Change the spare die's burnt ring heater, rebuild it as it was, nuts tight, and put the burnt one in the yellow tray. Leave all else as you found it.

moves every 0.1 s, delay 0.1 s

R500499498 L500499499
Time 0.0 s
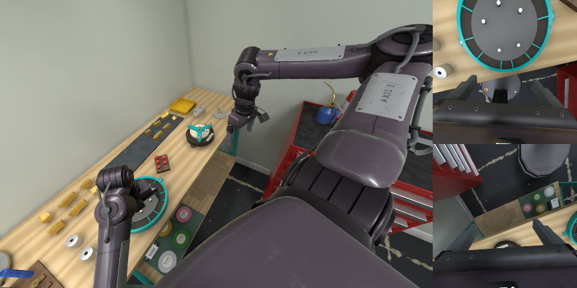C547 R525619367500600500427500432110e584529327 L436648303500600500573500568110e450624219

L497494498501500501500
L491485497503500503500
L483475496506500505500e494500499
L475468495508500507500e495500499
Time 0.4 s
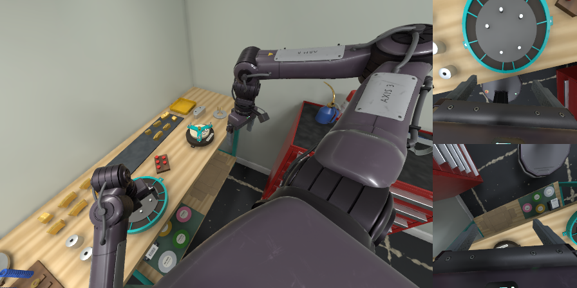C547 R525619367500600500427500432110e584529327 L433644303497600503573500568110e449624219

L468468493509500508500e494500498
L462472492509500508500e497500499
L459479492508500508500e500500499
L459486492508500508500e500500497
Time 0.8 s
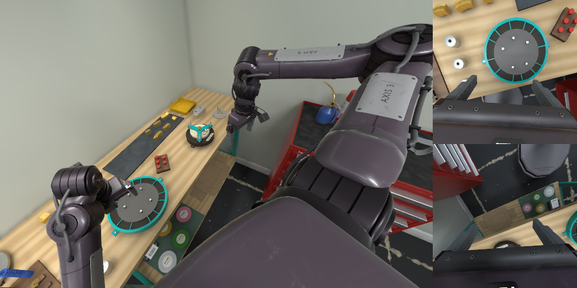C547 R525618367500600500427500432110e584529327 L418631301485598516573500568110e447625217

L465492493507500506500
R501499498 L476496494505500504500
L487499496502500503500
hold
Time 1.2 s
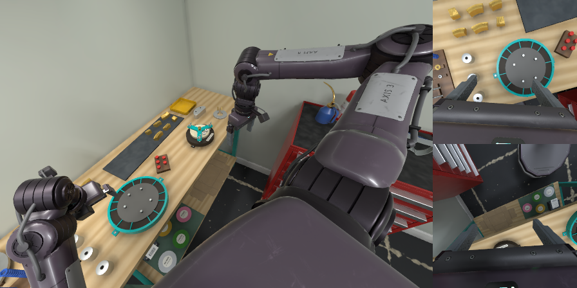C547 R525619367500600500427500432110e584529327 L405628298477594525573500568110e447625215

L500499499
hold
hold
hold
L499499497
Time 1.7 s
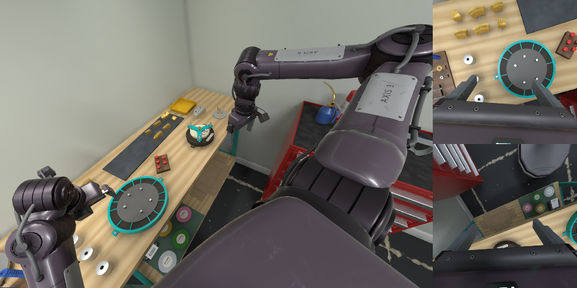C547 R525619367500600500427500432110e584529327 L404628298477594525573501568110e446625215

L500499496
hold
hold
hold
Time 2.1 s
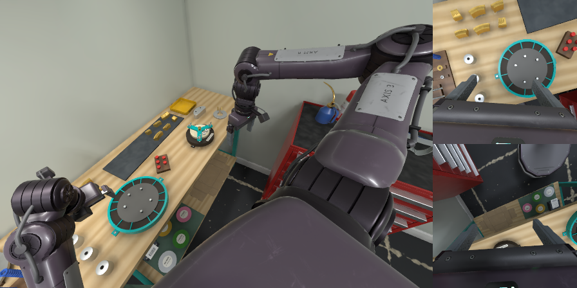C547 R525619367500600500427500432110e584529327 L404628298477594525573500568110e447625214

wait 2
R501499498
R502500497500499501500
R503501496
R504501496500499501500
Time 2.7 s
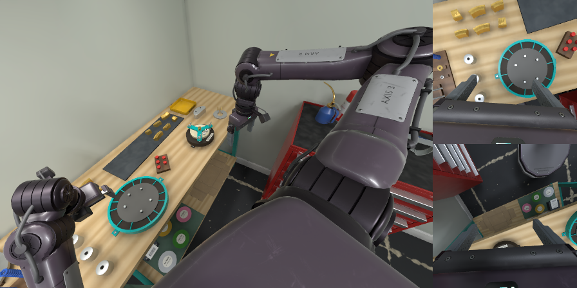C547 R526619367499600500428499431110e585530327 L404628298477594525573500568110e447625214

R504501495499498501500e503501498
R504502494499497502500e503501497
R503503493499497502500e505504497
R502504492499496503500e505508498
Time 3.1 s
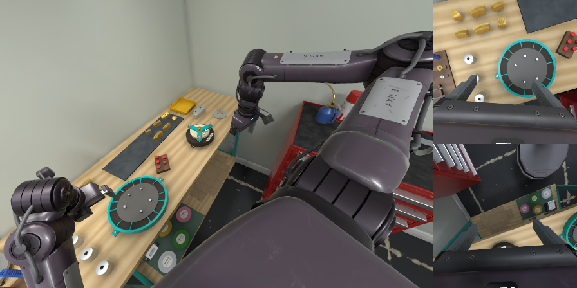C547 R527620366497600499429497429110e587531326 L404628298477594525573501568110e446625215

R502505492499496503500e506510498
R501506490498495503500e506511498
R499506488498494504500e506513498
R496507487498493504500e506515499
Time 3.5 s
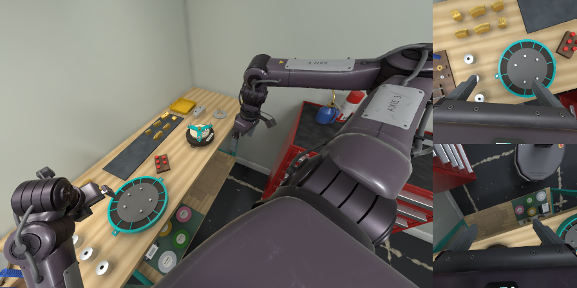C547 R527623362492600495435491424110e591535324 L404628298477594525573501568110e446625215

R494508487498492504500e505517500
R491508485498491505500e503520501
R488507484498490505500e502519502
R486508484498489505500e500520504
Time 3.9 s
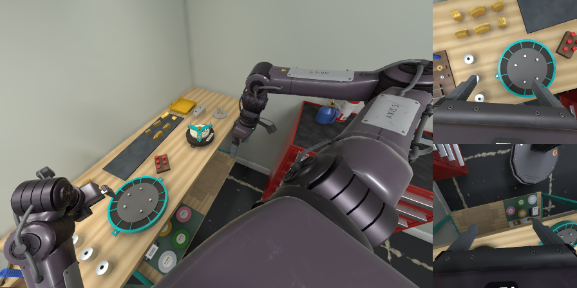C547 R524627357486599491447484417110e593541323 L404628298477594525573500568110e446625215

R483508483498487506500e498520505
R480506482499486506500e497519506
R479505481500485506500e495517507
R478503481500484506500e492516508
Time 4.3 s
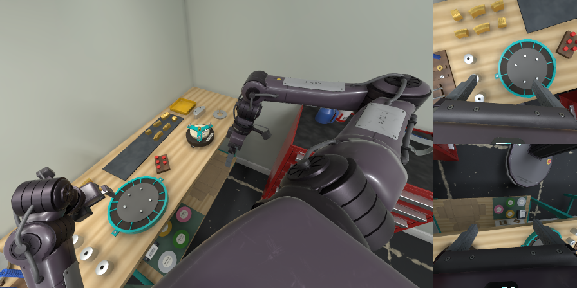C547 R516630349480597485466479408110e593549325 L404628298477594524573501568110e446625215

R477502481500484505500
R478502481501483505500
R478501481502482505500e488510511 Le499499502
R479499482502481504500e487506513
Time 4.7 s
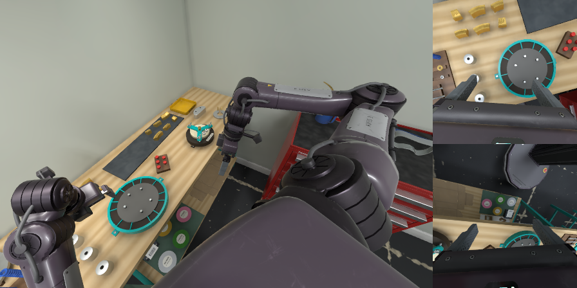C547 R506632342477595480493478403110e590555328 L404628298477594525573501568110e447625215

R478497482503479504500e484504514
R480497482504478503500e482502515
R484497485505480502500e484498513
R487496487505482502500e485496512
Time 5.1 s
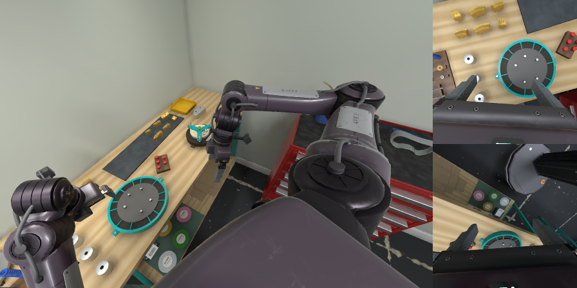C547 R497631335479595478524483404110e584557333 L404628298477594525573501568110e447625215

R490496489505482501500e485494511
R493496491506482500500e484493511
R494495494506483500500e485490509 Le499498500
R496496495506484499500e485488507
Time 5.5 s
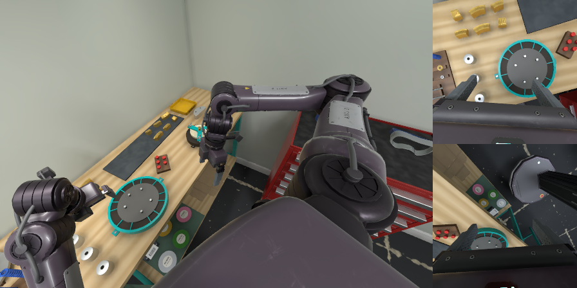C547 R493630331484597481550491414110e577555337 L404628298477594525573501568110e447626214

R498496498506486498500e486486507
R501495499506487498500e489487505
R502495500506487498500e491487504
R503495502506488498500e490487503
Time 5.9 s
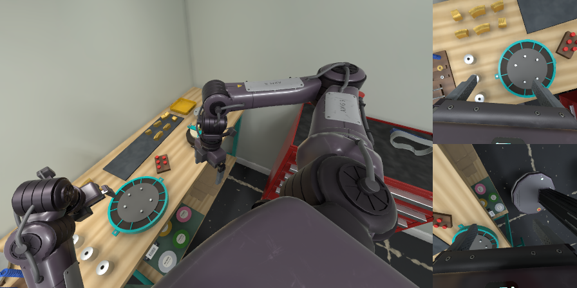C547 R493629331490599487567497426110e573549340 L404628298477594525573500568110e447625214

R504495503506490497500e491487503
R504496503505491497500e492486502
R504496503504492497500e492486501
R505495503504494498500e494487499
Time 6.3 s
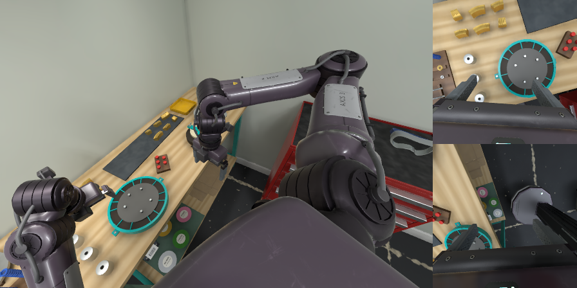C547 R495626333496600493578499437110e569542341 L404628298477594525573501568110e447625215

R505496503504495498500e496490500
R504497503503495498500e495493501
R503497502502496498500e495494501
R502497501502498499500
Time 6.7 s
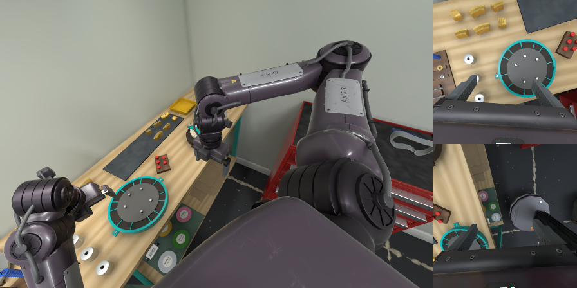C547 R496625335499600498583500444110e568538340 L404628298477594525573500568110e447625215

hold
R501499499501499500500
hold
hold
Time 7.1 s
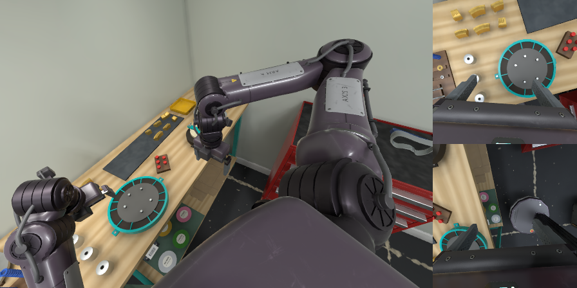C547 R497625336500600500584500446110e568538340 L404628298477594525573501568110e447625215

hold
hold
R500499498
R500498497
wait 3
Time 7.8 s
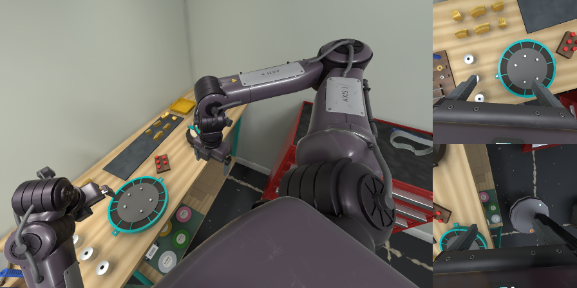C547 R497625335500600500584500446110e568538340 L404628298477594525573500568110e447625215

B500498501
B502493504
B504487508
R501500500 B506480512
B507473515
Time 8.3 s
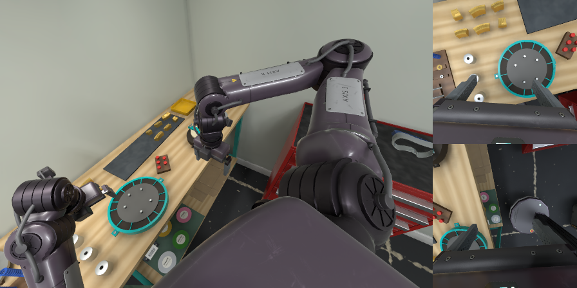C547 R497624336500600500584500446110e568538342 L405628298477594525573500568110e447625216

B509467519
R502500500 B510462522
B512457525
B513454528
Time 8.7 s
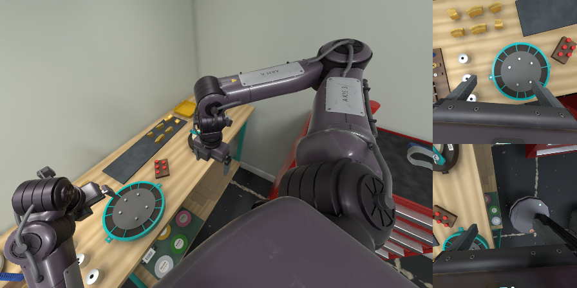C547 R497625335500600500584500446110e568538343 L404628298477594525573500568110e448625217

B515450530
B515447532
B516444533
B517443534
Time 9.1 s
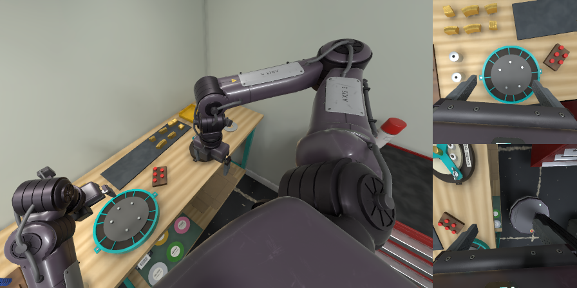C547 R497625335500600500584500446110e568538341 L404628298477594525573500568110e447625215

B517442535
B517442535
B517442534
B516444533
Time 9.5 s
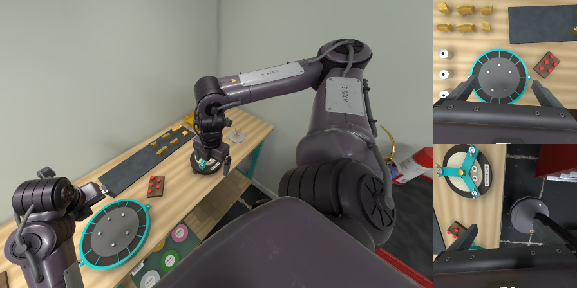C547 R497625335500600500584500446110e567538340 L404628298477594525573501568110e446625215

B515446532
B515449530
B514452528
B512457526
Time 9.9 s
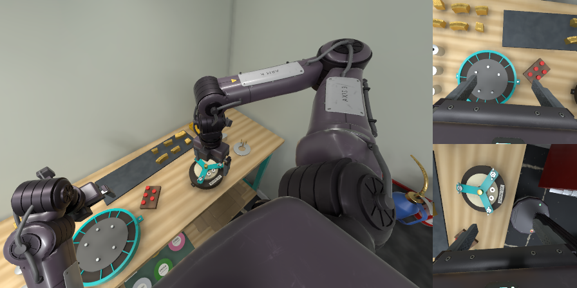C547 R497625335500600500584500446110e567537340 L404628298476594525573501568110e446625214

B511462523
L499499497501500500500 B509467520
B508472516
B506478513
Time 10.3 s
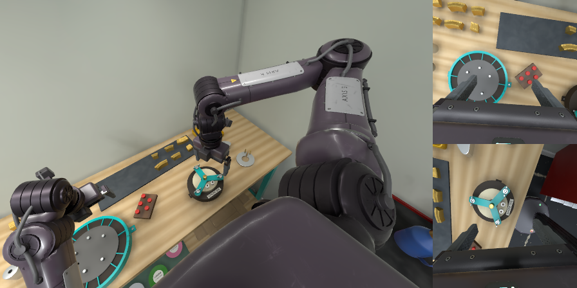C548 R497625334500600500584500446110e567537340 L404628297476594525573500568110e447625214

B504485509
B502492505
hold
hold
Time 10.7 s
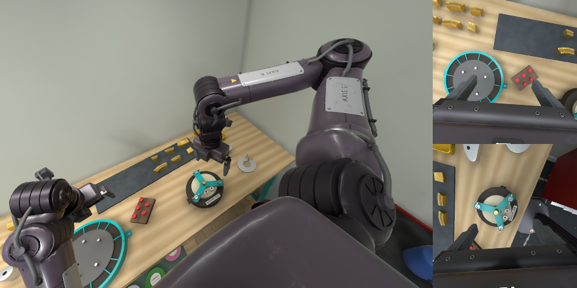C548 R497625334500600500584500446110e567537339 L404628297476594525573500568110e447625213

hold
hold
hold
hold
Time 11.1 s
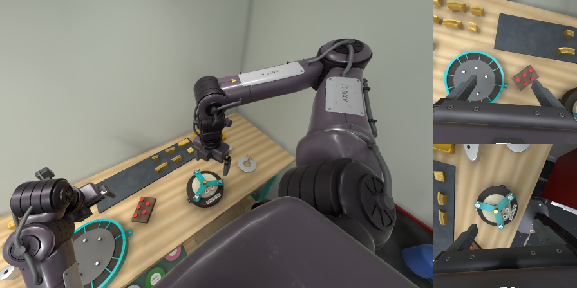C547 R497624335500600500584500446110e568538341 L404628298477594525573500568110e447625215

hold
hold
hold
hold
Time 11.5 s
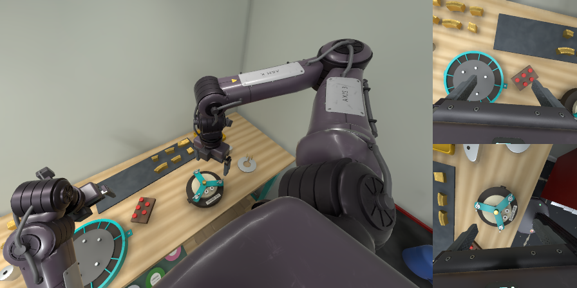C547 R497625335500600500584500445110e568538340 L404628298476594525573500568110e447625214

R500501499 L500501499
R500507499e498507501 L500507499e499507502
R500514499e499516500 L500515498e499516502
R500520498e499521500 L500521498e499521501
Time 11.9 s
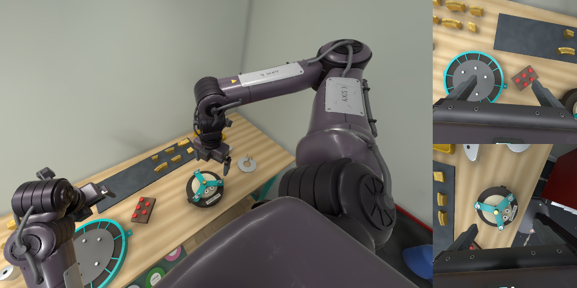C547 R497625335500600500584500446110e568538340 L404628298476594525573500568110e447625214

R500523498e498522501 L500523499e499521500
R500524498e498521501 L500523499e499520500
R500519499e499520501 L500519498e499519501
R500512499e500517500 L500512498e499517504
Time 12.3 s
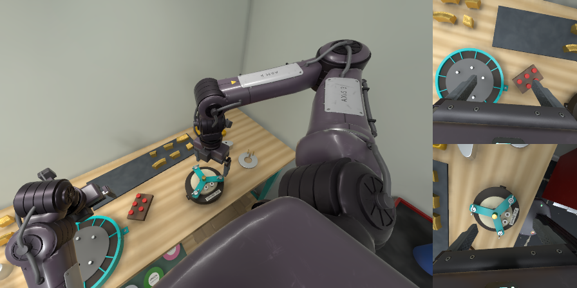C547 R497626335500600500584500446110e567538341 L404629298477594525573500568110e447626214

L500504498
hold
hold
hold
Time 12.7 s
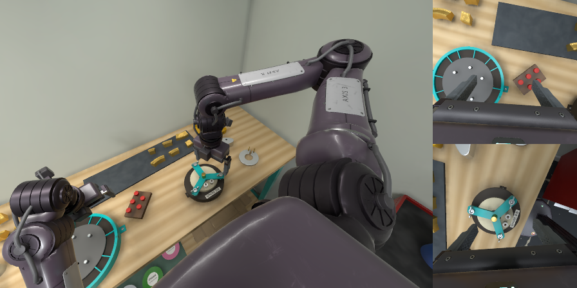C547 R497624335500600500584500446110e568538340 L404627298476594525573500568110e447625214

hold
R506502501500500500460
R512504503500500500460
R514507503500500500460
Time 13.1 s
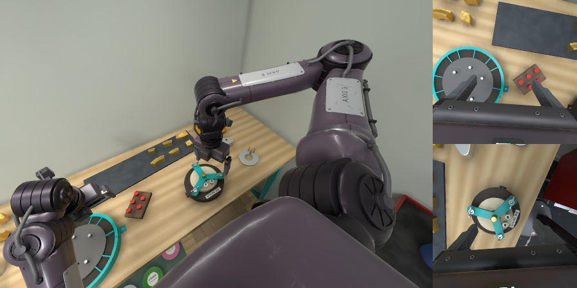C547 R498625336500600500584500446110e569538340 L404628298477594525573500568110e447625214

R512510503
R509512502500500500460
R507513501501500500460
R506514500501500500466
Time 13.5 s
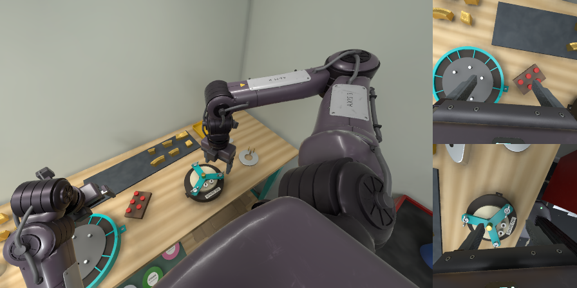C547 R503630338499600500584500446074e574542338 L404628298476594525573500568110e447625214

R505514500
R503515500
R502515500
R501516499
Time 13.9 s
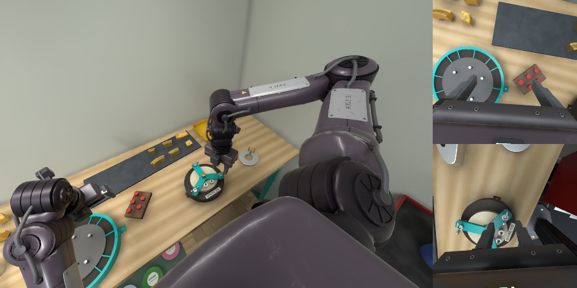C547 R505636338499600500584501446040e575545338 L404628298476594525573500568110e447625214

R501516499500500499500
R500516498
R500515498
R500509499
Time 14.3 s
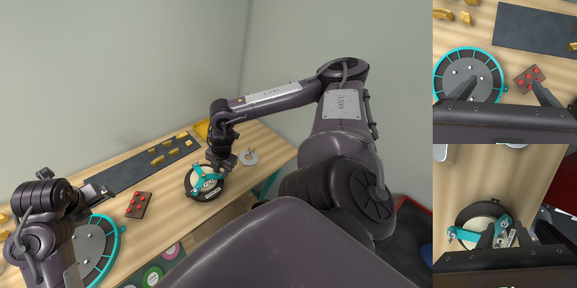C547 R505644338500600500584500446040e573546339 L404628298476594525573500568110e447625214

hold
hold
hold
R500499498500500500460
hold
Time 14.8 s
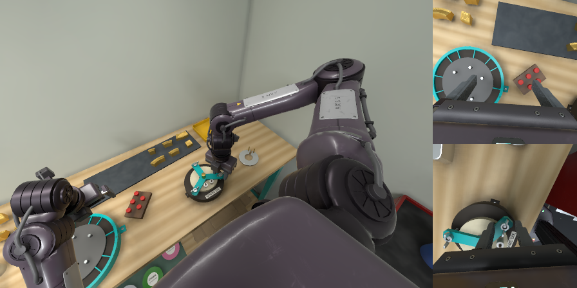C547 R505647338500600500584500446040e572547340 L404628298476594525573500568110e447625214

hold
hold
hold
hold
hold
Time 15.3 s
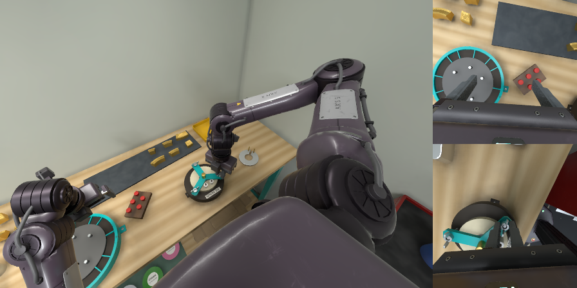C547 R505647338500600500584500446016e572547340 L404628298476594525573500568110e447625214

hold
R500499499500492500500
R500499499500477500500e503506500
R500499499500467500500
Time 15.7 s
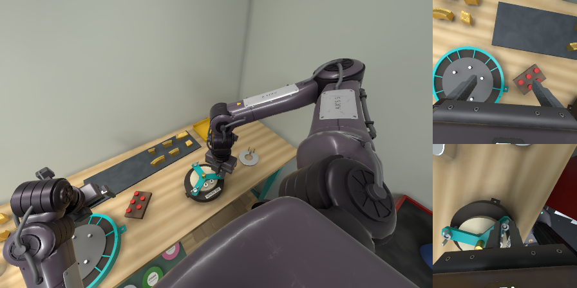C547 R505647338500600500589500454016e572547340 L404628298476594525573500568110e447625214

R500499499500464500500
R500499499500462500500
R500499499500462501500
R500499499500471501530
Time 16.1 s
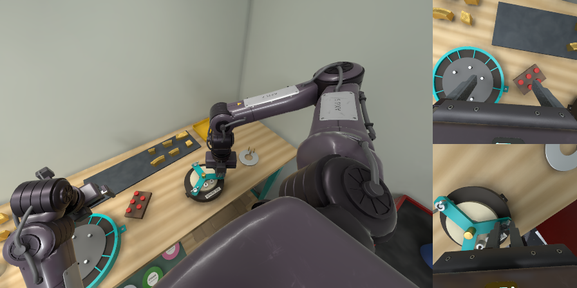C547 R505646338500600500600500507016e573548340 L404628298476594525573500568110e447625215

R500499499501487500500
hold
hold
hold
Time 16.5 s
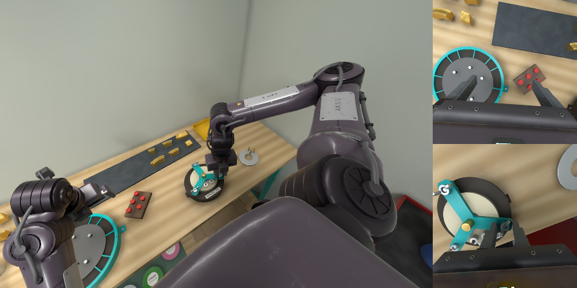C547 R505646338500600500597500526037e573548340 L404628298476594525573500568110e447625214

hold
hold
hold
R502495499
R506492498
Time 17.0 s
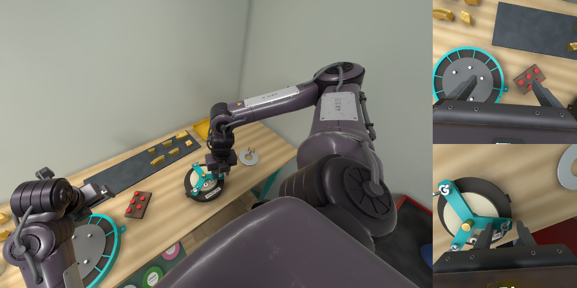C547 R505646338500600500597500526046e573548340 L404628298476594525573500568110e447625214

R511493491500504501500
R515497485500507501500
R517499486500508500500
R516499491500509499500
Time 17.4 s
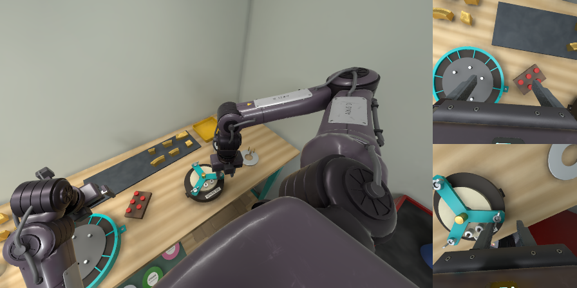C547 R511644335499600500598501519046e579550336 L404628298476594525573500568110e447625214

R514499500500509499500
R513500508500509500500
R508500514500509500500
R503499517500509500500
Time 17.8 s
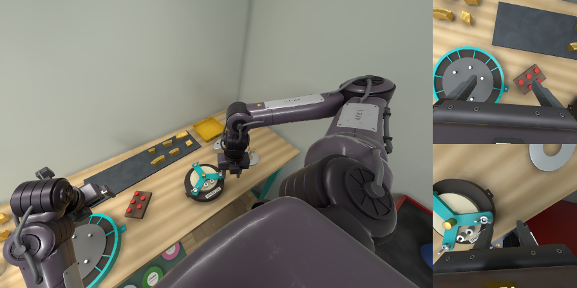C547 R516644337499600500600501505046e586553332 L404628298477594525573500568110e447625215

R496499517500509500500
R490499514500509500500
R486498506500509500500
R484498498501509500500
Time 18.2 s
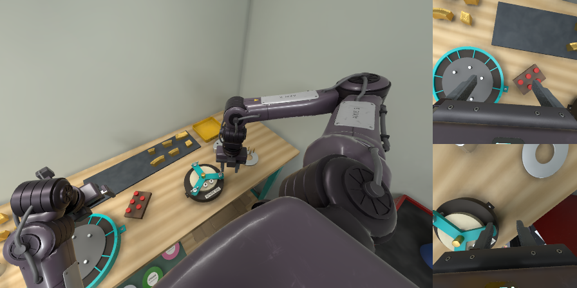C547 R514644343499600499600500491046e584552333 L404628298476594525573500568110e446625214

R484498490501509500500e484492510
R487499482500509500500e484492509
R491499478500509500500
R497499474500508500500
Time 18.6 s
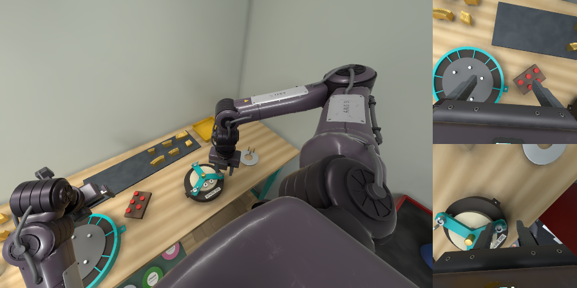C547 R508644338500600500597500477046e577549337 L404628298476594525573500568110e447625214

R503499476500508501500
R509499482500509501500
R514499491500509500500
R516499498499508499500
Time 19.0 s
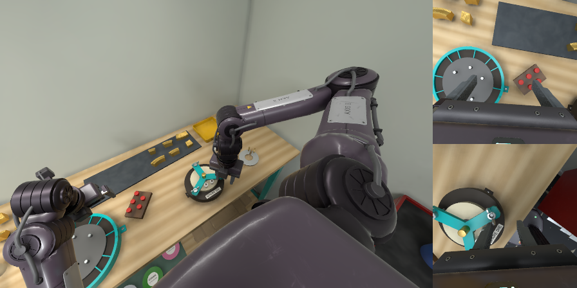C547 R510644331499600501593501464046e579550337 L404628298477594525573500568110e447625214

R515500506499508500500
R513500512500509500500
R508499516500509499500
R501499517500509499500
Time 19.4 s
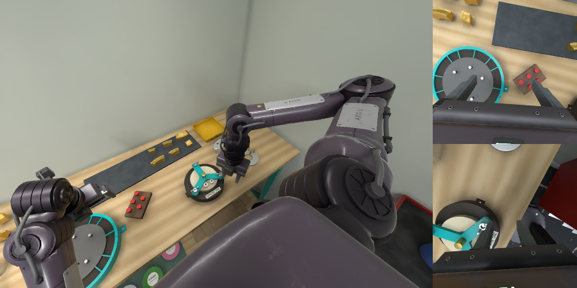C547 R516644334499600500588500452046e586552332 L404628298476594525573500568110e447625215

R492499513501509500500
R486499507501509500500
R483498500501509500500
R481498494500509500500
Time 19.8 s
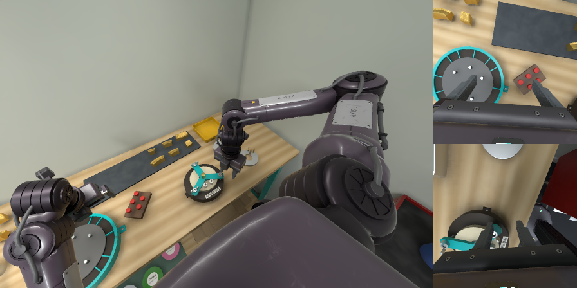C547 R512644339500600500580500441045e582551334 L404628298476594525573500568110e446625215

R481499486500509501500
R484499481500509501500
R490498477500509501500
R498498479500508500500e493495503
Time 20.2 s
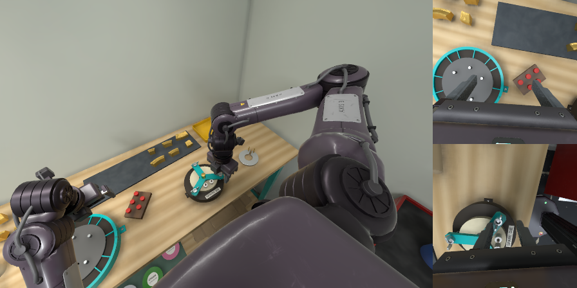C547 R506644333500600500571500430046e575549338 L404628298476594525573500568110e447625214

R506499483500508500500e501498499
R513499489500509500500
R518500496500509500500
R518500503500509500500
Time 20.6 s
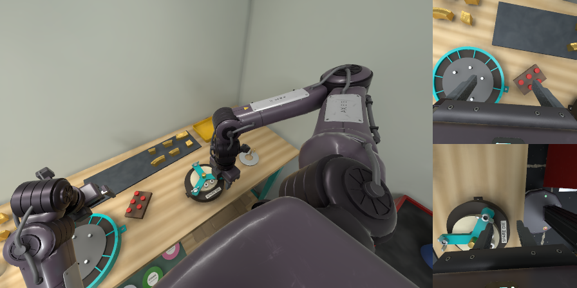C547 R509643328499600500561501421046e576549338 L404628298477594525573500568110e447625214

R516499508500509500500
R512499513500509499500 L500500499
R503499515500509499500
R494499514500509500500
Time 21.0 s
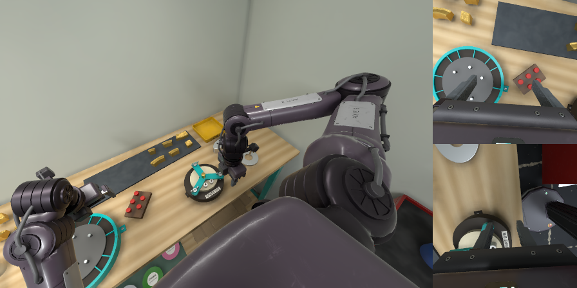C547 R514643333500600500550500413046e583552333 L404628298476594525573500568110e446625215

R487499509500509500500
R482499505501509500500
R478499499501509500500
R478499492500509500500
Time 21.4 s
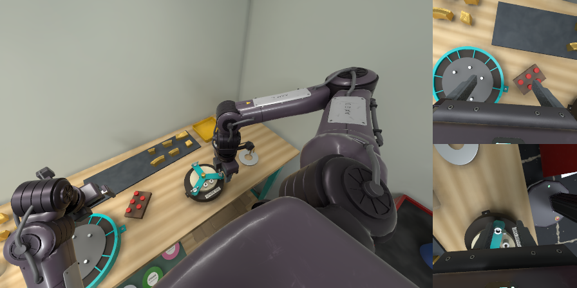C547 R509643336500600500537500407046e578550337 L404628298476594525573500568110e446625215

R480499487500508501500
R486498483501508501500
R496498482500509500500e491495504
R504499483500509500500
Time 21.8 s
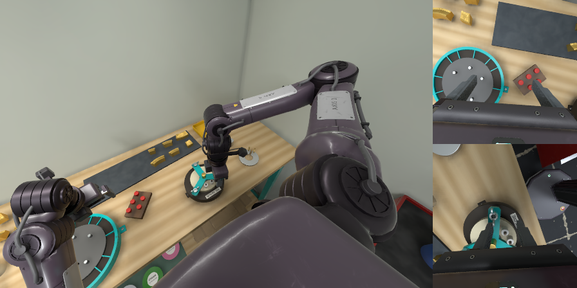C547 R502643331500600501524501403047e570548341 L404628298477594525573500568110e447625214

R512500487500508500500
R517500491499508500500
R519499498499509500500
R519499504500509500500
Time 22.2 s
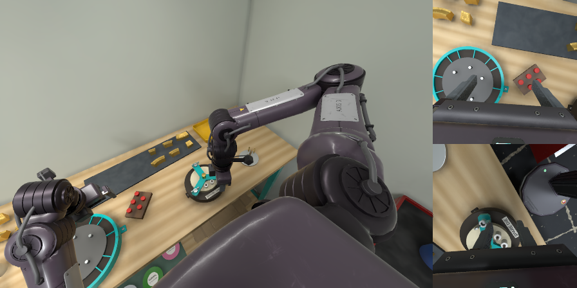C547 R507644327499600500512500401046e574549340 L404629298477594525573500568110e447625214

R514500510500509500500
R505499513500509500500
R496499514500509499500
R488499513501509499500
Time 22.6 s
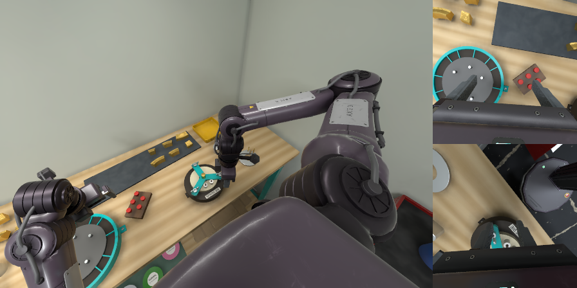C547 R510644332499600500498500400045e580551336 L404629298476594525573500568110e446625214

R482499510
R478499505
R477498498500500501500
R480498492
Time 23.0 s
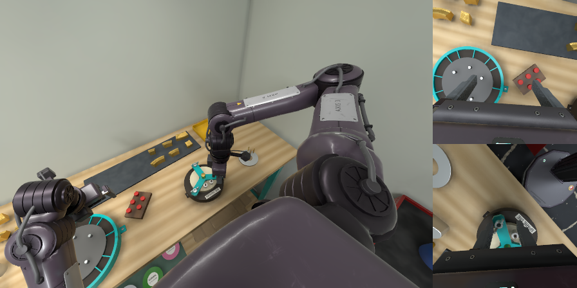C547 R503644335500600500491500400046e572549340 L404629298476594525573500568110e446625214

R489499492
R499499496
R509499506
R516500513
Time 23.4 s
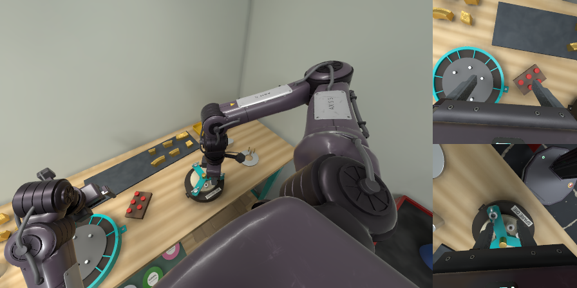C547 R500644334500600500491500400046e568549342 L404629298477594525573500568110e447625214

R515504511
R510507505
hold
R500500499
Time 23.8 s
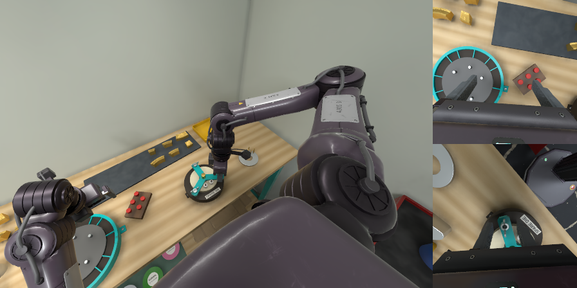C547 R505646338499600500491500400046e574550339 L404629298476594525573500568110e446625214

hold
hold
R501499498500500500460
R501499498500500500460
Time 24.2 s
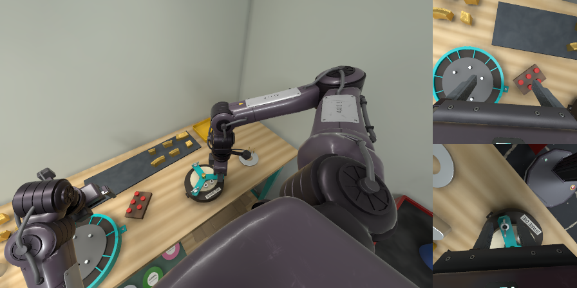C547 R505646338500600500491500400046e574550339 L404629298477594525573500568110e447625214

R500499499500500500460
R499499499501500500460
R499499498501500500471
R500499498500500500500
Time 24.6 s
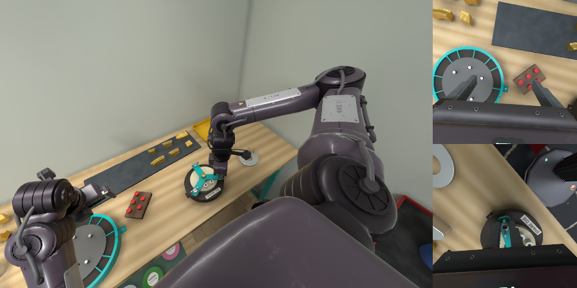C547 R505646338500600500491500400016e574550339 L404629298476594525573500568110e447625214

R500499498500497500500
R500499498500484500500e496495501
R500499498500469500500
R500498498500463500500
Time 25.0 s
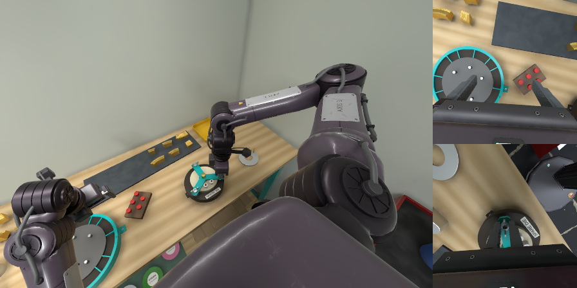C547 R505645338500600500509500400015e574549339 L404628298476594525573500568110e447625214

R500498498500462500500
R500498498500461500500
R500497498500461500500
R500497498500461500500
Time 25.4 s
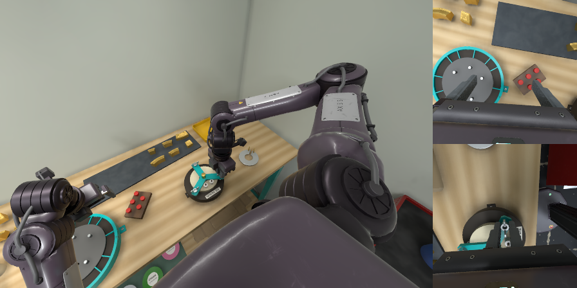C547 R505645338500600500563500422015e574549339 L404628298476594525573500568110e447625214

R500498499501464500500e497496501
R500499499501478500500
hold
hold
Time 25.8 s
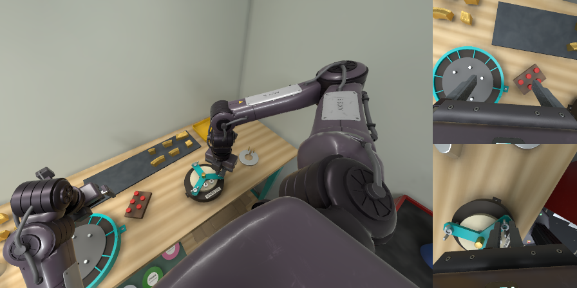C547 R505644338500600500589500455015e573548339 L404628298476594525573500568110e447625214

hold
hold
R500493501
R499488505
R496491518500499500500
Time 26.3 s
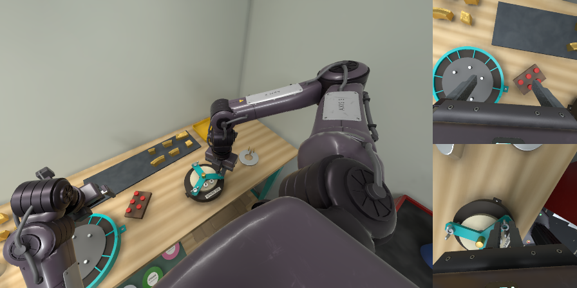C547 R505643339500600500589501454015e574547339 L404628298476594525573500568110e447625214

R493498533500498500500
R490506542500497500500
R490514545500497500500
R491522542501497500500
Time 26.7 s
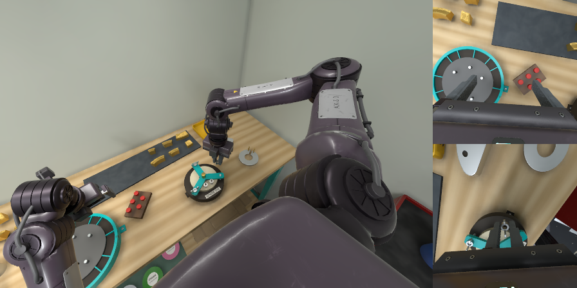C547 R502643352500600500590500457017e570546341 L404628298476594525573500568110e447625215

R492529535501497500500
R495534523501497501500
R497534512501497501500
R499525504
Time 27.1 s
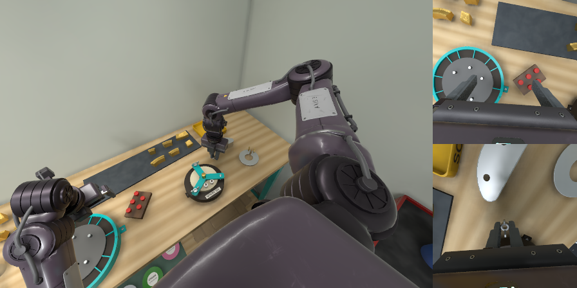C547 R499657368500600500592500462015e560549344 L404628298476594525573500568110e447625214

R500515500501500500517
R500506498
R500501498500500500500
hold
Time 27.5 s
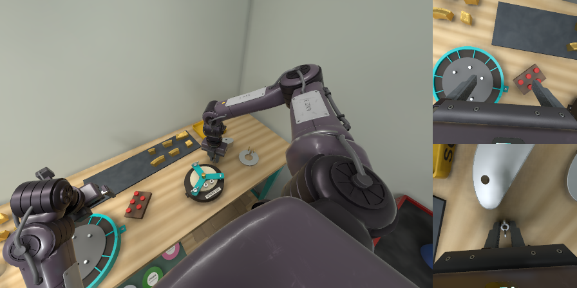C547 R499664369500600500593500462027e556552346 L404628298476594525573500568110e447625214

hold
hold
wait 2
R500486498
R500472498500500500508
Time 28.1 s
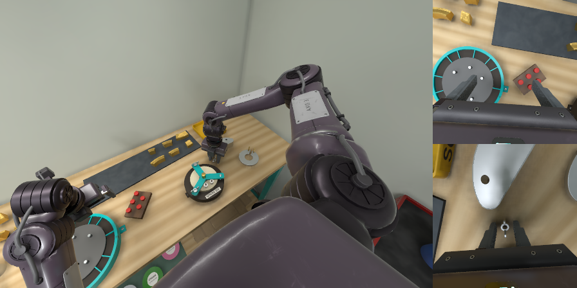C547 R499663369500600500593500463032e556552346 L404628298476594525573500568110e447625214

R499461496500502500500
R499454492500503500500
R495453484500503500500
R491458475500504499500
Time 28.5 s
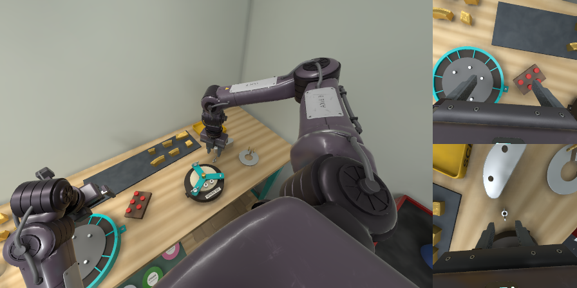C547 R498645367499600500592501460040e562548344 L404628298476594525573500568110e447625214

R487467466500504499500
R484477458500504500500
R483486454500504500500e488492503
R483493452499504500500e481484503
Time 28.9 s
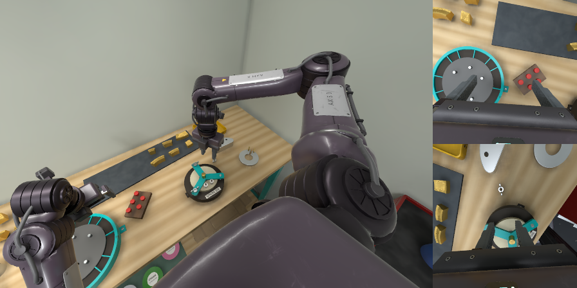C547 R492633352499600501589501454040e563544343 L404628298477594525573500568110e447625214

R482498451499504500500e475486504
R482502452500504500500
R483509454500504500500
R486516458499504500500
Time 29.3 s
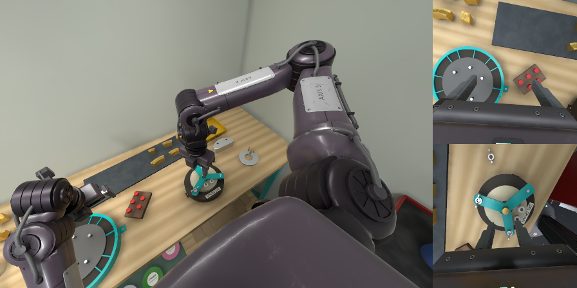C547 R484633331500600501586501449040e554539345 L404628298476594525573500568110e447625215

R490522473499503500500
R495525487
R499522495
R501517498
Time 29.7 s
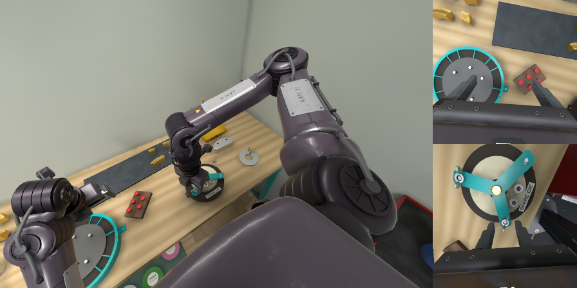C547 R481643321500600500584500446040e543543347 L404628298477594525573500568110e447625215

R500509499
hold
hold
hold
R500499499500500500460
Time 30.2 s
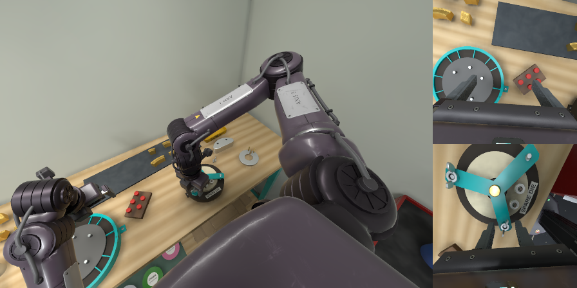C547 R481646321500600500584500446040e542546347 L404628298476594525573500568110e447625214

hold
hold
hold
hold
hold
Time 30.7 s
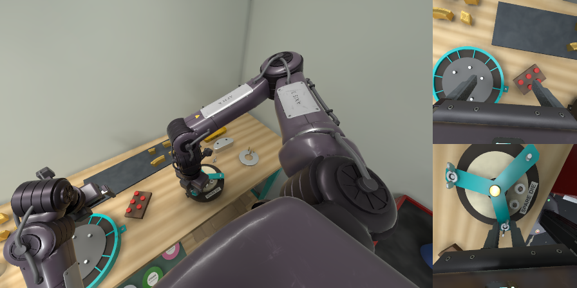C547 R481646321500600500584500446017e542546347 L404628298476594525573500568110e447625214

hold
hold
R500499499501490500500
R500499499501470501500
R500499499500456500500
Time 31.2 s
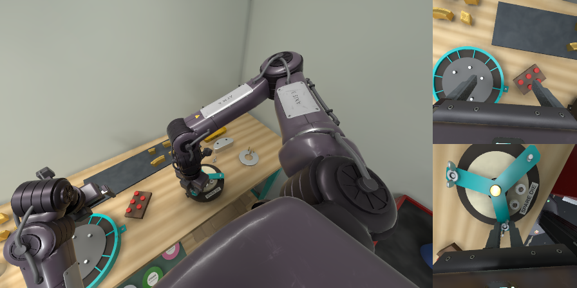C547 R481646321500600500587500451016e542546347 L404628298476594525573500568110e447625214

R500499499500452500500
R500499499500452500500e495493499
R500499499501452500500
R500499499501463500530
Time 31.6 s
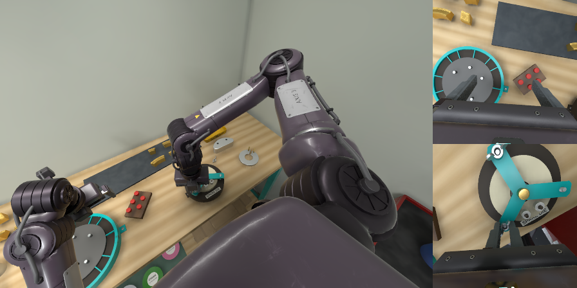C547 R481646321500600500598500518016e541544347 L404628298476594525573500568110e447625214

R500499499500482500500
hold
hold
hold
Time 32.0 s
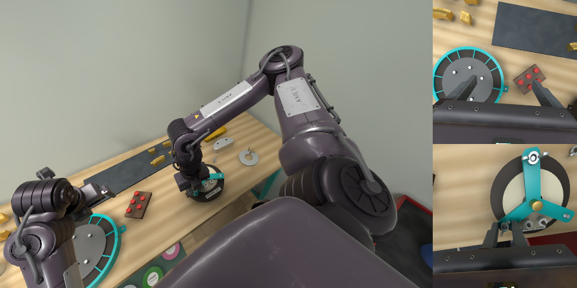C547 R481646321500600500587500550033e541543347 L404628298476594525573500568110e447625214

hold
hold
hold
R498496497
R495492497
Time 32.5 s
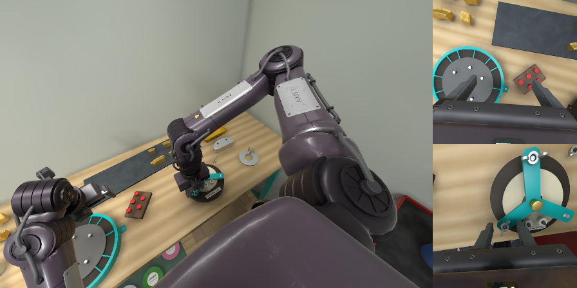C547 R481646321500600500587500550046e541543347 L404628298476594525573500568110e447625214

R488493502500499500500
R481497506500498500500
R480499502500498500500
R482499496501498500500
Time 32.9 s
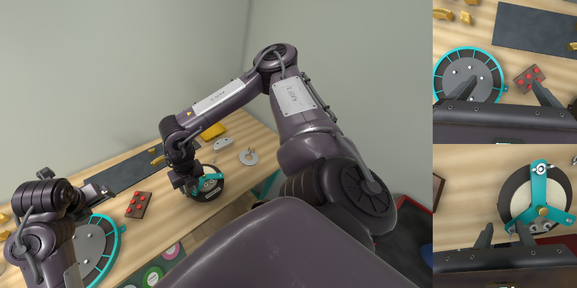C547 R476644322500600500586500551046e536542347 L404628298476594525573500568110e447625214

R488499488501497501500e481497497
R493499480500497501500
R502499476
R511499478500498500500
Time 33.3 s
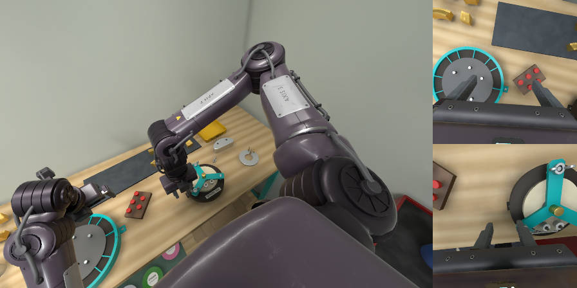C547 R470644318500600500584500555046e529541346 L404628298476594525573500568110e447625214

R517499483500497500500
R520499491500498500500
R518499502500498500500
R514499510499498500500
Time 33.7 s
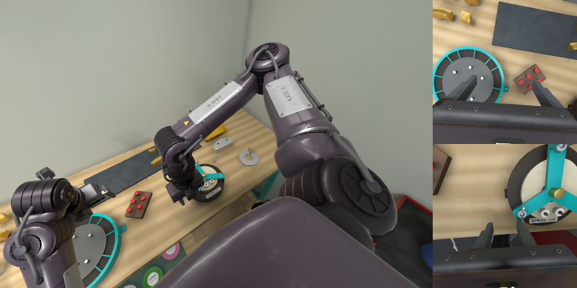C547 R477644312499600501582500558045e532541347 L405628298477594525573500568110e447625215

R507500516500498499500
R499500520500498499500
R490499518500498500500
R483499515501498500500
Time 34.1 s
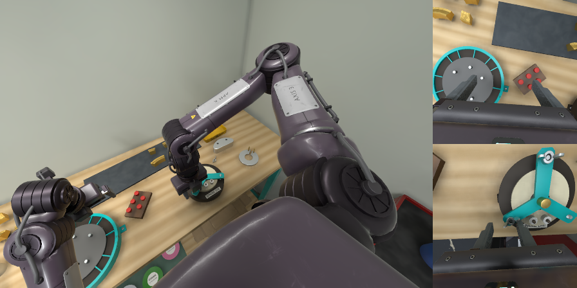C547 R479644319500600500580500560046e538541347 L404628298476594525573500568110e447625215

R480499505501497500500
R482499495
R489499486500498501500e483496497
R495498480500497501500e488496498
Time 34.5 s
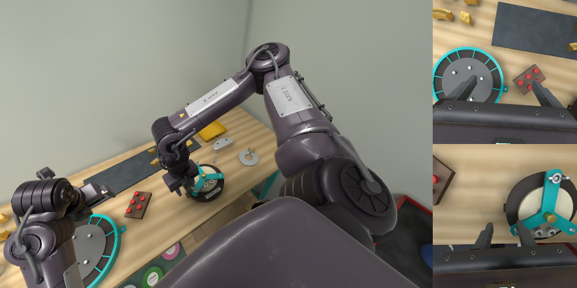C547 R472644321500600500578500563046e532541346 L404628298476594525573500568110e447625214

R505498477500497500500
R513499478500498500500
R519500484500498500500
R522500493500498500500
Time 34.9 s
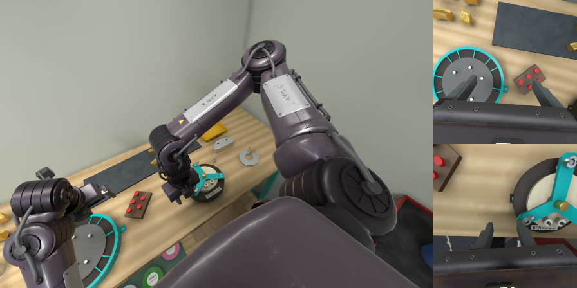C547 R474643312499600500575500567046e530540346 L405628298477594525573500568110e447625214

R518499504500498500500
R513499511500498499500
R505499517500498499500
R496499520500498500500
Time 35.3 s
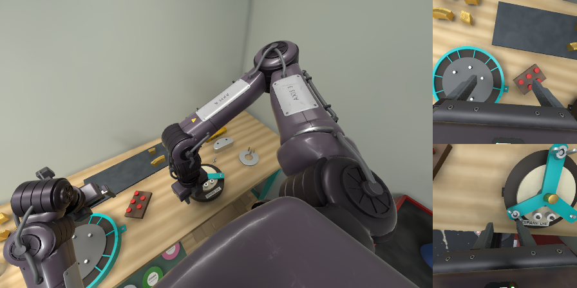C547 R481643314500600500572500569045e537540347 L404628298477594525573500568110e447625215

R488499517500498500500
R481499513501498500500
R479499504501498500500
R482499493500497500500
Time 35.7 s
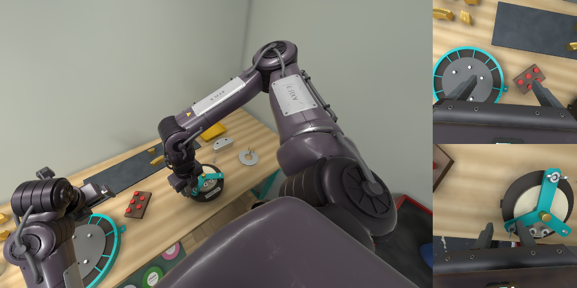C547 R475643321500600500570500571046e536540346 L404628298476594525573500568110e447625215

R489499485500497500500e483497498
R497498479500498501500
R507498478500498501500
R515499480500498500500
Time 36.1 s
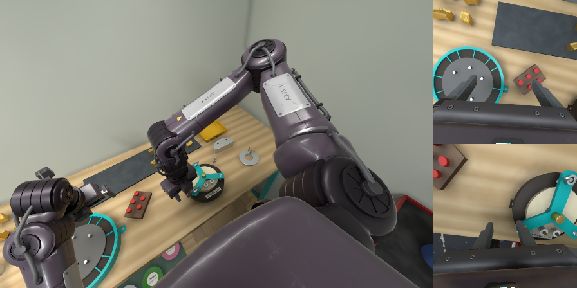C547 R472643315499600500567500574046e530539345 L405628298476594525573500568110e447625214

R520500487500498500500
R522500495500498500500
R518499505500498500500
R512499512500498499500
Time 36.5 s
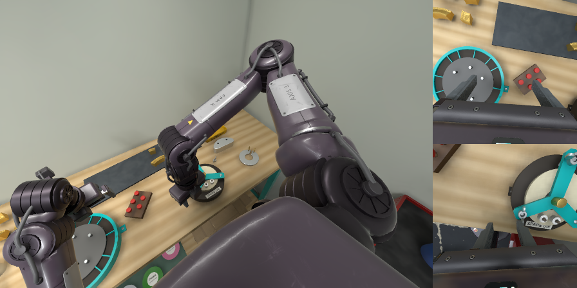C547 R480643311499600500565501576045e534540347 L405628298477594525573500568110e447625215

R504499517500498499500
R495500518500498499500
R486500515500498500500
R480499510501497500500e483496499
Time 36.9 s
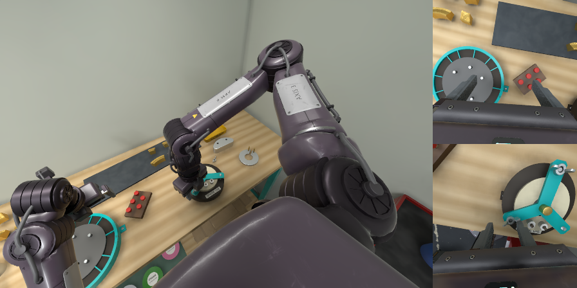C547 R479643318500600500562500578046e539540347 L404628298476594525573500568110e447625215

R479499501501497500500e477497498
R483499492500498500500e480498498
R491499484500498501500
R498498480500497501500
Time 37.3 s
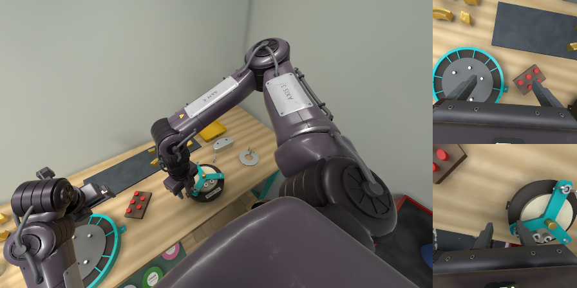C547 R473643319501600500559500580046e532539346 L404628298477594525573500568110e447625214

R508498479
R516499481
R520500488
R521499495
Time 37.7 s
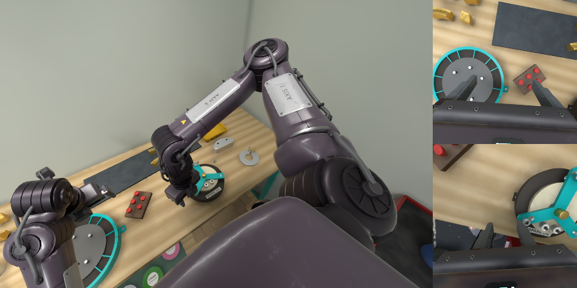C547 R475643312499600500557500582046e531539346 L405628298477594525573500568110e447625214

R513499499
R505498499
R498492500
R495487503
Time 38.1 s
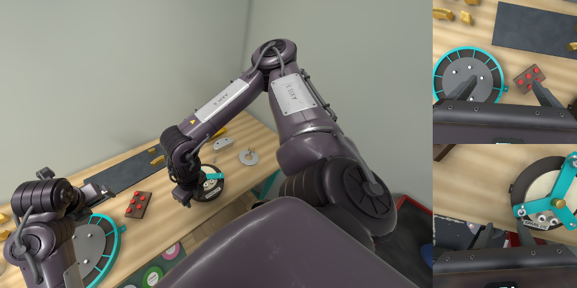C547 R480642311500600500557501582046e535539346 L404628298476594525573500568110e447625214

R498490516
R503498529
R505507524
R504512511
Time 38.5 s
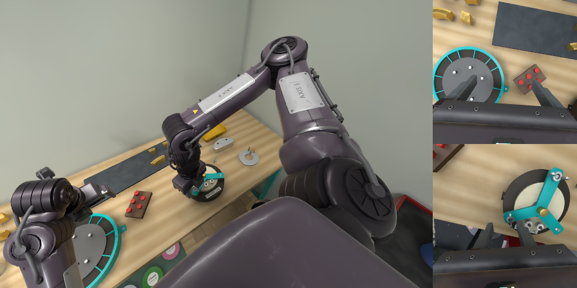C547 R480640320500600500557500582046e540538346 L404628298477594525573500568110e447625215

R502513502e497503501
R500510499501500500500
R499504498
hold
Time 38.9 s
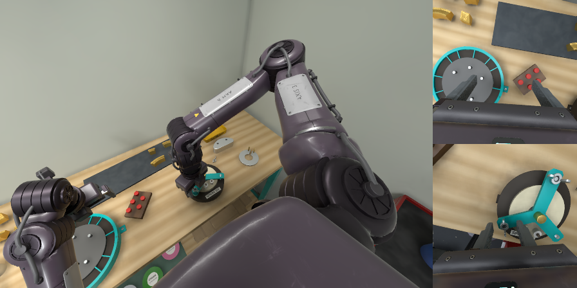C547 R481645321500600500557500582046e540540346 L404628298477594525573500568110e447625214

hold
hold
hold
R500500499500500500460
R500500499500500500460
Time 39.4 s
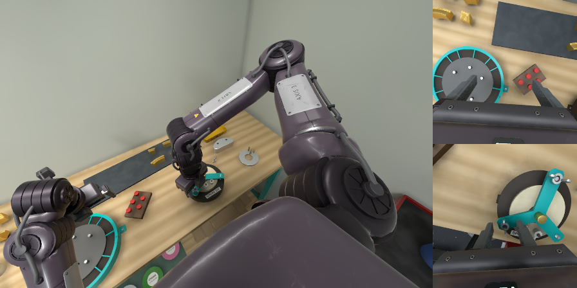C547 R481645321500600500557500582046e540540346 L404628298476594525573500568110e447625214

R500499499500500500460
R500499499500500500460
hold
hold
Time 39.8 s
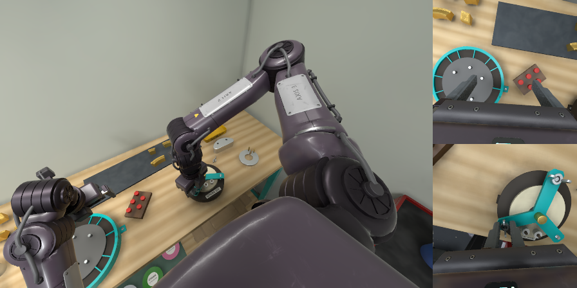C547 R481645321500600500557500582016e540540347 L404628298476594525573500568110e447625214

R501499498500497500500
R501499498500481500500
R501499498501464500500e501505501
R501498499501457500500
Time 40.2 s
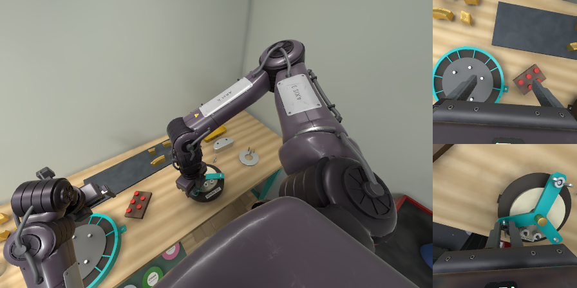C547 R481645321500600500547500588016e540540346 L404628298477594525573500568110e447625214

R501498499500456500500
R501498499500456500500
R501498499500456500500e500501500
R501497499500455500500
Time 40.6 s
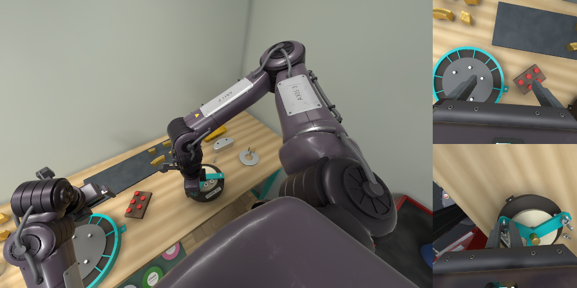C547 R481645321499600500482500598016e541540347 L404628298477594525573500568110e447625214

R501497499501455500500
R501497499501455500500
R500497499500459500500e499499500
R500499499500475499500
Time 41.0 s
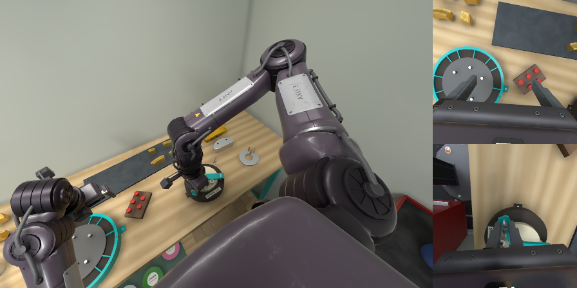C547 R481644321499600500423499564016e541539346 L404628298477594525573500568110e447625214

hold
R500499499500499500500
hold
R500499498
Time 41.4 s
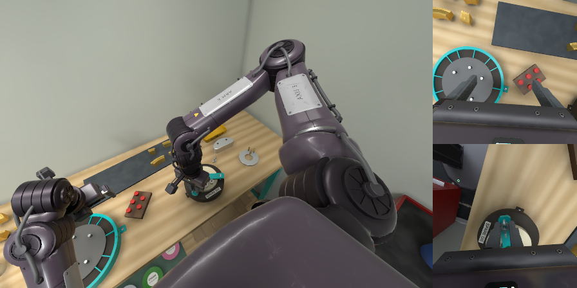C547 R481644321500600500411500546016e540540346 L404628298477594525573500568110e447625214

R500498498
R500493498
R499488496500501500500
R496490489500511500500
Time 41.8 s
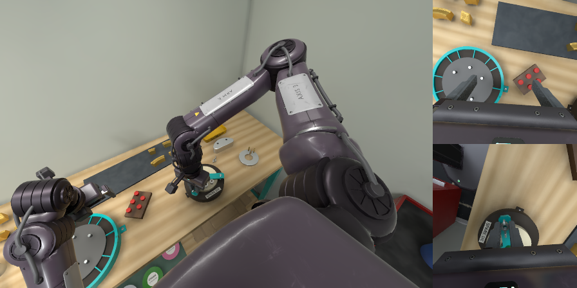C547 R481643321500600500411500546016e541539346 L404628298476594525573500568110e447625214

R493495483501522500500
R490504478501530500500
R489512476500535500500
R490518479499538500500
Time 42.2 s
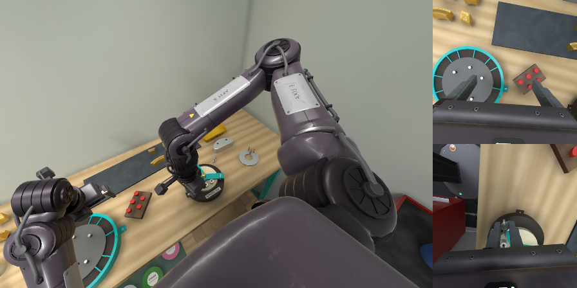C547 R478642315500600501428499570016e535540346 L404628298476594525573500568110e447625214

R492523483500539500500
R495526487500538500500
R497527491500537501500
R498526495500532501500e493519500
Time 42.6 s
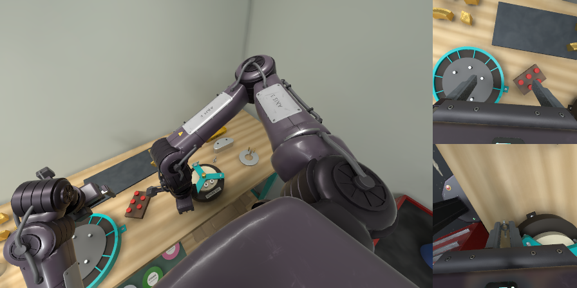C547 R474652307500600500479500598016e526549346 L404628298476594525573500568110e447625215

R499523497500524500500e493515499
R500517498500513500500
R501512499501504500516
R501506499
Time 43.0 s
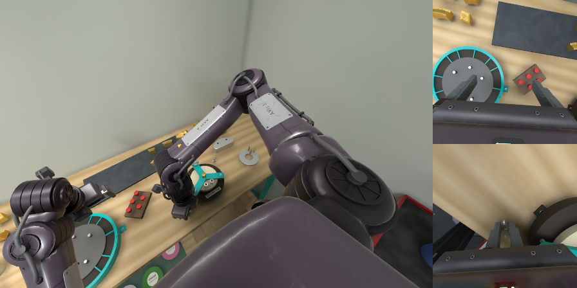C547 R474662306500600500515500599016e524556346 L404627298477594525573500568110e447625215

hold
hold
hold
hold
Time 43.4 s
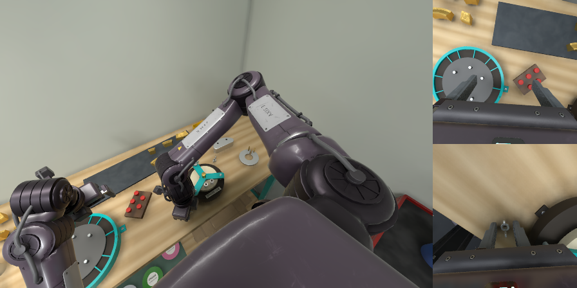C547 R474663306500600500516500599032e523557346 L404627298477594525573500568110e447625215

hold
hold
R500499500
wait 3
R501485499
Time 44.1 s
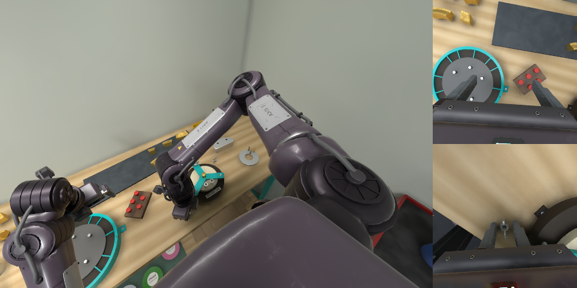C547 R474663306500600500516500599032e523557346 L404627298477594525573500568110e447625215

R501469499500503500509
R501456499500518500500
R501449500500533500500e512475501
R501448504500539500500e512464499
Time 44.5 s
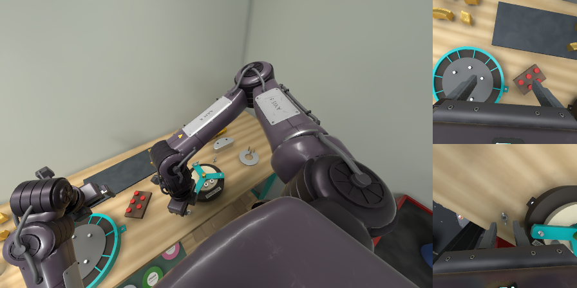C547 R474648306499600500534500594032e527551347 L404627298477594525573500568110e447625215

R502452511500541500500e514459496
R503465526500542500500e522468496
R504479541499542499500e527480497
R505490550499542500500e526492498
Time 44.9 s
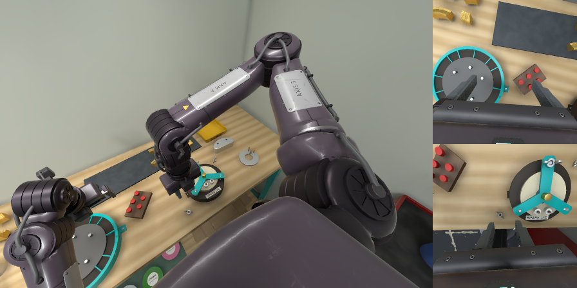C547 R475631316499600500583500556041e535536346 L404628298477594525573500568110e447625215

R506496553500543500500e522503500
R506499554500543500500e517508501
R506502551500542500500
R505509543501538499500
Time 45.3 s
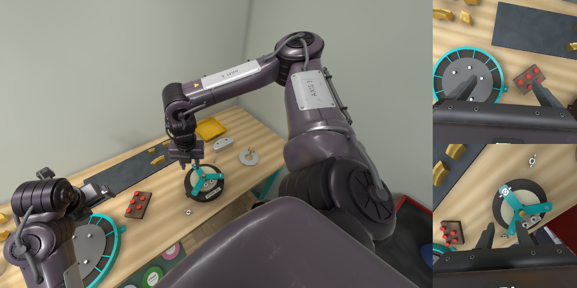C547 R477629339499600499600501493041e546536345 L404628298476594525573500568110e447625214

R504517531501533499500
R501526517501525500500
R500531505501517500500
R500528499501508500500
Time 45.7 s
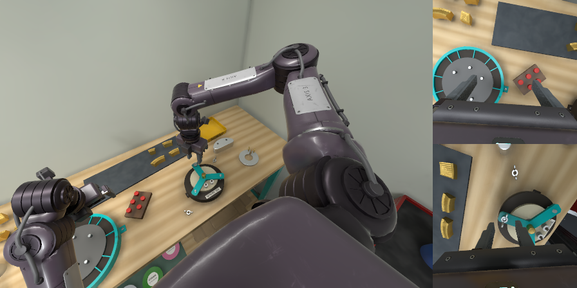C547 R478639351500600500586500449041e547541346 L404628298476594525573500568110e447625214

R500520498
R500509498
hold
hold
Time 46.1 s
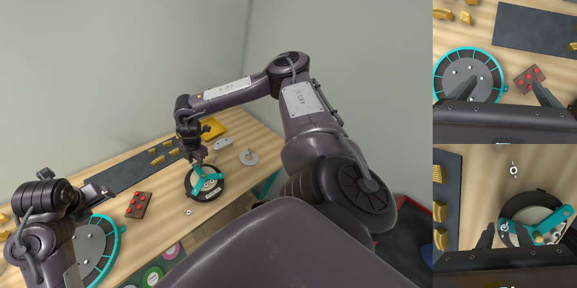C547 R478646351500600500584500446041e545546347 L404628298476594525573500568110e447625214

R500499498500500500500
hold
R500499499500500500460
hold
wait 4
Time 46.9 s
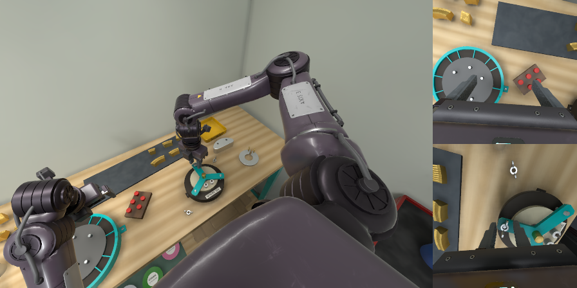C547 R478646351500600500584500446025e545546347 L404628298476594525573500568110e447625214

hold
hold
R500499498500492500500
R500499498500477500500
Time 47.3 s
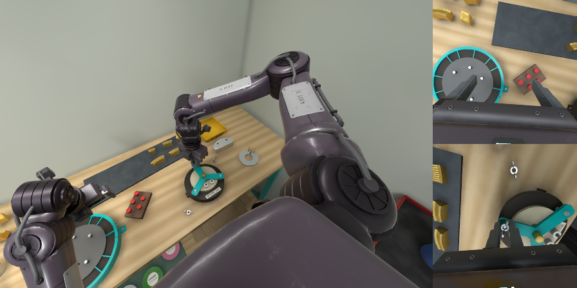C547 R478646351500600500584500446016e545546347 L404628298476594525573500568110e447625214

R500499498500467500500
R500499498500463500500
R501499498500462500500
R501499498500463500500e493492499
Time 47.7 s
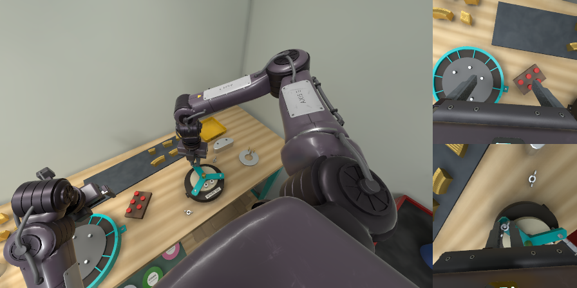C547 R478646351499600500600501493016e545544347 L404628298476594525573500568110e447625214

R501499498500472500530
R501499498500487500500
hold
hold
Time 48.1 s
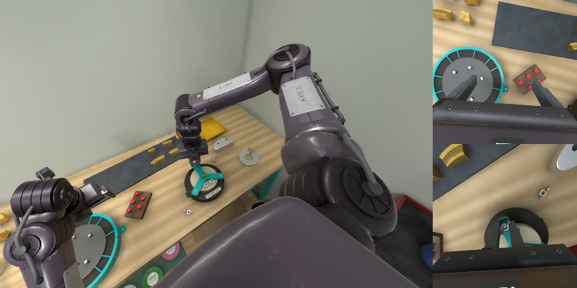C547 R478646351499600500597501526026e544542346 L404628298476594525573500568110e447625214

R500499499501500500500
hold
hold
hold
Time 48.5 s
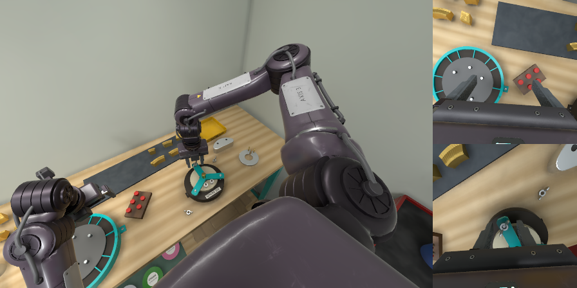C547 R478646351499600500597501526046e544542347 L404628298476594525573500568110e447625214

R498495498
R495492499
R489493505500504500500
R484497512500508500500
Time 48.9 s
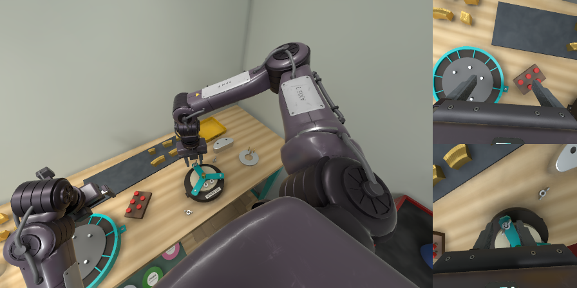C547 R477644352499600500597501525046e544541346 L404628298476594525573500568110e447625214

R483499511500509500500
R484499505500508500500
R485498497500508500500
R487498489500509500500
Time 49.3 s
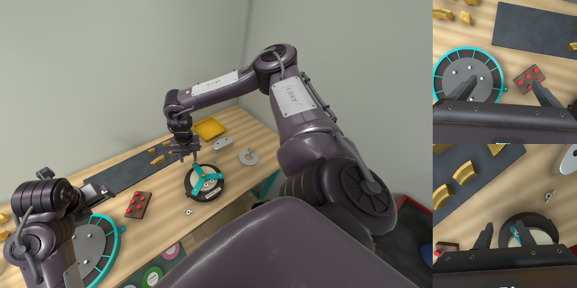C547 R470644356500600500599500512046e537542347 L404628298476594525573500568110e447625214

R492499483500509500500
R497499480500509501500
R504499480500509501500
R510499483500509500500
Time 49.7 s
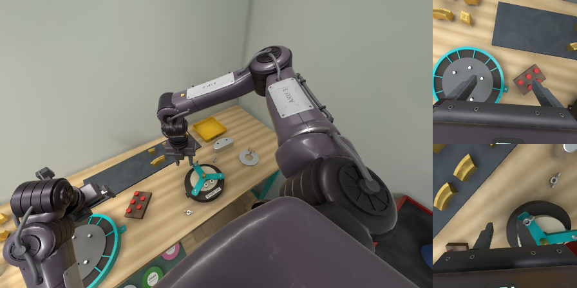C547 R467644349499600500600501498046e535543346 L404628298477594525573500568110e447625214

R514499492500509500500
R516499500500509500500
R517500508500509499500
R515500514500509499500
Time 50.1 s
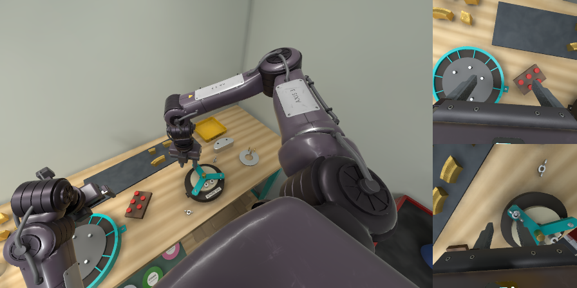C547 R472644347499600500599501486046e540544347 L405628298477594525573500568110e447625214

R510499519500509499500
R505499523500509499500
R497499521500509500500e491498500
R491499515500509500500
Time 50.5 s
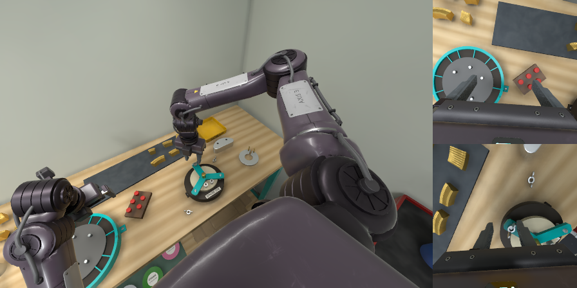C547 R476644356500600500596500471046e543545347 L404628298476594525573500568110e447625214

R486498507501508500500
R484499499501508500500
R485499491501509500500
R487498485500509500500
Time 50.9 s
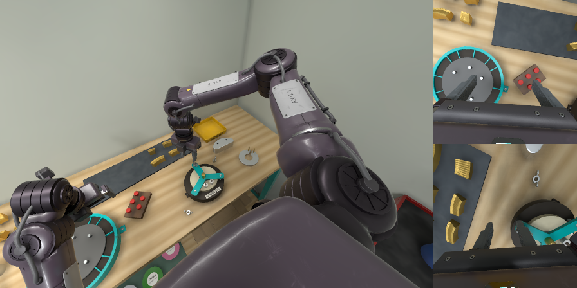C547 R470644359500600500591500458046e537544347 L404628298476594525573500568110e447625214

R493498481500509501500
R499499479500509501500
R508499484500509500500
R513499490500509500500
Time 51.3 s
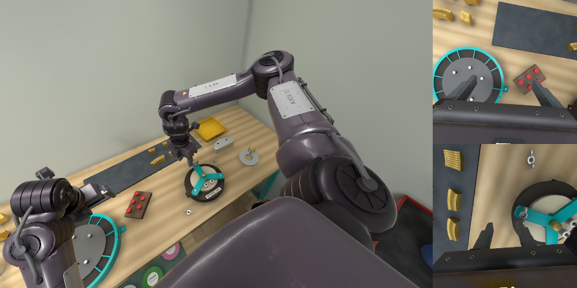C547 R468643352499600500585501447046e536545347 L405628298477594525573500568110e447625214

R517499497500509500500
R520499504499509499500
R519499511499509499500
R516499517500508500500
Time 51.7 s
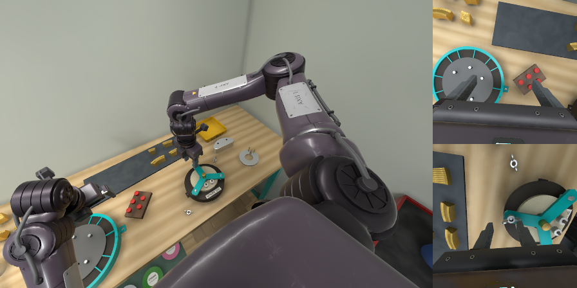C547 R475643352500600500576500435046e543546347 L405628298477594525573500568110e447625214

R510500520500508500500
R503500519500509499500
R494499514501509499500
R488498508501509500500e486499501
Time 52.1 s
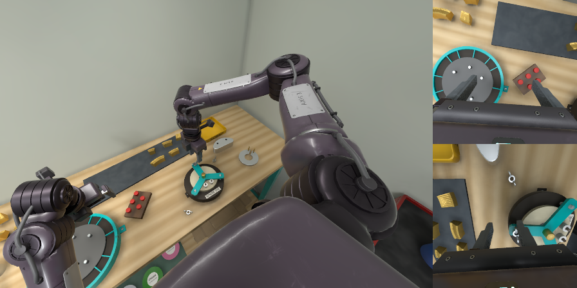C547 R478643359500600499568500426046e545547347 L404628298476594525573500568110e447625214

R484498501501509500500e484499501
R482499494500509500500e481499500
R485499487500508501500
R488498484501508501500
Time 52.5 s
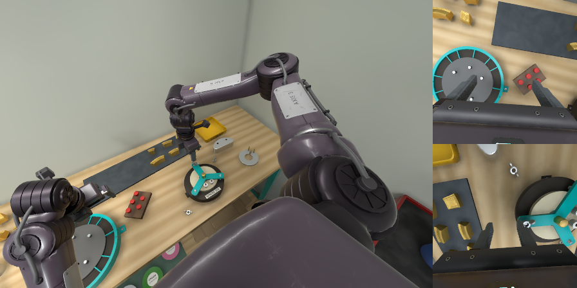C547 R471643360500600500556500417046e539546347 L404627298476594525573500568110e447625214

R496498483500509500500
R505499484500509500500
R513499488500509500500
R519499492500509500500
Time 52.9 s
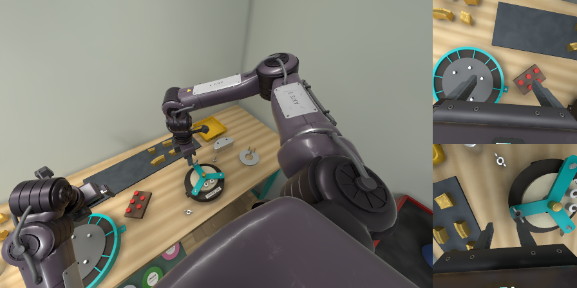C547 R471642355500600500546501411046e540546347 L405627298477594525573500568110e447625214

R522499498499509500500
R523500505499509500500
R520500511500509499500
R514500514500509499500
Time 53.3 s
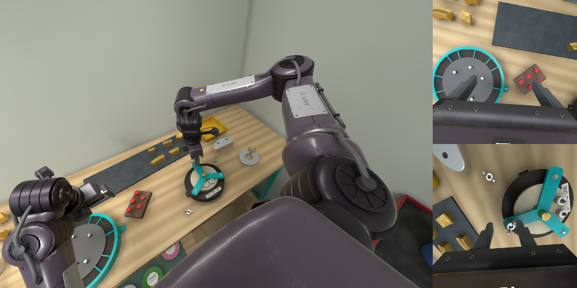C547 R480642355499600500531500405046e548547347 L405627298477594525573500568110e447625215

R505499515500509500500
R497499514500508500500
R488498510501508500500
R483498505501509500500
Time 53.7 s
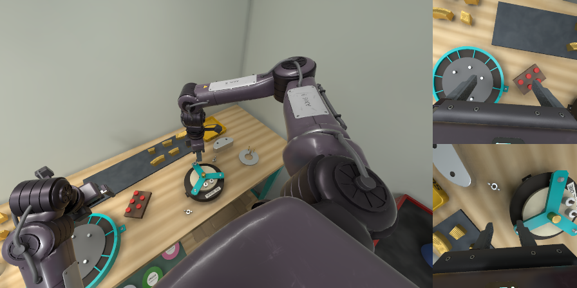C547 R481643362500600500518500402046e549548347 L404627298476594525573500568110e447625215

R481498498500509500500
R482499493500509500500
R487499488501509500500
R495499484501509501500e496498500
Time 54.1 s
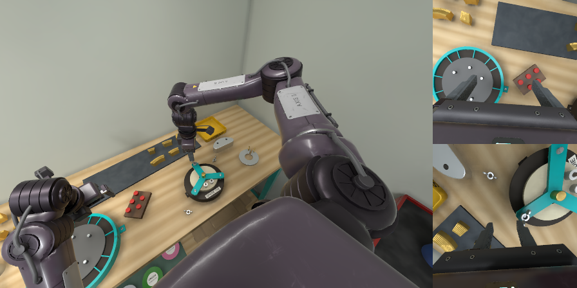C547 R474642361500600500504500400046e542549347 L404627298476594525573500568110e447625215

R504498483500509501500e504494500
R511498484500508500500e507492499
R518499487499505500500e514497499
R521499492e518499498
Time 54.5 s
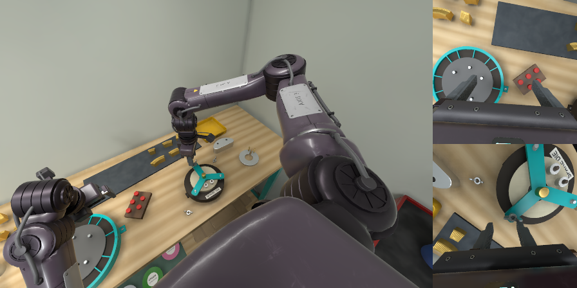C547 R476642355500600501492501400046e544547347 L405628298477594525573500568110e447625214

R523500500e517500498 Le499499502
R521500506
R511499506
R502500500
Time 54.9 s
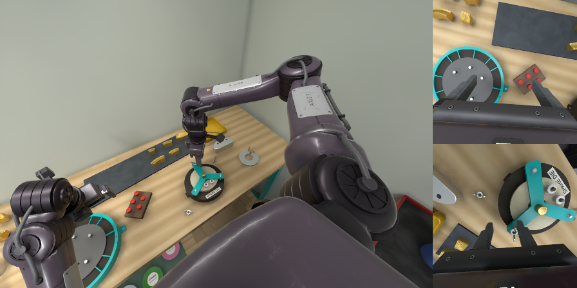C547 R484643356499600500491500400046e552547346 L404628298476594525573500568110e447625214

R491499491
R484500484
R486503486
R491506492
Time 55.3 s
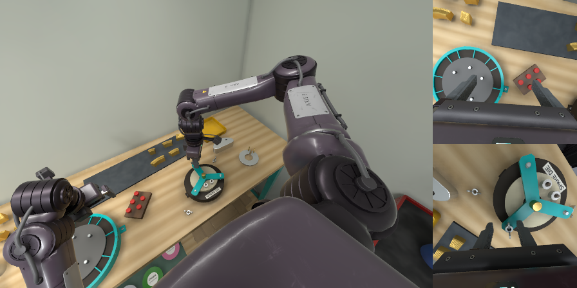C547 R480643352500600500491500400046e550548347 L404628298477594525573500568110e447625214

R496504497
hold
R500499499
hold
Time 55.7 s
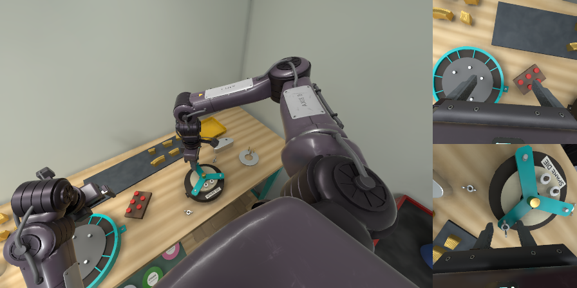C547 R478645351500600500491500400046e547548347 L404628298476594525573500568110e447625214

hold
hold
R500499498501500500460
R500499498501500500460
R500499499500500500460
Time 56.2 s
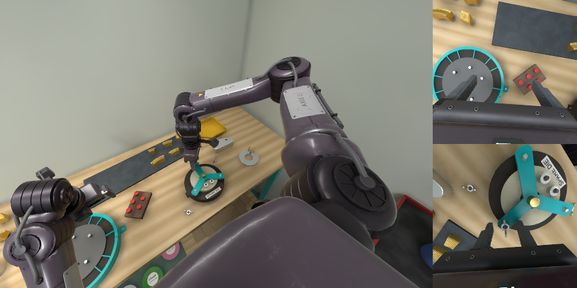C547 R478645351500600500491500400046e547548347 L404628298476594525573500568110e447625214

hold
hold
R500499498500500500468
hold
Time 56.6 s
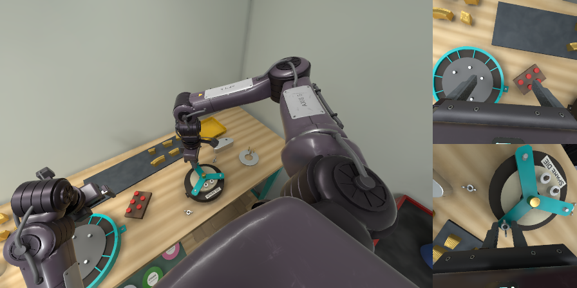C547 R478645351500600500491500400018e547548347 L404628298476594525573500568110e447625214

R501499499
R501499499501491500500
R501499499501475500500
R501498499500465500500e496494500
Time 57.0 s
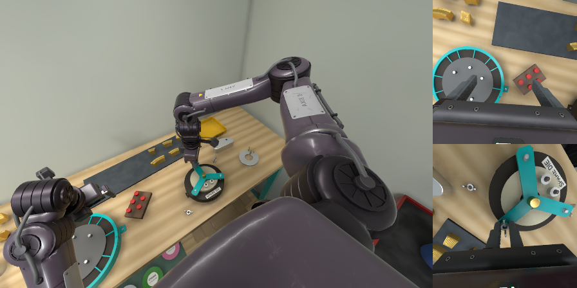C547 R478645351499600500497500400015e547548347 L404628298477594525573500568110e447625214

R501498499500462500500
R500498499501461500500
R500497499501461500500e495494500
R501497499500462500500
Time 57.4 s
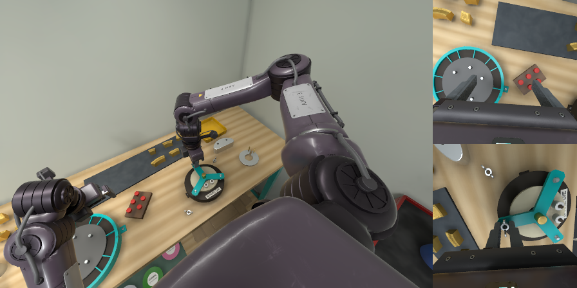C547 R478645351499600500551500414015e546547347 L404628298477594525573500568110e447625214

R500497499501462500500
R500499499501470500500e493493499
R500499498500486500500
hold
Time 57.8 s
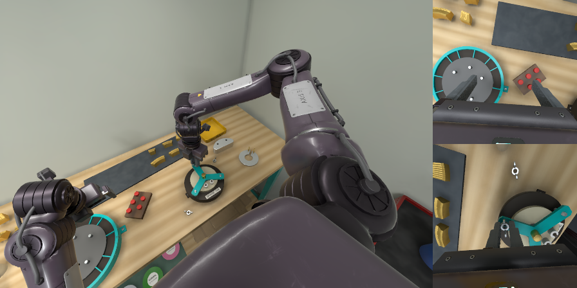C547 R478645351499600500588501452015e545543347 L404628298476594525573500568110e447625214

R500499499500500500500
R500499499
R500495499
R500488500
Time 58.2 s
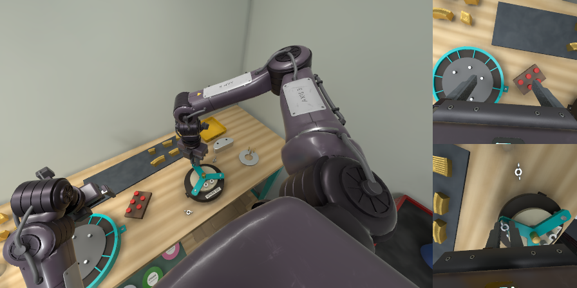C547 R478644351500600500589500455016e545543347 L404628298476594525573500568110e447625214

R499489510500499500500
R499497526500498500500
R499512534500497500500
R498529533500496500500
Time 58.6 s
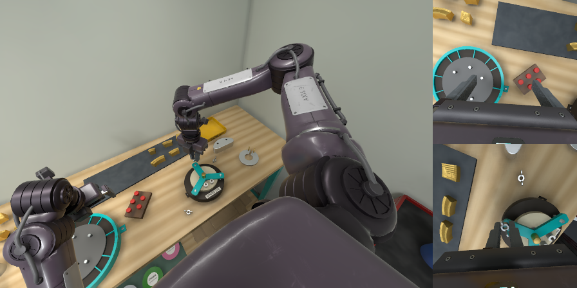C547 R478641358499600500590500456016e545542347 L404628298476594525573500568110e447625215

R498539524501496500500
R499540512501496500500
R500533504
R500522500
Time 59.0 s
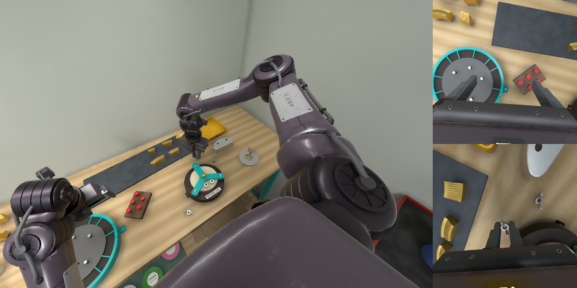C547 R477657368500600500592500462016e538549347 L404628298476594525573500568110e447625214

R500511498501500501516
hold
R500500498500500500500
hold
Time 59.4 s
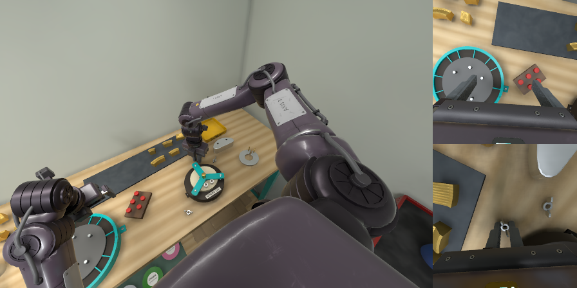C547 R477663369499600500593501462016e536552347 L404628298476594525573500568110e447625214

hold
R500499499
hold
hold
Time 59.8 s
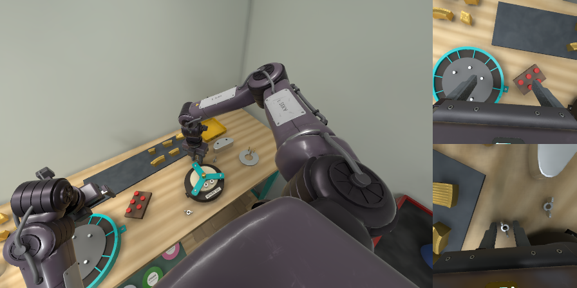C547 R477664369500600500593500462032e536552347 L404628298476594525573500568110e447625214

R500487498
R501474497500497500512e502485499
R503464492500485500500e509479499
R505459484500472500500e517484499
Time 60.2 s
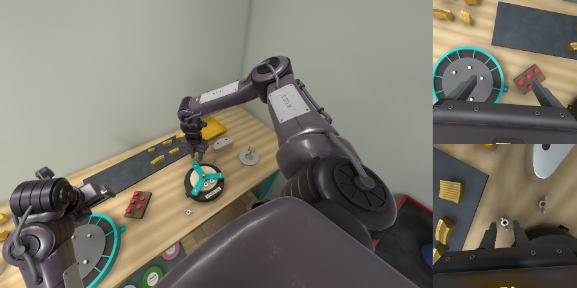C547 R478656368500600500594500467032e538548347 L404627298477594525573500568110e447625214

R507463473500465500500
R511473463500463499500
R512483457500463499500
R512493455500464500500
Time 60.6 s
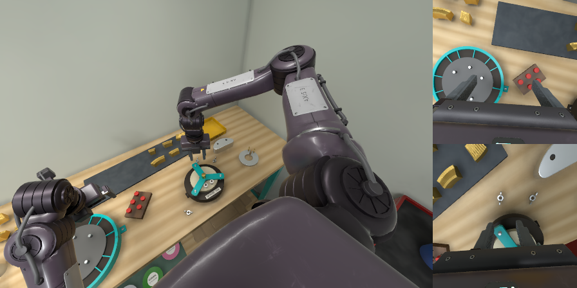C547 R481643355500600500598500520044e547542346 L404628298476594525573500568110e447625214

R511505462500470500500
R508513473500479500500
R504516485500489500500
R500514495500497500460e496511502
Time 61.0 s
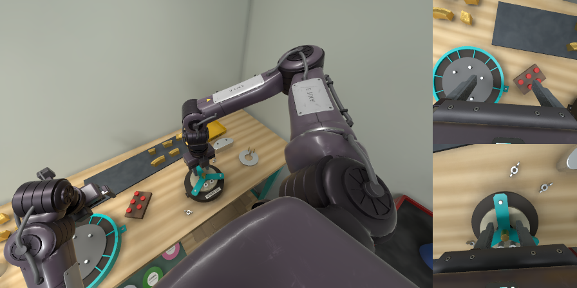C547 R485646341499600501582500557044e551542346 L404628298476594525573500568110e447625214

R500509498499500500460e496510501
R500502499500501500460e499504501
hold
R500499498500500500467
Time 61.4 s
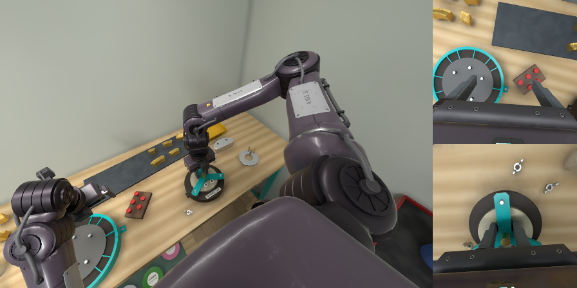C547 R485649341500600500582500557026e551546346 L404628298476594525573500568110e447626214

hold
hold
hold
R500493498
R501485498
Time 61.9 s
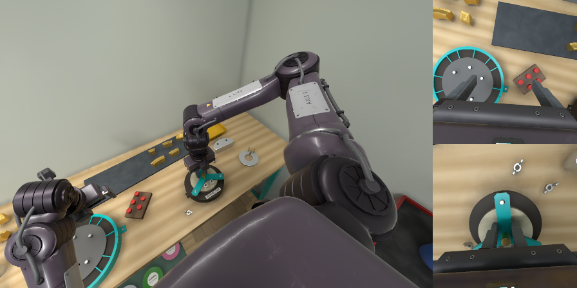C547 R485649341500600500582500558026e551546346 L404629298476594525573500568110e447625214

R502478499
R506474500
R519474504
R533477508
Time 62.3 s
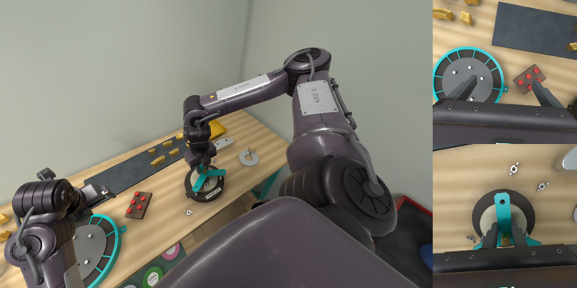C547 R488640341499600500582500558026e555543345 L404629298477594525573500568110e447625214

R543487511
R547497512
R546507513
R543516511
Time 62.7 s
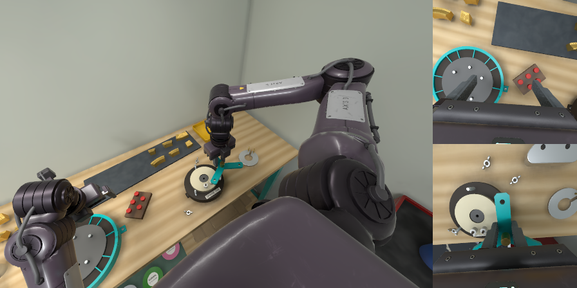C547 R506637347499600500582501558026e574546338 L404629298476594525573500568110e447625214

R536526509
R529533507
R518532504e505509496
R507526501e497506502
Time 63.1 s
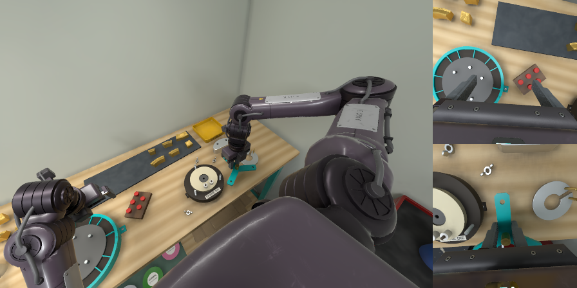C547 R521650352500600500582500557026e586553331 L404628298476594525573500568110e447625214

R501519499e494503505
R500498498e499500501
R500489498 L500500498
hold
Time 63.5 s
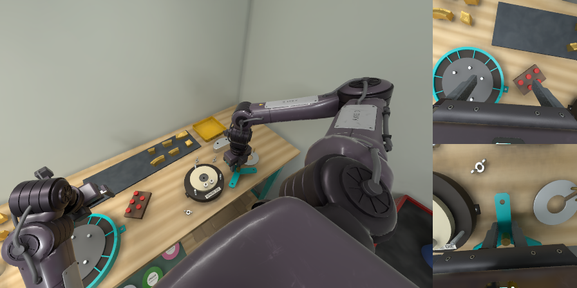C547 R522654352499600500582500557026e586554331 L404627298477594525573500568110e447625214

hold
hold
hold
hold
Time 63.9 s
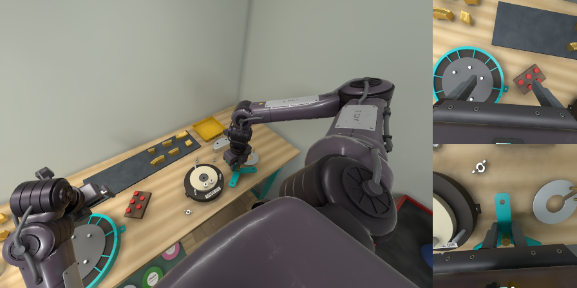C547 R522653352500600500582500557026e586553331 L404628298476594525573500568110e447625214

hold
R500506498500500500518 L500498499504500503500
R500512498 L499498500507500506500
R500514498 L498499499508500507500
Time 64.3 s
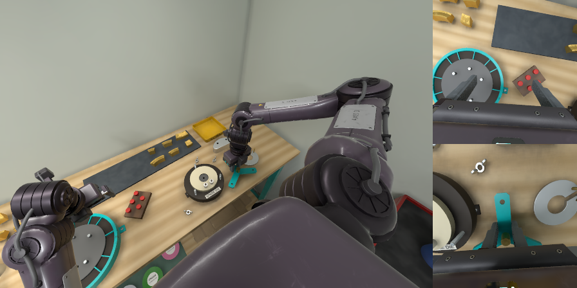C547 R522655352499600500582500557026e586553331 L404627298475593527573500568110e446626213

R499513499e493504505 L498499500508500508500e495501488
R500513498e493505505 L498498500508500508500e482499477
R501513498500500499500e493503505 L499498500507500506500
R500507499 L498499499505500504500
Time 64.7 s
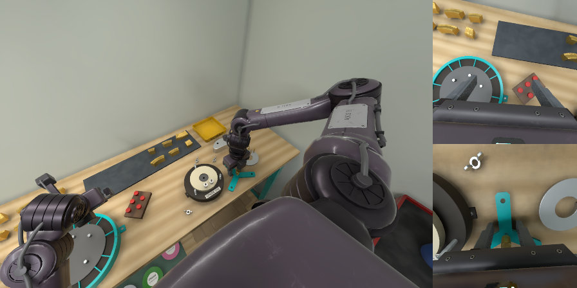C547 R522662352500600500582500557044e583555333 L403627299464585538573500568110e441626203

hold
hold
hold
R500499499
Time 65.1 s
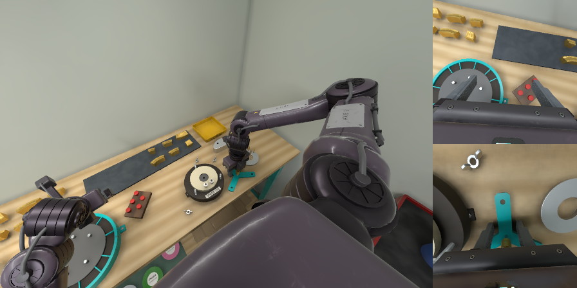C547 R522664352500600500582500558044e582555334 L403627299461582541573500568110e438626199

R499497499
R499486499500502500500
R500474498500505500505
R498466497500512500500
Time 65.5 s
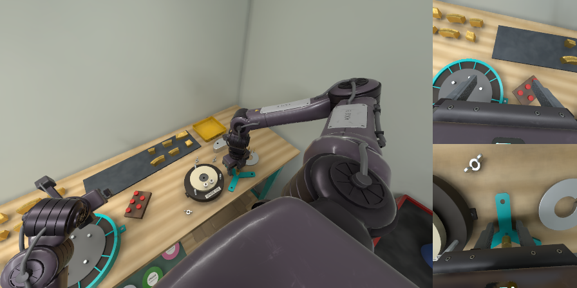C547 R522660352500600500583500556044e583555333 L403627299461582541573500568110e438626199

R493463497500520500500
R481471494500523500500
R469482491500523500500
R459491489500524500500
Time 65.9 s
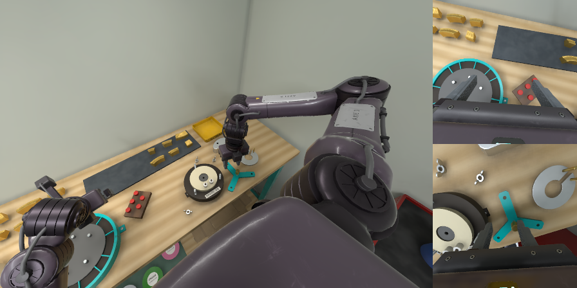C547 R516646350500600500596500529049e584553333 L403627299461582541573500568110e437626199

R455496488500526499500
R453497487500528500500e453494522
R454498486500528500500e454494519
R455499487500527500500e453497515 Le500499502
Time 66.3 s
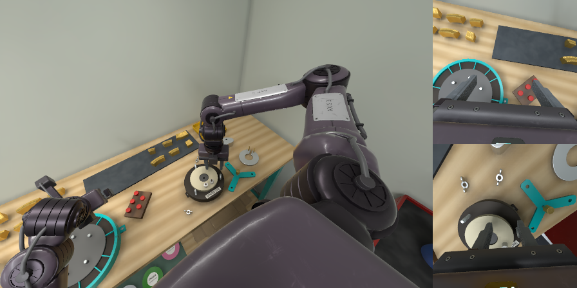C547 R496645345500600500599500489049e568551342 L403627299461582541573500568110e438626199

R458501487500525501500e455500510
R470503491500517501500 Le501502504
R482505495500508500500
R493509497500503500500
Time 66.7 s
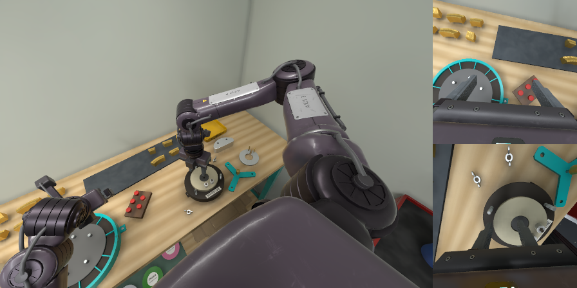C547 R481646341500600500591500459049e550550347 L403627299461582541573500568110e439626199

R499511498
R500507499
hold
hold
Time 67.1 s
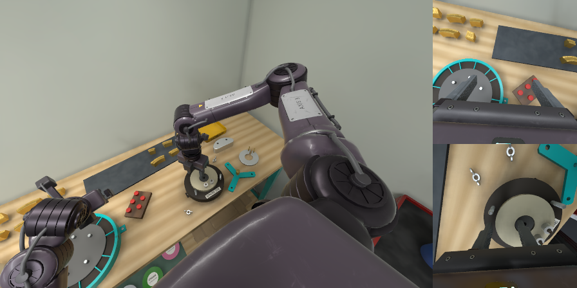C547 R479650341500600500591500458049e546552347 L403627299461582541573500568110e438626199

R501500499500500500460
R501500499500500500460
R501500499500500500460
hold
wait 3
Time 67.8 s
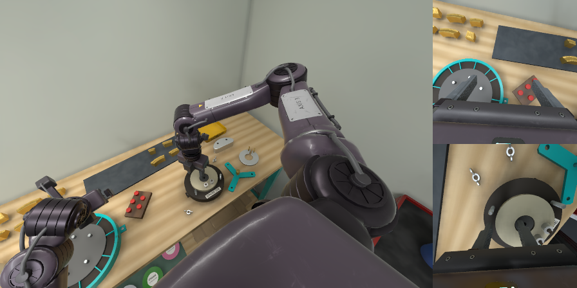C547 R480650341501600500591499458045e547552348 L403627299461582541573500568110e438626199

R499500499501500501460
hold
hold
R499492500
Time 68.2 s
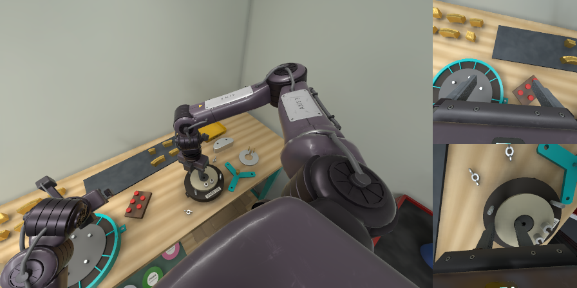C547 R479650341500600500591500458039e546552348 L403627299461582541573500568110e438626199

R499482500
R500474500
R498472499e499483499
R489480499e486479500
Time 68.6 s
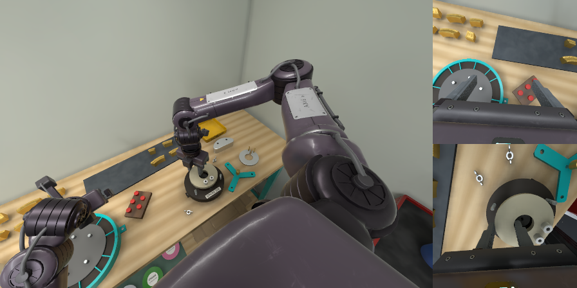C547 R479643341500600500591500458039e549550347 L403627299461582541573500568110e438626199

R476490499e470483500
R463496499e458490499
R454498500
R451499499
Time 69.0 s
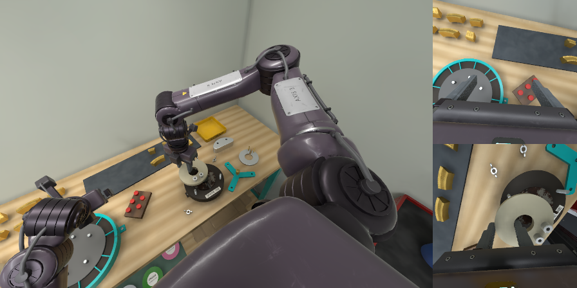C547 R469638341500600500591500458039e537542347 L403627299461582541573500568110e438626199

R452501498
R454505499
R459511499
R471523499
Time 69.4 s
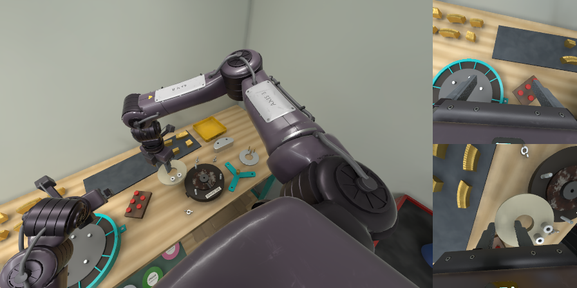C547 R446640341500600500591500458039e517544344 L403626299461582541573500568110e439626199

R486534499
R496539500
R500537500
R502526500
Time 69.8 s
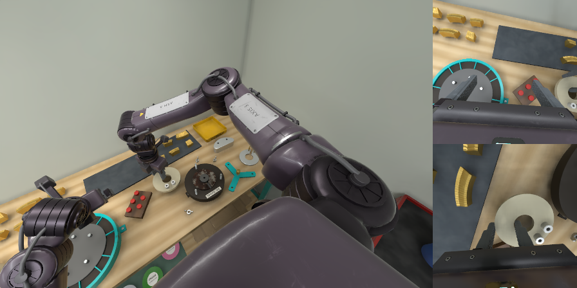C547 R439655341500600500591500458039e507552340 L403627299461582541573500568110e439626199

R502515499500500500511
R501506499
hold
hold
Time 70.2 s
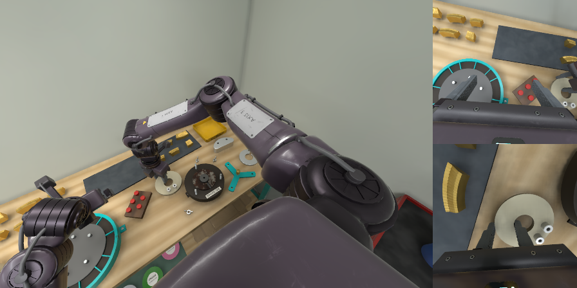C547 R439661342500600500591500458044e505557339 L403626299461582541573500568110e439626199

hold
hold
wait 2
R501484499 L501499499
R502468499501500499540
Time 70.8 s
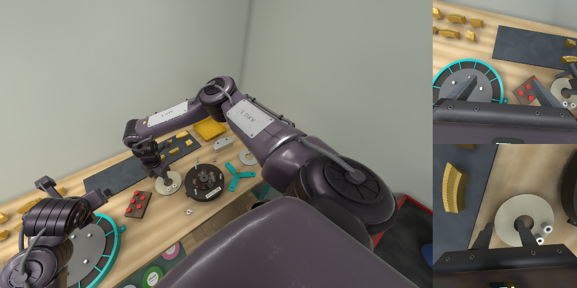C547 R439661341500600500591500458050e505557339 L403627299461582541573500568110e439626199

R507456499503500499540
R514453498505500498540e510468503
R528459498506500497540e517466504
R541471497505500497540e526468505
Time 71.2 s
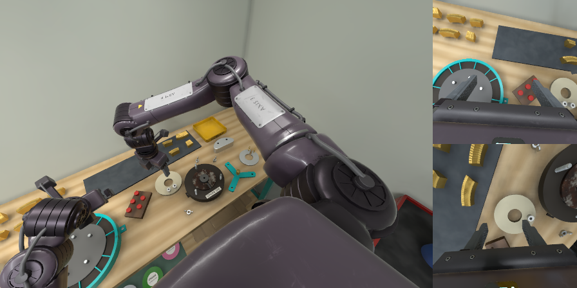C547 R444642341502600506591501458075e510547341 L404627299461582542573500568110e439626199

R550483496505500497528e531474505
R554491496505500497500e535484506
R554497496505500497500e536493506
R553501496505500497500e534498505
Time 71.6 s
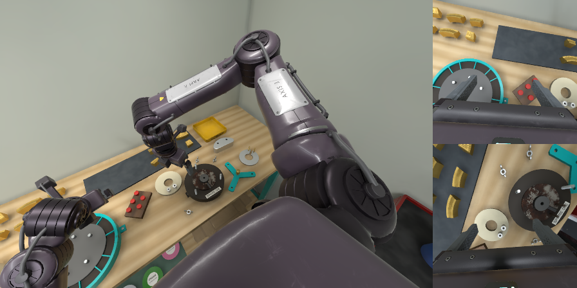C547 R466635340506599514591501458110e524535344 L403627299461582541573500568110e438626199

R551509496505500497500e530503504
R546517496505500497500
R530527497504500498500
R514534498503500498500e495522504
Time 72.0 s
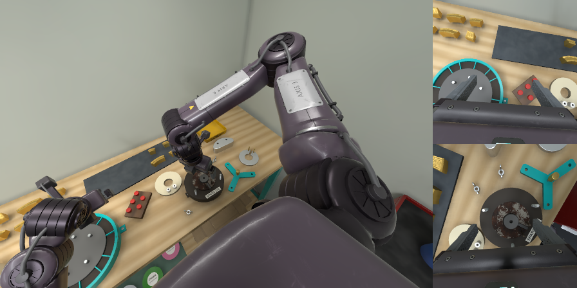C547 R486641339509597521591500458110e538536346 L403627299461582541573500568110e438626199

R505530499
R501521499
R500510498
hold
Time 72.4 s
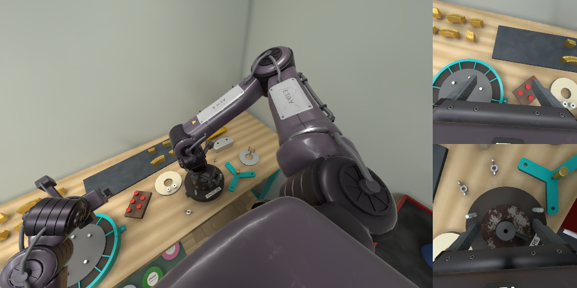C547 R489653339511597523591500458110e537543347 L403627299461582541573500568110e439626199

hold
R500498499501500500460
R500499499500500500460
R500499499500500500460
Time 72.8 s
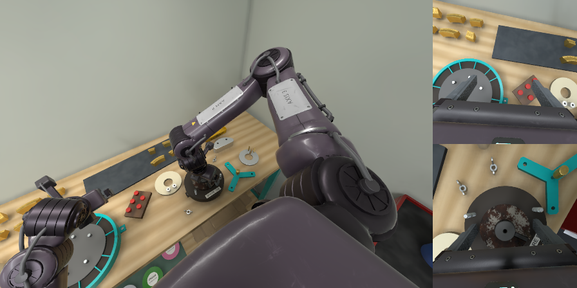C547 R489653339511597524591500458110e536544347 L403627299461582541573500568110e438626199

R500499499500500500460
R500499499500500500490
R500499499500500500490
R500499499500500500490
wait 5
R501491499
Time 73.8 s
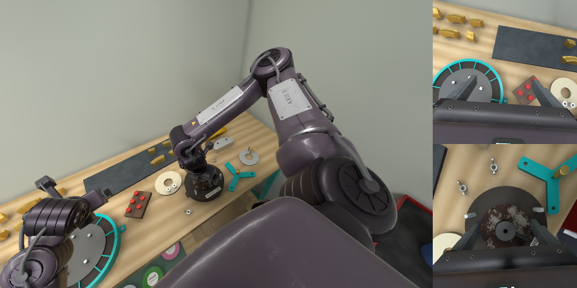C547 R489653339511597523591500458099e536544347 L403627299461582541573500568110e438626199

R501482499
R500475503
R500471510501499500500
R501476525501498500500
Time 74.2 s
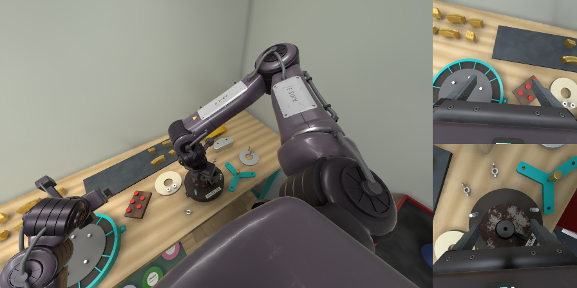C547 R489646339511597523591500458099e539541347 L403627299461582541573500568110e438626199

R501485539500497500500e517492498
R501492547500496500500e513494498
R501494549500495500500
R502495549500495500500
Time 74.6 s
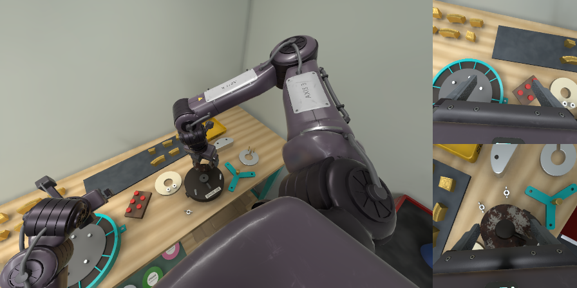C547 R489640355510597524593500462099e546537346 L403627299461582541573500568110e438626199

R501496549501496500500
R501497549501496500500e499509502
R501498548501495500500
R501499549501495501500e492511503
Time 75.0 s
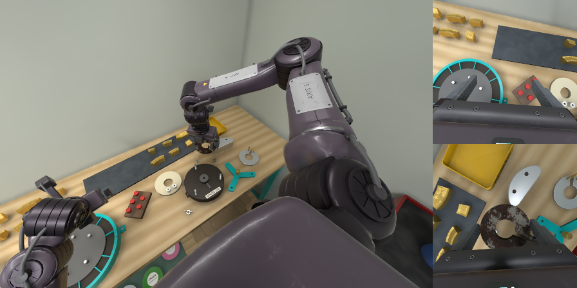C547 R489639378508597524595500469099e548539346 L403627299461582541573500568110e438626199

R500499549501495501500e488511503
R501500548500496500500e480510503
R500500548500496500500e474509502
R500502548501495500500e468510501
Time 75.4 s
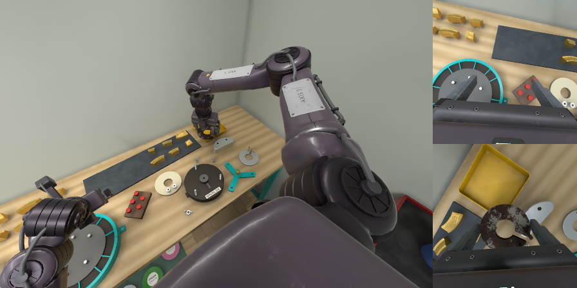C547 R490639400506597524597500476099e544544347 L403627299461582541573500568110e438626199

R501505547501495500500 Le499499502
R500510541501496500500
R500516533501497500500
R500520519501498500500
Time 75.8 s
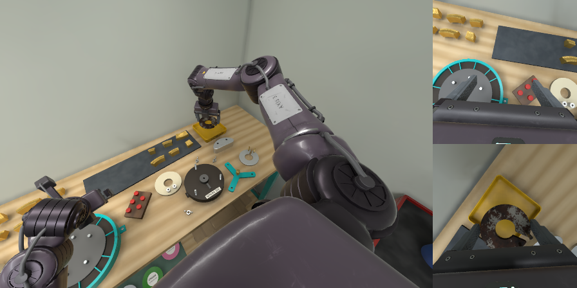C547 R490643421504597524598500482099e529550346 L403627299461582541573500568110e438626198

R499520506e472533491
R500513498501499500500e486522493
Re493510497
hold
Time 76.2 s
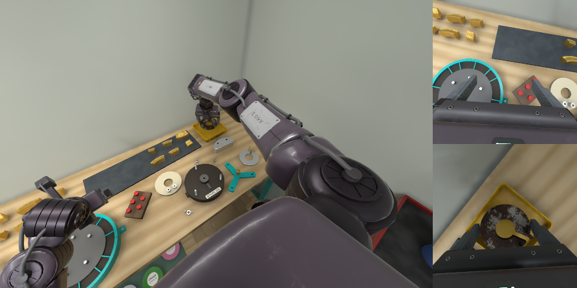C548 R490652427504597525599500485099e518562343 L403627298461582541573500568110e439626198

hold
hold
hold
R501498495
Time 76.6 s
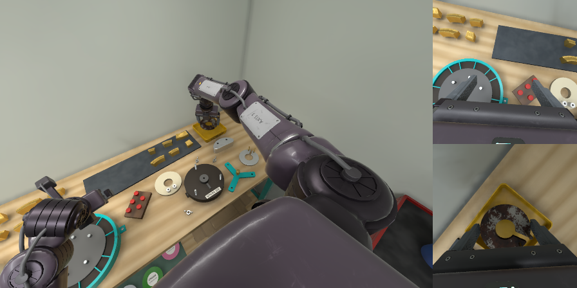C547 R490652427504597525599500485099e518562344 L403627299461582541573500568110e438626198

R502498494
hold
hold
hold
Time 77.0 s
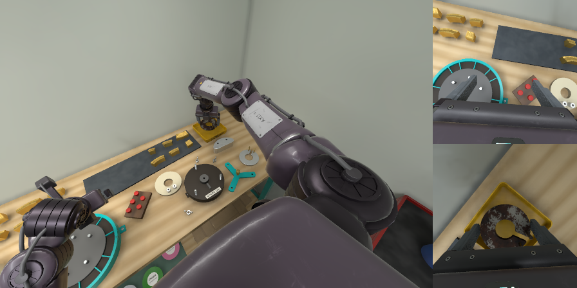C547 R490652427504597525599500485099e519561344 L403627299461582541573500568110e438626198

hold
R502504494
R504511493500501500500
R503514494
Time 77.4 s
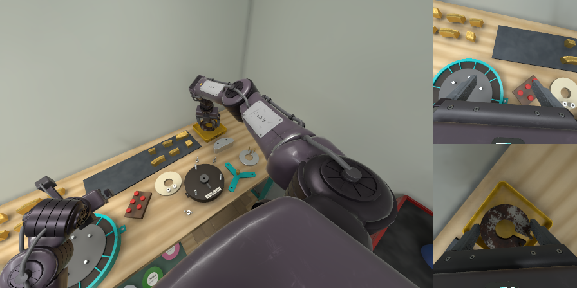C547 R491654426504597525599500485099e520561344 L403627299461582541573500568110e439626198

R501514496
R500513497
R500511496501500500511
R501505496
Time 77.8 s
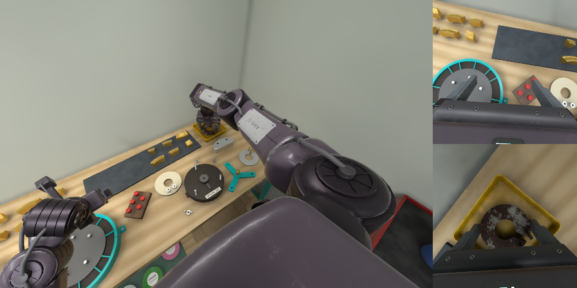C547 R491661426504597525599500484099e516568342 L403627299461582541573500568110e438626198

hold
hold
hold
R501499496
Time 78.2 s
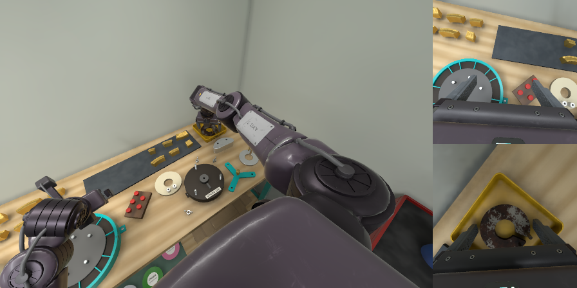C547 R491662426504597525599500484110e516569342 L403627299461582541573500568110e438626199

hold
hold
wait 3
R502497496
hold
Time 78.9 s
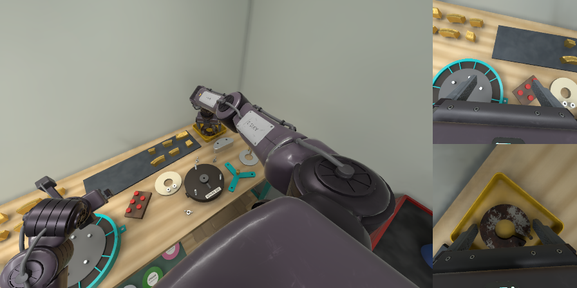C547 R491662426504597525599500484110e516569342 L403627299461582541573500568110e438626199

hold
hold
R501486496
R502473496500499500500
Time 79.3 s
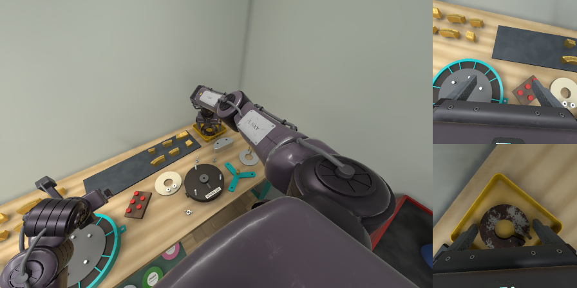C547 R491662426504597526599500484110e516569342 L403627299461582541573500568110e438626199

R504467494500498500500
R508470489499495500500
R518479480498491500500
R526489472498488500500
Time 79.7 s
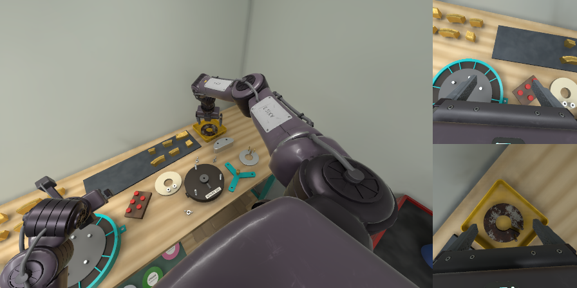C547 R493650424503597525599500488110e528557346 L403627299461582541573500568110e438626199

R532494466499486500500
R535497461498484500500
R536498459498483500500
R536499459498483500500
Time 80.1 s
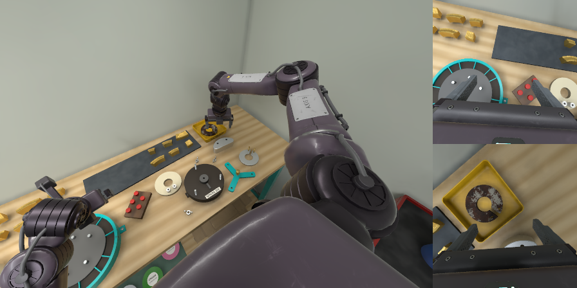C547 R506647411498597523600500509110e556550345 L403627299461582541573500568110e438626199

R536500459497483500500
R536500459497483499500
R537499460498484499500
R537499460498484499500
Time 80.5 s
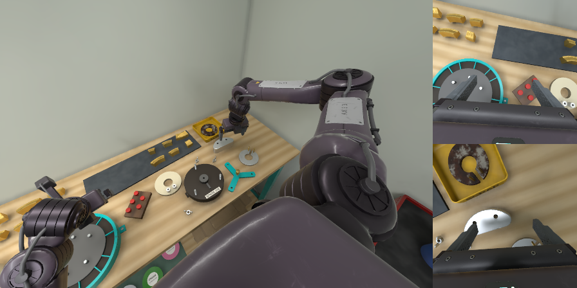C547 R520647396493598520595500532110e580552335 L403627299461582541573500568110e438626199

R535500462498485499500
R532502465498486499500
R523506476499491500500
R511509488
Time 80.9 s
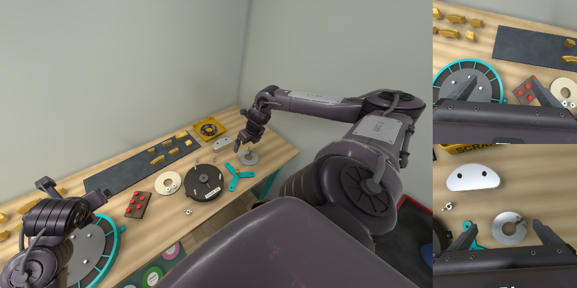C547 R538647377490598515583500556110e597557320 L403627299461582541573500568110e438626199

R503507496
R500503499
hold
hold
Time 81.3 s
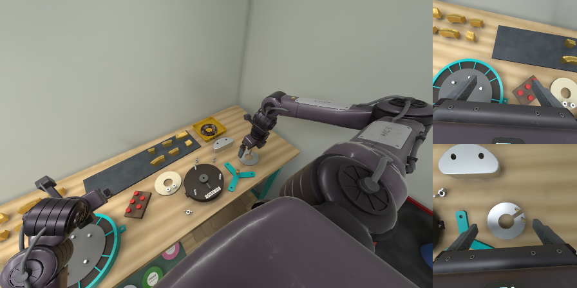C547 R541650375490598514582500558110e599558317 L403627299461582541573500568110e438626199

hold
hold
hold
R498499501
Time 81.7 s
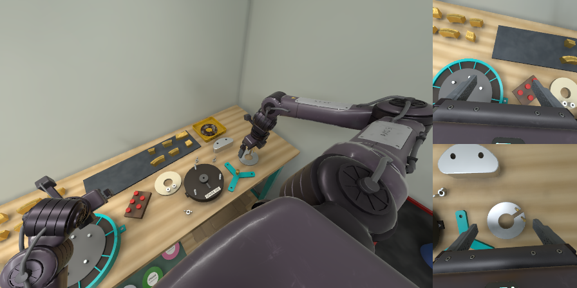C547 R541650375490598514582500558110e599558317 L403627299461582541573500568110e438626199

hold
hold
hold
R501508499
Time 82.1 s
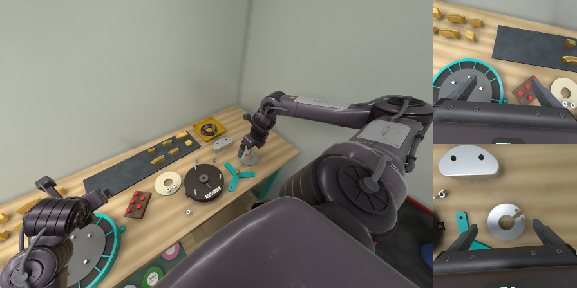C547 R540650375490598514582500558110e599557318 L403627299461582541573500568110e438626199

R502516500500499499500
R501520500
R500520500
R500518499
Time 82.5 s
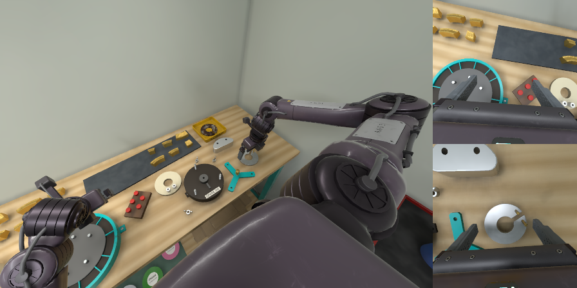C547 R541657376490599514581500558110e597557320 L403627299461582541573500568110e438626199

R500514498
R500507498
hold
hold
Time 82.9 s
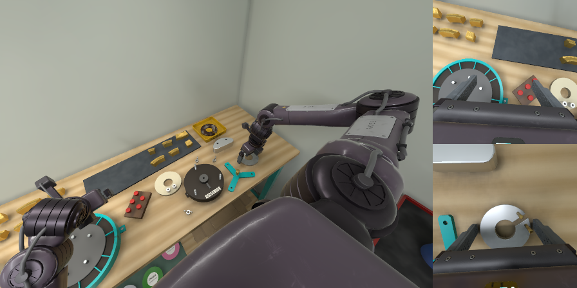C547 R541663376490599514581500558110e595556323 L403627299461582541573500568110e438626199

R500499498500500501460
R500499499500500501460
R500499499500500500460
hold
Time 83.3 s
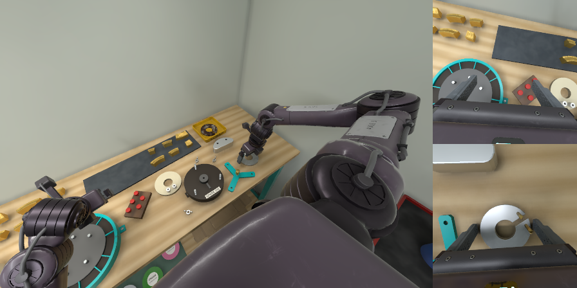C547 R541663376490598514581500558110e595556322 L403627299461582541573500568110e438626199

hold
R500499498500500500460
R500499498500500500490
R500499498500500500490
R500499498500500500490
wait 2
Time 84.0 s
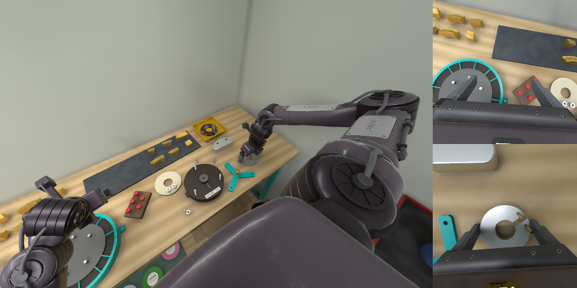C547 R541663376490598514581500558099e595556322 L403627299461582541573500568110e438626199

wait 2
R500490499
R499479498500503500500
R492468494501515500500
R486462488500529500500
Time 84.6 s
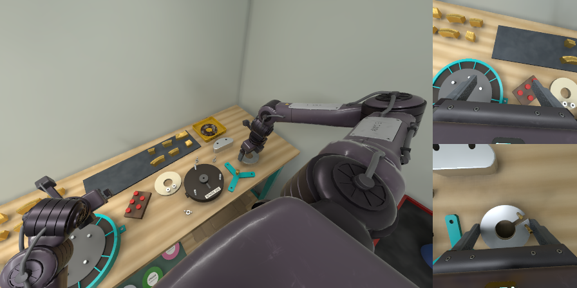C547 R540658375490599514584500554099e597556320 L403627299461582541573500568110e438626199

R477464482500536500500
R470470478500539499500
R466477476500540499500
R465482475500540500500
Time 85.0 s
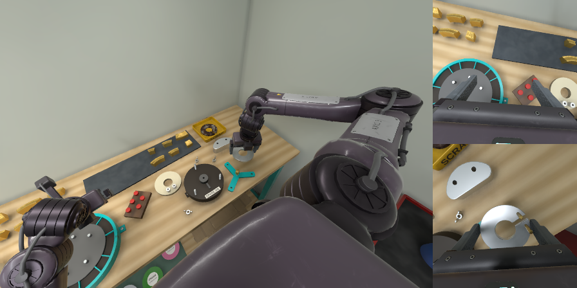C547 R531645369498598517600500509099e594556323 L403627299461582541573500568110e438626199

R465487473500540500500
R464490471500540500500e456488531
R463493470500540500500e452487529
R462496470500541500500e446485526
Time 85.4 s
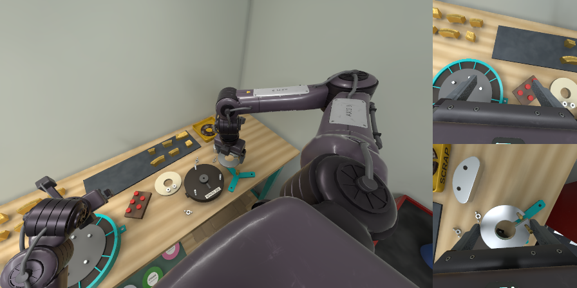C547 R514639356510598515583500444099e579552336 L403627299461582541573500568110e438626199

R461500469500542500500e443480521
R461502469500541501500e443476514
R465507471500538501500e448483508
R468513474500534500500e455495506
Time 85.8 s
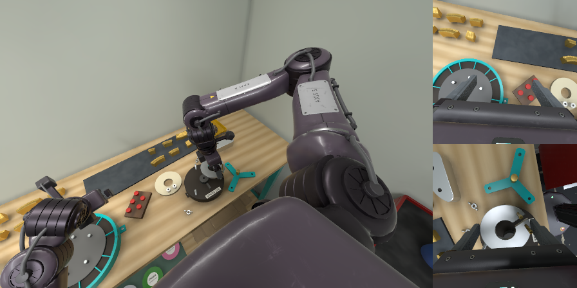C547 R497640343516598506535500406099e555543345 L403627299461582541573500568110e438626199

R479517483500522500500e470505504
R491517492e485508502
R499511498e495506501
R501503499500500501500e498502500
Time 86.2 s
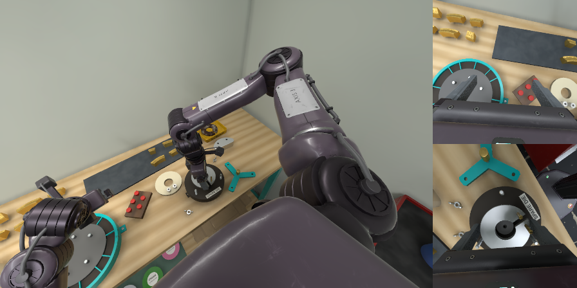C547 R490647337518598502509500400099e541543347 L403627299461582541573500568110e439626199

hold
hold
hold
hold
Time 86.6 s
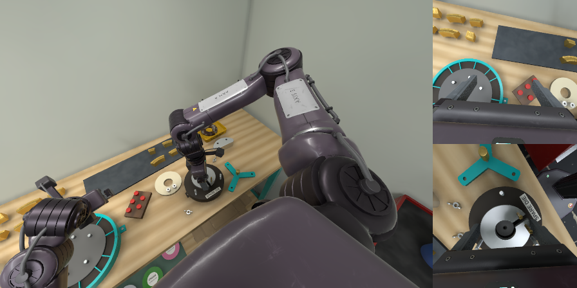C547 R490648337517599502509500400099e541544347 L403627299461582541573500568110e438626199

R500500500
R501501499
R501502499
R500503499
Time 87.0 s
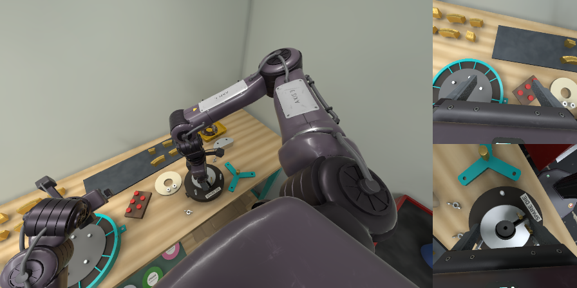C547 R490649337517599502509500400099e541544347 L403627299461582541573500568110e438626199

R500504499
R500505499
R500505499
R500503499
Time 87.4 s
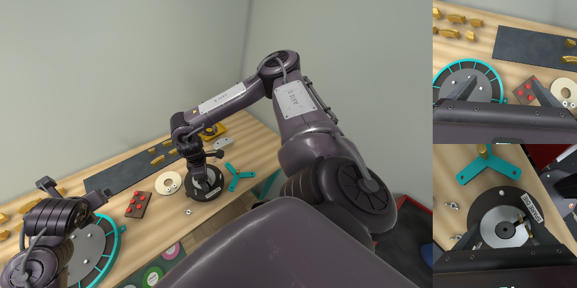C547 R490651337517598501509500400099e540545347 L403627299461582541573500568110e438626199

R500503499
R499503499
R499504499
hold
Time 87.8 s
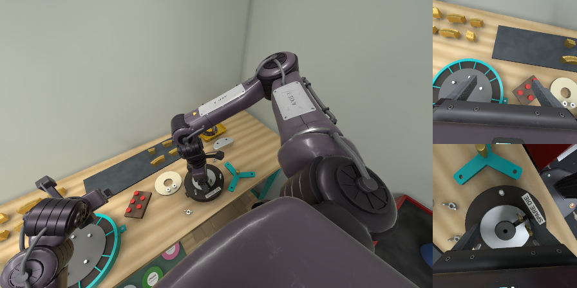C547 R490653337517599502509500400099e540546347 L403627299461582541573500568110e438626199

hold
hold
R500500498500500500511
hold
hold
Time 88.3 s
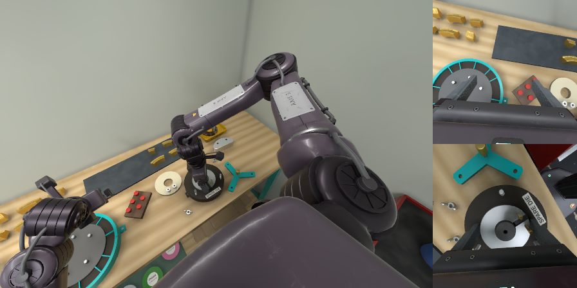C547 R490653337517599502509500400099e539547347 L403627299461582541573500568110e438626199

hold
R500494499
R501481499
R498468499500496501460
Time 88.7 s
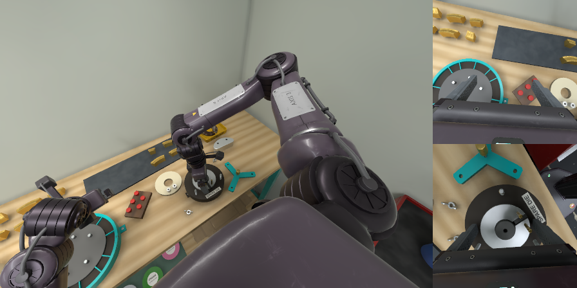C547 R490652337517598502509500400110e540546347 L403627299461582541573500568110e438626199

R491460500500487502460e501475496
R481461501499481503460e491469494
R466470502499478503460e479477495
R454481503499478503460e466486495
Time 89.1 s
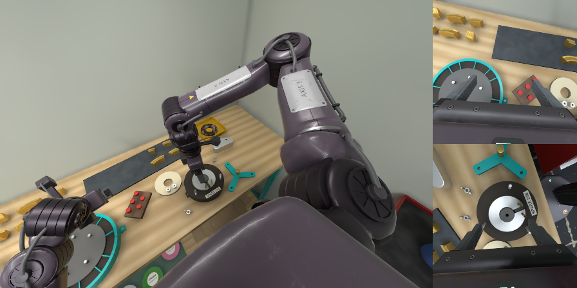C547 R483635338513599504530500405085e541536346 L403627299461582541573500568110e438626199

R449490503498478503473
R447496504498478503500
R449501503498478503500
R450506503498478503500
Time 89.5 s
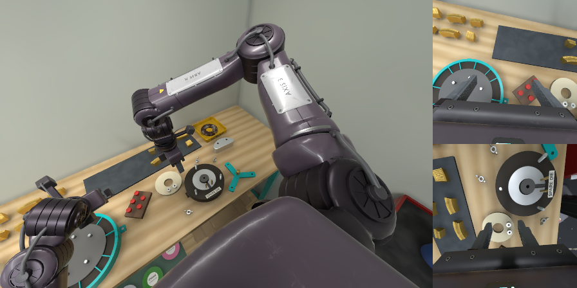C547 R461632340507600504561499421050e526532343 L403627299461582541573500568110e438626199

R452514503498478503500
R459524502498478503500
R473536501498478503500
R487542500498481503500
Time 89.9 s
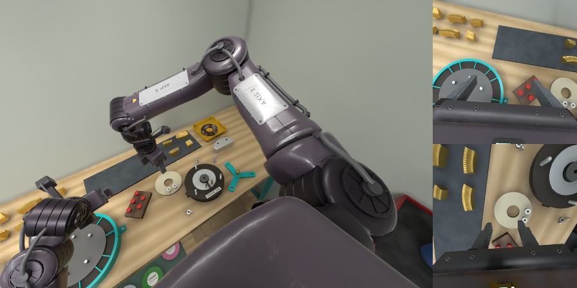C547 R441640341502600502584499446050e509537339 L403627299461582541573500568110e439626199

R497536500498489502500
R501525500499495501500
R502512500
hold
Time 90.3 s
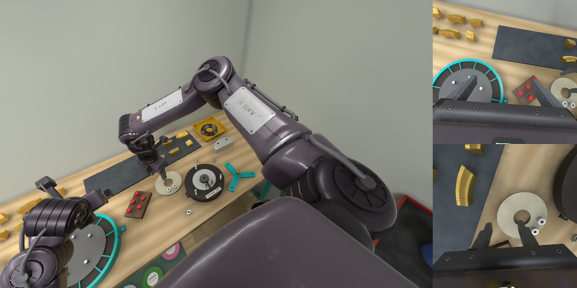C547 R439655341500600500592500460050e503546337 L403627299461582541573500568110e439626199

hold
R501499499
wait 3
R502500500
hold
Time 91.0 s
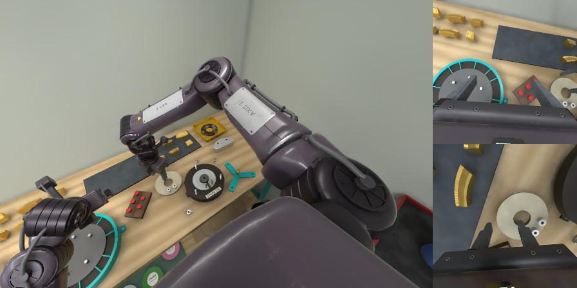C547 R439655342500600500591500459050e503546338 L403627299461582541573500568110e439626199

hold
hold
R501506499
R501514499
R501516498
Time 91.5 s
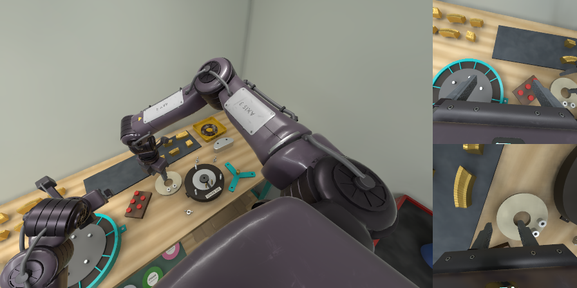C547 R439656342500600500591500459050e503547338 L403627299461582541573500568110e439626199

R500512498
R501506499
hold
hold
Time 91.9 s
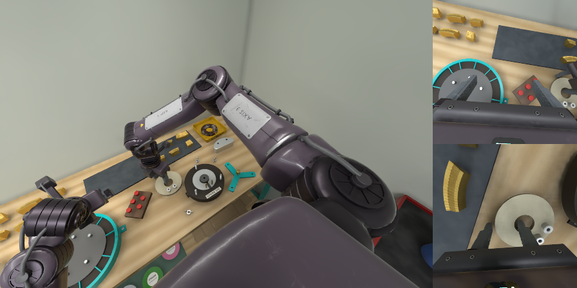C547 R439662341500600500591500459050e502550337 L403627299461582541573500568110e439626199

R501499499500500500460
R500499499500500500460
R500500499500500500460
hold
R501499499501500500460
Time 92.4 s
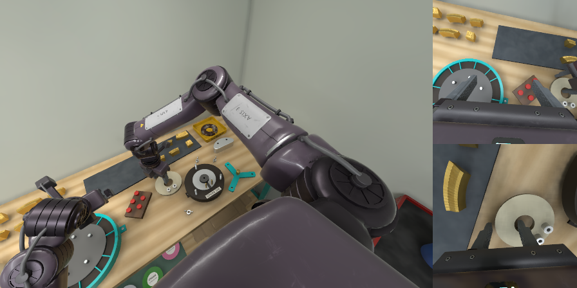C547 R439662342500600500591500459050e502551337 L403627299461582541573500568110e439626199

R501499499501500500490
R501499499500500500490
R501499499500500500490
hold
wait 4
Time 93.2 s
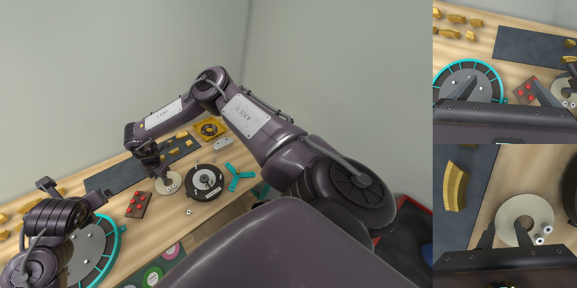C547 R439662341500600500591500459039e502551337 L403627299461582541573500568110e439626199

R501491500
R502482500
R507471499
R515464498
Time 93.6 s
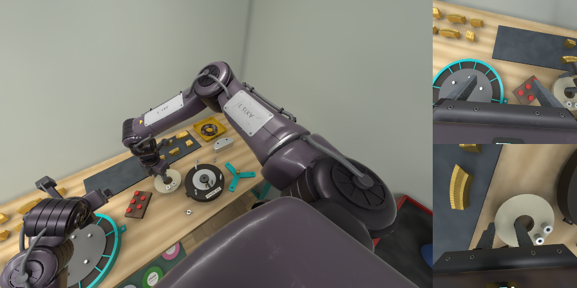C547 R440657341500600501591500459039e503548338 L404627299461582541573500568110e439626199

R525463499500501500500
R534468498
R541475498
R545481498
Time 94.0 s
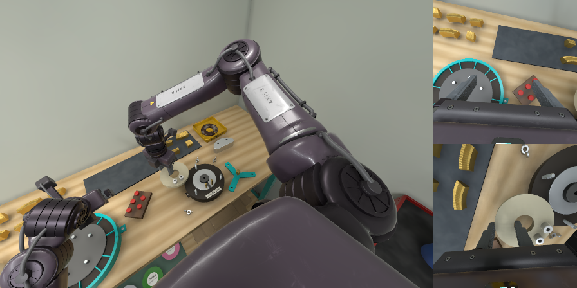C547 R452642341499600501591501459039e516539342 L403627299461582542573500568110e439626199

R546487498499501499500
R546491498
R542496498
R535500498
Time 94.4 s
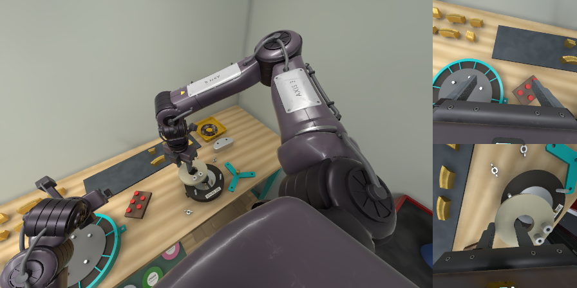C547 R472637341500600500591500458039e536535345 L403627299461582541573500568110e438626199

R521506499e516501500
R508509499
R501506499
hold
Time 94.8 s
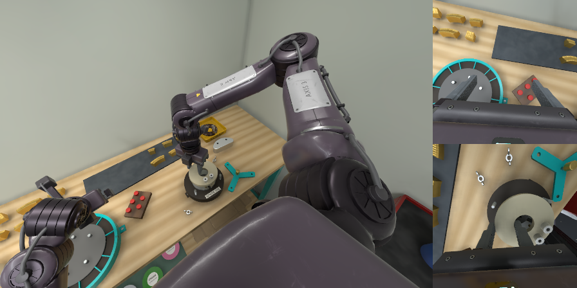C547 R479640341500600500591500458039e545536346 L403627299461582541573500568110e438626199

hold
hold
hold
hold
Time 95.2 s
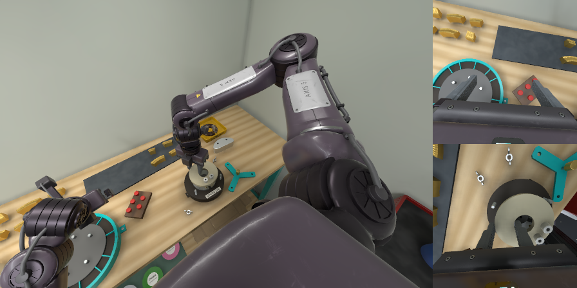C547 R479640341500600500591500458039e545537346 L403627299461582541573500568110e438626199

hold
R499499498
hold
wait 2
R501499499500501500500
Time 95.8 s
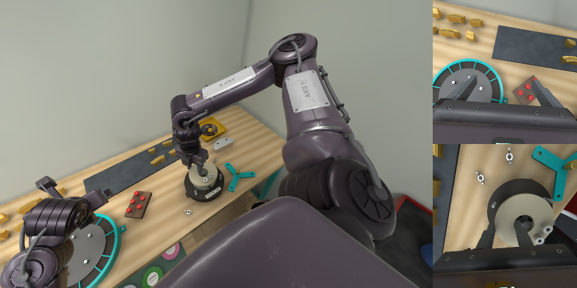C547 R479640341500600500591500458039e545537346 L403627299461582541573500568110e438626199

R501500499500503500500
R501502499500503500500
R500502499
R500502499e501509502
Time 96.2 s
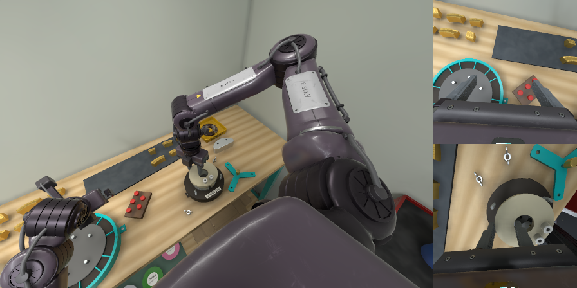C547 R479641341500600500589500455039e545537346 L403627299461582541573500568110e438626199

R500503499
R501503499
R500502499
R500502498
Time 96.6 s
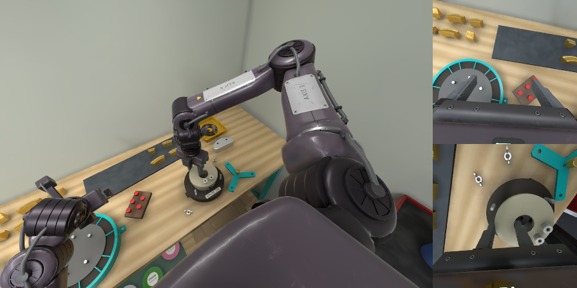C547 R479642341500600500589500455039e545540346 L403627299461582541573500568110e438626199

hold
hold
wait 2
R501499499501501500500
R501501499
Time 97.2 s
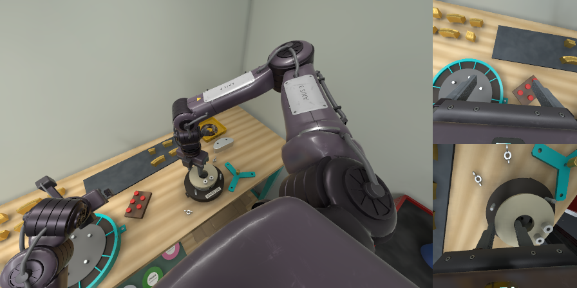C547 R479643341500600500589500455039e545540346 L403627299461582541573500568110e438626199

R501503499
R500504499
R500503498
R500503498
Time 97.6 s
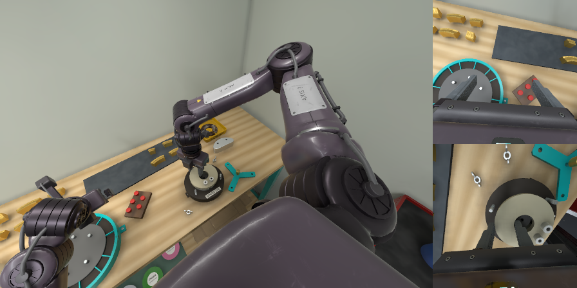C547 R480645341500600501589500454039e545541346 L403627299461582541573500568110e438626199

R500503498
R500504499
R500504499
R500503499
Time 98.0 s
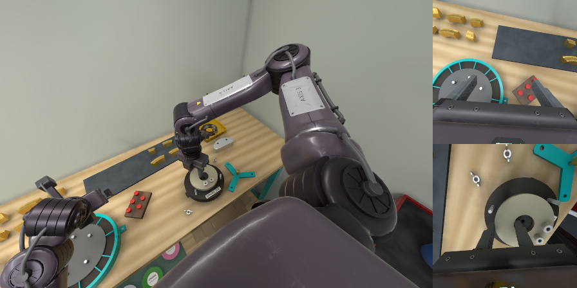C547 R480647341500600501589500454039e544542347 L403627299461582541573500568110e438626199

R500503499
R500503499
R500504499
R500503498
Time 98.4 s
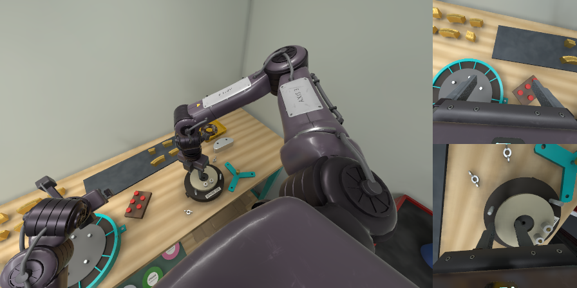C547 R479649341500600500589500454039e543543347 L403627299461582541573500568110e438626199

hold
R500499499
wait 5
R500499498500500500511
hold
hold
hold
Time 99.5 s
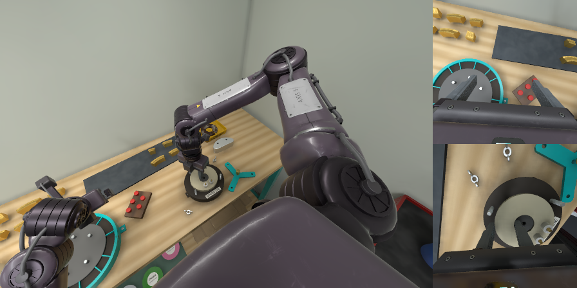C547 R479649341500600500589500454039e543543347 L403627299461582541573500568110e438626199

hold
hold
R501496499
R501487499500498500500
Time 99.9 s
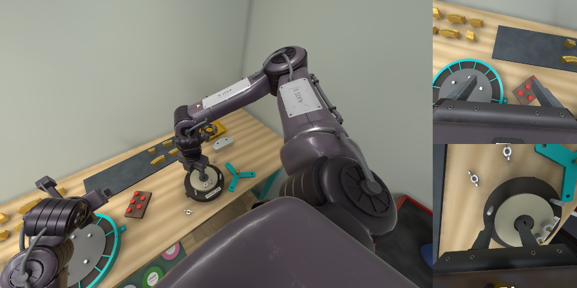C547 R479649341500600500589500454050e543543347 L403627299461582541573500568110e438626199

R505481500500494500494
R516485503500488500500
R528491506500481500500
R539496508500474500500e542507493
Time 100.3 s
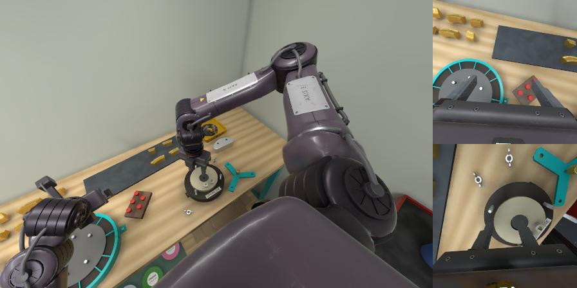C547 R483644342500600500593500463050e549541346 L403627299461582541573500568110e439626199

R546498510500470500500e548512489
R548499511500468500500
R546500510500468500500
R546501510500468500500
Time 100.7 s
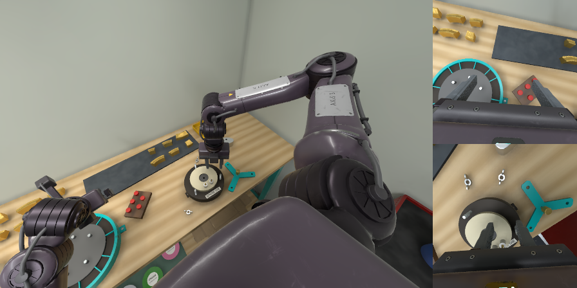C547 R501642347499600500600501506044e569545341 L403627299461582541573500568110e438626199

R542502509500470499500
R534506507501475499500
R523511505501481500500
R512516502500489500500
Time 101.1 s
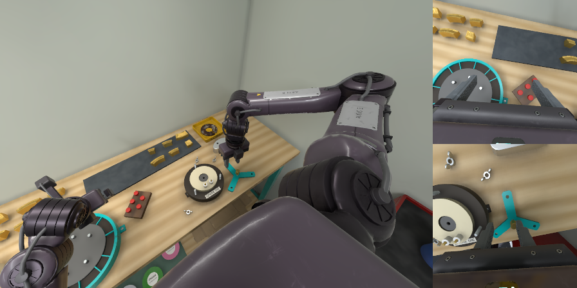C547 R519644351499600500588501548044e586552331 L403627299461582541573500568110e438626199

R503516499500495499500
R499508499
R499501499
hold
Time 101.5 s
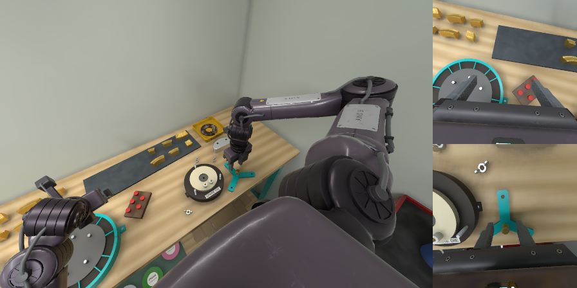C547 R522650352500600500582500558044e587553331 L403627299461582541573500568110e438626199

hold
hold
R500508499
R500517499
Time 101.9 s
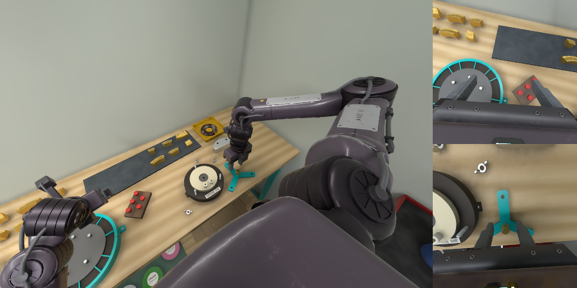C547 R522650352500600500582500557044e587553331 L403627299461582541573500568110e438626199

R500521499
R499521498e493505505 Le500500501
R500519498e494507504
R500516498e495505503
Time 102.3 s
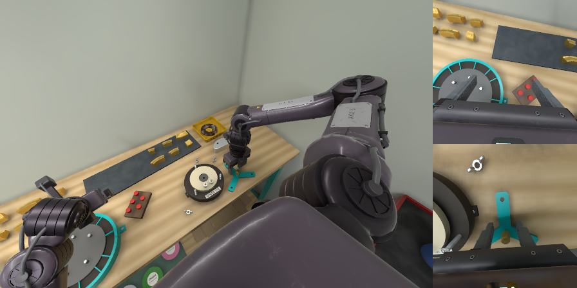C547 R522659352500600500582500557044e584554333 L403627299461582541573500568110e438626199

R499508500
hold
hold
R500498498500500500460
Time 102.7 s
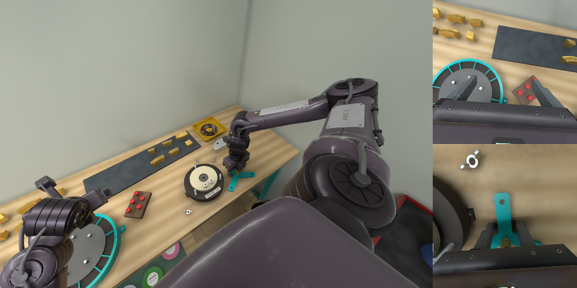C547 R522664352500600500582500557044e582555334 L403627299461582541573500568110e438626199

R500499498500500500460
R500499499500500500460
hold
hold
R500499499501500500472
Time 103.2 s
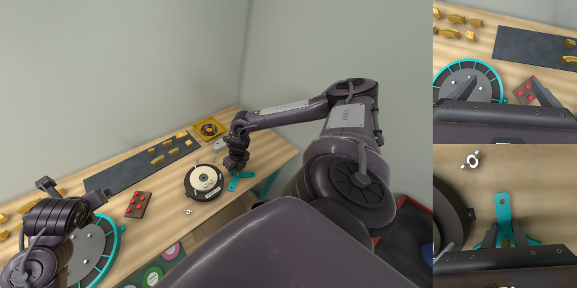C547 R522664352500600499582500557028e582555334 L403627299461582541573500568110e438626199

hold
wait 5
R500492499
R500483498
R499475498
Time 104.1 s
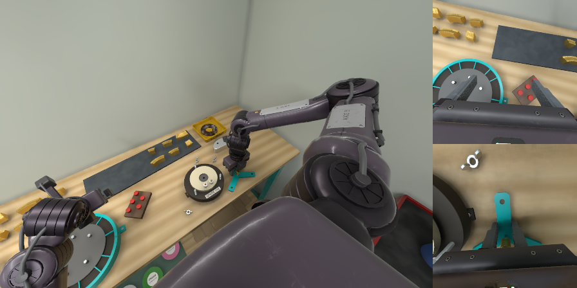C547 R522663352500600500582500557026e583555333 L403627299461582541573500568110e438626199

R496468498
R488461495
R477457492499500500500
R466461489
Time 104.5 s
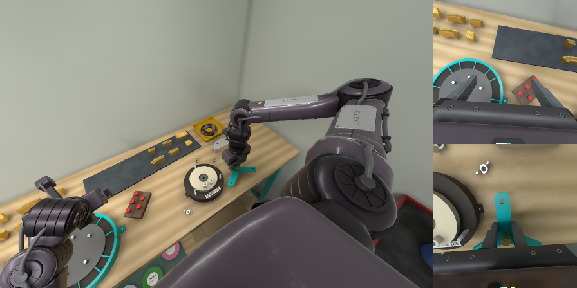C547 R520650351500600500582500557026e585554331 L403627299461582541573500568110e438626199

R458470487
R452481485e457485524
R450489484e450480522
R453499485e449484518 Le499500502
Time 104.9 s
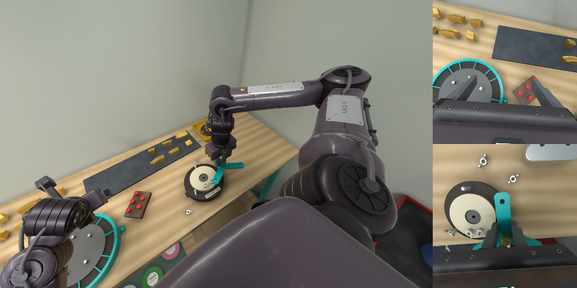C547 R502637346500600500582500557026e572549340 L403627299461582541573500568110e438626199

R460507487e453493513
R475514491e468499508
R491515496
R500509498
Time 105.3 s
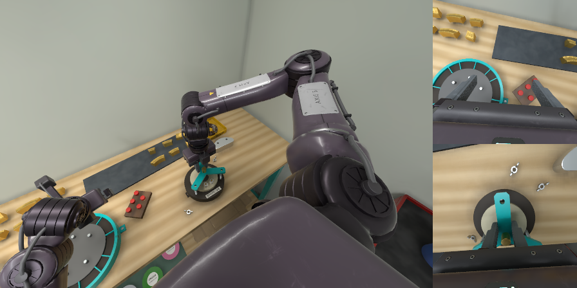C547 R486640341500600500582500557026e554544346 L403627299461582541573500568110e439626199

hold
hold
hold
hold
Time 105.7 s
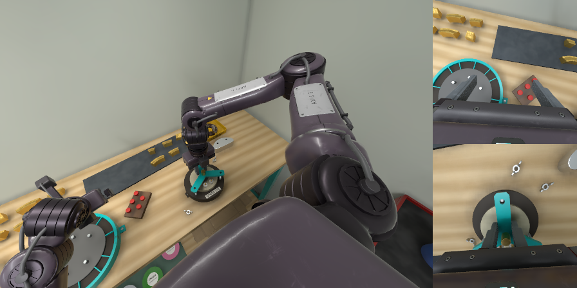C547 R485643341500600500582500557026e553546346 L403627299461582541573500568110e438626199

hold
R500499498
R500501498
R500503498
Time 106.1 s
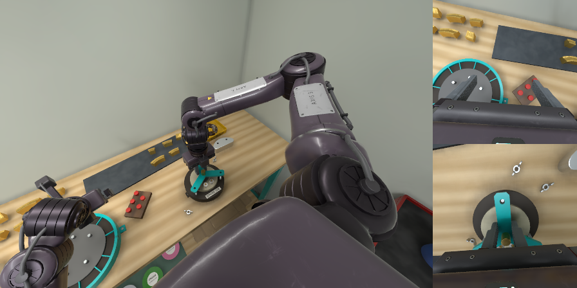C547 R485643341500600500582500557026e553546346 L403627299461582541573500568110e438626199

R500503498
R500502498
R500502499
R500502499
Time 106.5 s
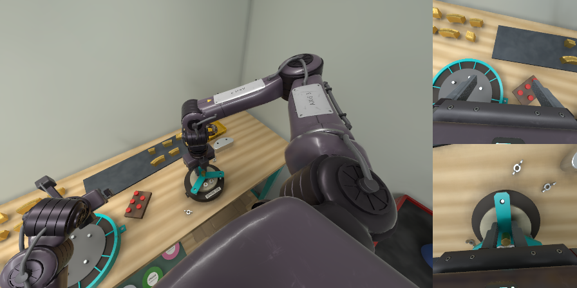C547 R485645341500600500582500557026e553547346 L403627299461582541573500568110e438626199

R500502498
R500503498
R500503498
R500502499
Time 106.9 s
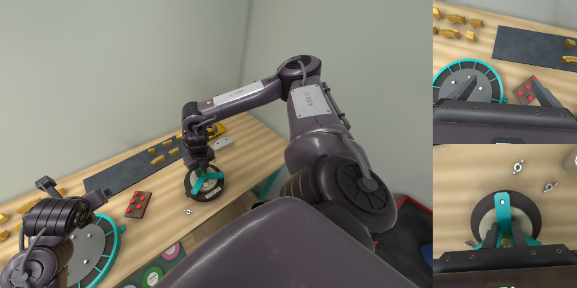C547 R485647341500600500582500557026e552547346 L403627299461582541573500568110e438626199

R500500499
R500498498
hold
hold
hold
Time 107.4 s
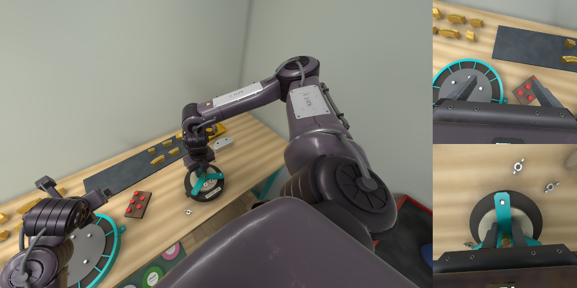C547 R485648341500600500582500557026e552548346 L403627299461582541573500568110e438626199

hold
hold
R500498499500500500518
R500499499
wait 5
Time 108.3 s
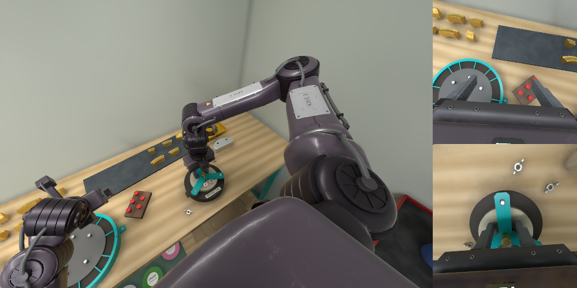C547 R485648341500600500582500557044e552548347 L403627299461582541573500568110e438626199

R501493498501501500500
R501483499501502500494
R498479506500508500500
R495482516500517500500
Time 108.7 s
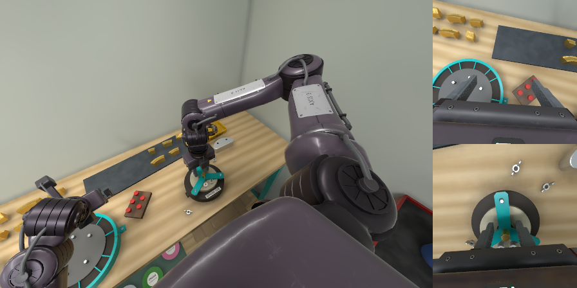C547 R485645341500600501583500556044e553547346 L403627299461582541573500568110e438626199

R492489528500525500500
R489495537500531500500
R488501541500533500500
R488506541500534500500
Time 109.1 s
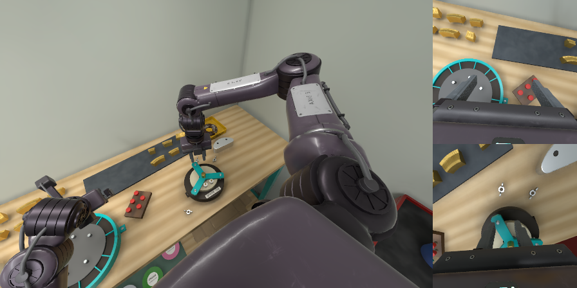C547 R482640353500600500597500523038e551546347 L403627299461582541573500568110e438626199

R491515532500532500500e479507502
R494524521501529500500 Le500500502
R497526510501522500500
R499524502501513500500
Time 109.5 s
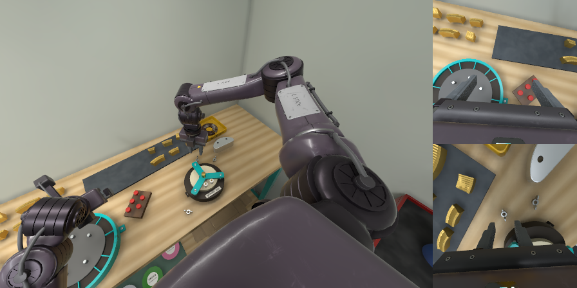C547 R477648368500600500595500470038e543549347 L403626299461582541573500568110e439627199

R501517499501506500500
hold
R500500499
hold
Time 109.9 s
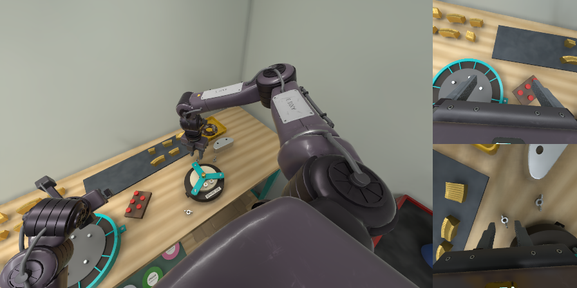C547 R477654369500600500593500462038e541553348 L403627299461582541573500568110e438626199

hold
R500504498500498500500
R500514498500494500500
R500519498500493500500
R500518498500494500500
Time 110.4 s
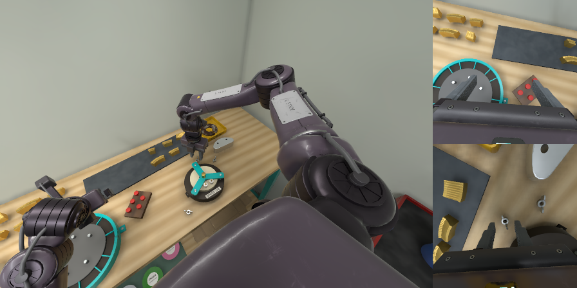C547 R477657369500600500594500466038e540554348 L403627299461582541573500568110e438626199

R499511498500495500500
R500504498
hold
R501499499501500500462
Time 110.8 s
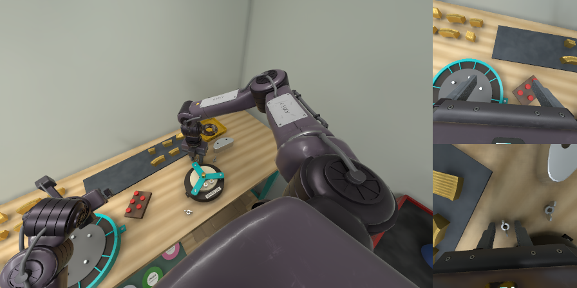C547 R477663369500600500596500473038e538556347 L403627299461582541573500568110e438626199

hold
hold
hold
hold
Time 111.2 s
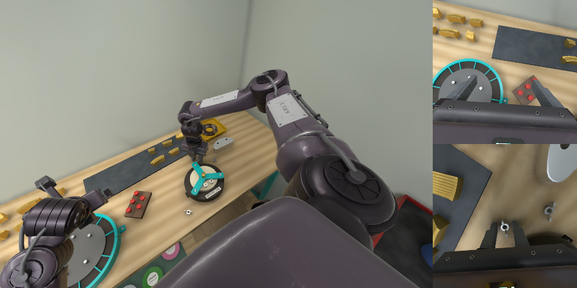C547 R477663369500600500596500473022e538556348 L403627299461582541573500568110e438626199

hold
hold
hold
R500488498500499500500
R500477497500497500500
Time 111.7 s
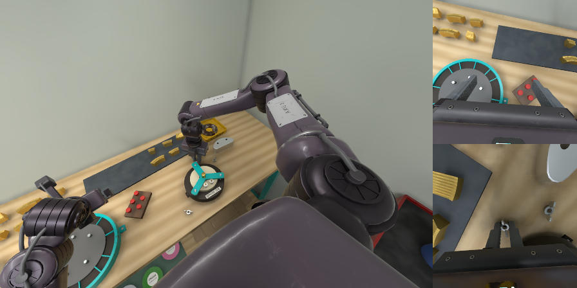C547 R477663369500600500596500473016e538556347 L403627299461582541573500568110e438626199

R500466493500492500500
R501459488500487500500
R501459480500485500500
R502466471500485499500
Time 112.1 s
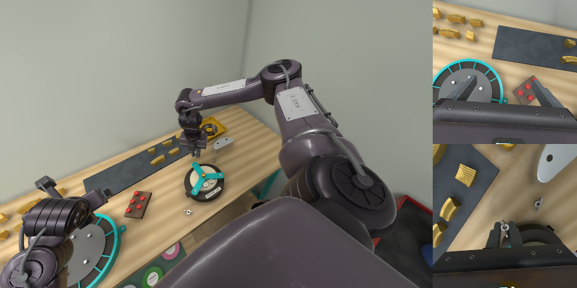C547 R477649366500600501599500485016e543550347 L403627299461582541573500568110e438626199

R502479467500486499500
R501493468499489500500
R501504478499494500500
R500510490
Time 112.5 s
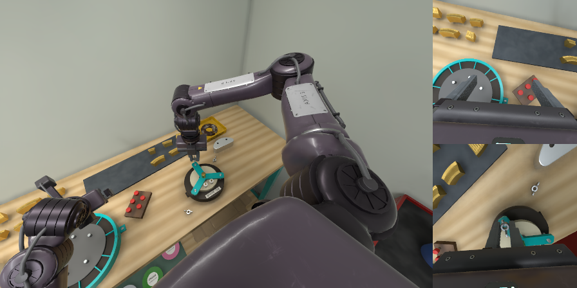C547 R478640352500600500600500506017e547546347 L403627299461582541573500568110e438626199

R500507497
hold
hold
hold
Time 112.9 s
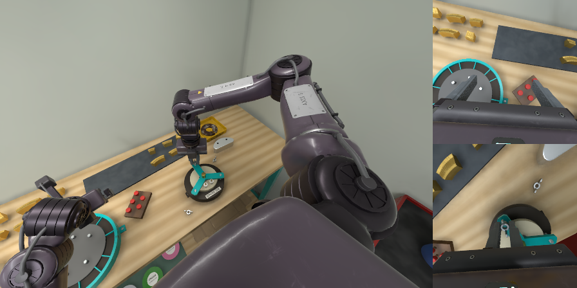C547 R478643351500600500600500507016e547547347 L403627299461582541573500568110e438626199

R500500498
R500502499
R500503499
R500503499
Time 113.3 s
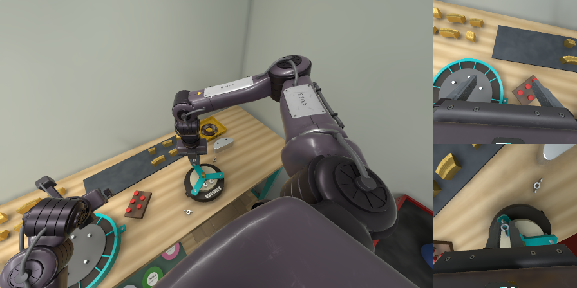C547 R478644351500600500600500507016e547548347 L403627299461582541573500568110e438626199

R500502499
R500501498500503500500
R500500498500522500500e496501500
R500500498500543500500
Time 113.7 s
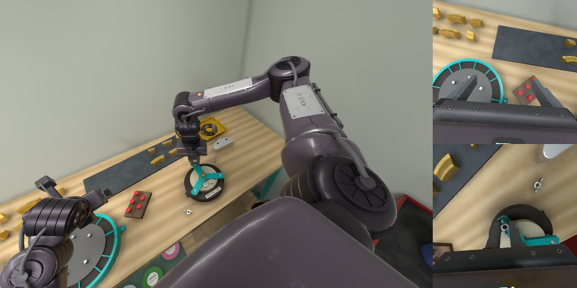C547 R478644351500600500600500500016e546548347 L403627299461582541573500568110e438626199

R500500498500552500500
R500500498500551500500
R500499498500539500500e497502500
R500498498500525500500
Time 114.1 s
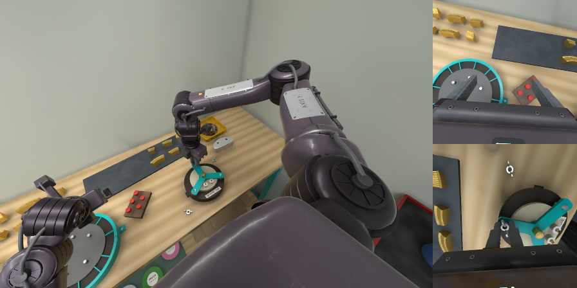C547 R478644351500600500574500433016e547550347 L403626299461582541573500568110e438626199

R500497498500512500500
Re497496500
hold
hold
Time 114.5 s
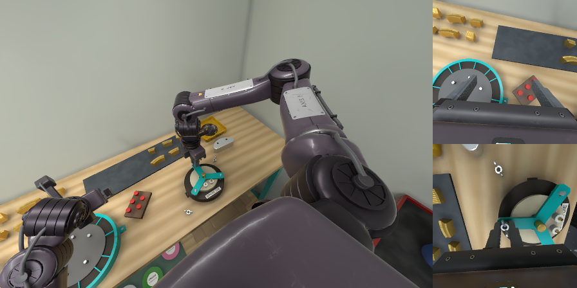C547 R478644351500600500563500422016e547549347 L403626299461582541573500568110e438626199

R500499498
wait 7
R500499499500500500530
hold
hold
hold
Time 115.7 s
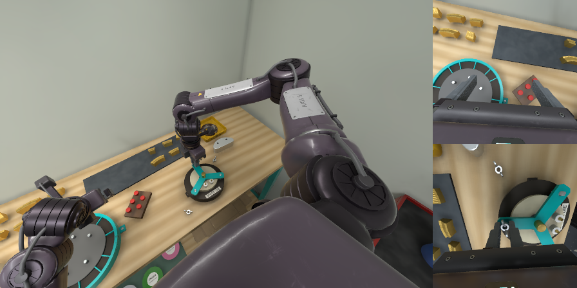C547 R478644351500600500563500422016e547549347 L403626299461582541573500568110e438626199

hold
hold
R500499498
R499496499
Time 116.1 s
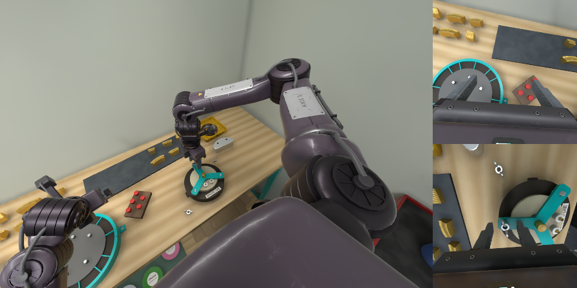C547 R478644351500600500563500422046e547549347 L403626299461582541573500568110e438626199

R498492501
R491493500500498500500
R482497497500496500500e479492501
R479499497500494500500e474489500
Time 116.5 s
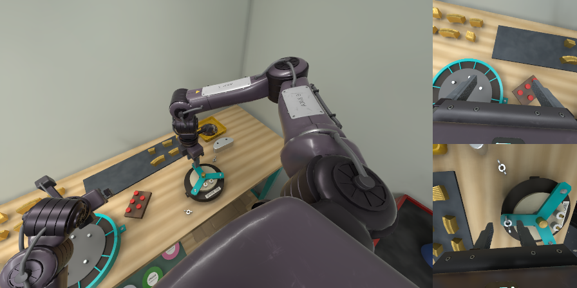C547 R475642352500600500565500424046e545549347 L403626299461582541573500568110e438626199

R481499502501494500500
R488499508501494500500
R494498513500494500500
R502499516500494500500
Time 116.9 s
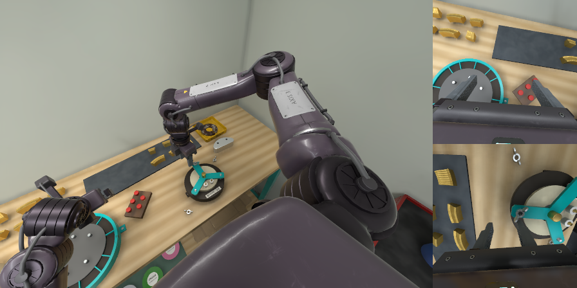C547 R468642354500600500572500430046e537546347 L403626299461582541573500568110e439626200

R509500517501494500500
R515500513501494500500
R518499508500494500500
R517499499500494500500
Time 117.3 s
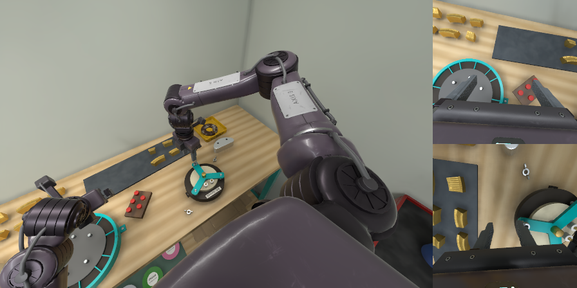C547 R473643360500600500577500437046e539545347 L403627299461582541573500568110e439626199

R514499490500494500500
R509500484500494500500
R503500479500493500500
R496500477500493499500
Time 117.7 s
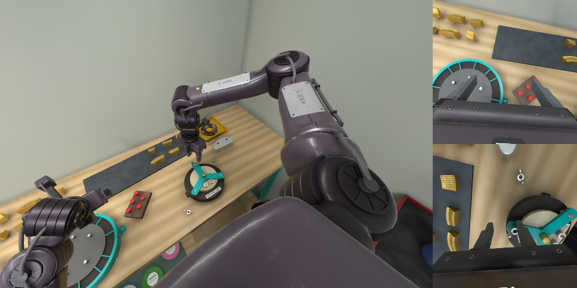C547 R477642356499600500583500444045e545545347 L403626299461582541573500568110e439626199

R488499478500494499500
R483499483500494500500
R481499490500494500500e480497500
R484500500500494500500e480495499
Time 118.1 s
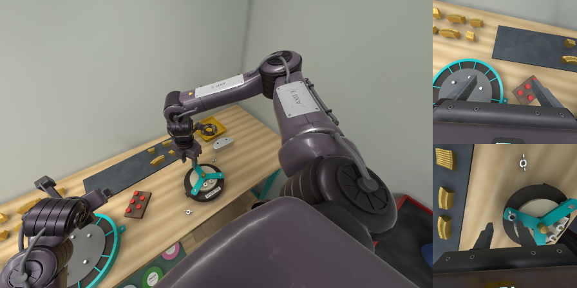C547 R472643350500600500588500452046e540545347 L403626299461582541573500568110e438626199

R487499509500494501500e485498499
R493499514500494501500
R499499518500494500500
R507499517500494500500
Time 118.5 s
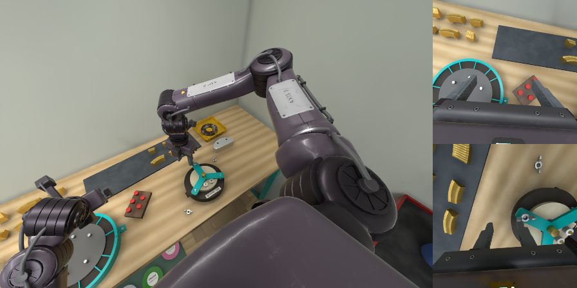C547 R467643354500600500592500461046e535544347 L403626299461582541573500568110e438626199

R513499515501494500500
R517499508501494500500
R517499498500494500500
R514499490500494500500
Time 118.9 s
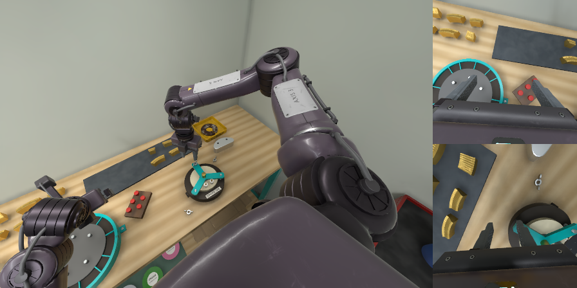C547 R473643358500600500595500470045e539543347 L403626299461582541573500568110e439626199

R510500483500494500500
R504500477500494500500
R498500475500494499500
R491499477500494499500
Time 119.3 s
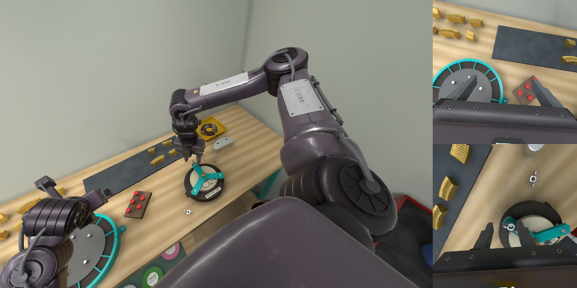C547 R475643352500600500598500479046e543543347 L403626299461582541573500568110e438626199

R485499483500494500500
R484499492500494500500
R485500501500494500500
R487499509500494501500
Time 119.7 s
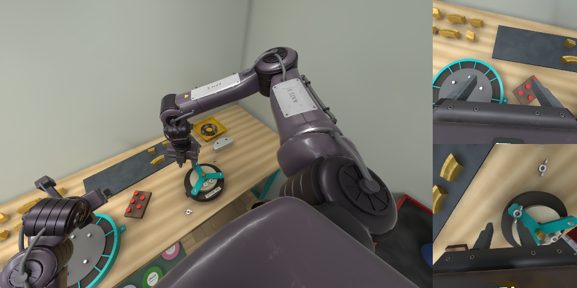C547 R470643347501600501599499488046e538543347 L403626299461582541573500568110e438626199

R491499515500494501500
R498499518500494500500
R505499519500494500500
R511499514500494500500
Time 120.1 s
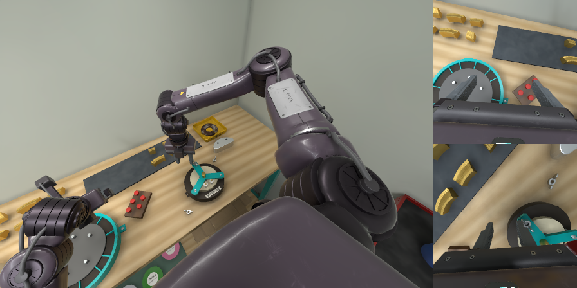C547 R467643354500600500600500498046e534543347 L403626299461582541573500568110e439626200

R515500506500494500500
R517500497501494500500
R517499489501494500500
R513500482500494500500
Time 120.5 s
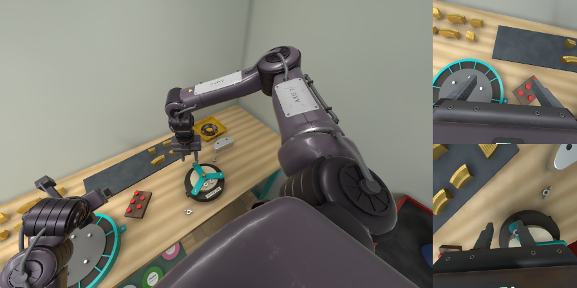C547 R473643355500600500600500507045e540543347 L403626299461582541573500568110e439626199

R508500478500494499500
R502500475500494499500
R494499477500494500500
R488499484499494500500
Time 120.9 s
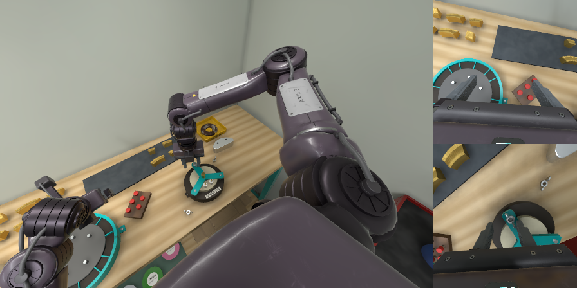C547 R475643347500600501599500516046e542543347 L403626299461582541573500568110e438626199

R485499493499494500500
R484499502500494500500
R485499509500494500500
R489499515500494500500
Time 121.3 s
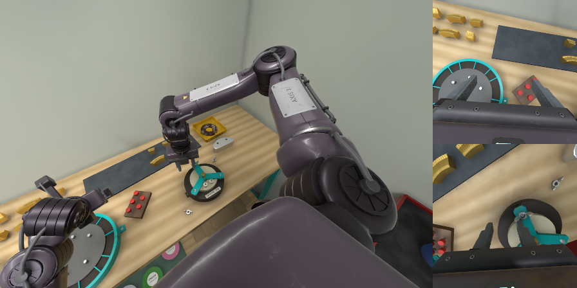C547 R469643345501600500597499525046e537543347 L403626299461582541573500568110e438626199

R495499518500494501500
R503499518501494501500
R510500513501493500500
R515500505500494500500e509497500
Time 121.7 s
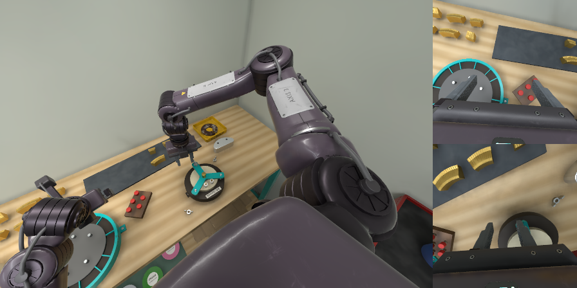C547 R468643353500600500594500534045e535543347 L403626299461582541573500568110e439626199

R518499497500494500500e513497500
R518499490501495500500e514499500
R516500483e511500500
R510500478e505500500
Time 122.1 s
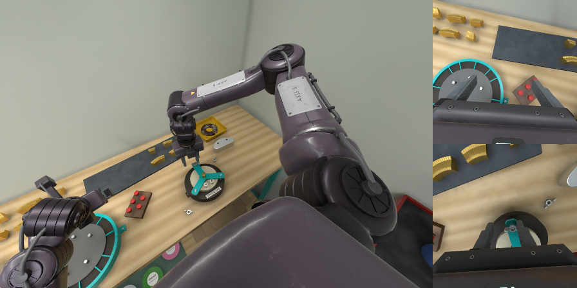C547 R475643351499600501591500542045e541542347 L403627299461582541573500568110e439626199

R503500476e497500500
R498499483
R497499492
hold
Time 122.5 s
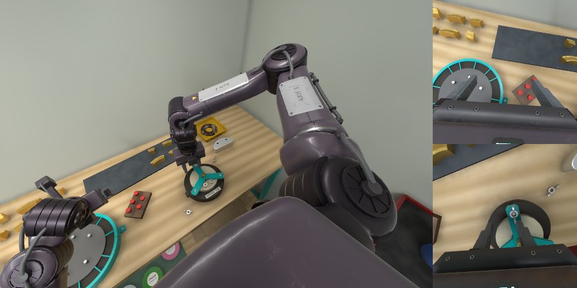C547 R476644344500600501591500542046e542542347 L403627299461582541573500568110e438626199

hold
hold
hold
R500491497
R499484495500499500492
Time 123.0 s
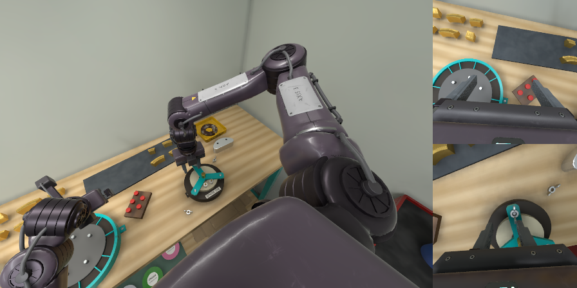C547 R476643344500600500591500542046e542542347 L403627299461582541573500568110e438626199

R499487486500493500500
R500494474500486500500
R499497463500479500500
R498498456500473500500
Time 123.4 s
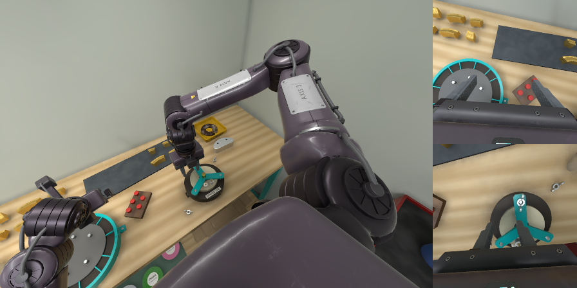C547 R475639336500600500584500555040e542540346 L403627299461582541573500568110e438626199

R498500452500470500500e479494498
R498502452500470500500
R498505455500472499500
R499509460500474499500
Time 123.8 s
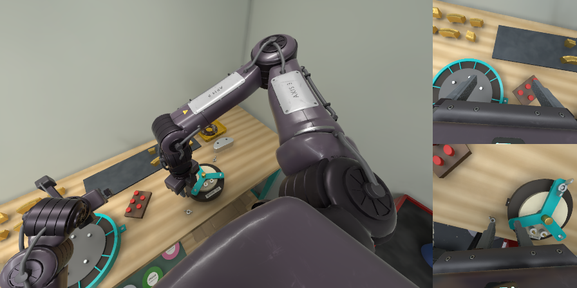C547 R474639318500600501556500583038e534537346 L403626299461582541573500568110e438626199

R499519474499476500500
R500528487499478500500
R501529495500485500500
R501524499500492501500
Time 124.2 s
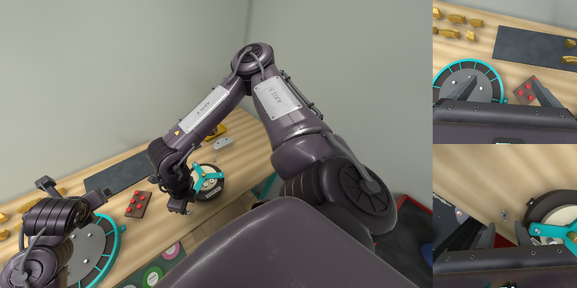C547 R474649306501600500518500598038e524541345 L403626299461582541573500568110e438626200

R501513500
R501503499
hold
hold
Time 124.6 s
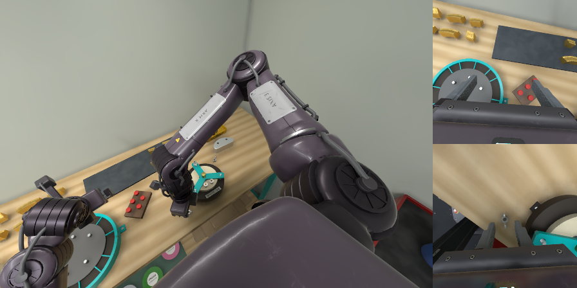C547 R474654306500600500514500599038e522545345 L403626299461582541573500568110e438626199

R500509499e495504499
R500518499e490508498
R500519499e493513499
R500516499e499517501
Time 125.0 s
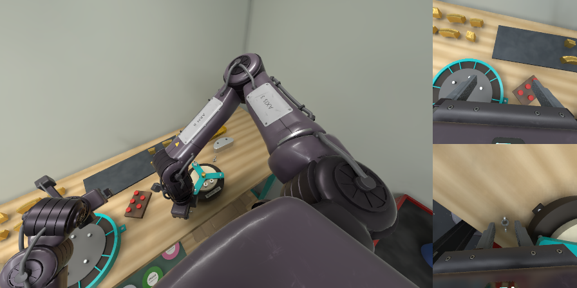C547 R474659306500600500514500599038e520546345 L403626299461582541573500568110e439626200

R500509499
R501503500500500500500
R501500499
R501499499500500500462
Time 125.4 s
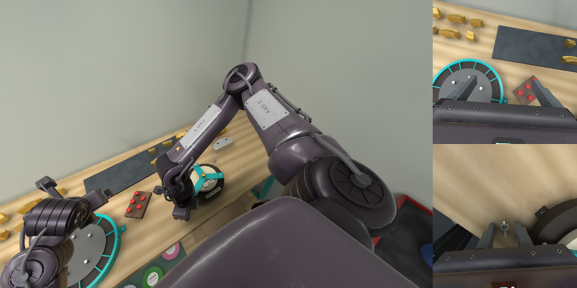C547 R474663306500600500514500599038e520551345 L403627299461582541573500568110e438626199

R500499499
hold
hold
hold
hold
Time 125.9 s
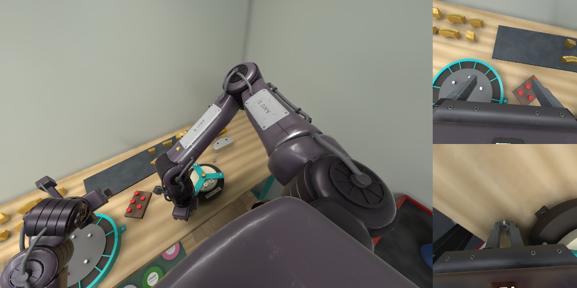C547 R474663306500600500514500599016e520551345 L403627299461582541573500568110e438626199

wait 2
R501489499
R501478500
R502467503
R505460507
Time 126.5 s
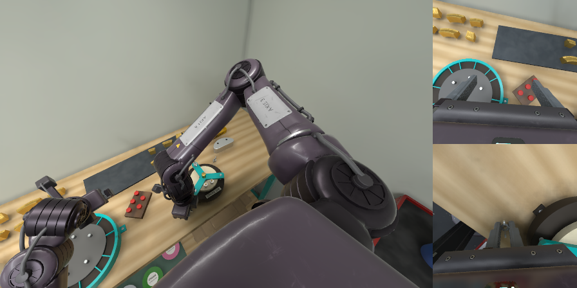C547 R474659306500600500514500599016e522549345 L403627299461582541573500568110e438626199

R508460515
R511466523
R514479527
R514492526e525494499
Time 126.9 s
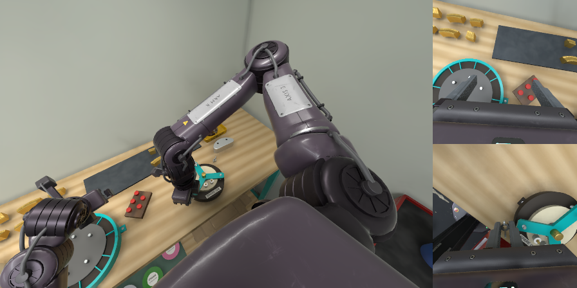C547 R477642313500600500514500599016e534539346 L403627299461582542573500568110e438626199

R509503517
R503509507
R500507501
hold
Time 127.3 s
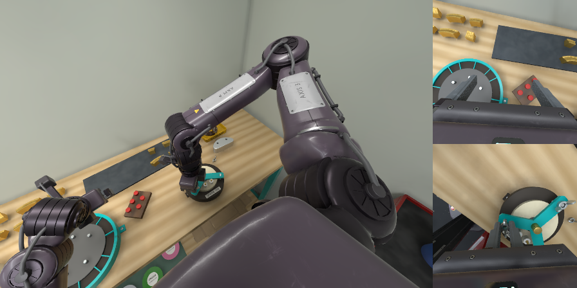C547 R481642321500600500514500599016e541538346 L403626299461582541573500568110e438626199

R501500498
hold
hold
hold
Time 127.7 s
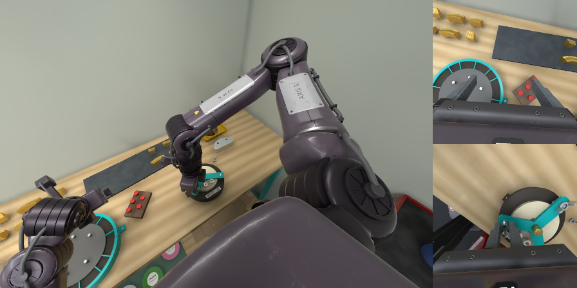C547 R481643321500600500514500599016e541539346 L403626299461582541573500568110e438626199

R499500499
R499502499
R499503498
R500503498
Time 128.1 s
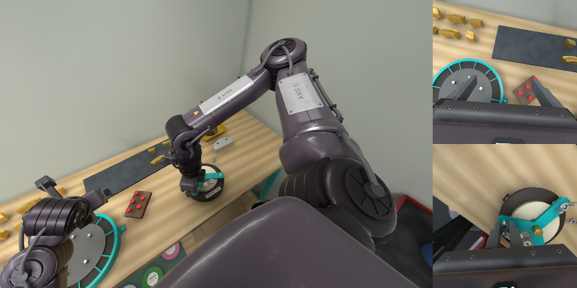C547 R481643321500600500514500599016e540539346 L403626299461582541573500568110e438626199

R500502499
R500502498500504500500
R500501498500523500500
R500501498500543500500
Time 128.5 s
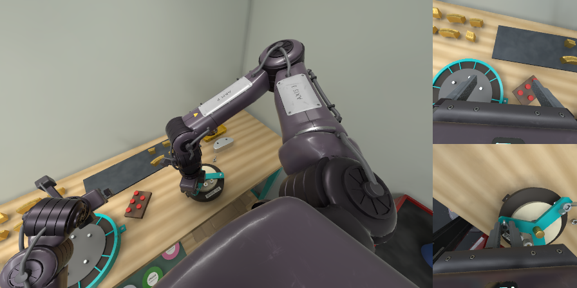C547 R481644321500600500516500599016e540540347 L403626299461582541573500568110e438626199

R500500498500552500500e501507501
R500500498500551500500
R500499498500539500500
R500498498500524500500
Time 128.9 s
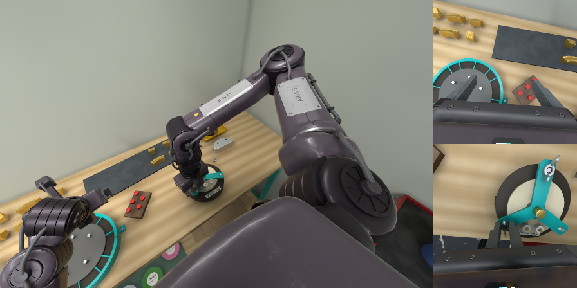C547 R481644321500600500577500564016e541543347 L403626299461582541573500568110e438626199

R500497498500511500500
hold
hold
R500499498
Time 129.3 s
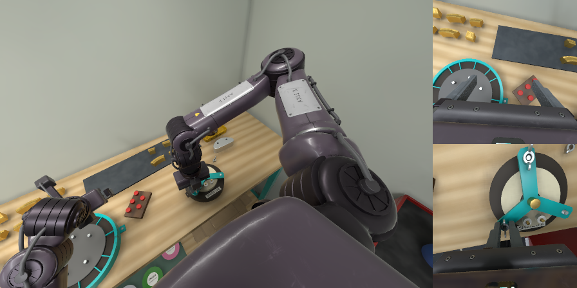C547 R481644321500600500589500546016e542544347 L403626299461582541573500568110e438626199

hold
hold
hold
R500499499
hold
hold
hold
R500499499500500500530
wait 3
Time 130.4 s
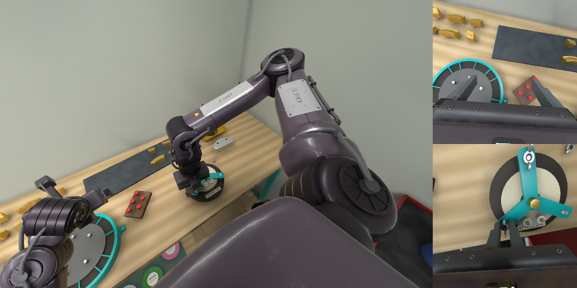C547 R481644321500600500589500546016e542544347 L403626299461582541573500568110e438626199

hold
hold
hold
R499497497
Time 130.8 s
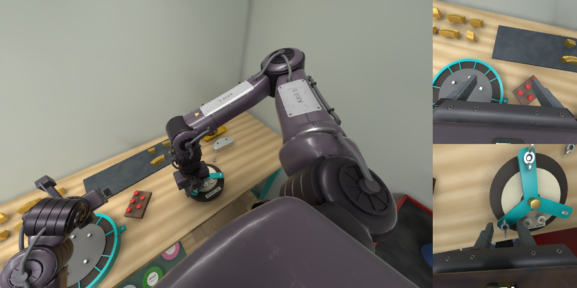C547 R481644321500600500589500546046e542544347 L403626299461582541573500568110e438626199

R498493496
R497493490501499500500
R498496481501496500500
R497499478500494500500
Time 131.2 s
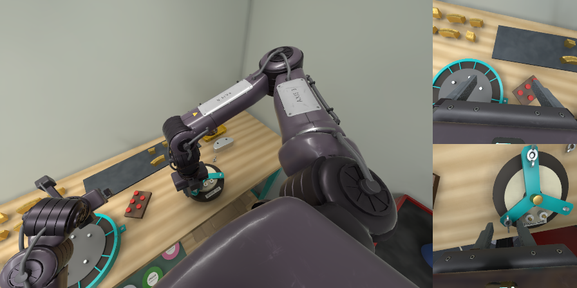C547 R480642318500600500588500547046e540543347 L403626299461582541573500568110e438626199

R493500481500494500500
R489500488500494500500
R485499495499494500500
R483499504500494500500
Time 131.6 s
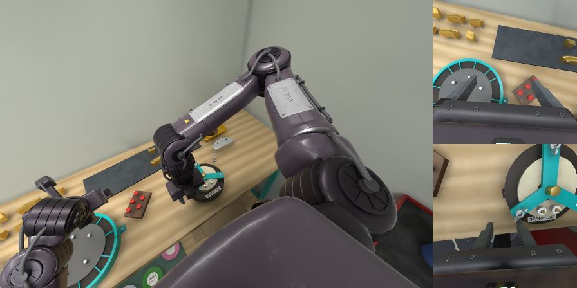C547 R476643312500600500583499555046e533543347 L403626299461582541573500568110e438626199

R484499511500494501500
R489499515500494501500
R496499518500494500500
R504500515500494500500
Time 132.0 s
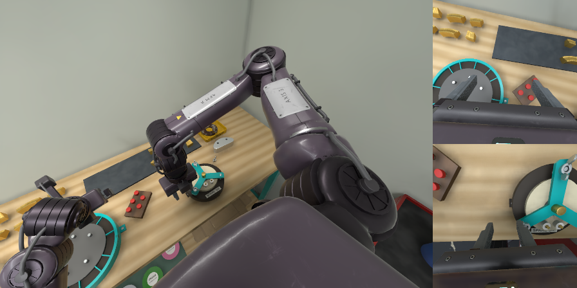C547 R471642316500600500579500562046e531543347 L403626299461582541573500568110e438626200

R512500511500494500500e511496500
R517500504501494500500
R520500496501494500500
R521500489500494500500
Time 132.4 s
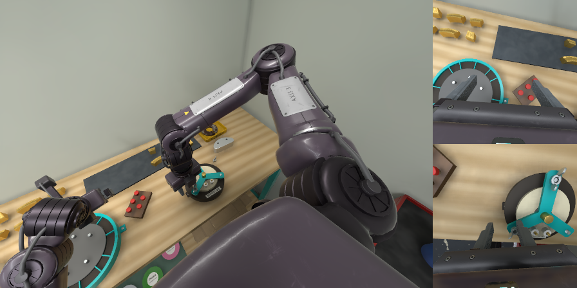C547 R475643321500600500572500570045e536542347 L403626299461582541573500568110e439626199

R519500483500494500500
R513500479500494499500
R505499479500494499500
R495499483500494499500
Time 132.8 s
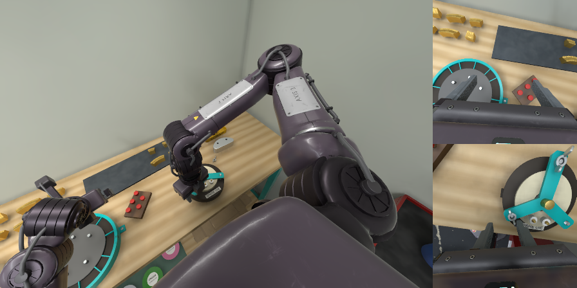C547 R481643314500600500565500576046e539542347 L403626299461582541573500568110e438626199

R487500488500494500500
R483500495500494500500
R481499502500494500500
R483499509499494500500
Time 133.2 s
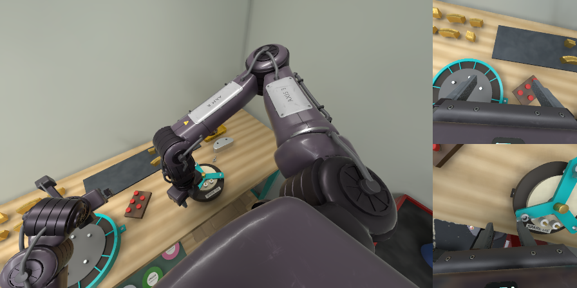C547 R476643311501600501557499582046e532542347 L403627299461582541573500568110e438626199

R487499514500494501500
R495500515500494501500
R504500515500494501500
R513499511500494500500e515496501
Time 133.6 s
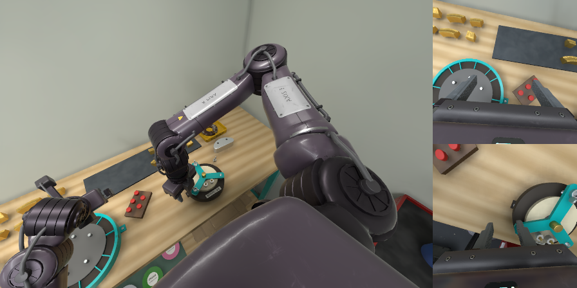C547 R472643317500600499550500587045e531542347 L403627299461582541573500568110e439626200

R519499506501493500500e515495500
R521499498501494500500
R522500492501494500500
R521500486500494499500
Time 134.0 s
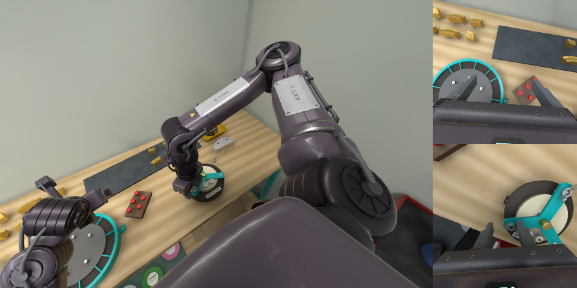C547 R479643318499600500541500591046e538540347 L403627299461582541573500568110e439626199

R514499482500494499500
R504500482500494500500
R494500484500494500500
R487500488500494500500
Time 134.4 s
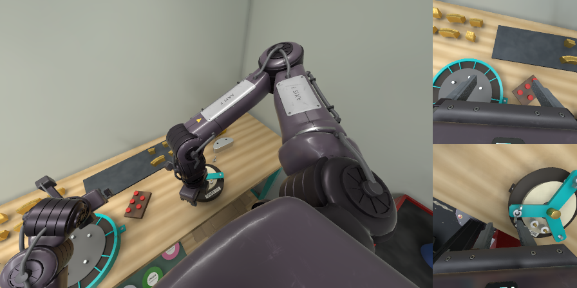C547 R483643312500600500532500595046e539541347 L403627299461582541573500568110e438626199

R481499493500494500500
R480499500500494500500
R481499507500494500500
R488499512500494500500
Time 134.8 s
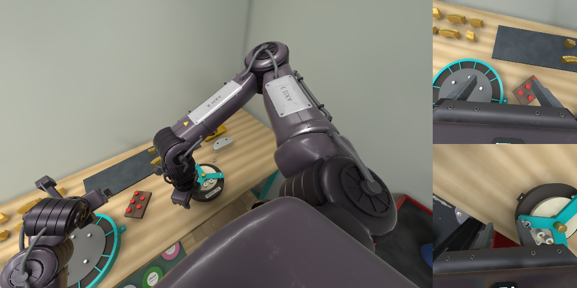C547 R476643311500600500523500597046e531541346 L403627299461582541573500568110e438626200

R496499514500494501500
R505499514500494501500
R513500513500494500500e516496501
R520500508500494500500
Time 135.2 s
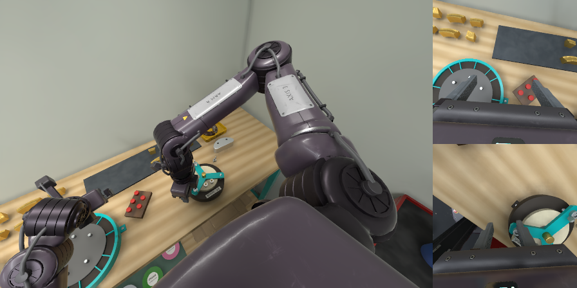C547 R475643316500600500515500599045e533540347 L403627299461582541573500568110e439626200

R524500501501494500500
R524500495501494499500
R521500489500494499500
R513499485500494500500
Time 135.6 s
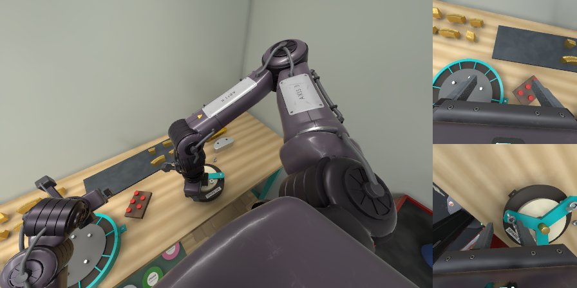C547 R483643317500600500506500600046e542540346 L403627299461582541573500568110e439626199

R503499483500494500500
R494500484500494499500
R486500486500494499500
R481499492500494500500
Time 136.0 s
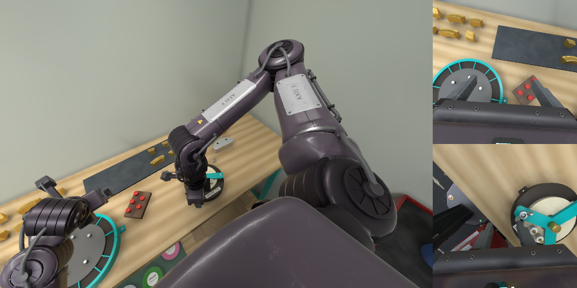C547 R484644311500600500495500600046e539540346 L403627299461582541573500568110e438626199

R480499499500494501500
R483499505500494501500
R489500511500494500500
R497500514500494500500e502496499
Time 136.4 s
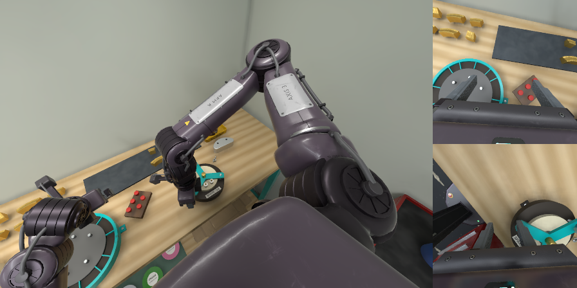C547 R477644312500600500486500599045e532539346 L403627299461582541573500568110e438626200

R505499515500494500500
R513499514500495501500
R519499511
R523500504e524510501
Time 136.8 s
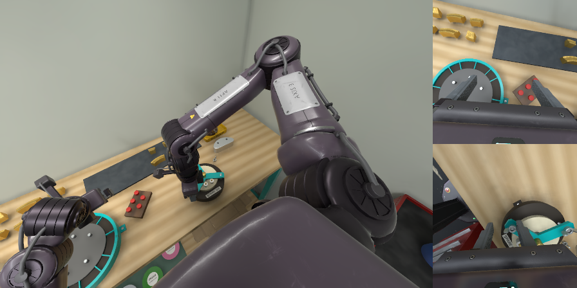C547 R480643318499600499478501598045e537538346 L403626299461582541573500568110e439626200

R524500496e522512501
R517500493e512507500
hold
hold
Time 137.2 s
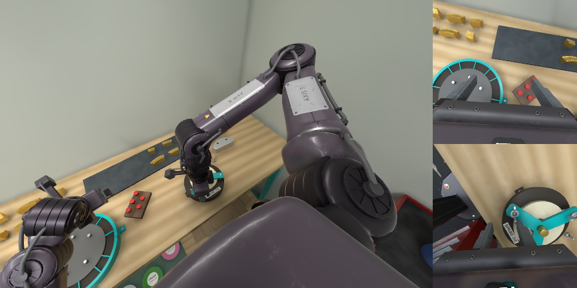C547 R487644317499600500478500598046e546542346 L403626299461582541573500568110e438626199

hold
hold
hold
R501488499
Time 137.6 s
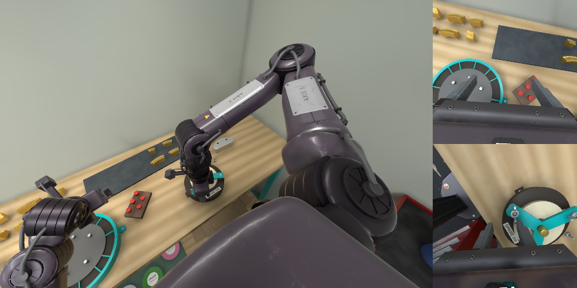C547 R487644317500600500479500598046e546542346 L403627299461582541573500568110e438626199

R502478502500503500492
R503480514501515500500
R506487525500528499500
R507492533500536500500
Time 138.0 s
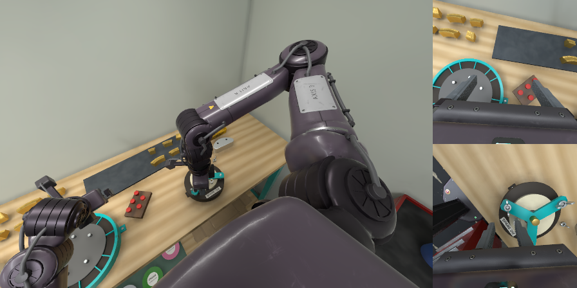C547 R488637322500600500494500600038e551539346 L403627299461582542573500568110e438626200

R508495537500539500500
R509498538500540500500e516503496
R509499538501540500500
R508500537501540500500
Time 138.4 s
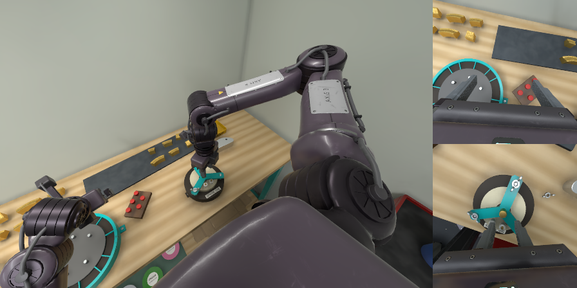C547 R492635338500600500552501585038e560541344 L403627299461582541573500568110e438626199

R508501537500540499500
R509503537500540499500
R509505537501540500500
R508509536501540500500e498502501
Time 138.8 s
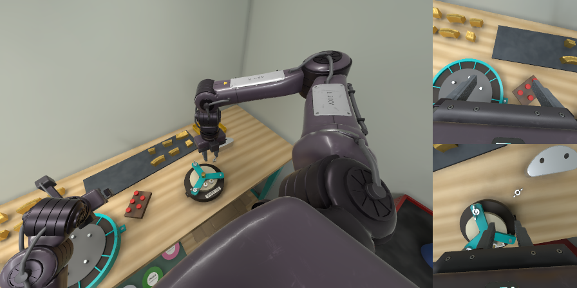C547 R496636355500600499592500538038e564544343 L403627299461582541573500568110e438626199

R507515532501540500500
R505524524501540500500
R503531514501537500500
R502530506501525500500
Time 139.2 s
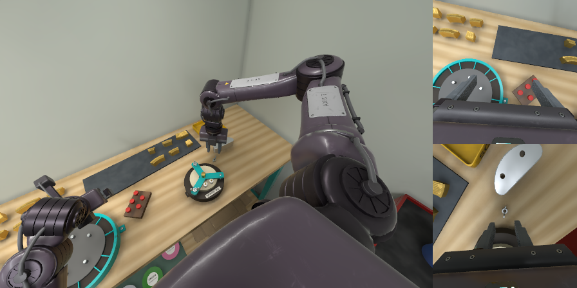C547 R499645368500600500598500478038e562546344 L403626299461582541573500568110e438626200

R501524500500512500500
R500513498500504500500
hold
hold
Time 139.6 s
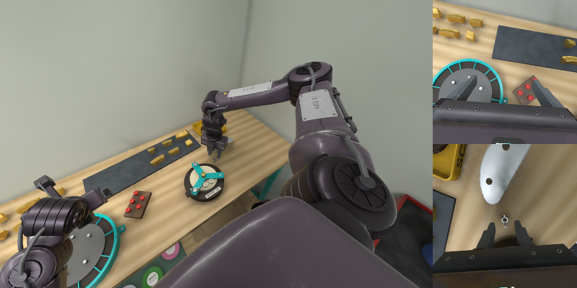C547 R499654369500600500592500461038e560550345 L403626299461582541573500568110e438626199

hold
R500508499
R500517499
R500520498
R500516498e491503503
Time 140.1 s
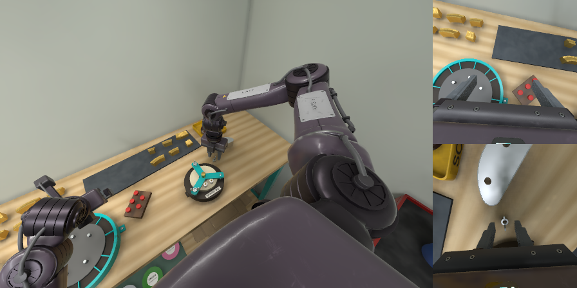C547 R499657370500600500592500461038e558552345 L403626299461582541573500568110e438626200

R500508498
hold
hold
R500499499501500500462
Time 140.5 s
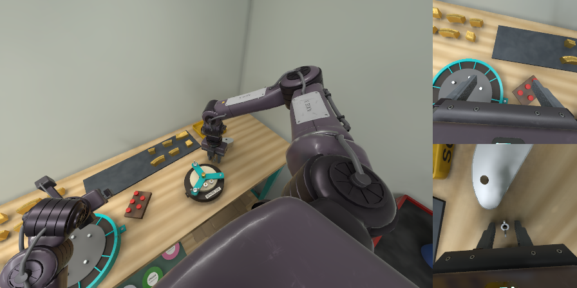C547 R499663369500600500592500461038e557553346 L403627299461582541573500568110e438626199

hold
hold
hold
hold
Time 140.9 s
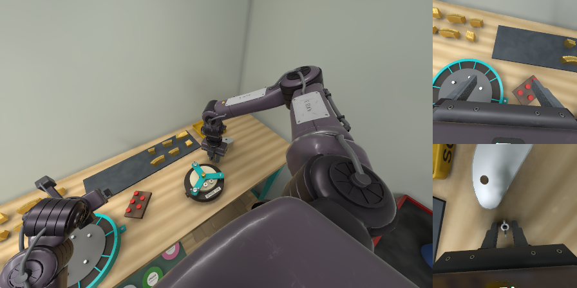C547 R499663369500600500592500461020e557553346 L403627299461582541573500568110e438626199

hold
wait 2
R500489498
R501477496500498500500
R502467490500494500500
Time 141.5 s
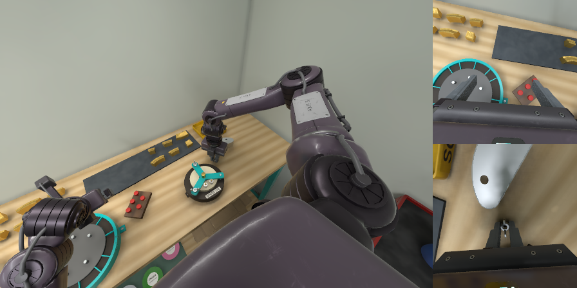C547 R499661369500600500592500461016e558553345 L403627299461582541573500568110e438626199

R504463482500491500500
R506465473500489500500
R508471465499488500500
R509480459499488499500
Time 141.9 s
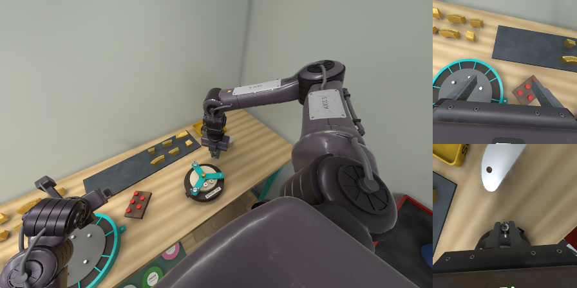C547 R500648364500600501596501471016e566548343 L403627299461582541573500568110e438626199

R508486457500489499500
R508493459500490500500
R507498464499491500500
R505504477e501499499
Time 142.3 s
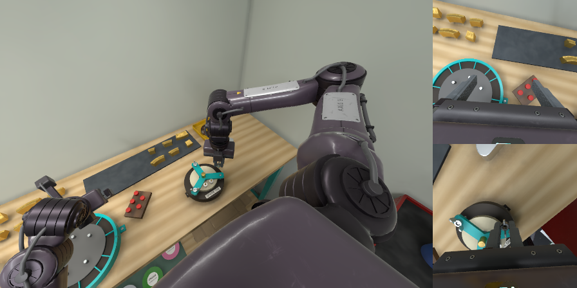C547 R504640347500600501599500488016e574549339 L403627299461582541573500568110e438626199

R502508489500499500500
R500506496
hold
hold
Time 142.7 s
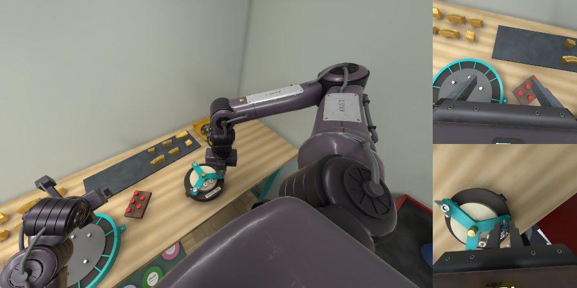C547 R505643339500600500600500494016e574549339 L403626299461582541573500568110e438626199

hold
R500500498
R500501499
R500502499
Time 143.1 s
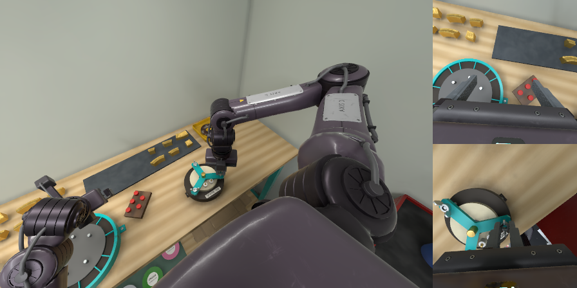C547 R505643339500600500600500494016e574549339 L403626299461582541573500568110e438626199

R500503499
R500503498
R500502498500503500500
R500500499500522500500
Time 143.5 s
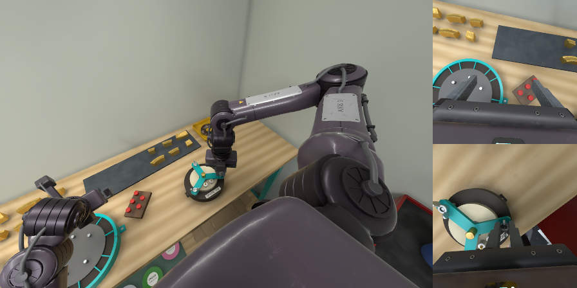C547 R505644338500600500600500494016e574549339 L403626299461582541573500568110e438626199

R500500499500543500500
R500500499500552500500
R500500499500551500500e497499501
R500499499500539500500
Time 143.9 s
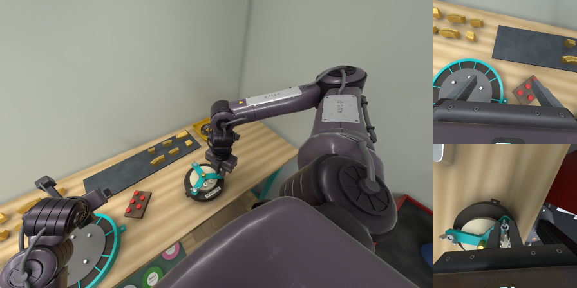C547 R505645339500600500577500436016e574550339 L403627299461582541573500568110e438626200

R500497499500524500500
R500497499500512500500
hold
hold
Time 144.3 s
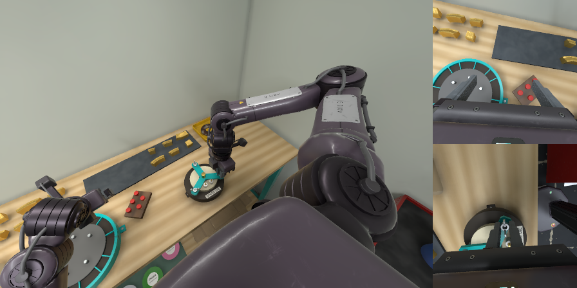C547 R506645338500600500553500415016e574550339 L403627299461582541573500568110e438626199

hold
R500499498
hold
R500499498500500500500
hold
R500499498500500500530
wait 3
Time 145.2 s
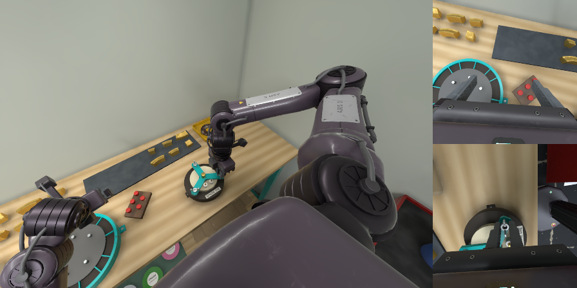C547 R505645338500600500553500415016e574550339 L403627299461582541573500568110e438626199

hold
hold
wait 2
R501498498
R502494497
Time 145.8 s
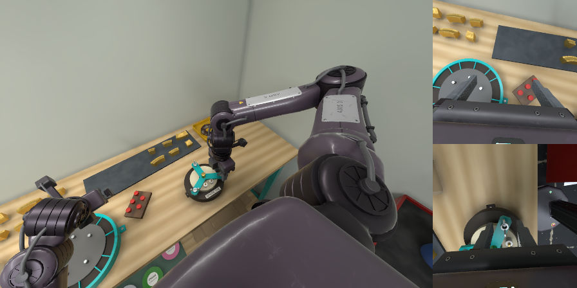C547 R505645338500600500553500415046e574550339 L403627299461582541573500568110e438626199

R506492496500498500500
R515495497500495500500
R521498498500493500500
R520499495500492500500
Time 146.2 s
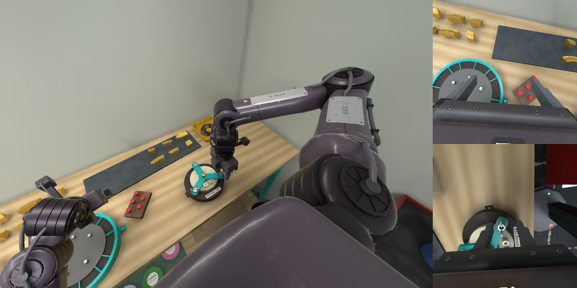C547 R509643338500600500556500417046e579551337 L403627299461582541573500568110e438626199

R514499491501492500500
R507500486500492499500
R500500482500492499500
R493499481500492500500
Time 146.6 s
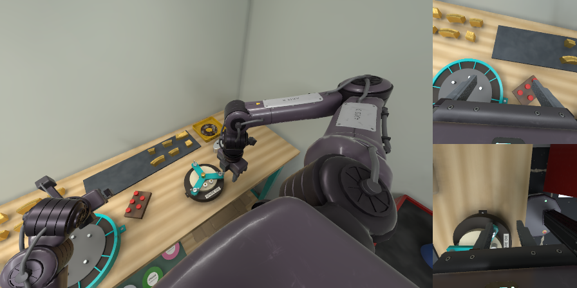C547 R515643335500600500565500424046e585553332 L403627299461582541573500568110e438626199

R487499484500492500500
R483499490500492500500
R483500497500492500500
R486500505500492500500
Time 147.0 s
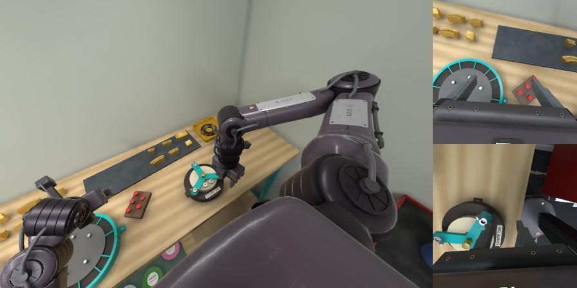C547 R510643329500600501574500433045e579551336 L403627299461582541573500568110e438626199

R491499512500492500500
R497499518500491501500
R504499521500492501500
R511499519500492501500
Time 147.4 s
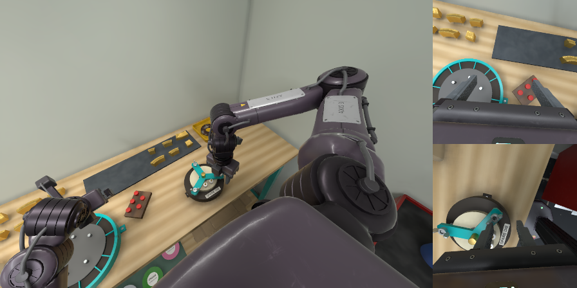C547 R507643334500600500582500443045e575551339 L403627299461582541573500568110e438626199

R516499516501492500500
R518499509501493500500
R517499501501493500500
R514499492500492500500
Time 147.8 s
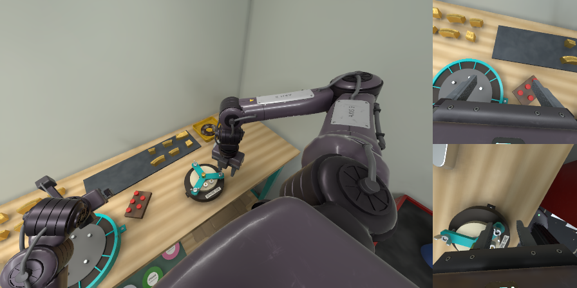C547 R512643340500600500588500453046e582552334 L403627299461582541573500568110e438626199

R509500484500492499500
R503500480500492499500
R496499480500492500500
R490499482500492500500
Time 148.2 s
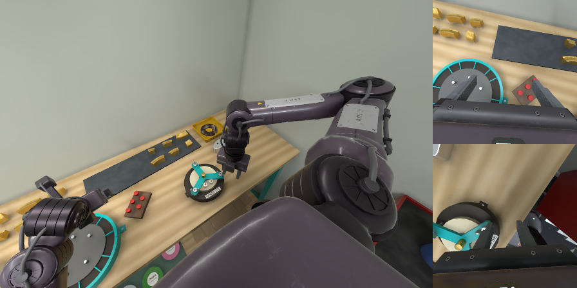C547 R516643336500600500593500464046e586553331 L403627299461582541573500568110e438626199

R486499488500491500500
R485499496500491500500e481493512
R486500505500492500500e484492510
R488499513500492500500
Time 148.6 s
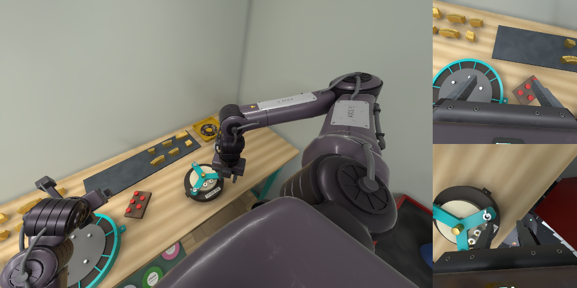C547 R511643332500600500597500477045e580552336 L403627299461582541573500568110e438626199

R493499518500492500500
R499499521500492501500
R505499522500493501500
R511499519501493500500
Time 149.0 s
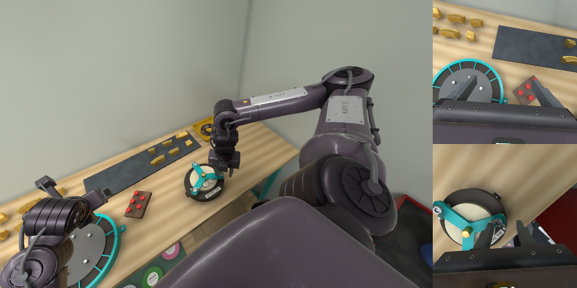C547 R508643337501600500599499488045e577550338 L403627299461582541573500568110e438626200

R514499510501492500500
R515499501501492500500
R515499493500492500500
R512499485500492500500
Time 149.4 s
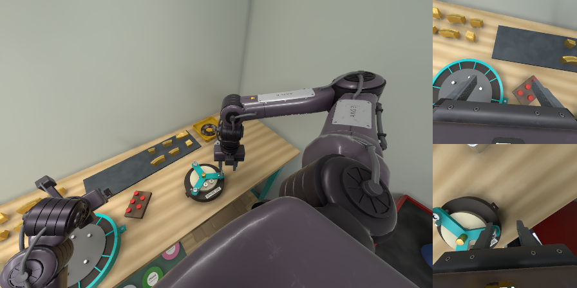C547 R514643344500600500600500501046e583552334 L403627299461582541573500568110e438626199

R507500481500492500500
R501500479500492499500
R494499481500492499500
R488499488500492500500
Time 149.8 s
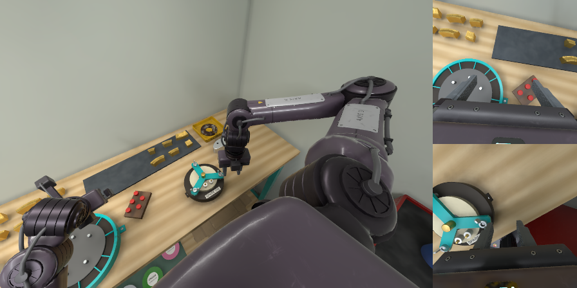C547 R516643337500600500599500514046e586553331 L403627299461582541573500568110e438626199

R485500495500492500500
R484500503500492500500
R484499511500492500500
R487499518500492501500e485493508
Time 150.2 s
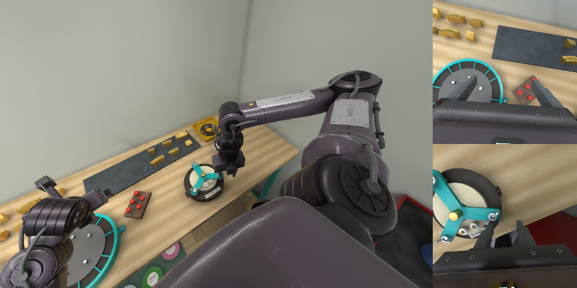C547 R511643335501600500597499526045e580551336 L403627299461582541573500568110e438626199

R492499521500492501500
R500499522500492500500
R507499517500492500500
R512499510501492501500
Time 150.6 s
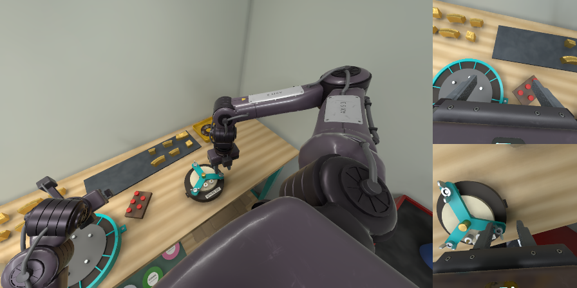C547 R508644344501600500593500538046e576550338 L403628299461582541573500568110e438626199

R515499502501493500500
R517499493500493500500
R515499487500492500500
R510500483500492499500
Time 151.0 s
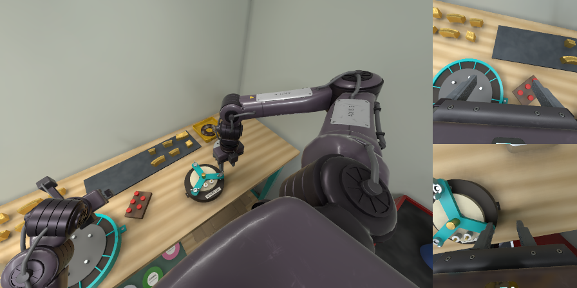C547 R512644347500600500588500547046e582552334 L403627299461582541573500568110e438626199

R504500480500492499500
R497499482500492500500
R490499487500492500500
R484499494500491500500
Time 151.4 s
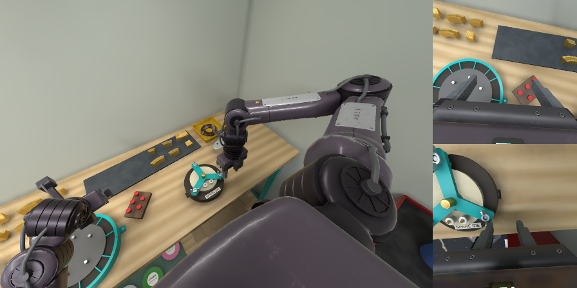C547 R515644339500600500581500559045e584553333 L403627299461582541573500568110e438626199

R481499501500493500500
R480499509500496500500
R484499514
R489499519
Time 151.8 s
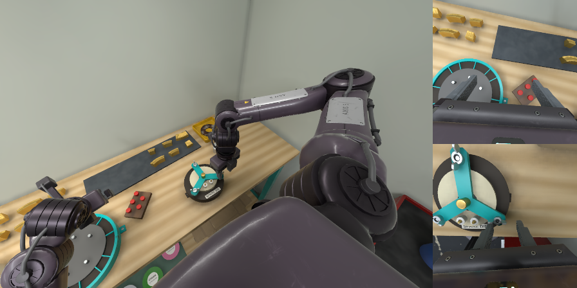C547 R508644340501600500574500567046e576551338 L403627299461582541573500568110e438626199

R496499517
R500499509
R500499497
R498499484e498498501
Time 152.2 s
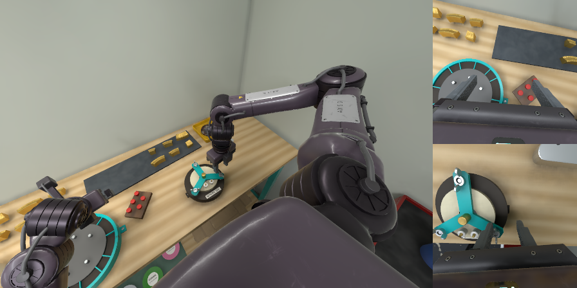C547 R506644346500600499574500567046e574550339 L403627299461582541573500568110e438626199

R497501477e497498502
R499504482e497499502
R501506489
hold
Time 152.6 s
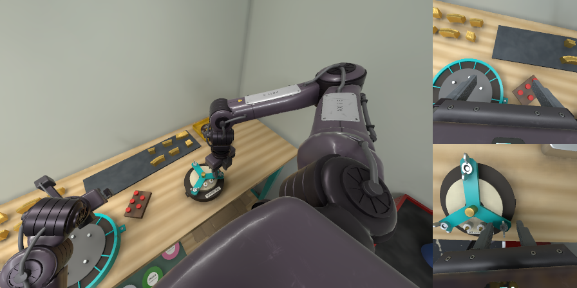C547 R505645339500600500574500567046e573549340 L403626299461582541573500568110e438626200

hold
hold
hold
R500499499500500500460
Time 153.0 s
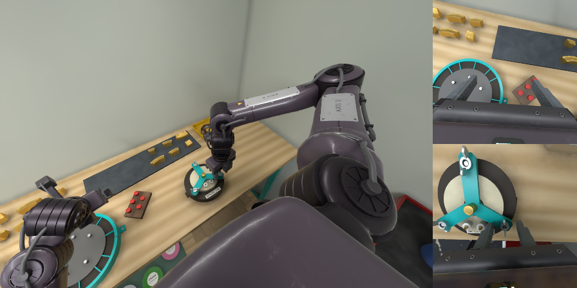C547 R505646338500600500574500567046e573549340 L403627299461582541573500568110e438626199

R500499499500500500460
R500499499500500500460
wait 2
R500499498501500500463
hold
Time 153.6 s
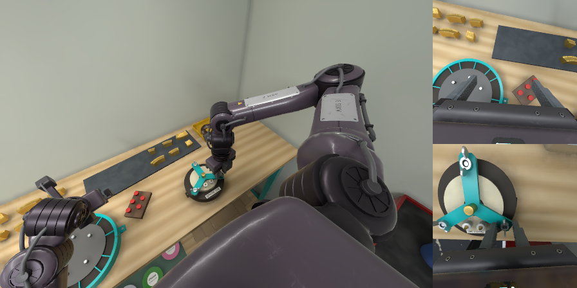C547 R505646339500600500574500567023e573549340 L403627299461582541573500568110e438626199

hold
R501499498500507500500
R501500498500525500500
R501500498500539500500
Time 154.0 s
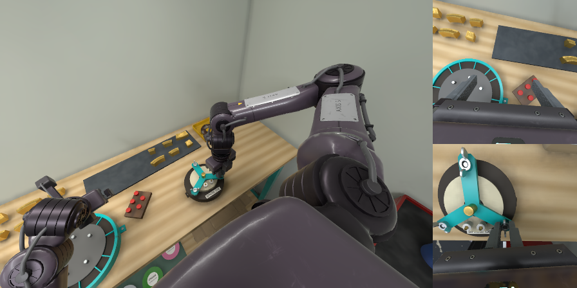C547 R505646339500600500577500563015e573549339 L403627299461582541573500568110e438626199

R500499498500543500500
R500499498500544500500
R500499498500544500500e497499501
R500499498500544500500
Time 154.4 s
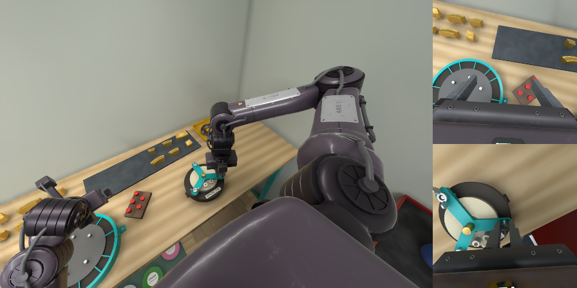C547 R505646338500600500600500506015e574551339 L403627299461582541573500568110e438626199

R500499498500545500500
R500499499500545500500
R501499499500545500500
R501499499500541500500e498498501 Le499500502
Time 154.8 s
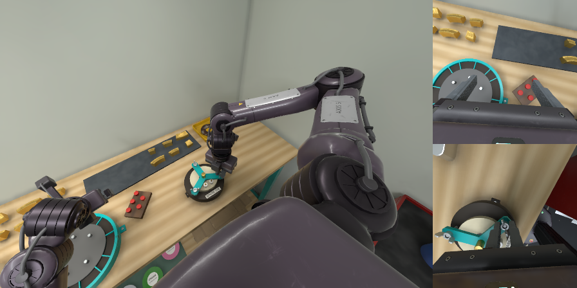C547 R505646338500600500582500442016e574551339 L403627299461582541573500568110e438626199

R500499499500533500500
R500499499500527500500
R500499499500526500500
R500500499500526500500
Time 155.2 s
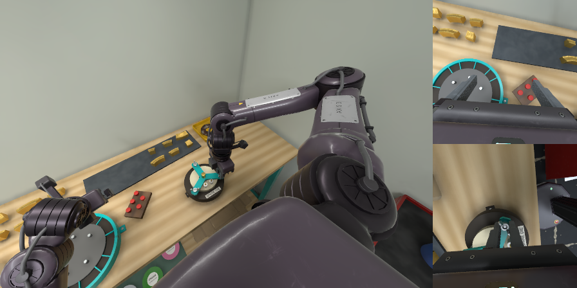C547 R505646339500600500546500411016e574551339 L403627299461582541573500568110e438626199

R500500499500525500500
R500499499500522500500
R500499499500513500500
hold
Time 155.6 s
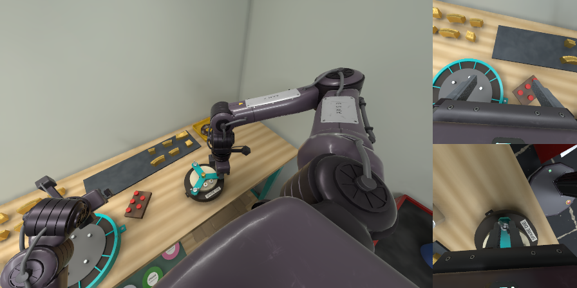C547 R505646339500600500513500401016e574552339 L403627299461582541573500568110e438626199

hold
R500499499501503500520
hold
hold
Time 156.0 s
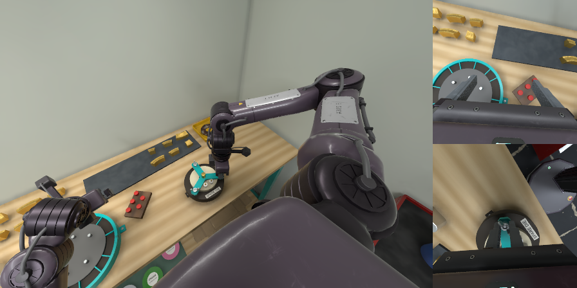C547 R505646339500600500506500400016e574552339 L403627299461582541573500568110e438626199

R500499499500502500500
hold
hold
R500495498
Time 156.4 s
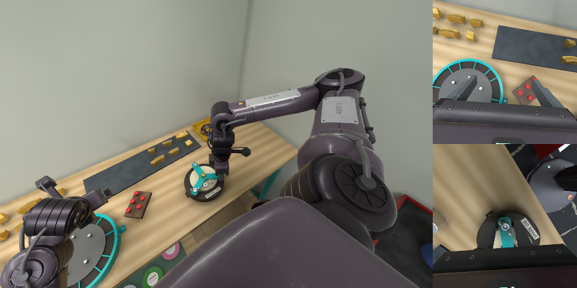C547 R505646339500600500505500400036e574552339 L403627299461582541573500568110e438626199

R500482498500499500500
R500472498500491500504
R500471498501474500500
R498475497501461500500e498491500
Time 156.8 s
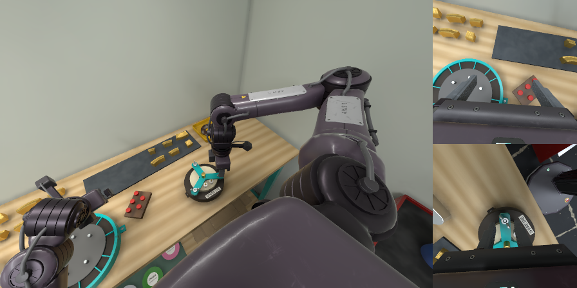C547 R505638338500600500516500401036e576550338 L403627299461582541573500568110e438626199

R493479494500457499500e491485504
R488484491500456499500e485486507
R484490488500456500500e481486507
R482495485500456500500e477483508
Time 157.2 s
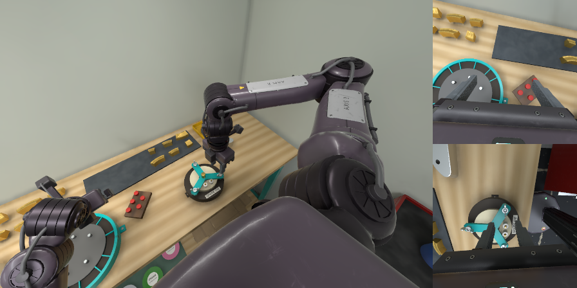C547 R501630336500600500573500432040e573546339 L403627299461582541573500568110e438626199

R481497485500456500500e475485508
R481498485500456500500e473488507
R481499485500456500500e474491507
R480500485500456500500e475492507
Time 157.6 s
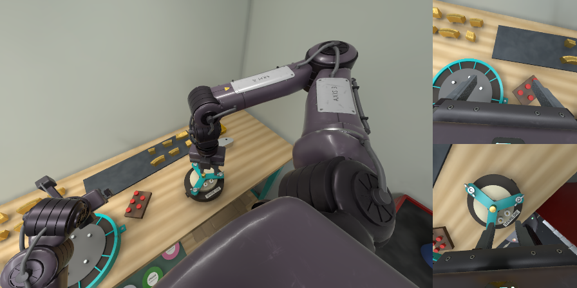C547 R493628330500600500600500494040e563539343 L403627299461582541573500568110e438626199

R481501485500456500500e473492505
R481502485500456500500e473493504
R481504486500457500500e472493503
R484509487500457500500
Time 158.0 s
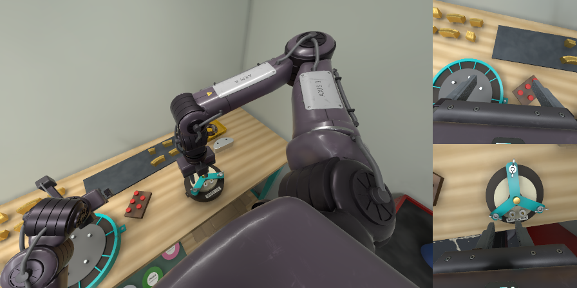C547 R485630324500600500582499558040e551535345 L403627299461582541573500568110e438626199

R491516491500456500500
R496521496499459501500
R499523498499467501500
R501523499500477500500
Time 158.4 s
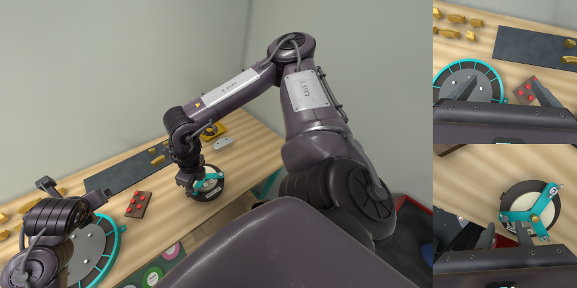C547 R481637321500600500532500595040e543536346 L403627299461582541573500568110e438626199

R501521499501489500500
R500516499
hold
R500501499
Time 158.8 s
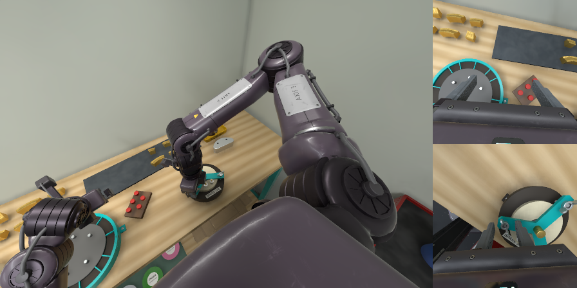C547 R481646321500600500517500599040e540540347 L403627299461582541573500568110e438626199

hold
hold
R500499499500500500460
hold
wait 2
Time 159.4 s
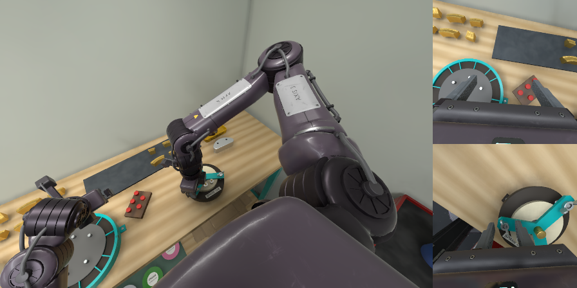C547 R481646321500600500517500599040e540540347 L403627299461582541573500568110e438626199

hold
hold
R500499499500506500500
R500499499500521500500
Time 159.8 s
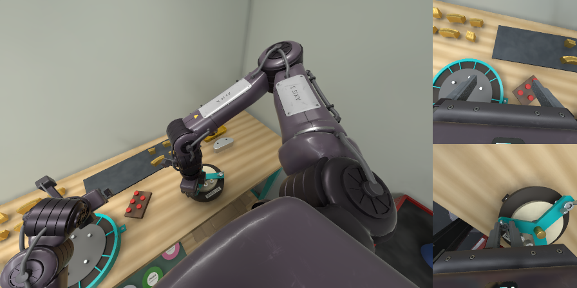C547 R481646321500600500517500599016e540540347 L403627299461582541573500568110e438626199

R500499499500533500500
R500499499500537500500
R501499499500538500500
R501499498500538500500
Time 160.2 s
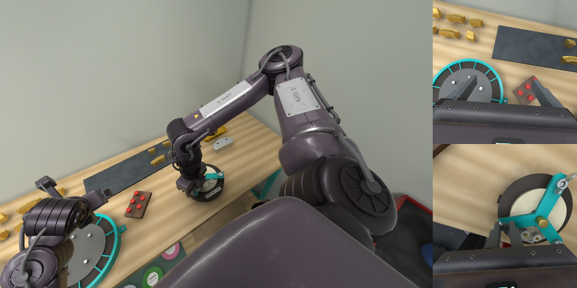C547 R481646321500600500556500583016e541543347 L403627299461582541573500568110e438626199

R501499498500536500500e499503500
R501499498500531500500
R501499498500527500500
R501499498500526500500
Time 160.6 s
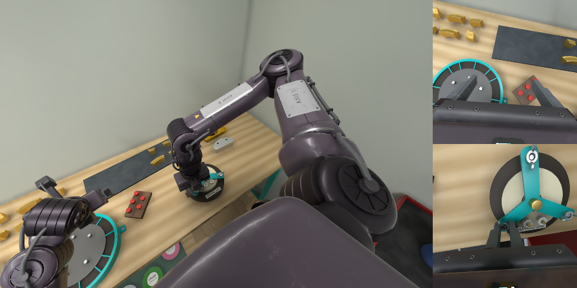C547 R481646321500600500590500544016e542545347 L403627299461582541573500568110e438626199

R501499499500524500500
R500499499500517500500
R500499499500512500500
R500499499500511500500
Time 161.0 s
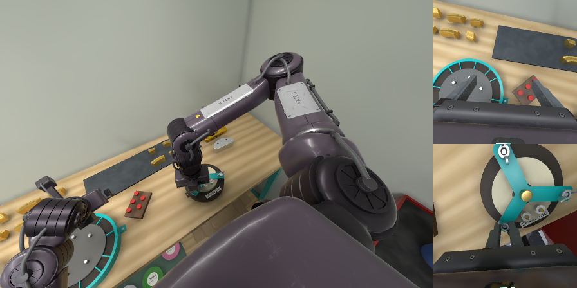C547 R481646321500600500599500517016e542546347 L403627299461582541573500568110e438626199

R501499499500511500500
R501499499500510500500
R501499499500509500500
hold
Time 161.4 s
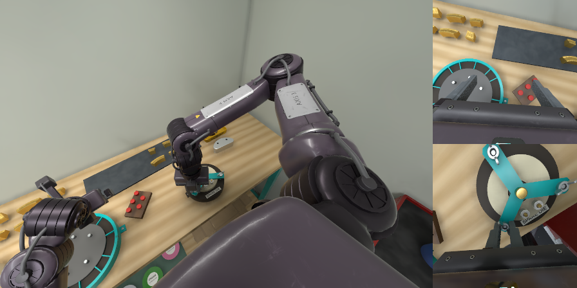C547 R481646321500600500600500504016e542547347 L403627299461582541573500568110e438626199

R500499499500504500500
hold
hold
R501499499500503500520
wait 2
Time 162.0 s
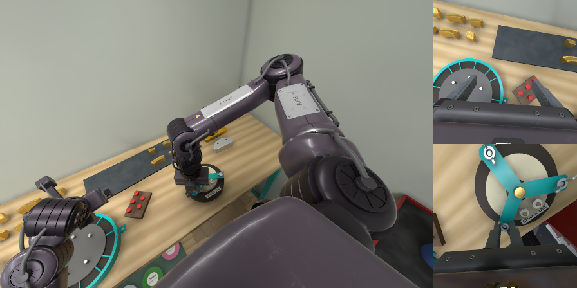C547 R481646321500600500600500499016e542547347 L403627299461582541573500568110e438626199

hold
hold
R500499498
hold
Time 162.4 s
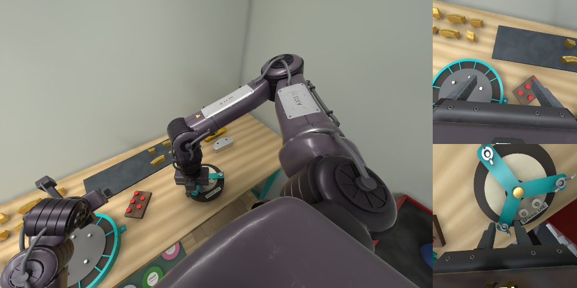C547 R481646321500600500600500498036e543547347 L403627299461582541573500568110e438626199

hold
R500495499
R500485499e501490499
R500478501500500500504
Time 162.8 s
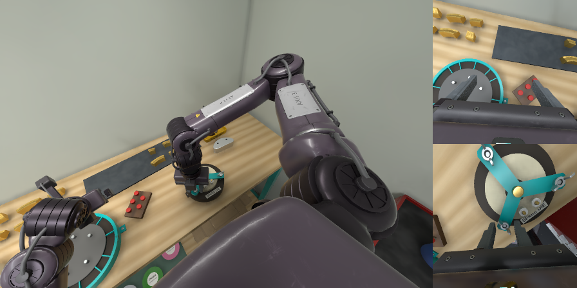C547 R481645321500600500600500497036e543547347 L403627299461582541573500568110e438626199

R500478505
R499484514500499500500
R498491529501498500500
R497496540500497500500
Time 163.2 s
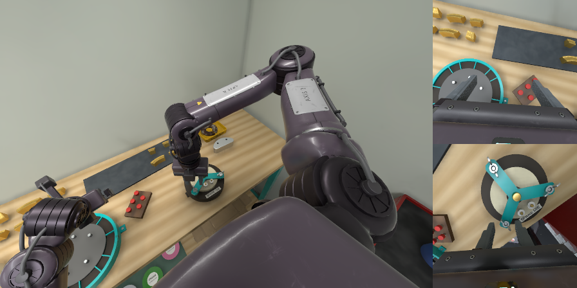C547 R480636326500600500600500498040e545542347 L403627299461582541573500568110e438626199

R496499545500497500500
R496501544500497500500
R497503537
R498507526501498500500e494501501
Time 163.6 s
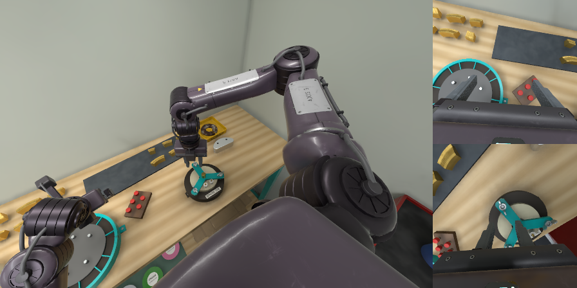C547 R479636346500600499600500502040e548542346 L403627299461582541573500568110e438626199

R499514512e492502501
R500518503
R500517499
R500513498
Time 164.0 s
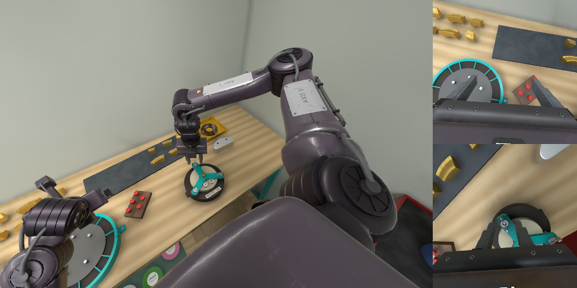C547 R478643351500600500600500504040e546544347 L403627299461582541573500568110e438626199

R500507498
hold
hold
R500498499500500500460
hold
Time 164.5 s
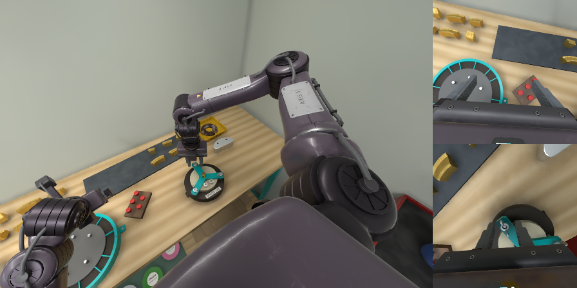C547 R478646351500600500600500504040e545545347 L403626299461582541573500568110e438626199

hold
hold
hold
hold
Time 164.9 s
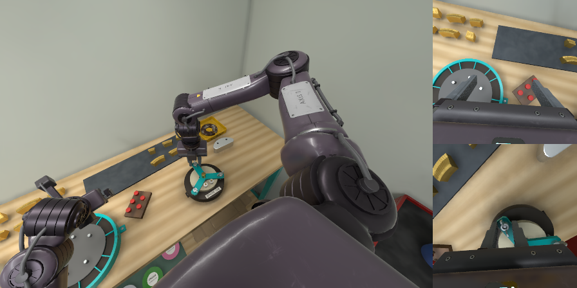C547 R478646351500600500600500504020e545545347 L403627299461582541573500568110e438626199

hold
hold
R500499498500501500500
R500499498500513500500
R500499498500528500500
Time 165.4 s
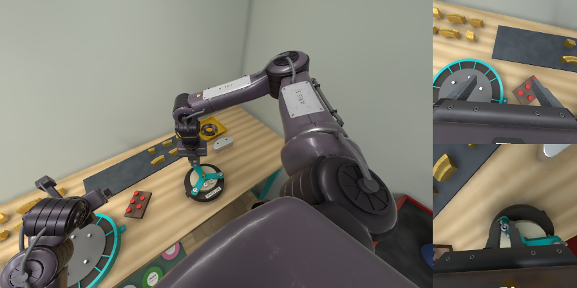C547 R478646351500600500600500501016e545545347 L403627299461582541573500568110e438626199

R500499498500536500500
R500499499500538500500e498503500
R500499499500538500500 Le500499502
R500499499501538500500
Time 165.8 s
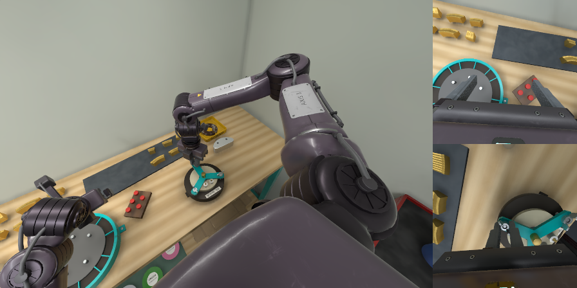C547 R478645351500600500586500450016e546547347 L403626299461582541573500568110e438626199

R500499499501534500500
R500499499500529500500
R500499499500527500500
R500499499500526500500
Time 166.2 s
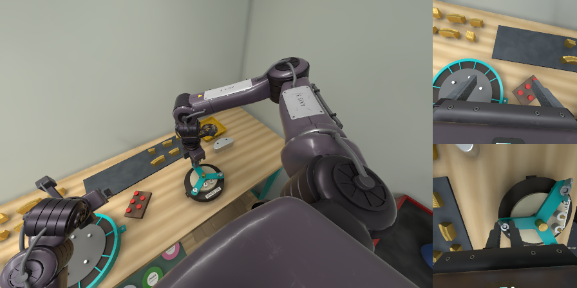C547 R478646351500600500555500416016e546549347 L403627299461582541573500568110e438626199

R500499499500521500500
R500499499500515500500
R500499499500512500500
R500499499500511500500
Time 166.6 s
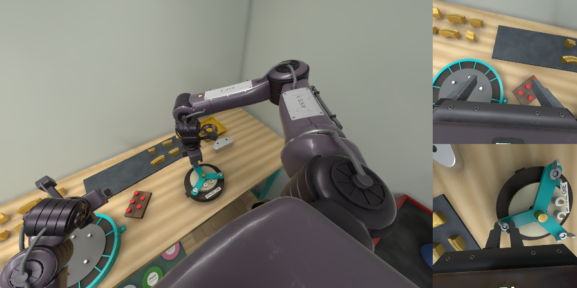C547 R478646351500600500534500406016e547550347 L403627299461582541573500568110e438626199

R500499499500512500500
R500499499500497500500
hold
hold
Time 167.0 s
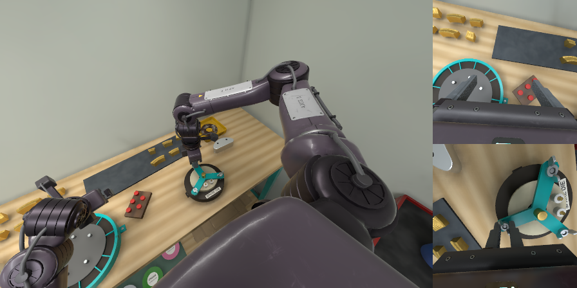C547 R478646351500600500529500404016e547551347 L403627299461582541573500568110e438626199

hold
hold
R500499499500499500520
hold
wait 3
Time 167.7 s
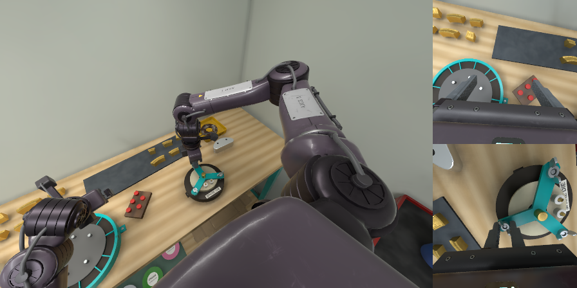C547 R478646351500600500531500405020e547551347 L403627299461582541573500568110e438626199

hold
R500493498
R500481498e498485499
R501471498e500476498
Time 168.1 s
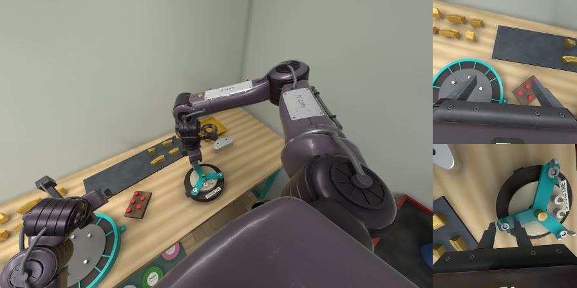C547 R478645351500600500532500405036e547550347 L403627299461582541573500568110e438626199

R502465498e502474497
R504464497501500500524e505475496
R507463497e506475494
R512465497e511478493
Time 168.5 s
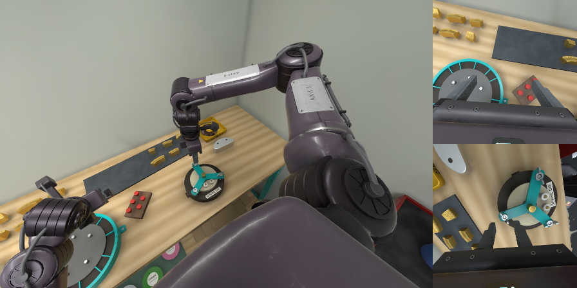C547 R479631351499600500532501405036e549539346 L403627299461582541573500568110e438626199

R517468496e516479491
R521476495e518487492
R523487495e519497494
R518496496
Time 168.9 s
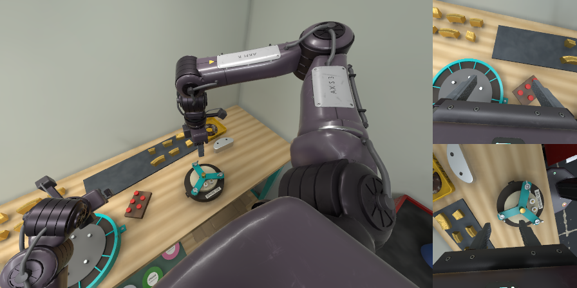C547 R486617350499600501532501405060e557531342 L403627299461582541573500568110e438626199

R508499497
hold
hold
hold
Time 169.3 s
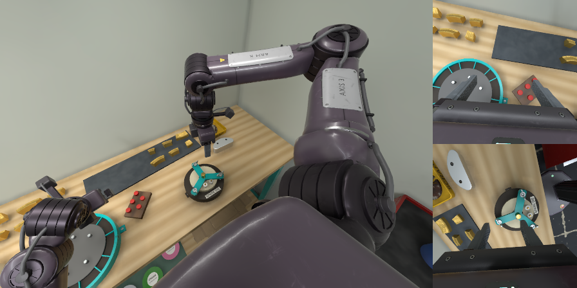C547 R490617349500600500532501405060e562532341 L403627299461582541573500568110e438626199

hold
hold
hold
hold
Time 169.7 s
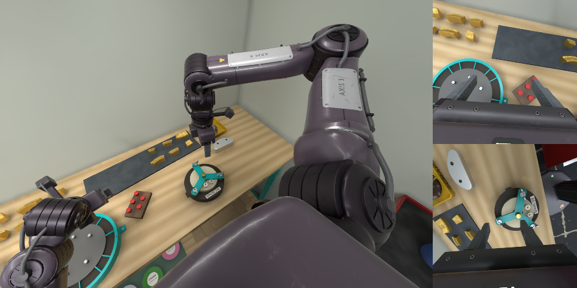C547 R490617349500600500532501405060e562532341 L403627299461582541573500568110e438626199

hold
hold
hold
hold
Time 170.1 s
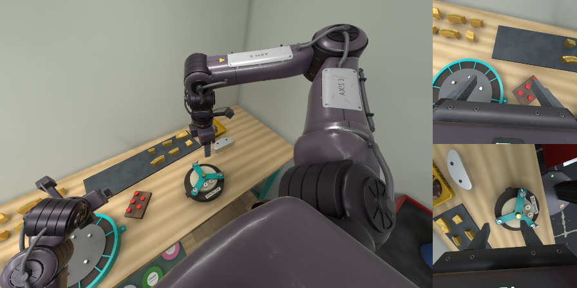C547 R490617349500600500532501405060e562532341 L403627299461582541573500568110e438626199

hold
hold
hold
hold
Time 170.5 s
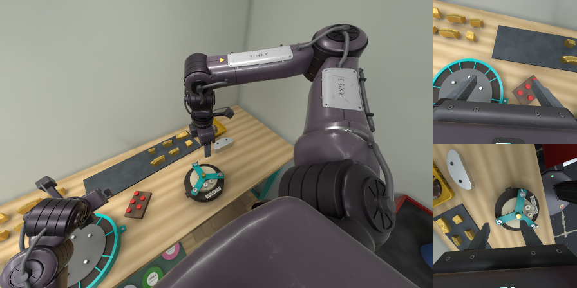C547 R490617349500600500532501405060e562532341 L403627299461582541573500568110e438626199

done
